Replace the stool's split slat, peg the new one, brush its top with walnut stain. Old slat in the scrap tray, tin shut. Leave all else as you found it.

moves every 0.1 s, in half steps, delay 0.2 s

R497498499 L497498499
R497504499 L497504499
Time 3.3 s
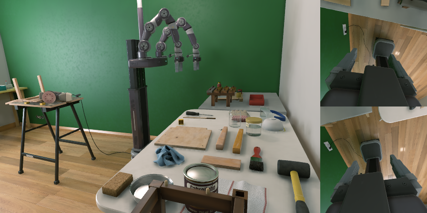C513 R543536732499600500461500408094e516415734 L594540808499600500461500408094e559422814

R498518501e502520499 L498518501e502520499
R498536501e500536500 L498534501e500536500
R497546499e502546499 L498546501e502546499
R497548499e506548499 L497548499e504548498
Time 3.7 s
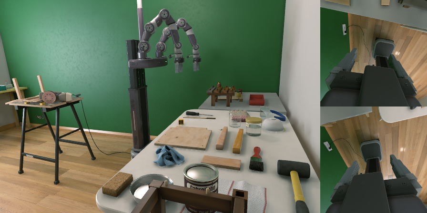C513 R543540732499600500461500408094e516416733 L594543808499600500461500408094e560424813

R497544499e504544500 L497544499e502546499
R498536501e496540500 L497534499e498538501
R498522501e489528501 L498520501e494526501
hold
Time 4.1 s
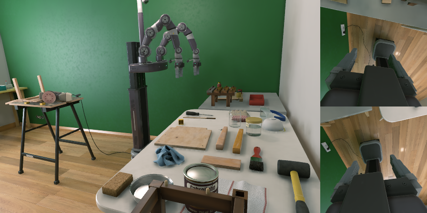C513 R543550731499600500461500408094e517426733 L594553808499600500461500408094e560434813

R496498500 L497498499
hold
hold
hold
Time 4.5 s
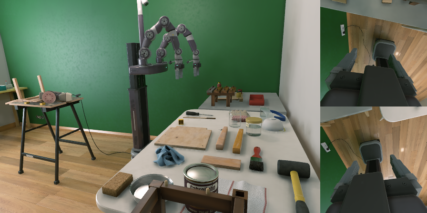C513 R542551732499600500461500408094e515430734 L594555808499600500461500408094e559437814

B502502499
B506506494
B513513488
B521520482
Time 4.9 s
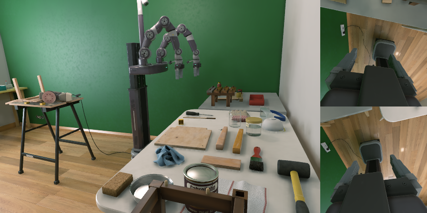C513 R543552732499600500461500408094e516430734 L594555808500600500460500408094e560437814

B528526476
B534531471
B539536467
B544540463
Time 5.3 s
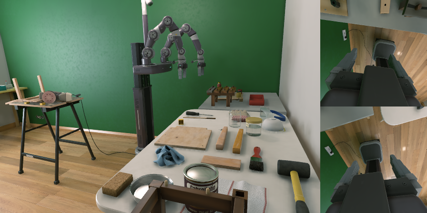C513 R552551732500600500455500411094e524430735 L608555805500600500455500411094e572437813

B548542459
B550544457
B551546456
B551546456
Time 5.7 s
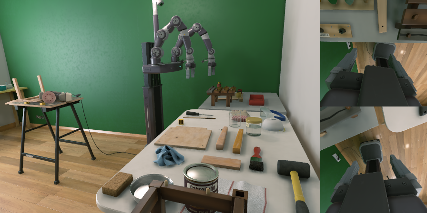C513 R570551732499600500445500416094e542430738 L634555797500600500445500417094e598437810

B551545457
R497498499 B548543459
B545541462
B541537465
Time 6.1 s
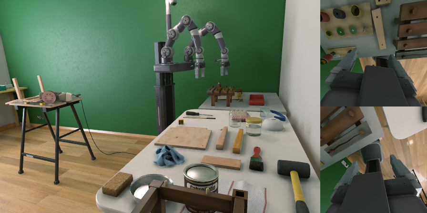C513 R591552728499600500435500424094e563430738 L663555785499600500434500424094e628437802

B536532469
B529527474
B523522480
B516516486
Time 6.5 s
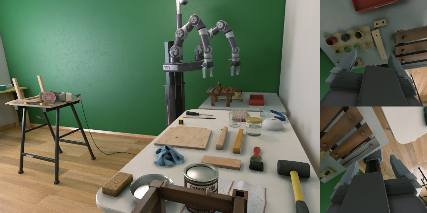C513 R607552723499600500427500431094e580430736 L684555773499600500427500431094e652437793

B509509492
hold
hold
hold
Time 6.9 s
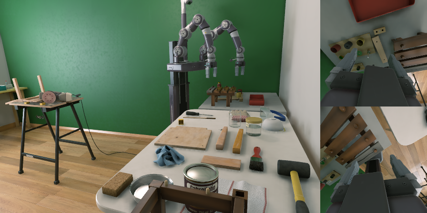C513 R612552722499600500425499434094e587430735 L691555768499600501425500434094e662437788

hold
hold
hold
hold
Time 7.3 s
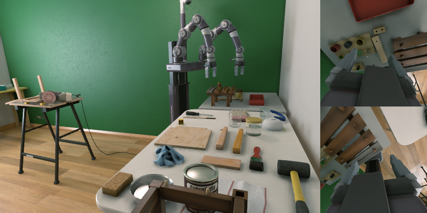C513 R611551722499600500425500434094e588430735 L690555768500600500425500434094e662437788

hold
R498502505500474496500 L454502497500520500500
R501506511501450493500 L415506494500540500500
R502508513502440490500 L399508493499550498500
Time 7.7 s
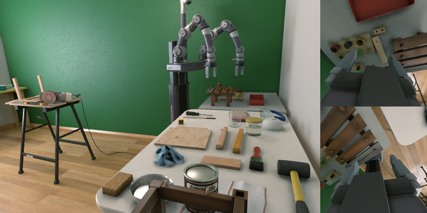C513 R612552722500600500430501429094e588430735 L687555768499600501421500438094e661437788

R502508513502438490460 L398508491500550500460
R502508513501438488460 L398508491500550500460
R502508513502438490460 L399508493498550501460
R503508512502438490460 L397508493498550501500
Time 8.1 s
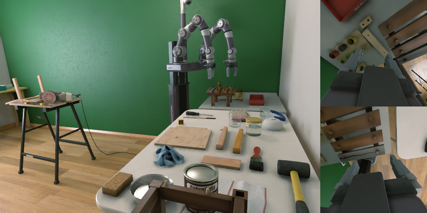C513 R612554724506600503463505407080e588431735 L669557766500600501406501466058e653435784

R502508514502438490460 L397510493501550502500
R501506515502438490460 L398510491501550502500
R502506514501438488460 L398510491498550501500
R502508514501440488500e490510502 L400514494498548501500e431512482
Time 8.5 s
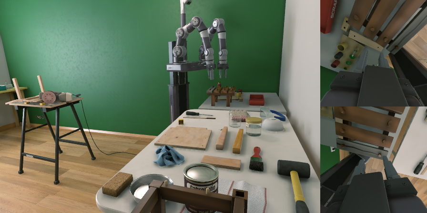C513 R613556727510599509508508401054e585434736 L648559764501600501400501503034e641434779

R501508515502438490469 L409524495498544501500
R501508515500438491500 L438546496500530500500
R502506514502438490500 L469562499500514500500
R502508513502440490500 L490544502
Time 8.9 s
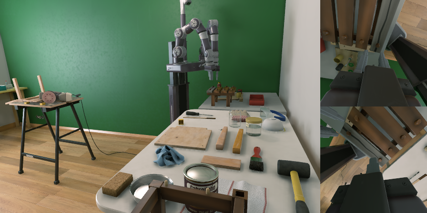C513 R614558730513598515552507415000e583437736 L628564762500600500406500535034e627437774

R501510515502440490500 L498516501
R507522528500446491500
R510536540501454493500
R516552548500472496500
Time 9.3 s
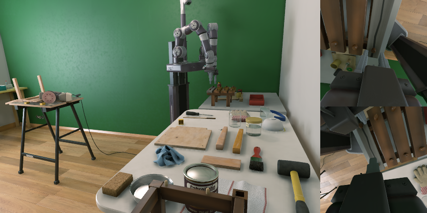C513 R614560733511597522584503446000e582441736 L626572762500600500408500538034e625445766

R519556549
R512536534 L501498502500502500500
hold
R499500503
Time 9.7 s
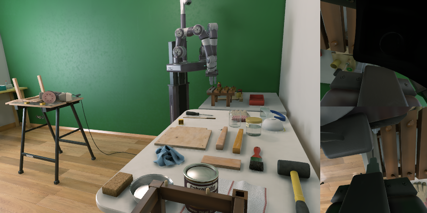C513 R618571743509597524592501462000e589450739 L626572762500600500408500538034e625445766

hold
hold
hold
hold
hold
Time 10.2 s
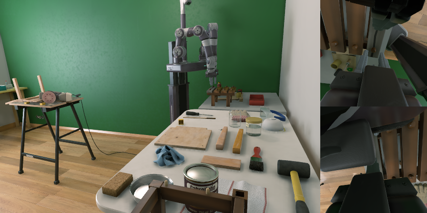C513 R618572743510597524592500461000e589451739 L626571762500600500408500539034e625445767

R499496503 L498498501
hold
hold
hold
R497518499 L497516499
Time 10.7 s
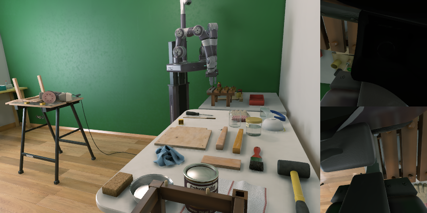C513 R618571743510597524592500461000e589451740 L626571762500600500408500539034e625444767

R496536500500498500500 L498534496500498500500
R497536499 L498536496
R499526498 L499526498500500500500
R498520501499500498500 L499514503
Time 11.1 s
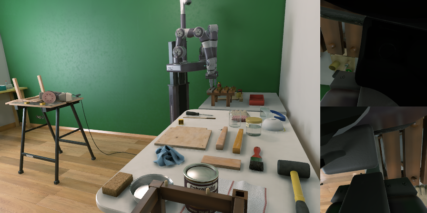C513 R617576743509597524593501462000e590454739 L626576762500600500408500538034e625448764

R497516504
R497514504
hold
L502500499500500500466
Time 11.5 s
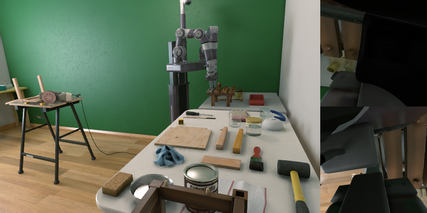C513 R618579743511597524592499462000e591458738 L626579762500600500408500538034e625452762

hold
hold
hold
hold
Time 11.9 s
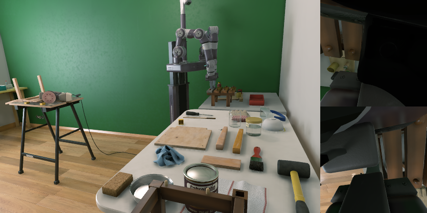C513 R618579743510597524592499462000e591458738 L626579762500600500408500538014e625452762

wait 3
L500484500
L499472498
L497464499
L498462501
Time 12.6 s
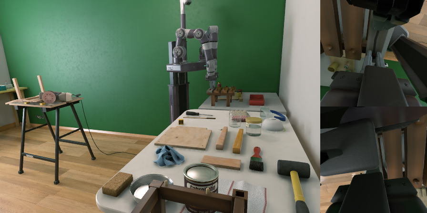C513 R618579743510597524592499462000e591458738 L626577762500600500408500538014e625451762

L500462500
R497508504 L504462500e502464519
R496478502 L520446499
R494444496499500503534 L543438497
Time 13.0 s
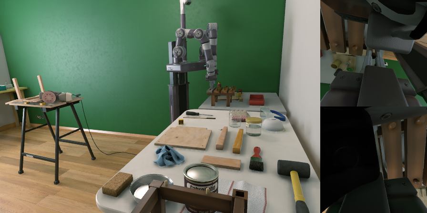C513 R618579743510597524593499462000e591458738 L626570762500600500408500538014e625444766

R487438473489500505500 L572460501
R477454447479500508500 L594488502
R468474424475502512500e502462481 L606502499e543504506
R468490418473502513500e503484488 L611504496e573514514
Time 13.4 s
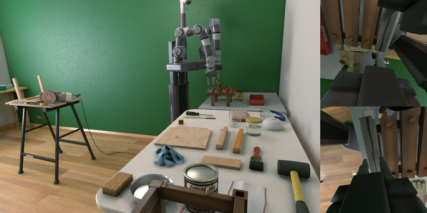C513 R615570739508598519593500462034e589450739 L637560761500600500408500538014e631435774

R474514437477500508500e527500472 L610506499e544508508
R484528461485500505500 L608504499
R490524483 L608504499
R496508495496500502500 L608506499
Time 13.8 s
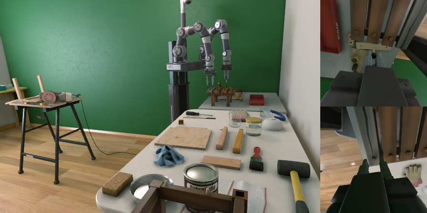C513 R610571723501600502592500462034e592446732 L663561760499600500408499538014e649438779

L606508500
L602516500
L581540499
L555568498
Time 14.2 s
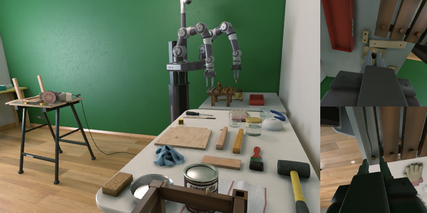C513 R609572723500600500592500462034e593447732 L686563760499600500408499538014e662444781

L528586498
L509594500
L498596501
L496590502
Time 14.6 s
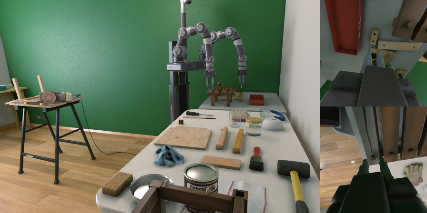C513 R609572723500600500592500462034e593447732 L694580760499600500408499538014e671459777

L496574502
L496552502
L496528502
hold
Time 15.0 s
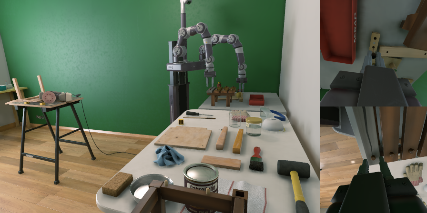C513 R609572723500600500592500462034e593447732 L694595760500600500408500538014e674471775

hold
hold
hold
hold
R496498500
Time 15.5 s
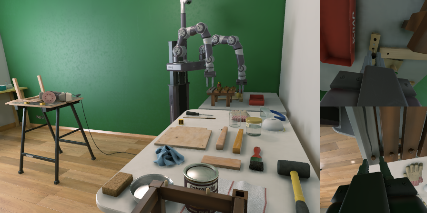C513 R609572723500600500592500462034e593447732 L693597760500600500408500538014e675474774

hold
hold
R498500501
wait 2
L502502504498500501500
L503506505495500503500
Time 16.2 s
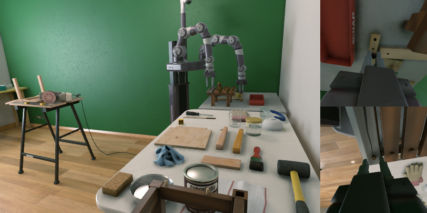C513 R609572723500600500592500462034e593447732 L693597760500600500408500538014e675474774

L500510504
L499510503499500503500
L498506501
L498500501
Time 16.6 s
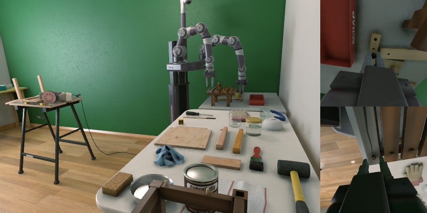C513 R609572723500600500592500462034e593447732 L694599760499600497408500538014e676475775

hold
hold
hold
hold
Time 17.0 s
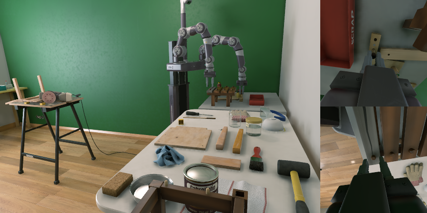C513 R609572723500600500592500462034e593447732 L694600760498600498408499538014e677476776

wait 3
L496510500
L496520500
L498524501
L498522501
L498514501
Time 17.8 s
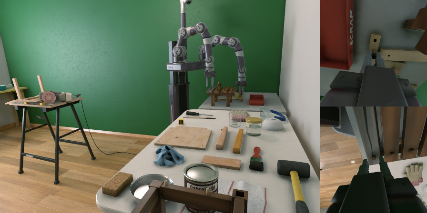C513 R609572723500600500592500462034e593447732 L694602760498600498408499538014e677479775

L498504501499500498515
hold
hold
hold
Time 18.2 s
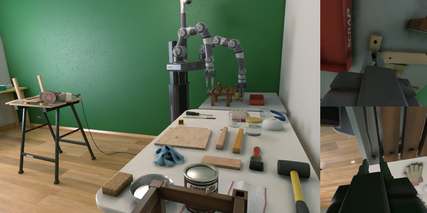C513 R609572723500600500592500462034e593447732 L694606760498600497408499538030e677482775

hold
hold
hold
hold
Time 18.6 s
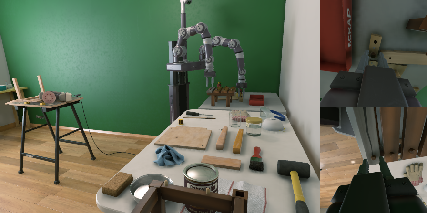C513 R609572723500600500592500462034e593447732 L694606760498600497408499538029e677482775

hold
hold
hold
hold
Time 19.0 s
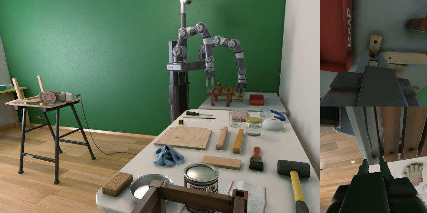C513 R609572723500600500592500462034e593447732 L694606760498600497408499538029e677482775

hold
hold
hold
hold
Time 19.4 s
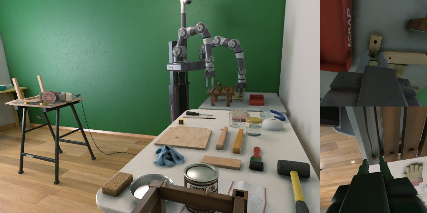C513 R609572723500600500592500462034e593447732 L694606760498600497408499538029e677482775

hold
L498450501
L498402501
L498384501
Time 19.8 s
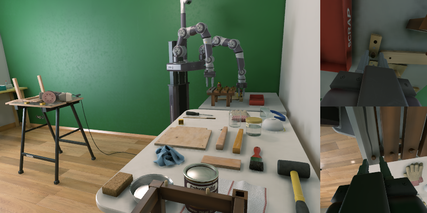C513 R609572723500600500592500462034e593447732 L694606760498600497408499538029e677482775

L496384500501500502470
L491386500
L480392496499500503500
L447420492496500502500
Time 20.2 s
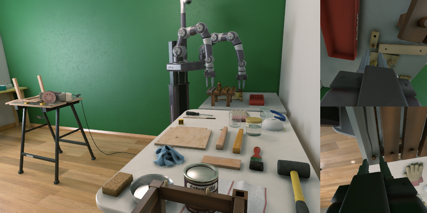C513 R609572723500600500592500462034e593447732 L693580760498600497408500538000e671457779

L414448486495500503500
L392474483491502504500
L386488479491500504500
L385494482491500504500e441484488
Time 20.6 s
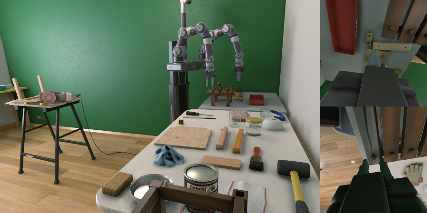C513 R609572723500600500592500462034e593447732 L681566758498600494408500538000e659444781

L385496482492500506500
L386496483492500506500
L383494482489500505500
R498498501 L383494482489502505500
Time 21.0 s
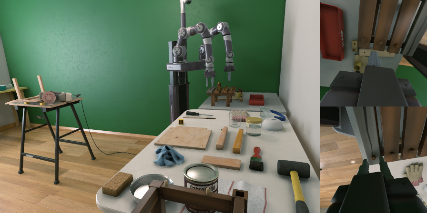C513 R609572722500600500592500462034e593447732 L659565754495599488408500538000e649442779

L385496482489502505500
L388500478490500507500
L394508473490500507500
L421532464
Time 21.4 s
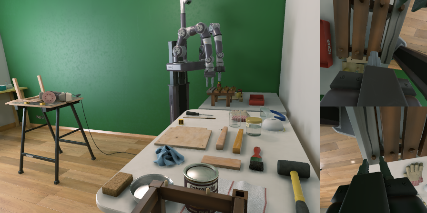C513 R609572722500600500592500462034e593447731 L632564749493598480408501539000e627443785

L451550461
L476536474
L493512490496500502500
hold
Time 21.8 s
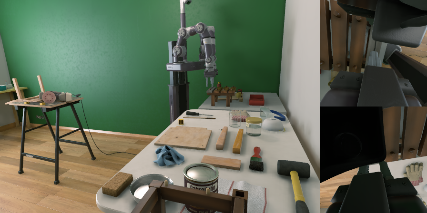C513 R609572723500600500592500462034e593447731 L618571742491597477408500539000e621451782

hold
hold
hold
hold
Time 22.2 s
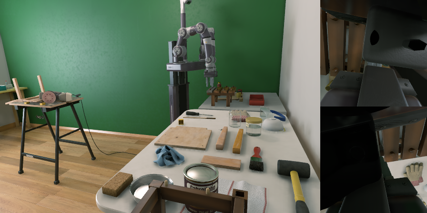C513 R609572722500600500592500462034e593447731 L617572741490597476408500539000e621453782

L498498501
R499508503 L498508501
R500526504 L498524501
R501536502 L500530500
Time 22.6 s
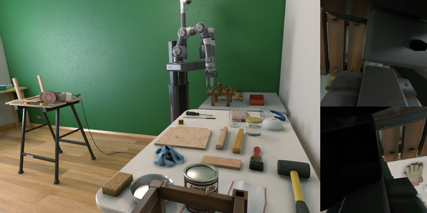C513 R609572722500600500592500462034e593447731 L617572741490597476408500539000e621453782

R501532502 L500524500
R499520503 L500518500
R499508503497500499500 L499516503
L498514501
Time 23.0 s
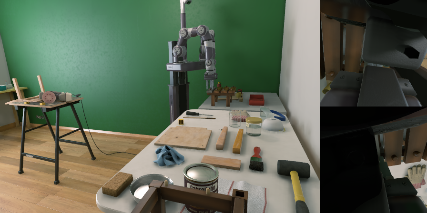C513 R609579723500600501592500461034e596453730 L617578741490597476408500539000e621458782

hold
hold
hold
R499498498500500500466
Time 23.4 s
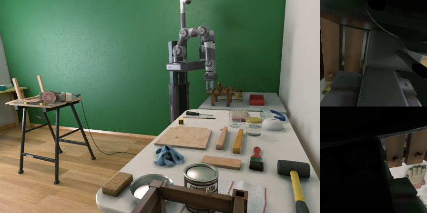C513 R609580723500600499592499461034e597454730 L617579741490596476408501539000e621459782

hold
hold
R500500500
hold
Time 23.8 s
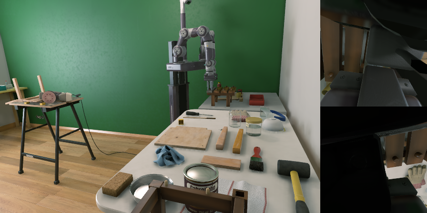C513 R609580723500600499592499461015e597454730 L617579741490597476408500539000e621459781

hold
hold
hold
R500486500
R500472500
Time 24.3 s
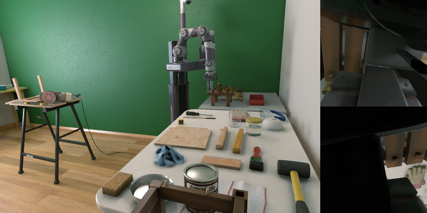C513 R609580723500600499592499461014e597454730 L617579741490597476408500539000e621459781

R500462500
R502458499
R502450499
R498452496 L498510501
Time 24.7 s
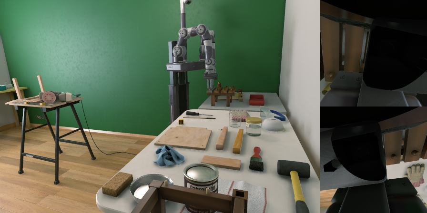C513 R609575723500600499592499461014e595450731 L617579741490597476408500539000e621459781

R486440485 L498496501
R467436467 L498482501500500500540
R447462445 L498480501500500500540
R431488429 L499490503500500500534
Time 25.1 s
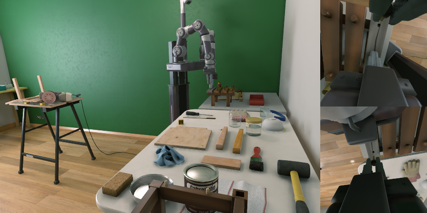C513 R606562719501600499592499461014e586438733 L617577741490597476408500539018e621458782

R424498419
R427498422
R453498452
R480500485 L499498503
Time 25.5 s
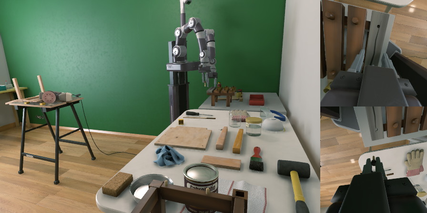C513 R593560705501600500592499461014e578437725 L617576741490597476408500539052e621456782

hold
R500500504
hold
hold
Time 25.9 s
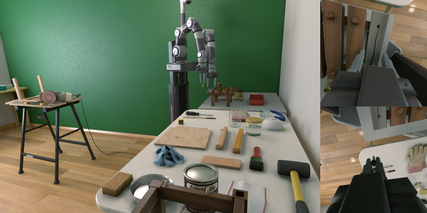C513 R589560701500600500592499461014e574437722 L617576741490597476408500539052e621456782

R500500500
L501500502
hold
hold
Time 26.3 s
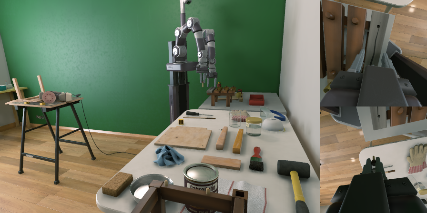C513 R589560701500600500592499461014e574437722 L617576741490597476408500539052e621456782

hold
L499512503
L502524504
L501528502
L501524502e502524495
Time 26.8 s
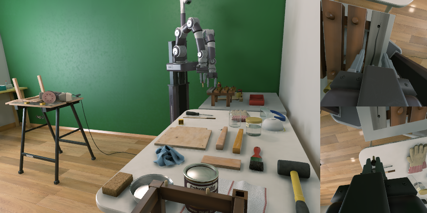C513 R589560701500600500592499461014e574437722 L617578741490597476408500539052e621459782

L499514503e502514495
hold
hold
hold
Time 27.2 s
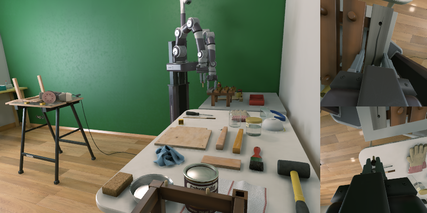C513 R589560701500600500592499461014e574437722 L618582741490597476408500539052e621462781

L499498503500502500460
L501498502500500500460
L501498502500500500460
L500498500500500500490
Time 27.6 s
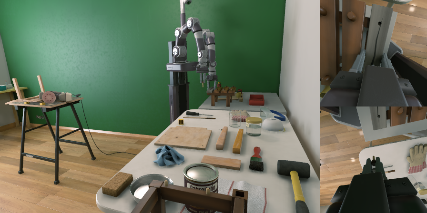C513 R589560701500600500592499461014e574437722 L617582741490597476408500539047e621462781

L498498501500500500490
L499498503500500500490
hold
hold
hold
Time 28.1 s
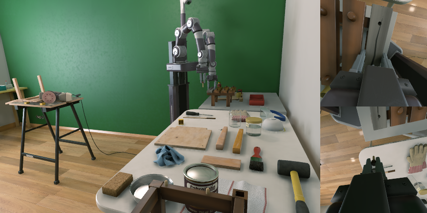C513 R589560701500600500592499461014e574437722 L617582741490597476408500539047e621462781

L502454499
L511412499
L544418499
L581446499
L602468496
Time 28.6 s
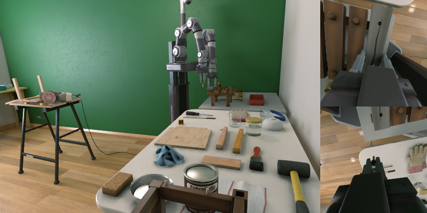C513 R589560701500600500592500461014e574437722 L619573741490597476408500539047e622453781

L610478494
L611480496
L611480496
L609488497
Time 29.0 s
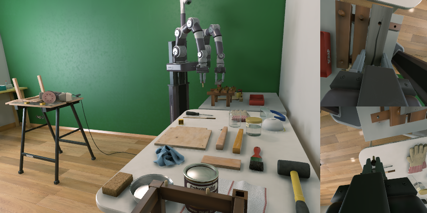C513 R589560701501600500592499461014e574437722 L638565739489597476408499540047e634446779

L611498496
L611512496
L608524495499500498500
L602538496
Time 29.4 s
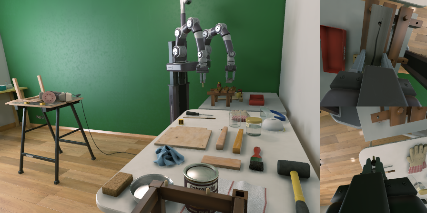C513 R589560701501600500592499461014e574437722 L662562738489597477408499539047e649445778

L600548497
L598554496
L596556497
L594556497
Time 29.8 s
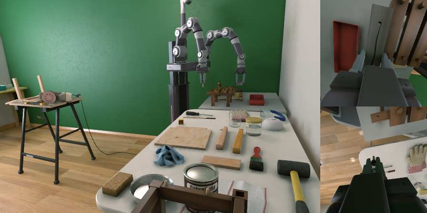C513 R590560701501600500592499461014e574437722 L687572737489597477408499540047e667460776

L593556496
L595556495
L589554495
L555534500
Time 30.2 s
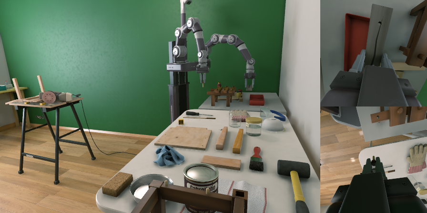C513 R590560701501600500592499461014e574437722 L705583736489597477408499540047e676474776

hold
L501496502
hold
L498498501
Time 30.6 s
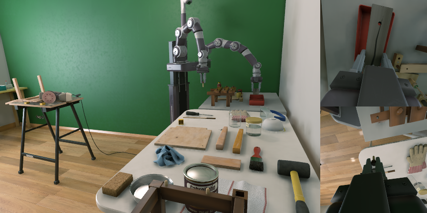C513 R590560701500600500592500461014e574437722 L717591735490597476408500540047e681487777

hold
L500504500
L504536503498500501500
L504570505
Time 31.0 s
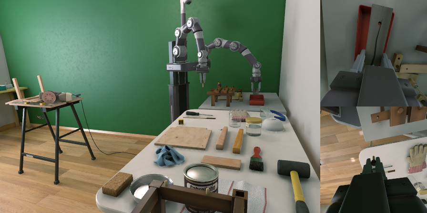C513 R590560701500600500592500461014e574437722 L717591735490597477408500539047e681487777

L504586503
L501580502
L498558501
L498534501
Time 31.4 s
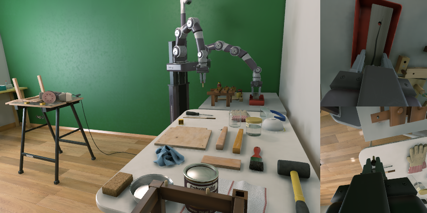C513 R590560701500600500592499461014e574437722 L718604736489596476408499540047e682500777

L498514501
L496504502500500500510
hold
hold
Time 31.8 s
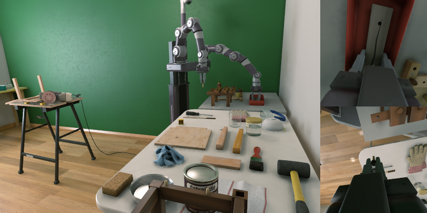C513 R590560701500600500592499461014e574437722 L718613736490597476408500539048e681510778

hold
hold
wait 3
L498496501
hold
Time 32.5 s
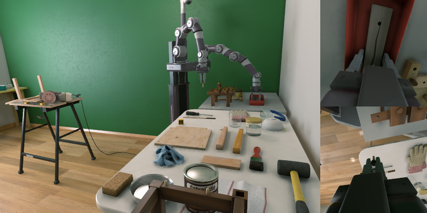C513 R590560701500600500592499461014e574437722 L718613736489596476408500539057e681511778

L498496501
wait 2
L498452501
L496408502500498500500
L481392511503488501500
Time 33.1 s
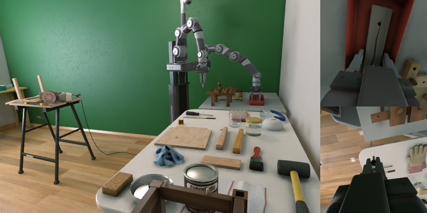C513 R590560701500600500592499461014e574437722 L718613736489596476408500539057e681510778

L461404525505474502500
L441420539506458504500
L426436549510446506500
L418444555510440506500
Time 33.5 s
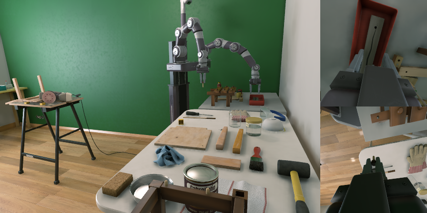C513 R590560701500600500592500461014e574437722 L715593738492597476405499530057e681486778

L417446553510438506500
L417446553511438508500
L416448556512438507500
L416452556512440506500
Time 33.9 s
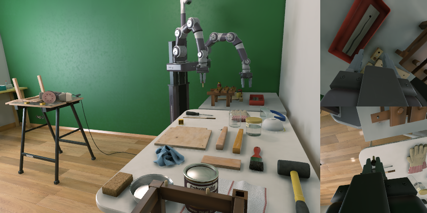C513 R590560701500600500592500461014e574437722 L699581748498598480401496488057e672464780

L416462556510440506500
L416482556510438506500
L417504557510438506500
L420534556510442506500
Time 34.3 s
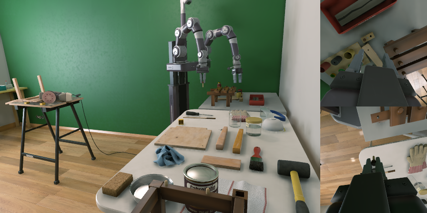C513 R589560701500600500592500461014e574437722 L681571759502599487417495445057e661448783

L423558552510446506500
L427572548509450505500
L436578542508454503500
L451588532506466504500
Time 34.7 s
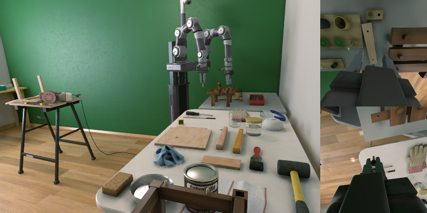C513 R589560701500600500592500461014e574437722 L664577770502600495448497414057e653452783

L468588522504478503500
L484554512
L494516505498498501500
R499498503
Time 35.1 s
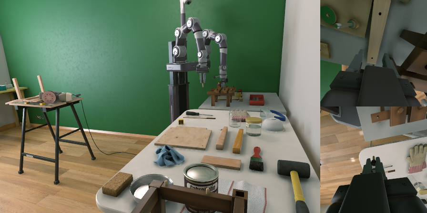C513 R589560701501600500592499461014e574437722 L654596777501600501473501404057e648470783

hold
hold
hold
hold
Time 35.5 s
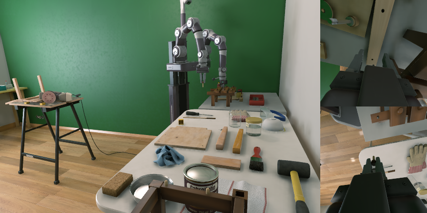C513 R590560701500600500592499461014e574437722 L653598777500600500474500403057e647472785

hold
L501500502
hold
hold
hold
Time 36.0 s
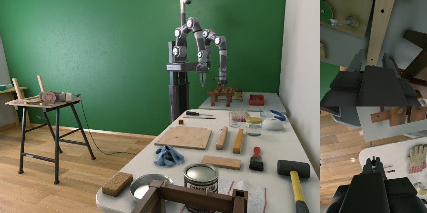C513 R590560701500600500592499461014e574437722 L653598777500600500474500403057e647472785

L499526498
L498554496
L498560496
L499552498
L498540501
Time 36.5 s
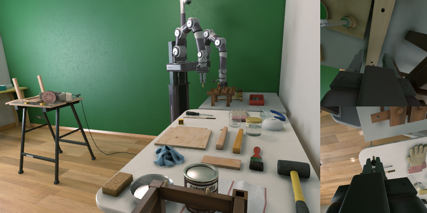C513 R590560701501600500592499461014e574437722 L653604777500600500474500403057e647478784

L498528501
L500516500
hold
hold
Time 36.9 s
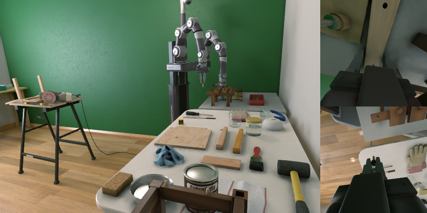C513 R590560701500600500592499461014e574437722 L653614776500600500474500403057e647487783

hold
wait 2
L498498501500500500460
L498498501500500500460
L499500503500500500460
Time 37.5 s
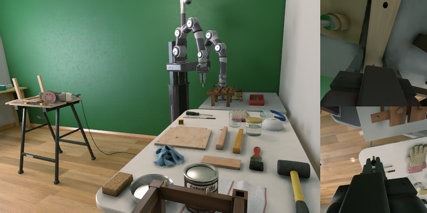C513 R590560701500600500592499461014e574437722 L653615776500600500474500403057e647488783

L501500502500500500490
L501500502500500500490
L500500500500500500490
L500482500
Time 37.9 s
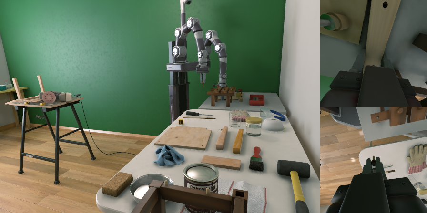C513 R590560701500600500592499461014e574437722 L653615776500600500474500403047e647488783

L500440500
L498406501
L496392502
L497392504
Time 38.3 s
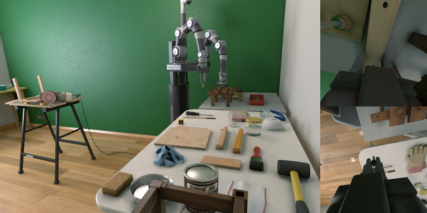C513 R590560701500600500592500461014e574437722 L654606776500600500474500403048e647482783

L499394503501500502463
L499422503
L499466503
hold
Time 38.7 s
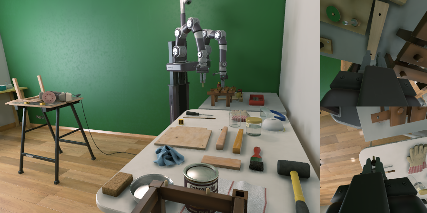C513 R590560701500600500592500461014e574437722 L654583776500600499474499403005e647459784

hold
L498498501500500500540
L498498501500500500540
L499498503500500500540
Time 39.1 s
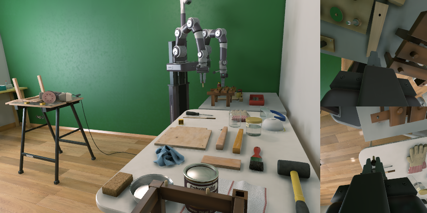C513 R590560701500600500592499461014e574437722 L654582776500600500474500403000e648455783

L499498503500500500517
hold
hold
L500502500
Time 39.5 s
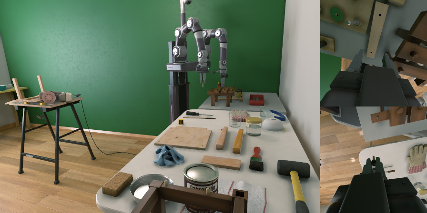C513 R590560701500600500592499461014e574437722 L654581776500600500474500403057e648455783

L501530502499502498500
L502562504500504500500
L502576504500504500500
L502574504500504500500
L499546503
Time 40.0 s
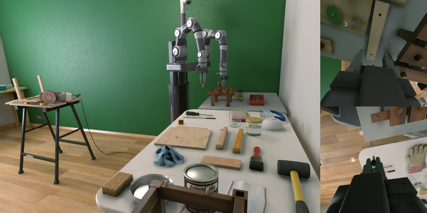C513 R590560701501600500592499461014e574437722 L654588776500600500473500404057e648462783

L499516503
hold
hold
hold
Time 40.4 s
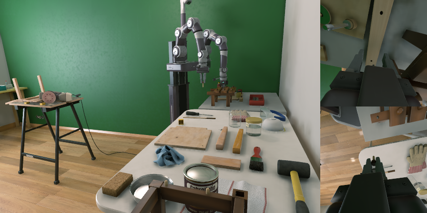C513 R590560701500600500592500461014e574437722 L654599776500600500471500404057e648473783

hold
L499526498
L499554498499500498500
L498558501
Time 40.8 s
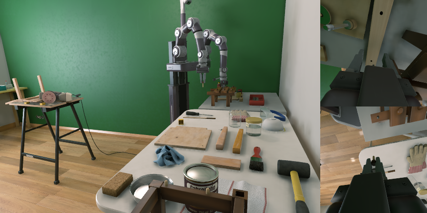C513 R590560701500600500592499461014e574437722 L654599776500600500471500404057e648473783

L498550501
L498540501
L498528501
L500514500
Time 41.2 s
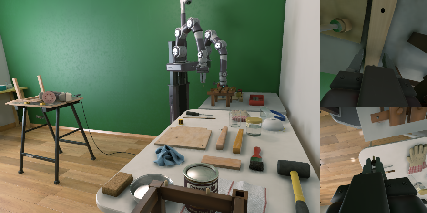C513 R590560701500600500592499461014e574437722 L654611776500600500471500404057e648484783

hold
hold
L499498503500500500460
L499500503500500500460
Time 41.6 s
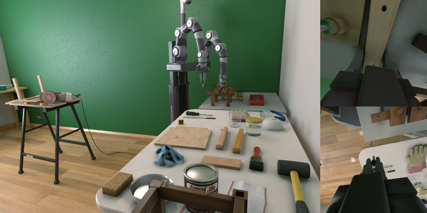C513 R590560701500600500592499461014e574437722 L654615776500600500471500404057e648488783

L498500501500500500460
L498500501500500500490
L498500501500500500490
L499500503500500500490
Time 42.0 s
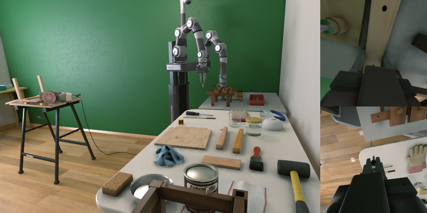C513 R590560701500600500592499461014e574437722 L654615776500600500471500404048e648488783

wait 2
L498474501
L498446501
L500418500
L500398500
L499388503
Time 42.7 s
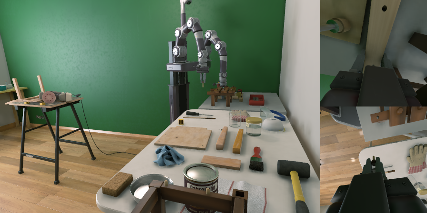C513 R590560701500600500592500461014e574437722 L654609776500600500471500404048e648483784

L498388501
L496390500503504501500
L491394495503512501500
L476420483500532500500
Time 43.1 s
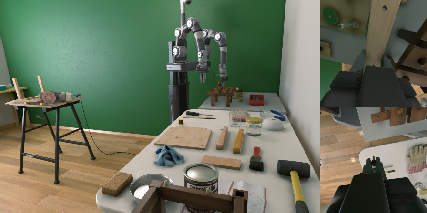C513 R590560701500600500592500461014e574437722 L654587776501600499471499404048e648460784

L461448470500552500500
L454466464500562500500
L453472462501562502500
L455474462501562502500
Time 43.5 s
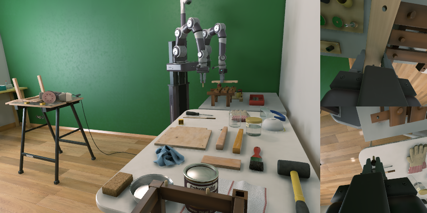C513 R590560701500600500592500461014e574437722 L650569772501600500450500413048e644443780

L455476462500564500500
L455478462498564501500
L453482462498562501500
L455488462500562500500
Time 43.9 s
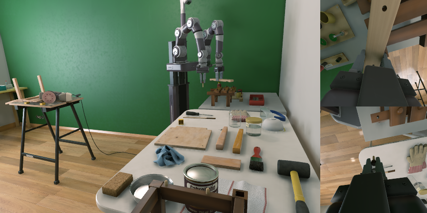C513 R590560701500600500592500461014e574437722 L639564763501600500413501450048e634437770

L455496462500564500500
L455512462501564502500
L455524462501562502500
L454534460500562500500
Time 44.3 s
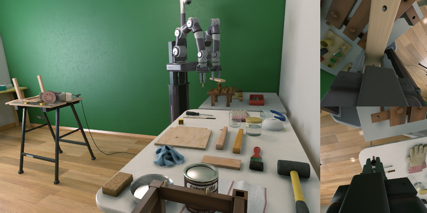C513 R590560701500600500592499461014e574437722 L631562756501600500401501489048e628436764

L457540461498560501500
L473526475498538501500
hold
hold
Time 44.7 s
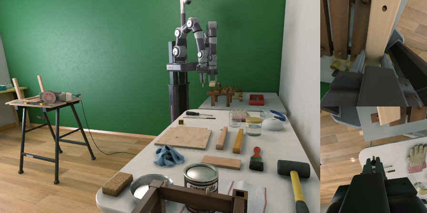C513 R589560701500600500592499461014e574437722 L621570748500600501406500534048e620444756

hold
hold
hold
L499518503
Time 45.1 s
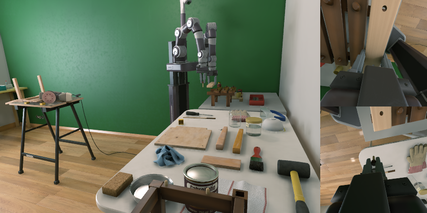C513 R590560701500600500592499461014e574437722 L620571747500600500408500539048e619445756

L499538507
L499542507
L500536504
L500528504
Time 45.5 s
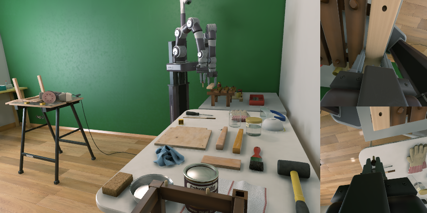C513 R589560701501600500592499461014e574437722 L620576747501600500408500539048e619449754

L499522503
Re502500499 L499512503e502516513
Le502508508
hold
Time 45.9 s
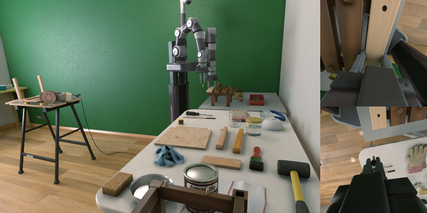C513 R589560701500600500592499461014e574437722 L620583747500600500408500539048e619456755

hold
hold
hold
L501500502500500500510
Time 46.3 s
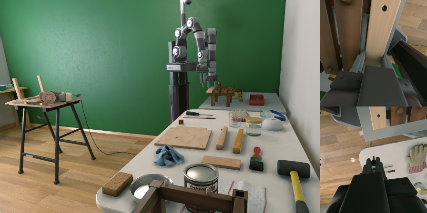C513 R589560701500600500592499461014e574437721 L620583747500600500408500539048e619457756

L501500502500500500504
hold
hold
Re498500501 L501486502e499486494
L501464502
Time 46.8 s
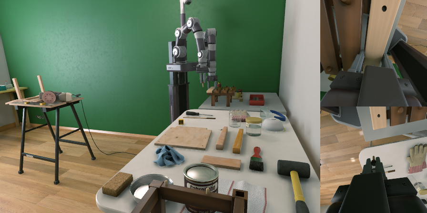C513 R589560701500600500592499461014e574437721 L620583747500600500408500539052e619457756

L501448502
L501444502
L523448507
L560460514
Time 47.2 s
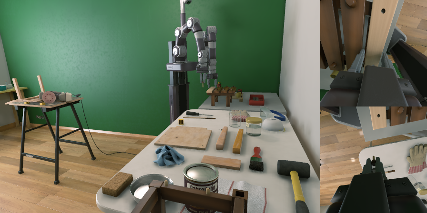C513 R589560701500600500592499461014e574437722 L620577747500600500408500539052e620451758

R516500519 L591474519
R546502549 L607486520
R565502571 L612492522500500500482
R568502578 L613496524
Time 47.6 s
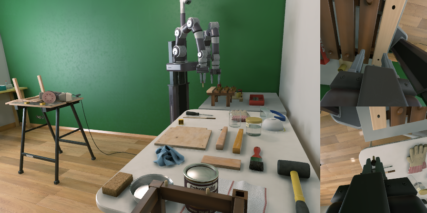C513 R590560702500600500592499461014e575437722 L631568749500600500408500539052e629443763

R564508574 L611496525
R556516566 L610496523
R540524547 L611496520
R518536525 L612496522
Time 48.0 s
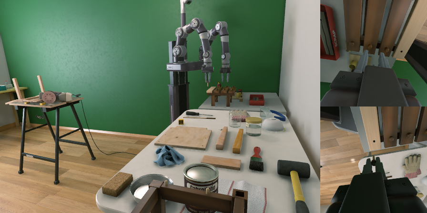C513 R604561717500600499592500461014e585438731 L655567753499600499408499539034e647442769

R503532507 L610498521
R498516501502500499500 L609504519
L593524518
L564558514
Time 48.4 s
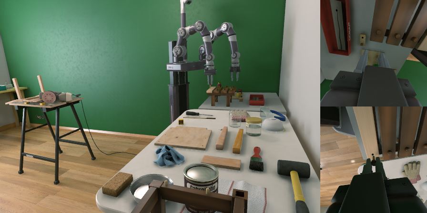C513 R610568723500600500592500461014e592444733 L679567758499600499408499539034e661444776

L537584507
R498498501 L514596502
L501598502
L496600502
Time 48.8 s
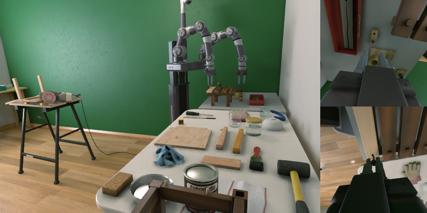C513 R610568723500600500592500461014e592444733 L694580760499600500408499539034e674461776

L496576502
L498538501
hold
hold
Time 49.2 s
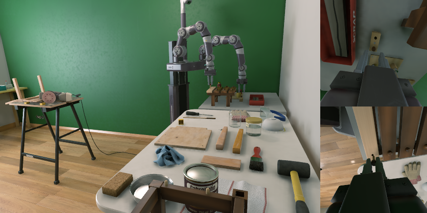C513 R610568723500600500592500461014e592444733 L694598760499600500408499539034e677475774

L496498502
hold
hold
R495506503 L497516499
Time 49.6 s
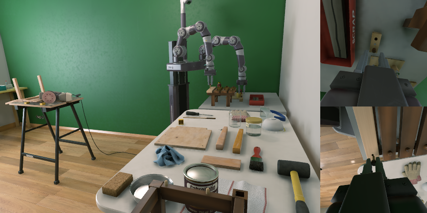C513 R610568723500600500592500461014e592444733 L694599760500600500408500539034e677475774

R493514503 L495534498
R495516503 L496536500
R496514502 L496526502
R496508502 L498512501
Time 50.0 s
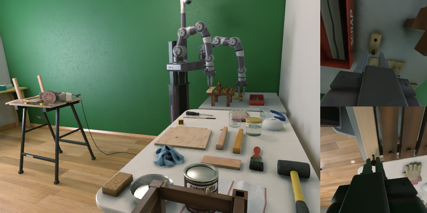C513 R609570723500600500592500461014e593445732 L694603760500600500408500539034e678478773

L498502501
hold
hold
hold
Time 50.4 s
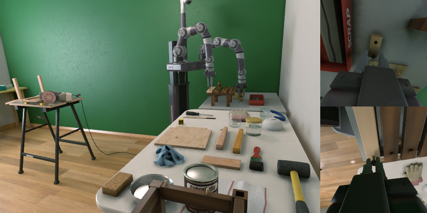C513 R609572723500600500592500461014e594447732 L694606760500600500408500539034e678482773

L498498501502500499466
hold
hold
hold
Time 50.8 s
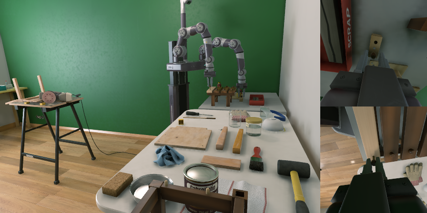C513 R609572723500600500592500461014e594447732 L694606760500600500408500539022e678482772

hold
hold
hold
hold
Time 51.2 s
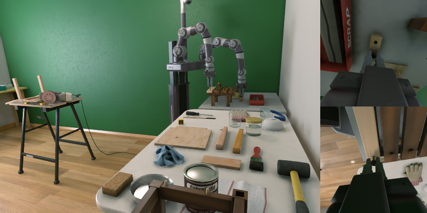C513 R609572723500600500592500461014e594447732 L694606760500600500408500539014e678482772

R496506502 L497490499
R496514502 L497478499
R498520501 L498468501
R497524499 L498466501
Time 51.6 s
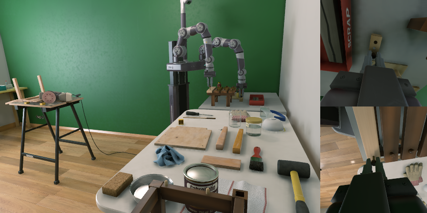C513 R609572723500600500592500461014e594447732 L694606760500600500408500539014e678481772

R497526499 L498466501
R498528501 L500466500
R498528501 L499474498
R497528499
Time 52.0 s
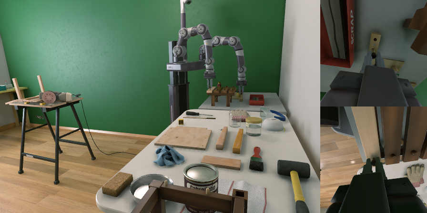C513 R609576723500600500592500461014e596450731 L694599760500600500408500539014e677475773

R497522499 L498496501
L498498501
hold
hold
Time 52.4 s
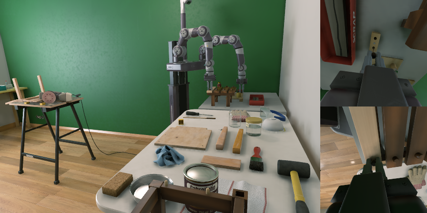C513 R609580723500600500592500462015e597454730 L694596760500600500408500539014e676472773

hold
R498504501 L498456501
R498500501500500500520 L498412501
L497394499
R497492499 L494396501500500500500
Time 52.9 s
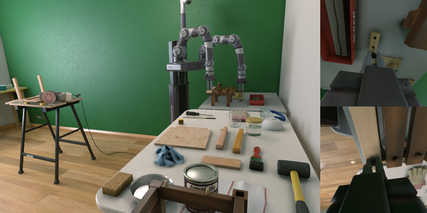C513 R609580723500600500592500461014e597454730 L694593760500600500408500539014e676469774

R497454499 L480400501
R493420494499506498500 L461412501
R474428473500522500500 L431440504
R455456444500540500500 L409470504
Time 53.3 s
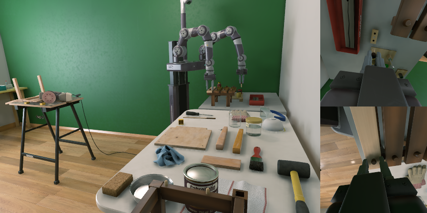C513 R609576723500600500592500462034e596450731 L692571760501600500408501539014e669450779

R446484424500552500500 L397490502
R443500417500558500500 L396496501
R440506416501560502500 L395498503499500503500
R436506417499560503500 L394498506
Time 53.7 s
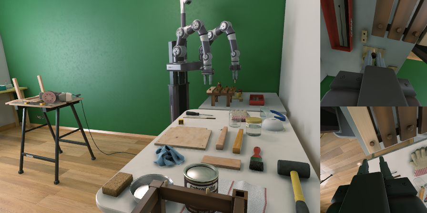C513 R602566713501600500580499439034e585442726 L675563761501600500408501539014e657440778

R437506419498558501500 L394496506
R439506418498558501511 L394496506
R438508416498556501500 L393498504
R437510415498554501500e474512473 L396500505e429494467
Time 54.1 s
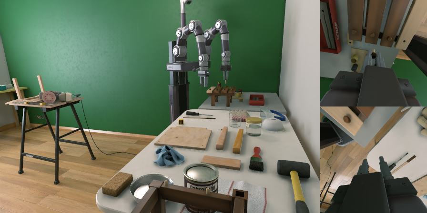C513 R589567695501600501546500411034e576444714 L653563761501600500408501539014e645437775

R438512416499550503500e459526455 L407504504500498500500
R436514417499546503500 L421512502
R436516417498544501500 L451524499e459526484
R439514418496542502500 L482532500e489532472
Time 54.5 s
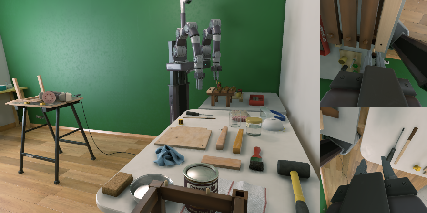C513 R576570677500600501509501400045e567449704 L632563762501600500408501538014e629437768

R440516420498538501500 L498524501
R444516425498536501500
R463508451498524501500
hold
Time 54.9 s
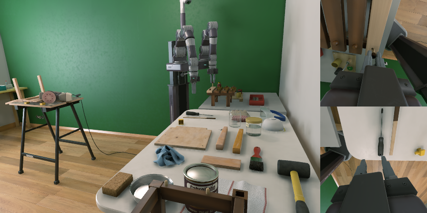C513 R563574660501600501478501402045e558456695 L625569762500600500408500538014e625442764

R496496500
hold
L501500502
hold
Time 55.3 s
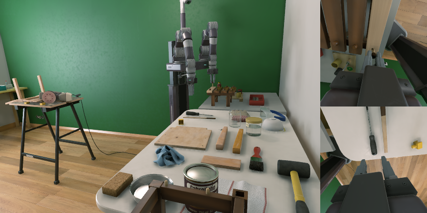C513 R558575653500600500468501405045e554459692 L625569762500600499408501538014e625442764

R501516502498500501506 L501500502
R501546502 L505504502500502500500
R500566504500502500500 L508508503
R499574503 L505510502
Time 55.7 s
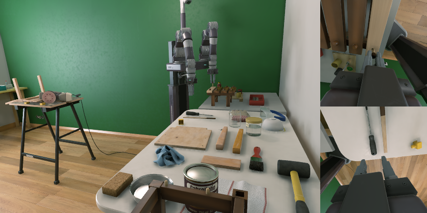C513 R558576653500600500468500405052e555460692 L625569762500600499408501538014e625442764

R499574503498502501500 L501508502
R500572504498502501500 L499504503500500500500
R500556504
R499526503
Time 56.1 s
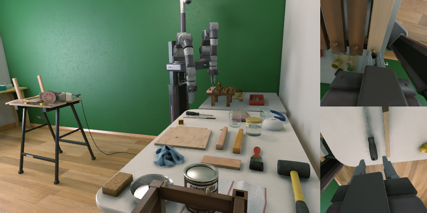C513 R558594653500600500467500406051e555477686 L626571762500600500408500539014e626444763

hold
hold
hold
R501498502
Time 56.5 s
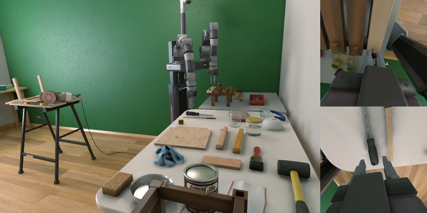C513 R558600653500600500467500406051e555480686 L626571762500600500408500539014e626444763

hold
R502496504
hold
hold
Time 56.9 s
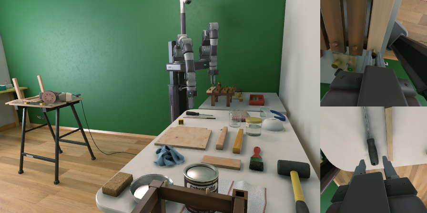C513 R558600653500600500467500406051e555480686 L626571762500600500408500539014e626444763

hold
L501504502
L501514502
L501520502
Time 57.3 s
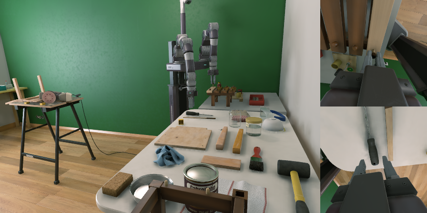C513 R558599654500600500467500406051e555480686 L626571762500600500408500539014e626444763

L499522503
L500524504
L502524504
L502524504
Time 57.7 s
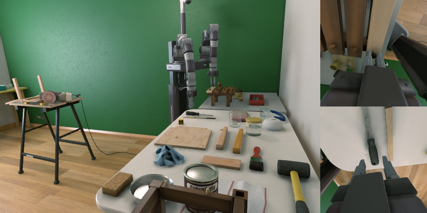C513 R558599654500600500467500406051e555480686 L626575762500600500408500539014e626447761

L500524504
L500520504
hold
hold
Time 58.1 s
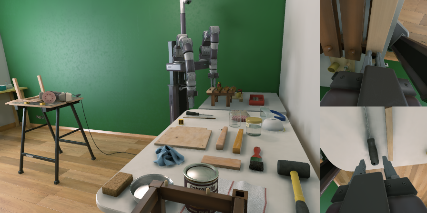C513 R558599654500600500467500406051e555480686 L626579762500600500408500539015e627452758

R501524502499502498500 L499504503
R503548501 L500498504500500500520
R501554502
R499546503500500500500 L500490504
R499538503 L502452504
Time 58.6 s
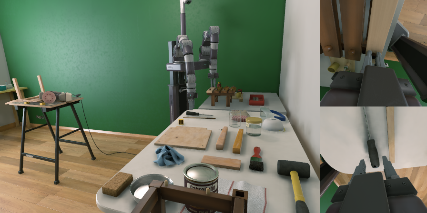C513 R559605654500600500466500406051e555485685 L626579762500600499408500539016e626452758

R501526502 L508414507503496501525
R501512502 L535414523510478502500
R499502503498500501460 L564436542518462505500
R501498502498500501460 L583454549520454508500
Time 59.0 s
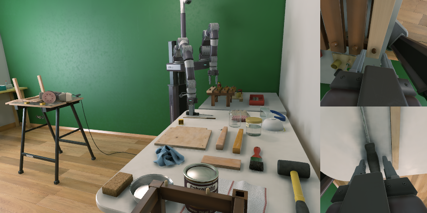C513 R559614653500600500466500406051e555494685 L627570762500600500407500538060e626442764

R501498502500500500460 L591462547518452509500
R501498502 L599468531511464504500
R501494502 L604472515503480501500
R499468503 L608472504496492500500
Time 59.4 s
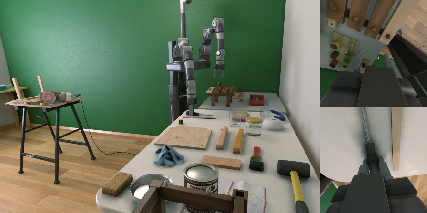C513 R558615654500600500466500406033e555494685 L643558771493599511401492507059e641433777

R499438503 L613472500494496496500
R499410503 L614474501493500494500
R502394504 L612476502493502494500
R503386507 L614476501495504494500
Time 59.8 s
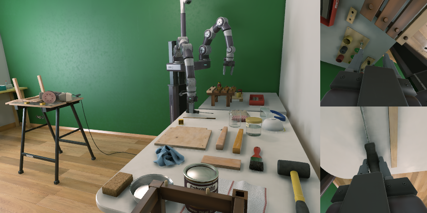C513 R558608654500600500466500406033e555488685 L666552772491599508400491498059e653431786

R508388516 L614474503495508494500
R516398534502498499500 L613474506495510494500
R528410555 L613474506494510492500
R538428575502496499500 L613474506496512491500
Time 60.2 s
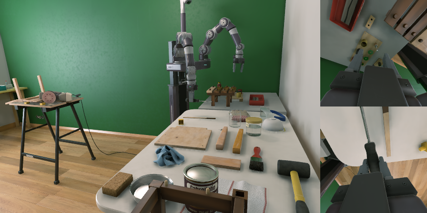C513 R559585655500600499466499406033e555467690 L690547772494600504400493502059e661432792

R543444586 L605476507496514491500
R548452592502496499500 L567486506
R549454594502494499500 L526494503
R546456593502494499500
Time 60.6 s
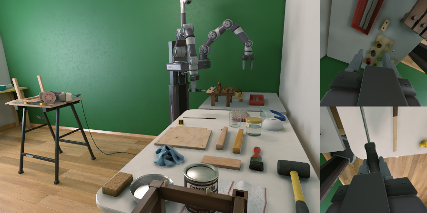C513 R567570669500600499468499405033e560450701 L713542773498600500401498510059e669436795

R546456593502496499500
R547456595502496499500
R547456595502494499500 L498498501
R549458594504494498500
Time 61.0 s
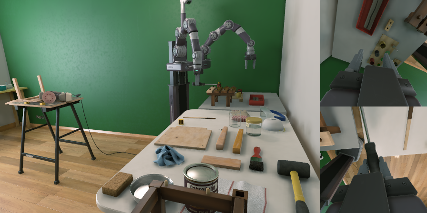C513 R577560688500600499472499404033e566439715 L717541773499600500401499511059e671437795

R546460587504496498500
R527474556
hold
R499498503
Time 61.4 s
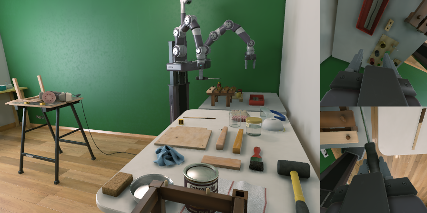C513 R588551707500600499475499403033e570430730 L717541773499600500401499511059e670437795

hold
hold
hold
hold
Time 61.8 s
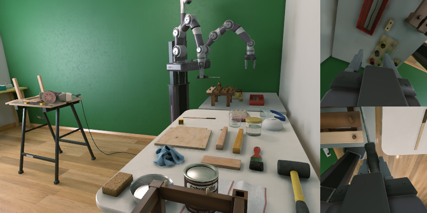C513 R589550710500600500475500403033e570429732 L717541773499600500401499511059e671437795

hold
hold
R497500499
hold
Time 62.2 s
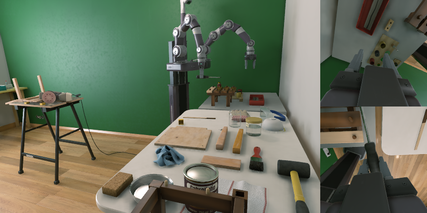C513 R589550710500600500475500403033e570429732 L717541773499600500401499511059e670437795

L496498502
hold
hold
R498502501e499504503 L498502501e499506498
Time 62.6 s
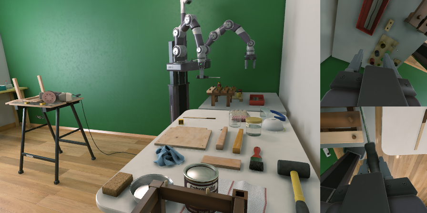C513 R589550710500600500475500403033e570429732 L717541773499600500401499511059e670437795

R498514501e499518503 L498514501e499518498
R498532501e500532500 L498532501e501534497
R498544501e503544496 L498544501e503542496
R498548501e505546496 L498548501e503544496
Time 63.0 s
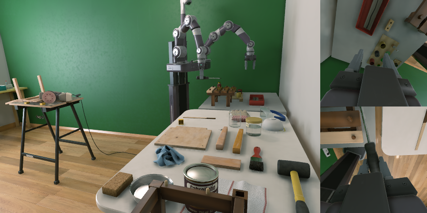C513 R589553710500600500475500403033e570431732 L717544774500600500401499511059e670438795

R498542501e503542496 L498542501e501542497
R496538502e502540499 L498538501e499540498
R496534502e499536503 L498532501e497538499
R498524501e494530510 L496522502e494532501
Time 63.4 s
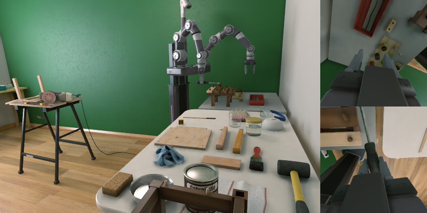C513 R589564710500600500475500403033e571442731 L717555773500600500401500511059e671450795

hold
L498498501
hold
R498500501
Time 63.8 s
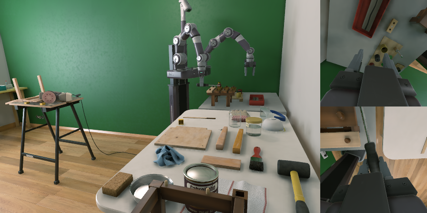C513 R589567710500600500475500403033e570446732 L717558773500600500401500511059e670454795

hold
B500499500
B500495500
B501488500
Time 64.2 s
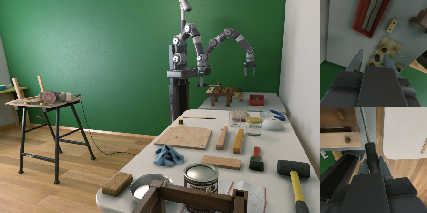C513 R589567710500600500475500403033e570446732 L717558773499600500401499511059e670454795

B502480500
B502472500
B502465500
B503459501
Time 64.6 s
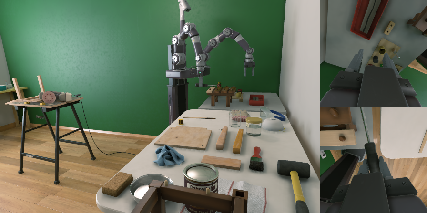C513 R585567706500600500475500403033e567446728 L713558769499600500401499511059e667454792

B504453501
B504448500
B504443500
B505439501
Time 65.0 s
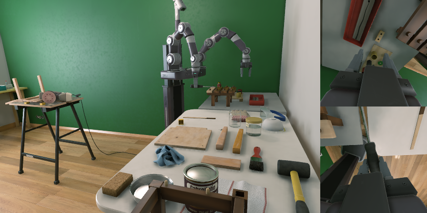C513 R572567692500600500475500403033e555446716 L699558756499600500401499511059e655454780

B505435501
B505432500
B505429500
B506428501
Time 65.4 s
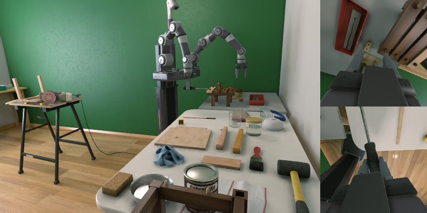C513 R553567673500600500476500403033e536446697 L681558737499600500401499511059e637454761

B506428501
B505428500
B505429500
B505431501
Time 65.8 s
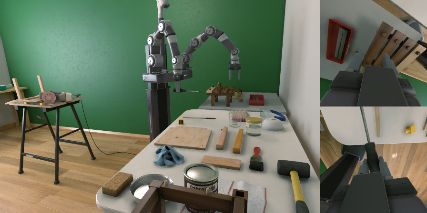C513 R531567650500600500476500403033e515446675 L659558714500600500401499511059e615454739

B505433501
B505436500
B505440500
B504445501
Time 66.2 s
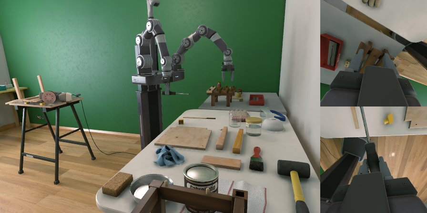C513 R510567629500600500476500403033e494446653 L638558693500600500401500511059e594454717

B503451501
B503457500
B503462500
B503469500
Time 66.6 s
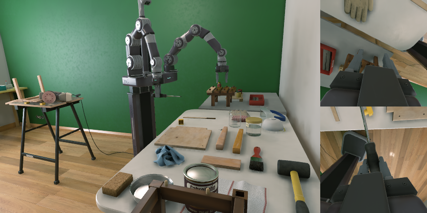C513 R494568612500600500476500403033e477446636 L622558677500600500401500511059e577454700

B502476500
B501483500
B500491500
B501497500
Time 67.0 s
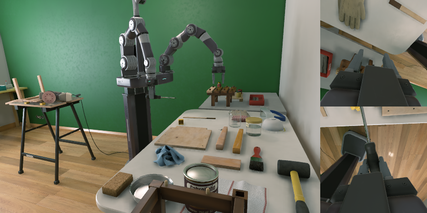C513 R486568603500600500476500403033e467446626 L613558667500600500401500511059e568454690

B504498498
B510495495
B515491492
B520487489
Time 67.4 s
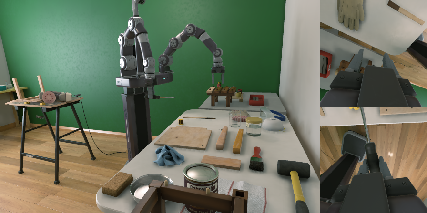C513 R485567602500600500476500403033e466446624 L612558666499600500401500511059e566454688

B525484486
B530482483
B534479480
B539476478
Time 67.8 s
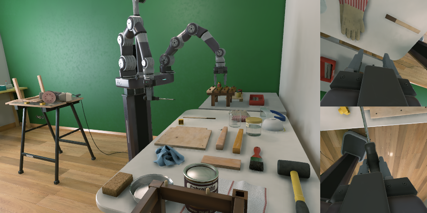C513 R483567590500600500472500404033e465446614 L613558649500600500401500515059e567454675

B543474476
B546471474
B549469472
B553467470
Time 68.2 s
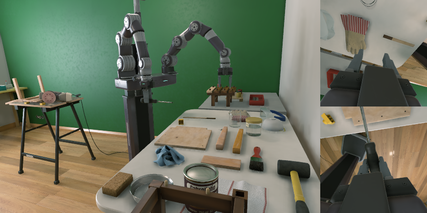C513 R479567566500600500465500406033e463446590 L613558615499600500403499522059e569454641

B556465468
B557463467
B559462466
B561462465
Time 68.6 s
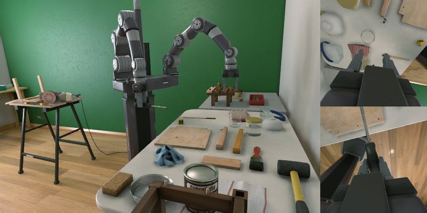C513 R472567541500600500457500410033e459446570 L610558579499600500405499530059e569454614

B562461464
B563460464
B563460464
B562460464
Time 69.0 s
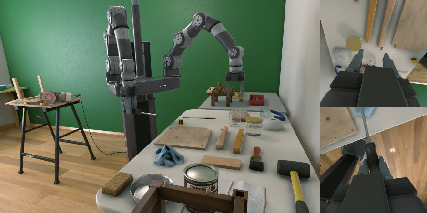C513 R461567511500600500448500415033e450446541 L602558534499600500408499540059e565454574

B561461465
B561462466
B559463467
B556464468
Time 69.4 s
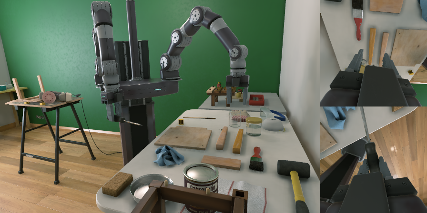C513 R446567481500600500439500421033e439446512 L588558489500600500413499550059e556454532

B554466469
B551468470
B548470472
B545472475
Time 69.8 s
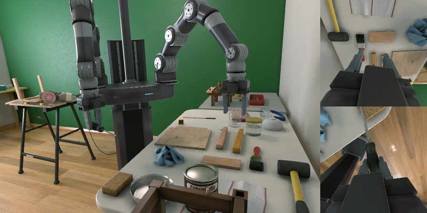C513 R430567456500600500432500427033e425446487 L572558450500600501418499558059e544454496

B541474477
B537477479
B532480481
B528483484
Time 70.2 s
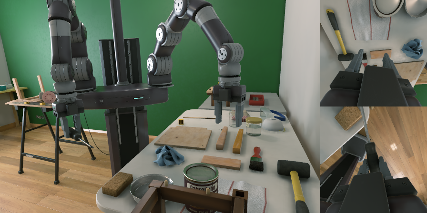C513 R415567437500600500426500432033e413446469 L557558421500600501423499564059e532454468

B523486487
B518489490
B513493493
B508496496
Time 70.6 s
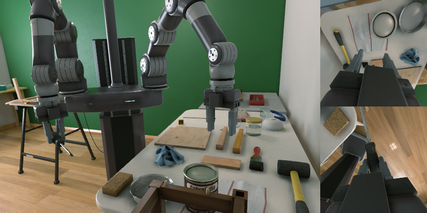C513 R406567427500600500423500436033e404446457 L547558404500600501426499567059e523453450

hold
hold
hold
hold
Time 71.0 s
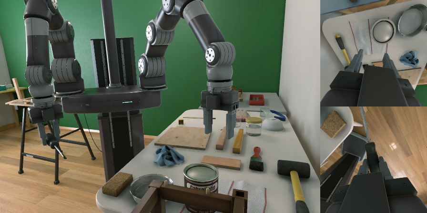C513 R404567425500600500423500437033e402446454 L545558400500600501427499568059e520454445

hold
hold
hold
hold
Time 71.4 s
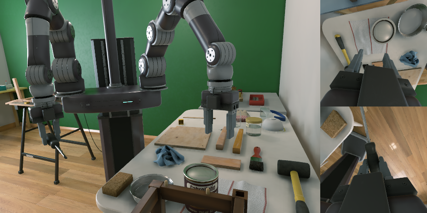C513 R404567425500600500423500437033e402446454 L545558400500600500427499568059e520454445

R544510508497498499500 L491520486500502500500
R589522511496496495500 L484540470
R609526510495496494500 L482552462500504500500
R612524511497496493500 L483550464497504499472
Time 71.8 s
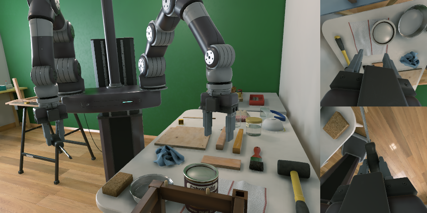C513 R410569425500600499423499436033e404447453 L543561398500600501427499569059e520455444

R611524514497496493500 L479548466497504499500
R610524516494496492500 L481544469497504499500
R609524515494496492500 L487528482
R611524514497496493500 L495508494
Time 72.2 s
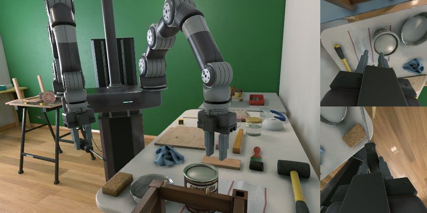C513 R436576428504600495425499433033e422453451 L540573389500600500430500571031e520467434

R611524514497496493500 L498498501
R611524514495496494500 L499496503500500500500
R610526516495496494500
R606528523495496494500
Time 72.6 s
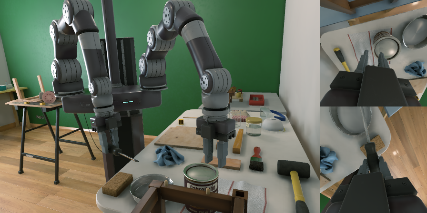C513 R456581429507600492427500432033e433457452 L539575388500600500430500571031e519468433

R592530530
R576530535
R565532540500498496500
R556530542
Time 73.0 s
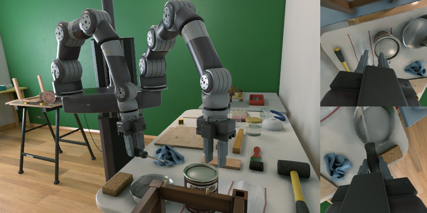C513 R479588435509599490428499430033e449468457 L539575388500600500430500571031e519468433

R533518528
hold
R499500503
hold
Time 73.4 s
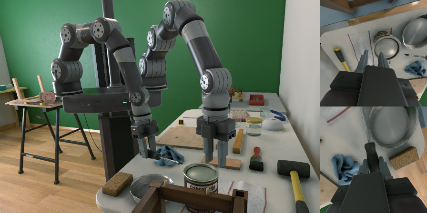C513 R487593440510599490429500430033e454473460 L539575388500600500430500571031e519468433

hold
hold
R504498494 L498520501
R507500486 L497540499
R508502480 L497542499
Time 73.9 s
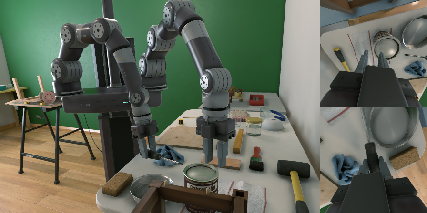C513 R487593440510599490429500430033e454473460 L539575388500600500430500571031e519468433

R507500481498500501500 L498534501
R502500490 L498524501
L498516501
L497508504
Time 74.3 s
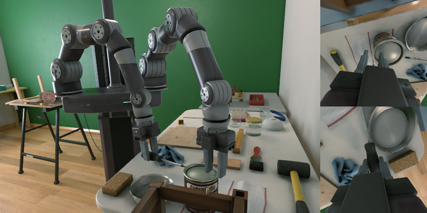C513 R489594436509599490429500430033e455475458 L539584388500600500430500571031e521475430

hold
hold
L498498501500500500469
hold
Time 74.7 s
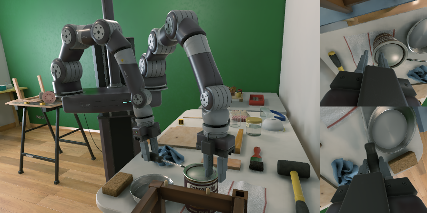C513 R489594436510599489429499430033e455475458 L539586388500600500430500571031e521476430

hold
hold
hold
hold
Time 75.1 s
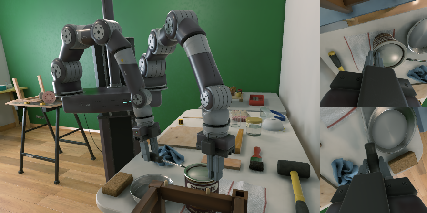C513 R489594436510599489429499430033e455475458 L539586388500600500430500571009e521476430

hold
hold
R500498500
R502498499
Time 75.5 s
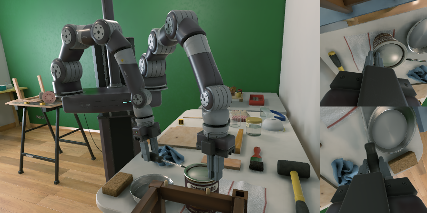C513 R489594436510599489429499430033e455475458 L539586388500600500430500571009e521476430

R503496496
R503498496
R501498497
R502498499
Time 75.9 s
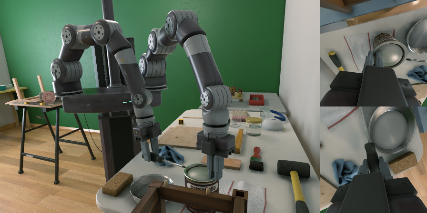C513 R490594435510599489429499430033e455475458 L539586388500600500430500571009e521476430

R504498498
R503498496
R503498496
R503498496
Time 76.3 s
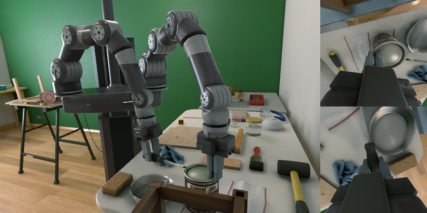C513 R491594435510599490429499430033e456475457 L539586388500600500430500571009e521476430

R498498501 L498498501
hold
hold
R499496503
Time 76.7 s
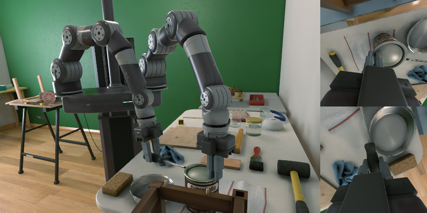C513 R491594434510599490429499430033e456476457 L539586387500600500430500571009e521476430

hold
hold
hold
R500498500
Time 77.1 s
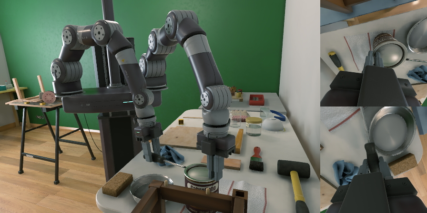C513 R491594434510599489429499430033e456476457 L539586387500600500430500571009e521476430

R501498497501502497500
R498498501500500500500
hold
hold
R499498503499500498500
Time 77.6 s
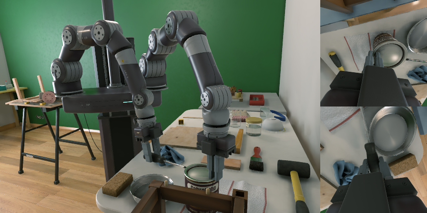C513 R491594434509599490429500430033e456476457 L539586387500600500430500571009e521476430

hold
hold
R496498502
R496498502502502499500
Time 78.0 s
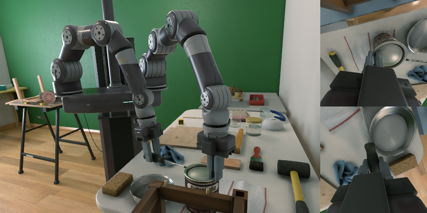C513 R491594434510599489429500430033e456476457 L539586387500600500430500571009e521476430

hold
R498494501
R498488501
R498484501
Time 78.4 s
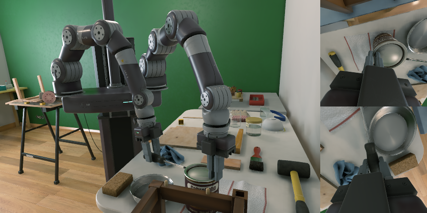C513 R491594434510599490428501430033e455475457 L539586387500600500430500571009e521476430

R498486501
R500490500
R503494496
hold
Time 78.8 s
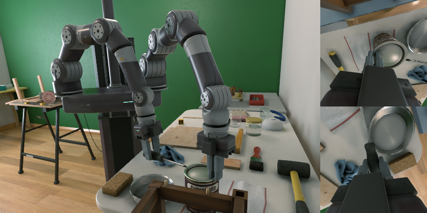C513 R491592434509599491428500430033e455474457 L539586387500600500430500571009e521476430

R503500496496498497500
R503506496493500494500
R503512496491500491500
R505514496491500491500
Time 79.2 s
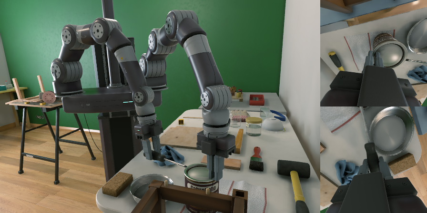C513 R492591433510599490428500430033e455474457 L539586387500600500430500571009e521476430

R505516496491500491500
R504518498491500491500
R503518501491500491500
R502516499491500491500
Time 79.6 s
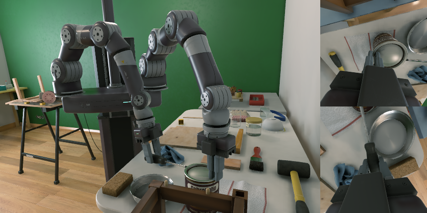C513 R493595432517597484429500430033e454477458 L539586387500600500430500571009e521476430

R502516499492500493500
R501510502496500495500
R499502503
hold
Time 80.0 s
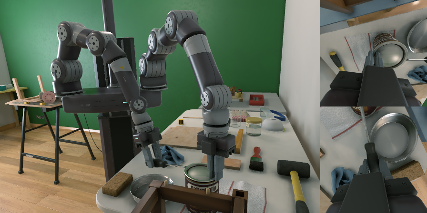C513 R493599432523595477428501430033e447485463 L539586387500600500430501571009e521476430

hold
R488494517502498504500
R478486533506498508500
R468464540513498514500
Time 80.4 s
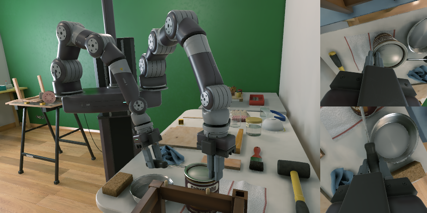C513 R493599432524594477428501430033e447486463 L539586387500600500430500571009e521476430

R459442535518500520500 L497498504
R444438504517500516500e511416468 L497490504e500502500
R431446466509500509500e492460479 L499482503e500490504
R422452444504500505500 L496474502
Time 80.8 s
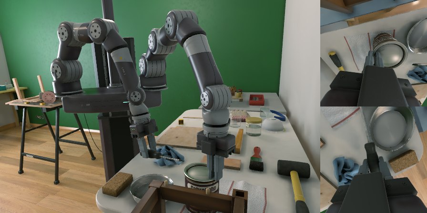C513 R487590439514598486429500429033e451473462 L539585387500600500430500571009e521476430

R417456438504502503500 L495470503
R412462446501510502500 L492464515
R404466461501518502500 L487458533
R394472482504526503500 L477470559
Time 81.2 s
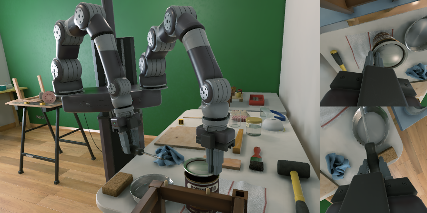C513 R471581427511599490428501430033e443461453 L539580388500600500430500571009e520472431

R389478500506532504500 L467490580
R387482509506534504500 L462502589
R386482512506536504500 L462504589
R387484514506538504500 L462504589
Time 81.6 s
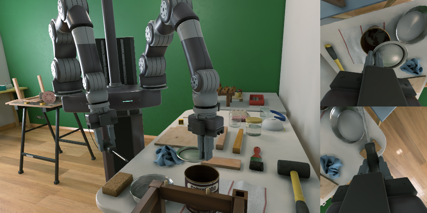C513 R449575424509599491416502446033e430454451 L533576401500600499430501571009e518462437

R386484517507538506500 L462506589
R386484517507538506500 L463516586
R388484516506538504500 L467530580
R388486516506538504500 L475550563
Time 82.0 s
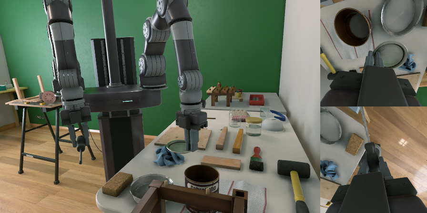C513 R426572427505600494404503471033e416449452 L526578420500600499430501571009e515456444

R386486517509538505500 L483566543
R387484518509536505500 L490578525
R395484517507534506500 L495582509
R431490513504524505500 L499582503
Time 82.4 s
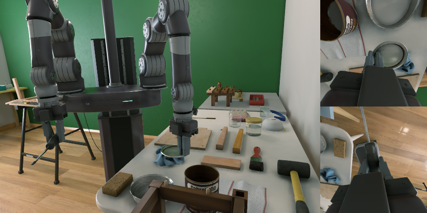C513 R403568429503600498400503498033e402445454 L521590432500600500430500571009e516462442

R471496509 L501580502
L501560502
L501538502
L500526500
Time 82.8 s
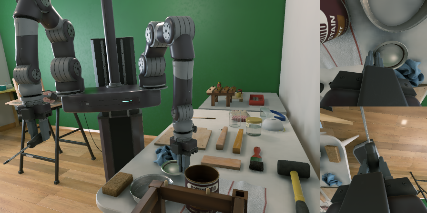C513 R391567431501600501401501512033e394444455 L520608432500600501430499571009e519479434

L498522501
L499514503
L501504502500500500515
hold
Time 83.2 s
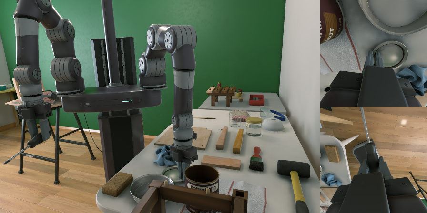C513 R391567431500600501401500512033e394444455 L520614432500600500430500571009e520486432

hold
hold
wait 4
L500478500
L501454497
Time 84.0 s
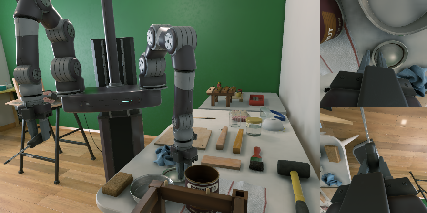C513 R391567431500600501401500512033e394444455 L520614432500600500430500571024e520487432

L501430497
L500412500500500500526
L499404494500502500500
L499404485500506500500
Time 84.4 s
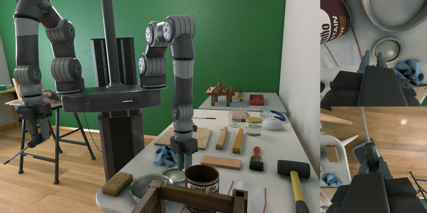C513 R391567431500600501401500512033e394444455 L521603431500600500430500571026e519478434

L501406473500510500500
L502410466503512501500
L502412462503514501500
L503418463500514500500
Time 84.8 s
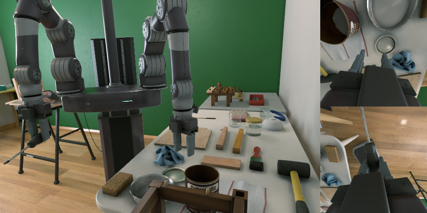C513 R391567431500600501401500512033e394444455 L521583427500600499434501575050e515460443

L502448477500510500500
L500480491
hold
hold
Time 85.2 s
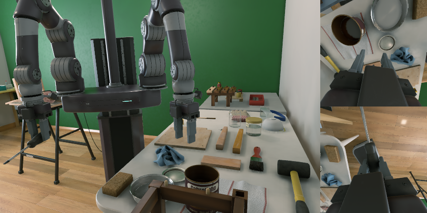C513 R391567431500600501401500512033e394444455 L521569421501600500440500580050e510449449

hold
L499498503
B500501503
B499504512
B497509524
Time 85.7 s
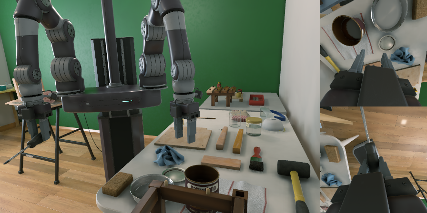C513 R391567431501600501401500512033e395444455 L521569421500600500440500580050e511449450

B495514537
B493518549
B492521558
B490523566
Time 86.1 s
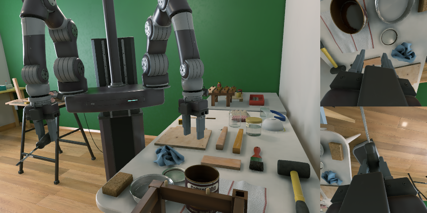C513 R402567429501600501400501503033e401444453 L532569430501600500433500575050e517449455

B489525572
B489527575
B489528577
B489527576
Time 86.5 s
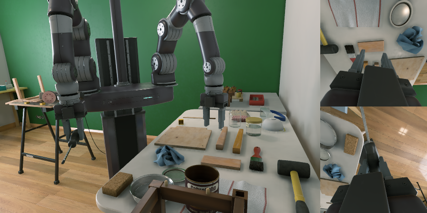C513 R428567427500600501401500483033e422444451 L556569454500600500420500560050e535449476

B490525572
B491523565
B492520557
B493517548
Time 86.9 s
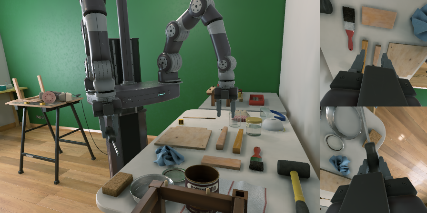C513 R457567432500600501408500462033e446444453 L576569486500600500408500540050e551449503

B495513537
B497509524
B499504511
hold
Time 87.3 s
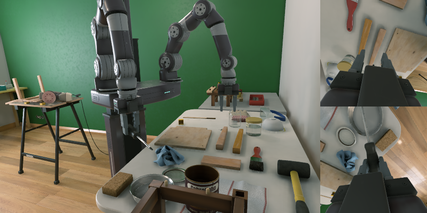C513 R473567438500600501414500450033e461444458 L584569507500600500404500528050e557449522

hold
hold
hold
hold
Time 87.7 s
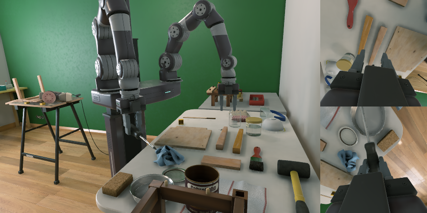C513 R474567437500600501414500449033e463444458 L584569508500600500404500527050e558449525

L519520471485504505500
L540540439470508512500
L550550428462510514500
L551550425459512513500
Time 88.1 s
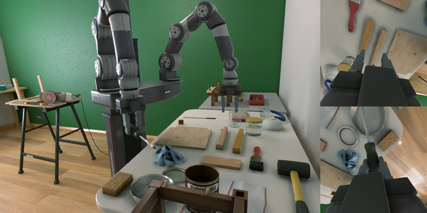C513 R474567438500600501414500449033e463444458 L587572504497600493404499529050e560451524

L551548425459512513500
L549544426459510513500
L547544427459510513500
L544548430461510512500
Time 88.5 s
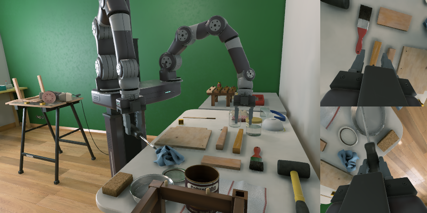C513 R475567438500600501414500449033e463444459 L598583488485593467407498537050e573467523

L533560449473506508500
L518564474484502503500
L506542490491500500500
hold
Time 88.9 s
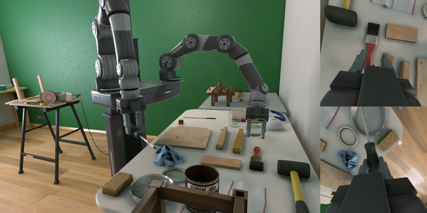C513 R475567438500600501414500449033e463444459 L606595475474582449410499543050e583489521

hold
hold
hold
hold
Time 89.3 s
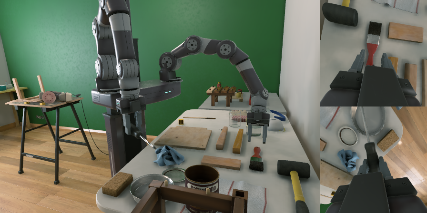C513 R474567438500600501414500449033e463444459 L606599475475581447410500543050e584495521

hold
L501522493
L503544488500498500500
L502550490
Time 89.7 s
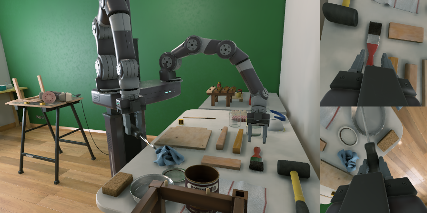C513 R475567438500600501414500449033e463444459 L607599474475581447410500543050e584495521

L499546498500498500492
L498536501
L498524501
L498512501
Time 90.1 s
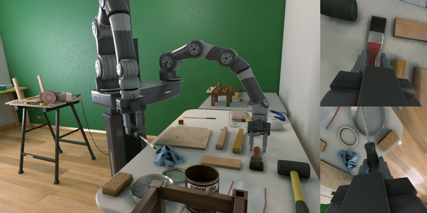C513 R475567438500600501414500449033e463444459 L607610472475581447409500542042e585505520

hold
hold
L498498501500500500460
L498498501500500500460
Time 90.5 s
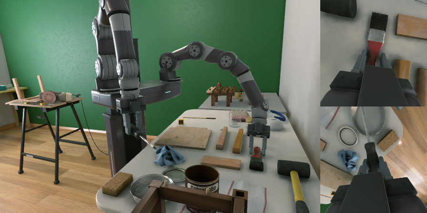C513 R474567438500600501414500449033e463444459 L607613472475581447409500542042e585509520

L498498501500500500475
hold
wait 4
L498450501
L496406500501498502500
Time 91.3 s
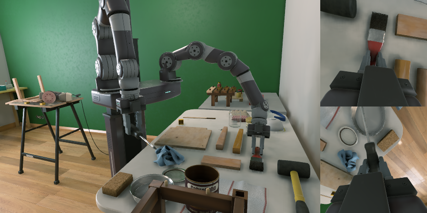C513 R474567438500600501414500449033e463444459 L607613472475581447409500542021e585509520

L475396494509488514500
L452412487516476525500
L438436481523466534500
L430458478527460538500
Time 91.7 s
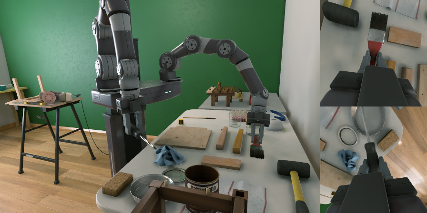C513 R474567438500600501414500449033e463444459 L604596472474582448407493535021e583495519

L426468475530458539500
L429468476532456536500
L429468476533456533500
L431468475532456529500
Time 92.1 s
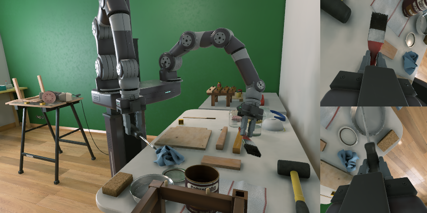C513 R475567438500600501414500449033e463444459 L589587467466584457407464502021e577482513

L434468474533454527500
L440466471534452524500
L442466470534450521500
L441468468534450519500
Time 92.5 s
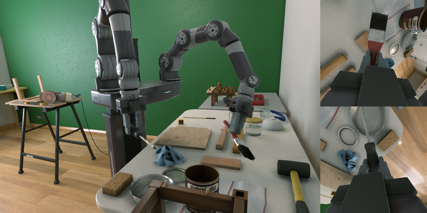C513 R474567438500600501414500449033e463444459 L575581461462586466422451461021e569474507

L445466464530448517500
L448466461529446515500
L448464456528444513500
L451464453525442510500
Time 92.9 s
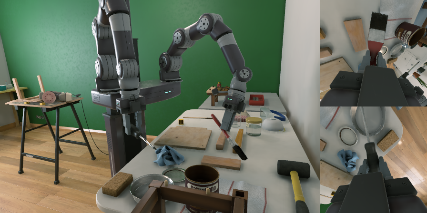C513 R474567438500600501414500449033e463444459 L563574453463589474451457424021e560467501

L455464446522442509500
L456462441520440508500
L457460437515438508500
L458460431511438510500
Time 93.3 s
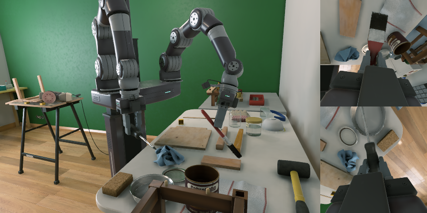C513 R474567438500600501414500449033e463444459 L553567442467591476491472405021e550462496

L459458427510438511500
L459456422505438511500
L459452418502438513500
L458450416497438517500
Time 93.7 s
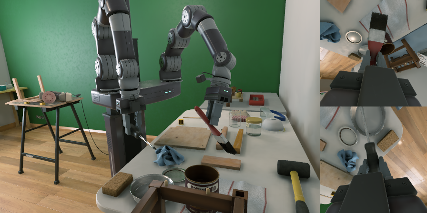C513 R474567437500600501414500449033e463444459 L544558427473592471536482409021e541460492

L457448414496438520500
L459448413494438520500
L458446411493440523500
L459452418491444524500
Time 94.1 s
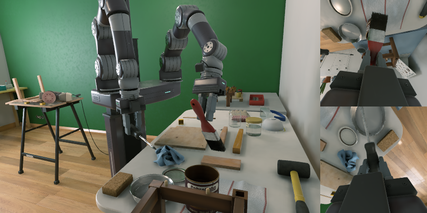C513 R474567437500600501414500449033e463444459 L535548408478589460575489434021e533460489

L469492439491458518500
L483530464493474512500
L496532486
L502512499
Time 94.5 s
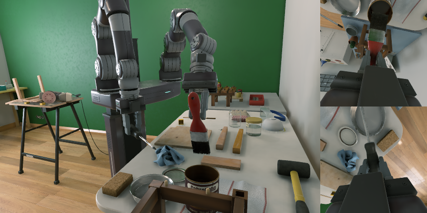C513 R474567437500600501414500449033e463444459 L527544392482584449594499465021e527464485

hold
hold
hold
hold
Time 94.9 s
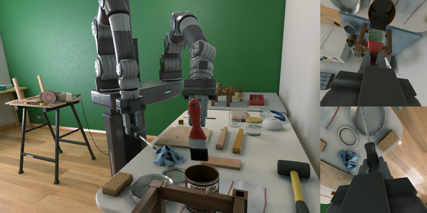C513 R474567437500600501414500449033e463444459 L527547391482583447595500468021e527467483

hold
hold
L502498504
L503498505
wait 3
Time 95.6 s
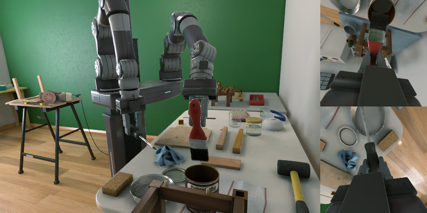C513 R474567437500600501414500449033e463444459 L527547391482583448595500468021e527467483

L506520499500498500500
L513544494
L509564496
L504574500
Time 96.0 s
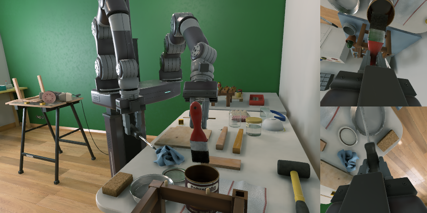C513 R474567438500600501414500449033e463444459 L528550391483583448595500468021e528468482

L502580504
L502576504
L500562504
L500544504
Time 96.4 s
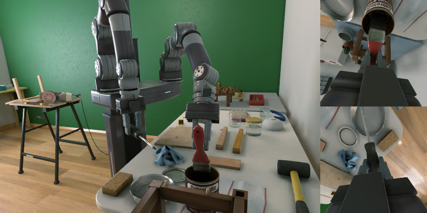C513 R474567437500600501414500449033e463444459 L529567390482583448595500468021e529479478

L500522504
L502500504
L501472502
L499448503
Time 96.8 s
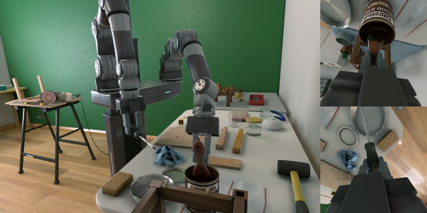C513 R474567437500600501414500449033e463444459 L529575390482583447595500468021e529486476

L499434503
L500434504
L499436503
L501434502
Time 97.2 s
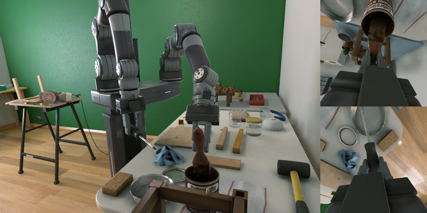C513 R474567437500600501414500449033e463444459 L529564390483583447595500468021e529479478

L499436503
L499440503
L501460502498500501500
hold
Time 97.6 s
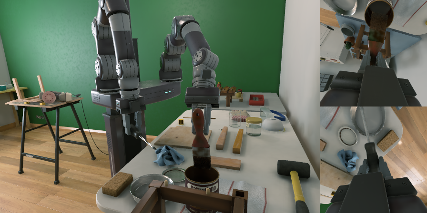C513 R474567437500600501414500449033e463444459 L529551390483583447595500469021e528471481

hold
L499498503
hold
hold
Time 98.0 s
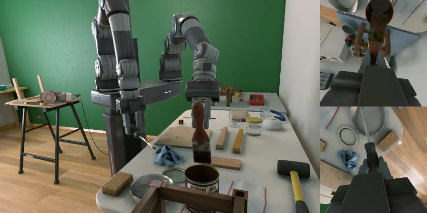C513 R474567437500600501414500449033e463444459 L529548390482583447595500468021e528469482

L502452508
L504416518502500504500
L511432555507498510500
L521472590508496516500
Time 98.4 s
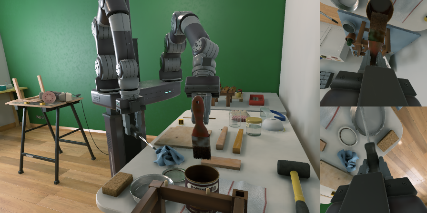C513 R474567437500600501414501449033e463444459 L529542390482583447595500469021e528467483

L530494605507494519500
L540500603503490521500
L554498596498484519500
L566496588493480514500
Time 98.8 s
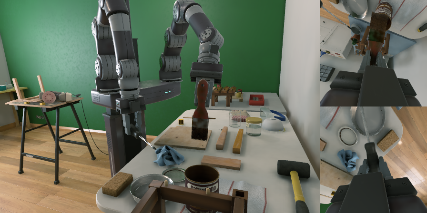C513 R474567438500600501414501449033e463444459 L534536408474582449595513473021e531454493

L578494580489476510500
R506498504 L585494572487472506500
R545500505498496501500 L591494565488470503500e530480544
R584502509500494500500 L595496561489468501500e527486538
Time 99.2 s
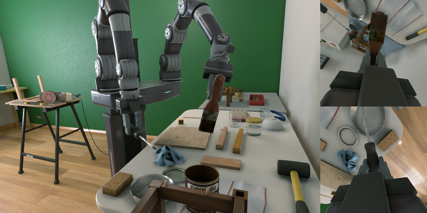C513 R474567438500600501414501449033e463444458 L549535425475575439597521487021e538447506

R605502512499492498500 L601496558489466496500e524490537
R610502512499492498500 L602496560490466494500e521494539
R608502513501492497500 L600494561492468493500e521494534
R608504513500492496500 L598496562493468490500
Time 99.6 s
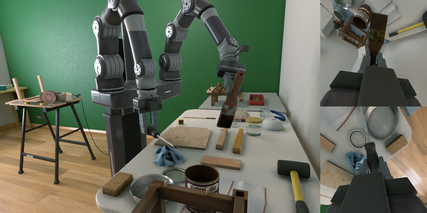C513 R492568439499600500417499445033e472446459 L570534438491570429598521508021e544444515

R607502511500490496500 L598496562495468489500
R607502511501490497500 L597496565497468488500
R607502511499492498500 L596496567498468487500
R609502510499492498500 L595498570498468487500
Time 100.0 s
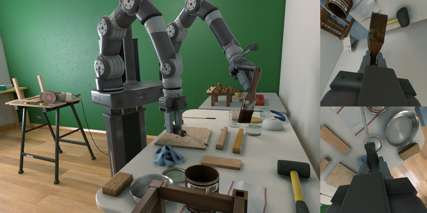C513 R515569441499600500420499440033e485450461 L591533451512566426594515529021e549443522

R607502511501492497500 L592496572499468485500
R606502509500492496500 L591496574501468484500
R606502509498492496500 L588494578502470486500
R600502510499492498500 L580494575501472488500
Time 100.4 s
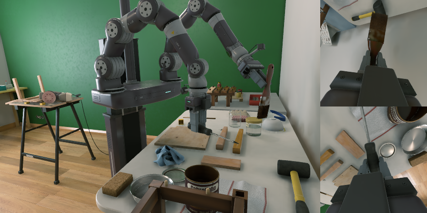C513 R538570443499600500424499435033e497458462 L611533465535562430586507550021e552444528

R561502507 L549496547500480491500
R521500501 L518496518
hold
hold
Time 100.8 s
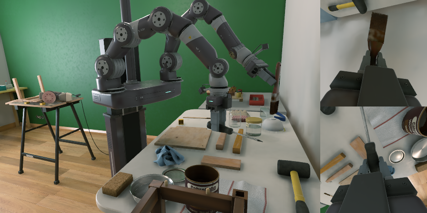C513 R555571444499600500427499432033e507466464 L625533477550560438577501564021e554446533

hold
hold
L497498499
L496498497
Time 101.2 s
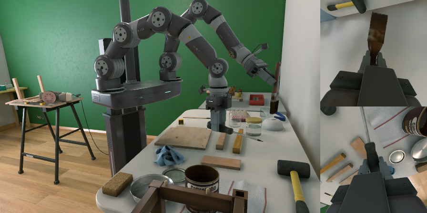C513 R555571444500600500427500432033e507466464 L625533478551560438577501564021e554446533

hold
hold
hold
hold
B498502502
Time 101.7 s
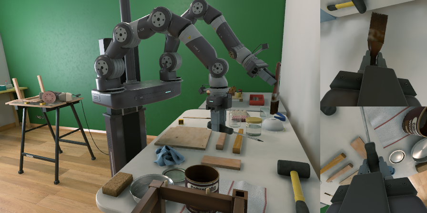C513 R555571444500600500427500432033e507466464 L625533477551560438577501564021e554446533

B493507504
R497496504 B488512507
B483517510
B479522513
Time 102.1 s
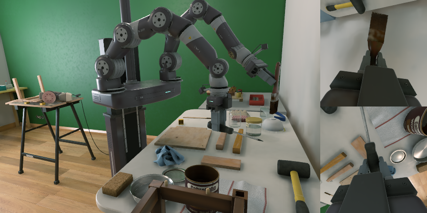C513 R556571448500600500428500431033e508466468 L626533482552560439576500565021e554446538

B475526515
B470530518
B466534520
B463537522
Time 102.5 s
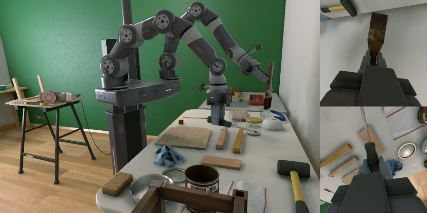C513 R560571468500600500431500428033e511466485 L629533504554560441573501568021e555446557

B459540525
B456544527
B454546528
B452548528
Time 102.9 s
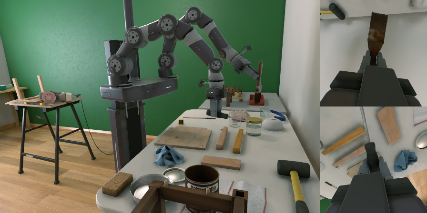C513 R565571494500600500435500424033e514466504 L631533535558560445569501573021e554446578

B450549529
B448551531
B448551532
B448552531
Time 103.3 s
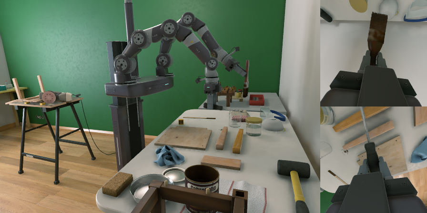C513 R568571533500600500442500418033e517466537 L630533579563560450562501578021e550446614

B448551531
B448550531
B450549530
B452548528
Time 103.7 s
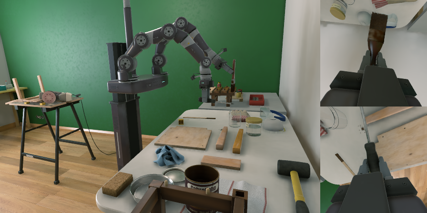C513 R568571574500600500450499413033e517466573 L626533626567560456555501584021e542446653

B454546527
B456543526
B460540525
B463537523
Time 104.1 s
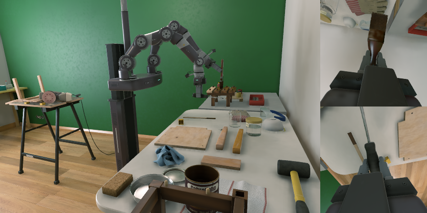C513 R564571615500600499459499409033e512466614 L616533672571560462546501589021e529446696

B467534520
B471530517
B475525515
B479520513
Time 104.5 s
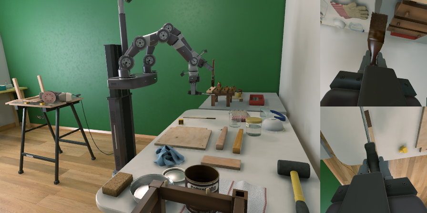C513 R560571639500600499464500407033e509466632 L609533699573559466541501591021e522446715

B484516510
B489512507
B494507504
hold
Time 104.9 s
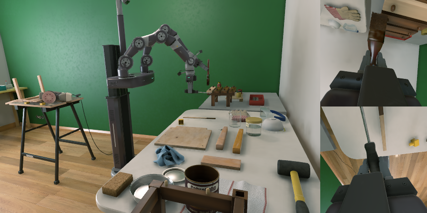C513 R556571653500600499467500406033e505466647 L603533715574559469538501592021e515446730

hold
hold
hold
hold
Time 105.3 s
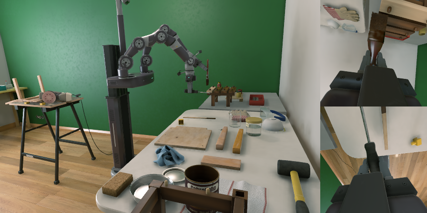C513 R557571655500600500468500405033e505466650 L603533717574560469538501593021e514446733

hold
hold
hold
R501544493
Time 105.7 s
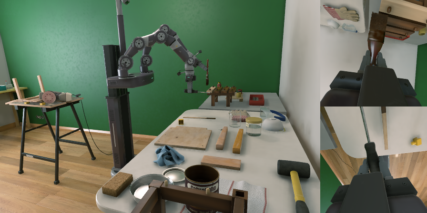C513 R556571655500600500468500405033e505466650 L603533718574560469538501593021e514446733

R504590489500502500500
R506610488502504499500
R506608490501504497500
R503602492
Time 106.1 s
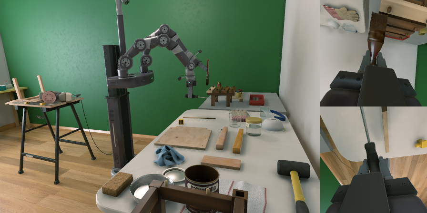C513 R557586654499600500466500406033e510477649 L603533717574560469538501593021e514446733

R500592496
R498576496
R497562499 L499500498
R497548499 L509520491500502500500
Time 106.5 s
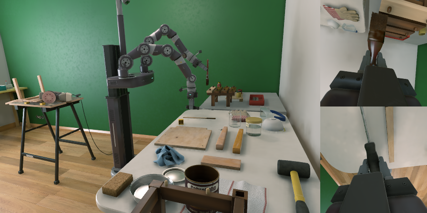C513 R558604653499600500466500406033e514490649 L603533717574560469538501593021e514446733

R500534500 L518540487500504500500
R499516498 L514544491
R497504499500500500519 L503536496
L495520498
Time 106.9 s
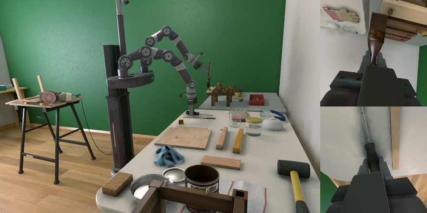C513 R558614653500600500466500406033e516500649 L606539716573560468539501592021e518449733

hold
hold
R499492498
R499464498
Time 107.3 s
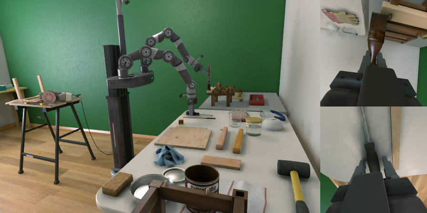C513 R558614653500600500466500406052e516501649 L606543716574560468539501592021e521453733

R497434499
R496420500 L497496499
R496424500
R497452499500500500500
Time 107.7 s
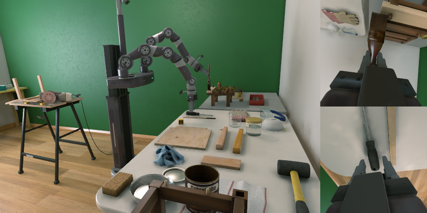C513 R558605653500600500466500406052e515494649 L606543716574560468539501592021e521453733

R497482499
hold
hold
hold
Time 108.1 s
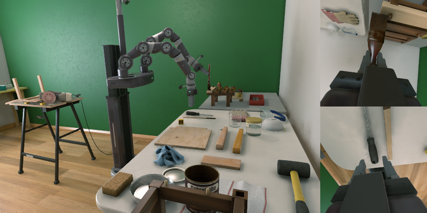C513 R558597653500600500466500406052e513486649 L606543716574560468539501592021e521453733

hold
L495496498
hold
L496496497
hold
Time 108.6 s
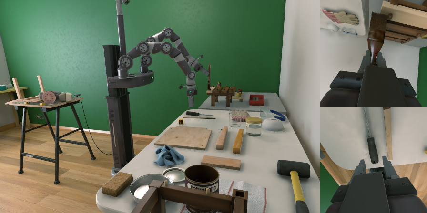C513 R558597653500600500466500406052e513486649 L606543716574560468539501592021e521453733

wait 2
L497498499
L497502499
L497504499
L497504499
L496502500
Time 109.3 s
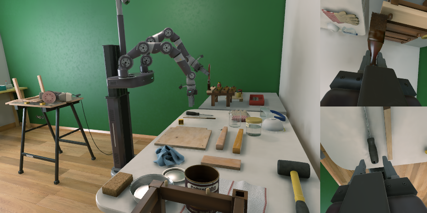C513 R558597653500600500466500406052e513486649 L606543716574560468539501592021e521453733

L495502498
L495502494
L493504486
L491504480
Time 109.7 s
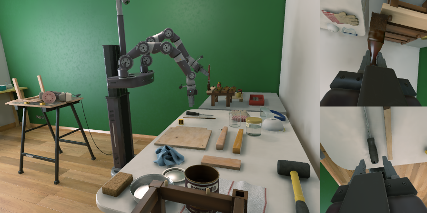C513 R558597653500600500466500406052e513486649 L605544716574560468539501592021e521454733

L487504477
L490506487
L496506502
L504504514
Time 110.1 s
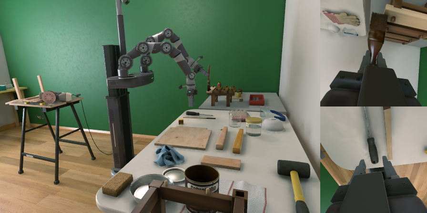C513 R558597653500600500466500406052e513486649 L604545712574559469539500592021e521454731

L507506519
hold
L495506498
R497498499 L491500491
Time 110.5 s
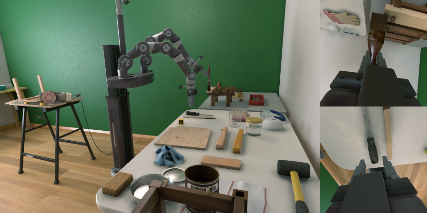C513 R558597653500600500466500406052e513486649 L605545714574559467539501592021e522455732

L494492492
L505492491
L521498488
L523504489
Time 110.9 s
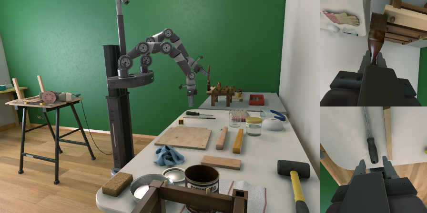C513 R558597653500600500466500406052e513486649 L605545713574560468539501592021e521454731

L513504494
L501506497
hold
L497504499
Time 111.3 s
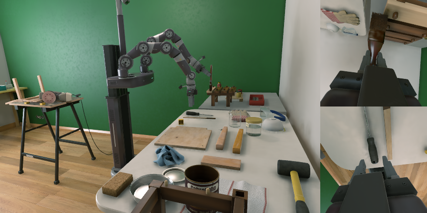C513 R558597653500600500466500406052e513486649 L609545711574560468539501592021e524456730

hold
L507504519
L522504556
L534504586
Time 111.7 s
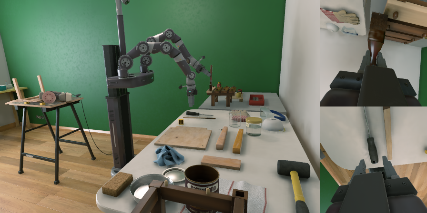C513 R558597653500600500466500406052e513486649 L609545711574559468539500592021e524456730

L537504597
L538504599
L537504597
L539504597
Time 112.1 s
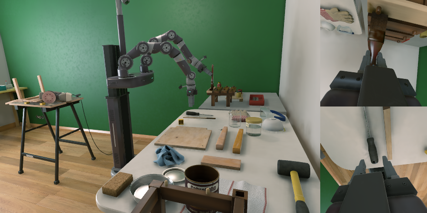C513 R558597653500600500466500406052e513486649 L616545726574559467540501592021e528458739

L539504597
L537504597502498499500
L537504596
L538504595
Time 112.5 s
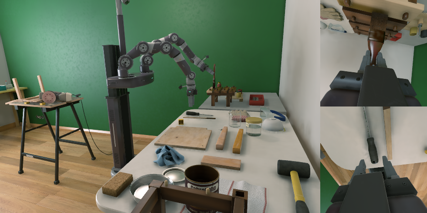C513 R558597653500600500466500406052e513486649 L624545746573560467540501592021e533464750

L538504595
L529498575
L511492537
L489490510
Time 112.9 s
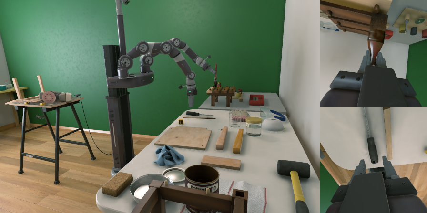C513 R558597653500600500466500406052e513486649 L633545767573560467540501592021e537474761

L467494496
L463500496
L478504500
L494506501
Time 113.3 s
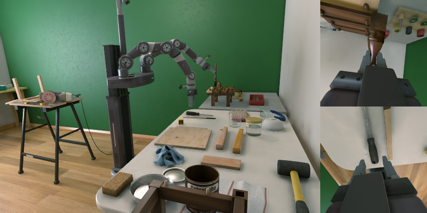C513 R558597653500600500466500406052e513485649 L632545771574560468539500592021e536473763

L499506498
L499508498
hold
L499506503
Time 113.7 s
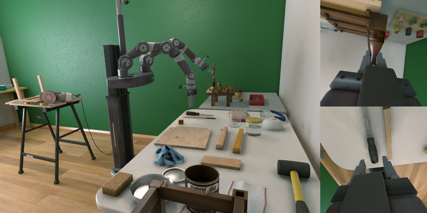C513 R558597653500600500466500406052e513486649 L629545771574559468539501592021e535473763

L502506510
L506506517
L508504521
L502504510
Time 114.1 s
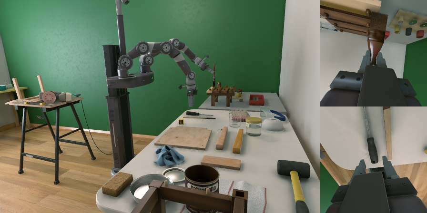C513 R558597653500600500466500406052e513486649 L630546772574559467540501592021e535474764

L495504494
L491504482
L488504475
hold
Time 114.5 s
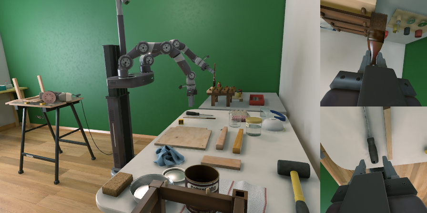C513 R558597653500600500466500406052e513486649 L631546775574559468539500592021e536475765

L498506501
L500506509
L500506509
hold
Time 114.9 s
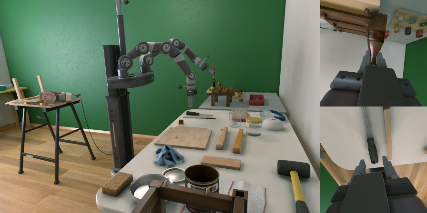C513 R558597652500600500466500406052e513486649 L630546772574559468539500592021e536473764

hold
hold
L498500496
L496492497
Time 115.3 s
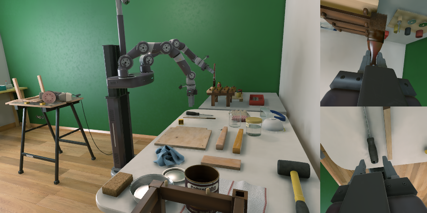C513 R558597653500600500466500406052e513486649 L630546774574559468539501592021e536474765

L490492502
L477498508
L473502508
L484502503
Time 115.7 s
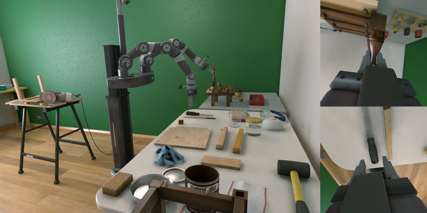C513 R558597653500600500466500406052e513486649 L629545774574560468539500592021e535473765

hold
L497504499
hold
L497506499
L487506477
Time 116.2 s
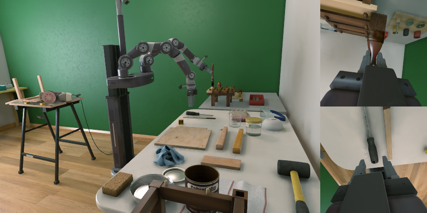C513 R558597653500600500466500406052e513486649 L627546775574559468539500592021e534472766

L472506440
L459506409
L454506398500502504500
L455506400
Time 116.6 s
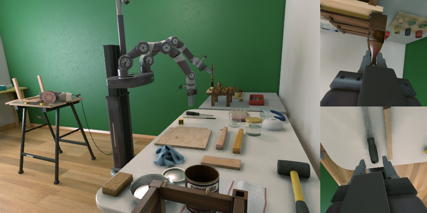C513 R558597653500600500466500406052e513486649 L624545768575558469539499592021e533469763

L455506402
L455506402500502504500
L454506402
L453506401
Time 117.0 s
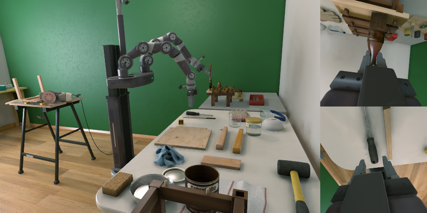C513 R558597653500600500466500406052e513486649 L615545748575559469539499592021e528460752

L453506401500502504500
L455506402
L455506402
L463500422500502504500
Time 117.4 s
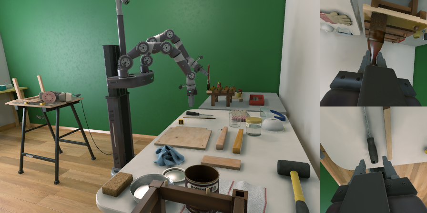C513 R558597653500600500466500406052e513486649 L606545727575559469539499592021e523456740

L478494459
L502492508
L521496554
L534498581
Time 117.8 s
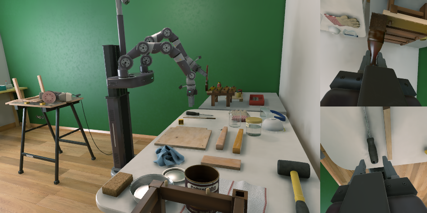C513 R558597652500600500466500406052e513486649 L601545715573561469539500592021e519453732

L538498590
L536496567
L535494523
L526494494
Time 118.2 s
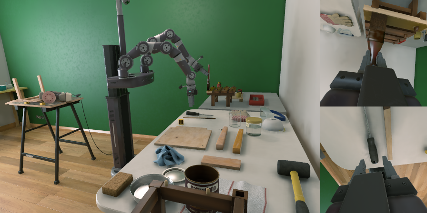C513 R558597653500600500466500406052e513486649 L609545732573561468540501592021e523455741

L510498489
L500500496
L496504500
L496504500
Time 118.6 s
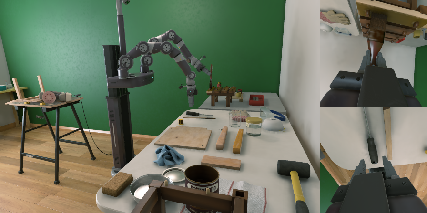C513 R558597652500600500466500406052e513486649 L613545732573561469539500592021e527457742

L497506499
L504506514
L517506541
L525506561
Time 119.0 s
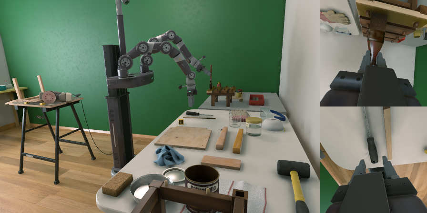C513 R558597653500600500466500406052e513486649 L613545733573560468540500592021e527458742

L526506569
L526506569
L525506568
hold
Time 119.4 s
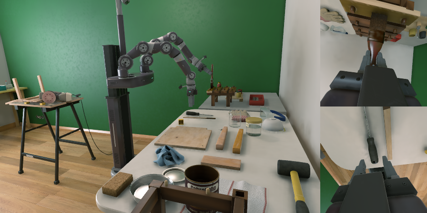C513 R558597653500600500466500406052e513486649 L619545745573560468540500592021e530460748

L490506485
L473506444
L466504428
L465504426
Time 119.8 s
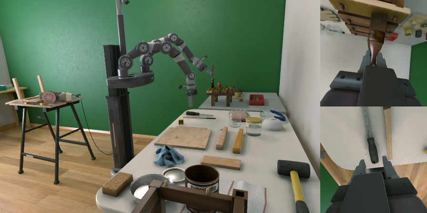C513 R558597653500600500466500406052e513486649 L621545749574560469539499592021e531463752

L467504430
L472504445
L484504470
hold
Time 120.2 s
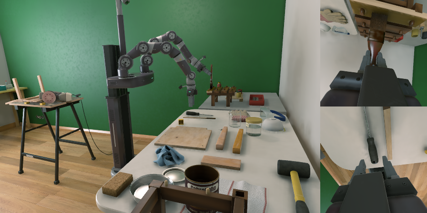C513 R558597653500600500466500406052e513486649 L614545735574560469539499592021e527458744

hold
hold
R480466476 L495470498
R459436455 L495438494503502501500
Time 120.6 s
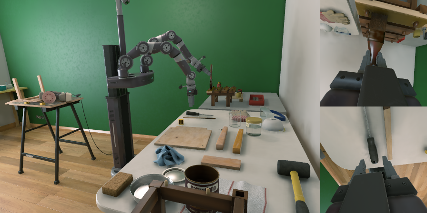C513 R558597653500600500466500406052e513486649 L614545733574560469539500592021e527458742

R445426444500506500500 L489430477510516498500
R437434441500512500500 L484452457519530493500
R430448440501524502500 L482486444527542492500
R424464439501536502500 L482512435531550490500
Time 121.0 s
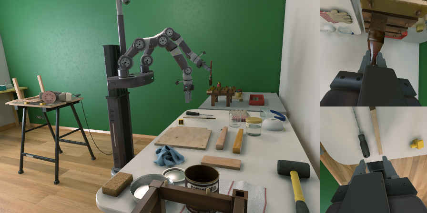C513 R550585644501600500463500407052e508474644 L612535730571561466546495588021e522451741

R417478438499544503500 L479520432530554488500
R413486437499550503489 L475520432531554485500
R411488438499552503500 L472518436531554485500
R411490438498552501500 L473518438528554484500
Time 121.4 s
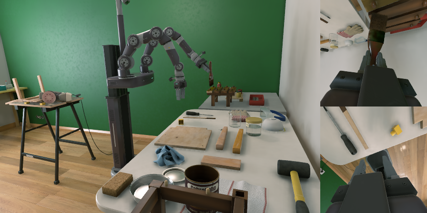C513 R534578631501600500439501421052e498462636 L609537716562565456573472562021e523451737

R411492438498552501500 L473518440527556483500
R412492440501552502500 L475518443526554481500
R411490438501554502500 L474518446525554479500
R411490438499554503500 L472518447524554480500
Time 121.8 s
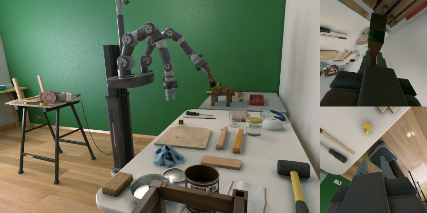C513 R513576617501600500412501453041e486454626 L603542701549569447586450515021e525454732

R412490440498552501500 L473516448523554478500
R412492440498552501500 L473518453522554476500
R412490440499554503500 L473516453520556477500
R416490445499550503500 L474518455520556477500
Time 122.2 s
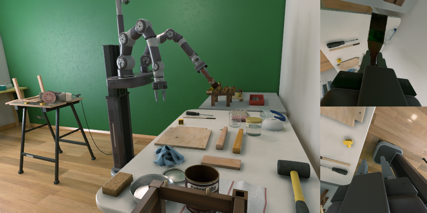C513 R497574605501600500401501486041e478451619 L598546691539571442576439477021e526456728

R446494466499532503500 L475518457520554477500
R479498488 L473518457519554475500
L475518461517556474500
L476518463514556473500
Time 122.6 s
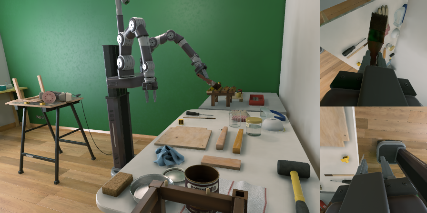C513 R484573596500600500401500515041e468449612 L592551680526575439542435437021e528460723

L477516465512556474500
L477514466512556474500
L477516466512556474500
L478518468511556472500
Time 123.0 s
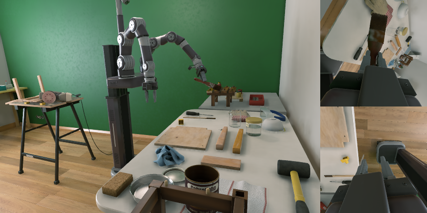C513 R484573596500600500401500515041e469449612 L588555673516577438504437422021e529462720

L478518468509556473500
L480518472509556473500
L483516473509556472500
L484516472506556471500
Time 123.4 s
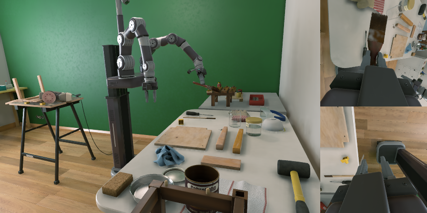C513 R484573596500600500401500515041e469449612 L583560665505580441454449427021e530467714

L486514471504556471500
L490516474504556471500
L490516474504556471500
L492516475503554470500
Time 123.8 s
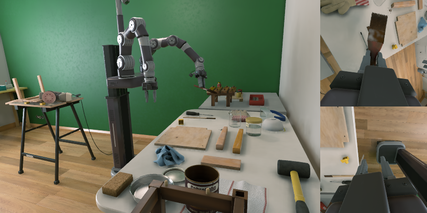C513 R484573596500600500401500515041e469449612 L580564659497583444418466453021e532472710

L494514474501554471500
L497516475501556471500
L499514474501556469500
L500514478500550471500
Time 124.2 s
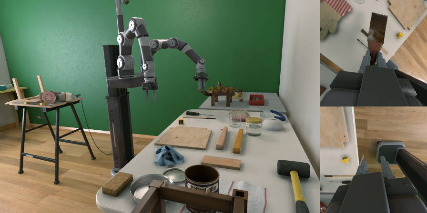C513 R484573596500600500401500515041e469449612 L579567654493585447402484486021e532475706

L498508487500530482500
hold
R496498502 L499496503499502498500
hold
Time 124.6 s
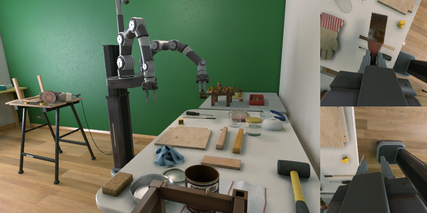C513 R484573596500600500401500515041e469449612 L580570649492586450401500516021e533480703

hold
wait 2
L499498503
R501498502 L502498504
hold
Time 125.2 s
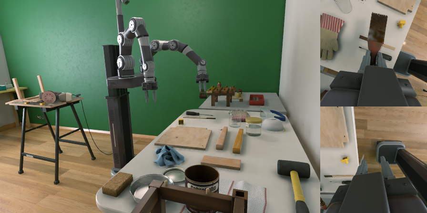C513 R483573596500600500401500515041e468449612 L580570650492586450401500516021e533480703

L499498503
hold
hold
B501499500
L498498501 B505495498
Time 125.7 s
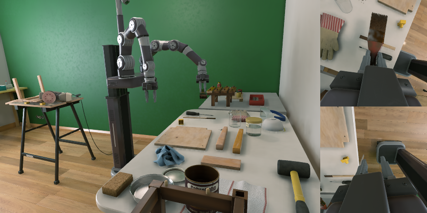C513 R484573596500600500401500515041e469449612 L580570650492586450401500516021e533480703

B510490496
R499502498 B515484494
B520479492
B525474491
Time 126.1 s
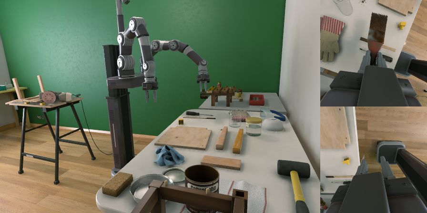C513 R485573593500600500401500515041e470449610 L581570646492586450401500517021e535480700

B529469489
B533464487
B536460486
B540457485
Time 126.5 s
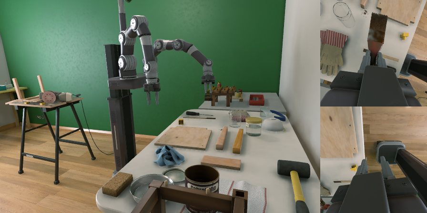C513 R489573573500600500402500519041e474449590 L587570623490586450402500521021e543480677

B543454483
B545452482
B547449482
R498498501 B548448481
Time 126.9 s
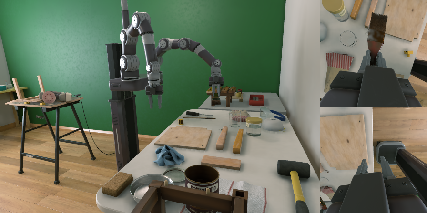C513 R493573550500600500403500523041e479449571 L593570595488586451403500525021e550480656

B549447481
B549447480
B548447481
B548448481
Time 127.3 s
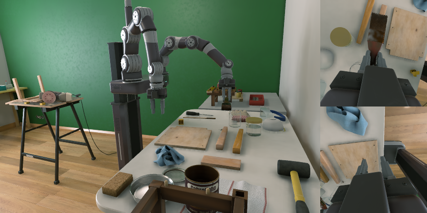C513 R497573519500600500404500529041e483449541 L599570558485586451405500530021e559480622

B547450482
B544452482
B542454484
B540458485
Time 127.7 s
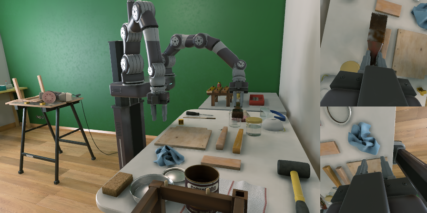C513 R498573485500600500406500535041e487449504 L604570517482586453407500536021e568480579

B536461486
B532465487
B528470489
B524475491
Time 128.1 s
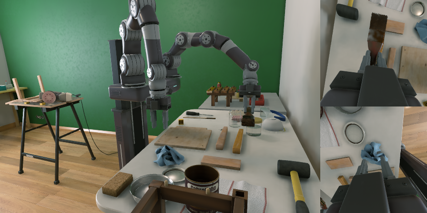C513 R499573463500600500408500538041e488449485 L605570492480586453408500540021e572480558

B519480493
B514485494
B509491496
B504496499
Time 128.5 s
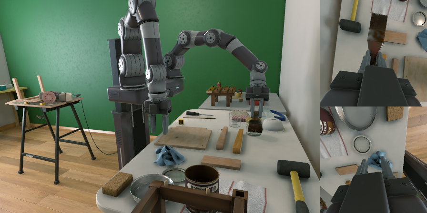C513 R498573449500600500409500541041e488449470 L605570475479586454409500542021e574480540

hold
hold
hold
hold
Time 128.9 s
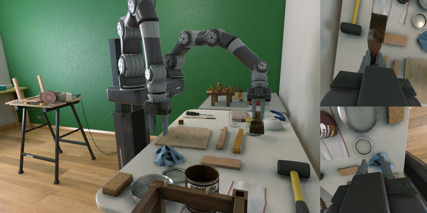C513 R498573447500600500409500541041e488449467 L605570473479586454409500542021e575480536

R502528499 L502544499496500502500
R503556501 L503588501493500503500
R504570500 L504610503489500505500
R504568500500500500491 L505606502491498504500
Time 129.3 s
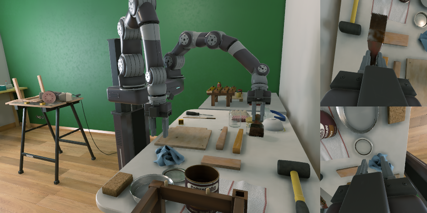C513 R498577447500600500409500541041e489451465 L605576473478585453410500543021e576483536

R503566501 L502600504494498501500
R501566502 L500592504496500500500
R501566502 L499576503
R503562501e522560467 L499562503
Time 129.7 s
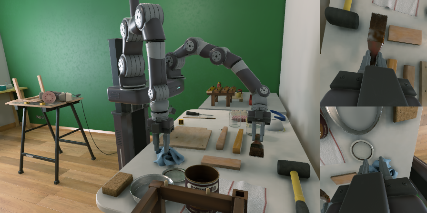C513 R499594447499600501409499541032e495467454 L606601472475582448410500543021e580507535

R503538501497500499500e517538474 L499544503
Re505512491 L499530503e498522501
Re503500501 L499512503e500516500
L497502504500500500525
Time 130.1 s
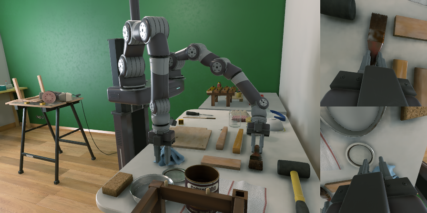C513 R500603446500600500409500541032e498476449 L606611472475582448410500543021e581516535

hold
hold
hold
hold
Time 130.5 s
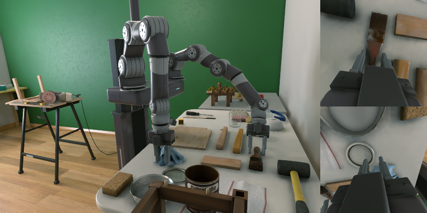C513 R500603447500600500409500541032e498476449 L606612473475582448410500543046e581518535

hold
R499520503 L497454504
R498540501 L494412510500500500514
R498544501 L479402526
R498534501499498498500 L462414545500500500500
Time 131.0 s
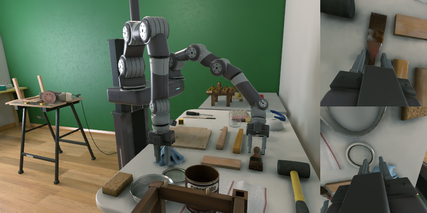C513 R500606447500600500409500541032e499480448 L606606473476582448410500543051e580509535

R499524503 L450426562
R499516503 L442438570
R501508502 L440444573
R500502500500500500468 L440444573
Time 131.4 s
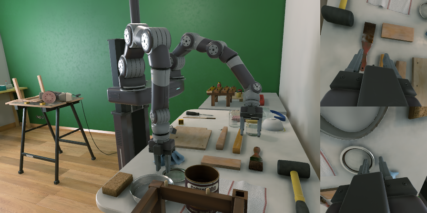C513 R500614447500600500408500540032e500487446 L598589483477582447409501542060e574488542

L440444573
L444448569e464434541
R499498503 L463468544
L485488516
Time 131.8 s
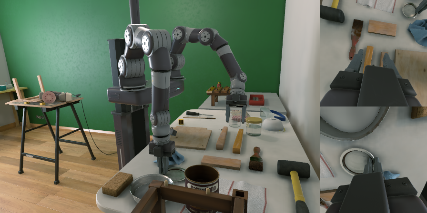C513 R500615446500600500408500540009e500487446 L587579496477581447409501542060e567476550

hold
hold
hold
hold
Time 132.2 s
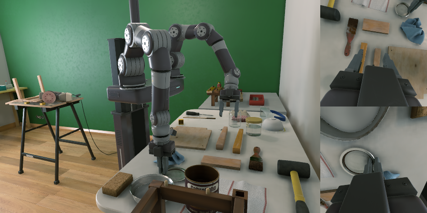C513 R500615447500600500408500540009e500487445 L583575501476581447409501542060e564470553

R498476501
R497450499
R498422501
R499404503
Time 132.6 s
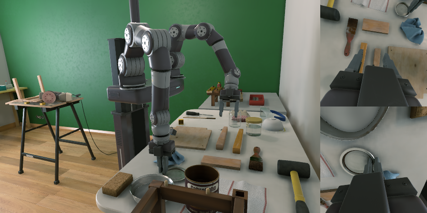C513 R500613447500600500408500540009e500485446 L582575501476581447409500542060e564470553

R501396502
R500398500
R504408489
R507418481
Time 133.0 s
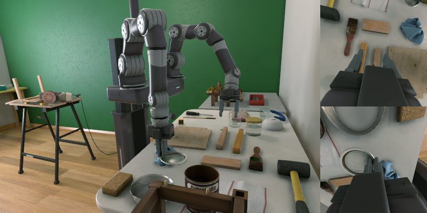C513 R500594446501600500408501540009e496467452 L582575501475581447409500543060e564470553

R513430467
R521446450
R528466433
R531484425
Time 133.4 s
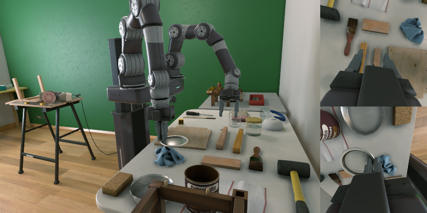C513 R501576442500600500408500540009e492452460 L582575501475581447409500542060e564470553

R530496424
R530500424497502499500
R530502424497502499500
R531502425
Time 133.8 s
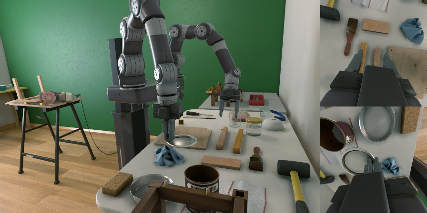C513 R508572427500600501408499540009e493453456 L583575501476581447409500542060e564470553

R531504425
R531504425
R525502441
R511498472
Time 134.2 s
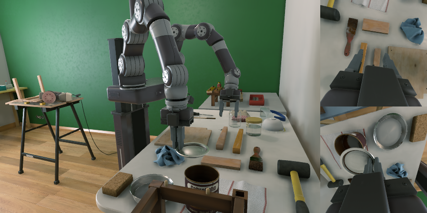C513 R514573410500600501409500541009e496460448 L582575501476581447409500542060e564470553

hold
R499496503
hold
hold
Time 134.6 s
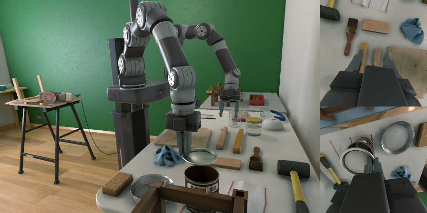C513 R518574402500600500409500541009e497465445 L582575501476582447409500542060e564470553

hold
R502518499
R503538496
R503542496
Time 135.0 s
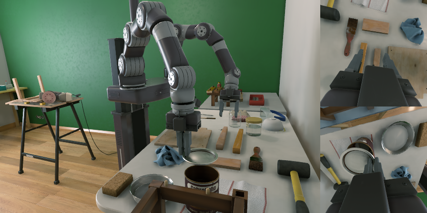C513 R518574402500600500409500541009e497466444 L582575501476581447409500542060e564470553

R503534496
R502526499
R499520503
R499514503
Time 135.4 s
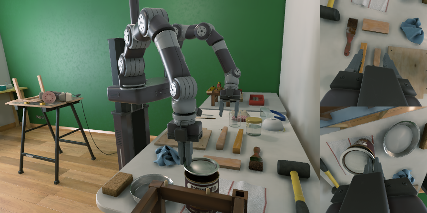C513 R519582401500600500409500541009e499471442 L582575501476582447409500542060e564470553

R499512503
hold
hold
hold
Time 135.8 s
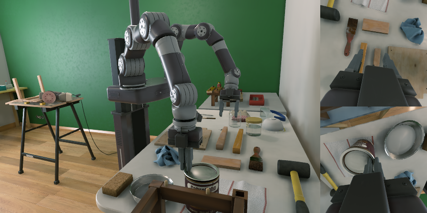C513 R519586401500600500409500541009e499474440 L582575501476581447409500542060e564470553

hold
R498500501
R498502501
R499498503
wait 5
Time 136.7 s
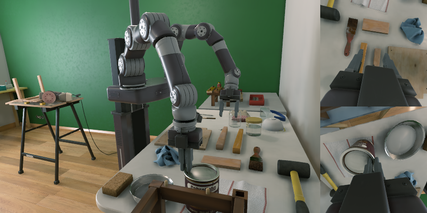C513 R519586401500600500409500541009e499474440 L582575501476581447409500542060e564470553

R499498503500500500515
hold
hold
R500498500
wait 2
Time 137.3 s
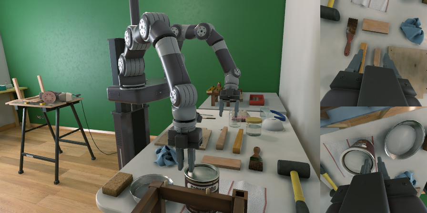C513 R518586401500600500409500541024e499474440 L582575501476581447409500542060e564470553

R499496503
R501482502
R505466502
R526468494
R546484485
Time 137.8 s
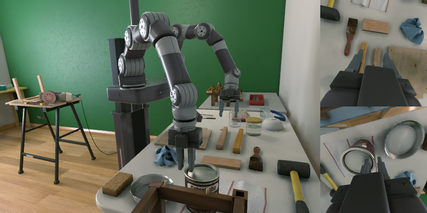C513 R519585400500600500409500541024e499473441 L582575501476581447409500542060e564470553

R549504481
R540516486
R522522494
R506520499
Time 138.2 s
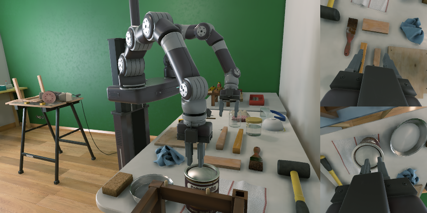C513 R527582398500600500409500541024e503475441 L582575501476581447409500542060e564470553

R501516502
R499514503
R501512502
R499518503
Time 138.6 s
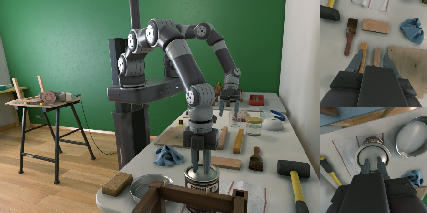C513 R529586396500600500409500541024e505480440 L582575501476581447409500542060e564470553

hold
R500518500
hold
hold
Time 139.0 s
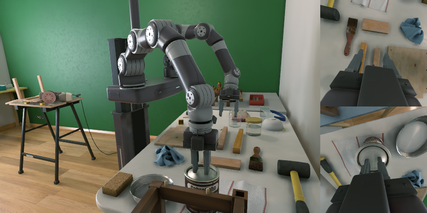C513 R529587397500600500409500541024e505480439 L582575502476581447409500542060e565470553

R500502500
R500482500499500498536
R501452502
R497422504
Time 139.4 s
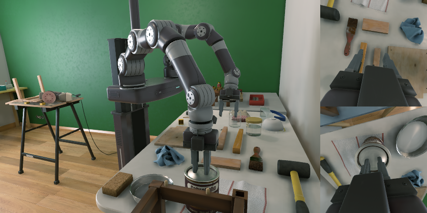C513 R529587397500600500409500541024e505481439 L582575502476581447409500542060e564470553

R496408506
R497404504
R499406503
R501412502
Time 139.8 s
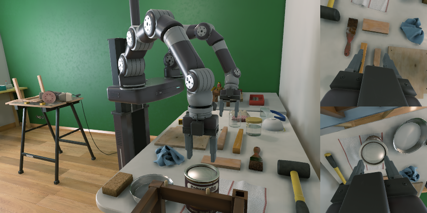C513 R529573396501600499409501541060e503470443 L582575501476581447409500542060e564470553

R499444503
hold
R498496501
hold
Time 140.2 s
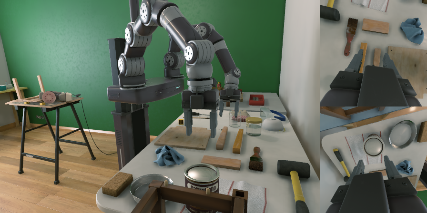C513 R529556397501600500409501541060e500461448 L582575501476581447409500542060e564470553

hold
hold
hold
hold
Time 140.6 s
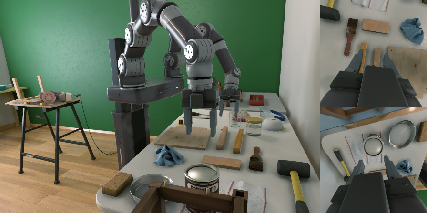C513 R529556396500600500409500541060e500461448 L582575501476581447409500542060e564470553

hold
hold
hold
hold
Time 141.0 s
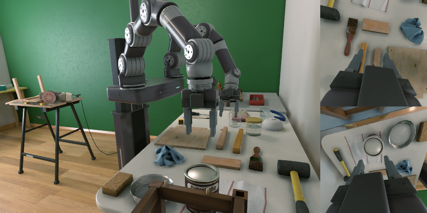C513 R529556396500600500409500541060e500461448 L582575501476581447409500542060e564470553

hold
hold
hold
hold
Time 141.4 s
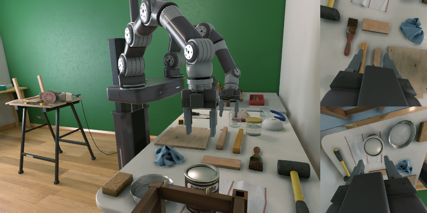C513 R529556396500600500409500541060e500461448 L582575501476581447409500542060e564470553

done
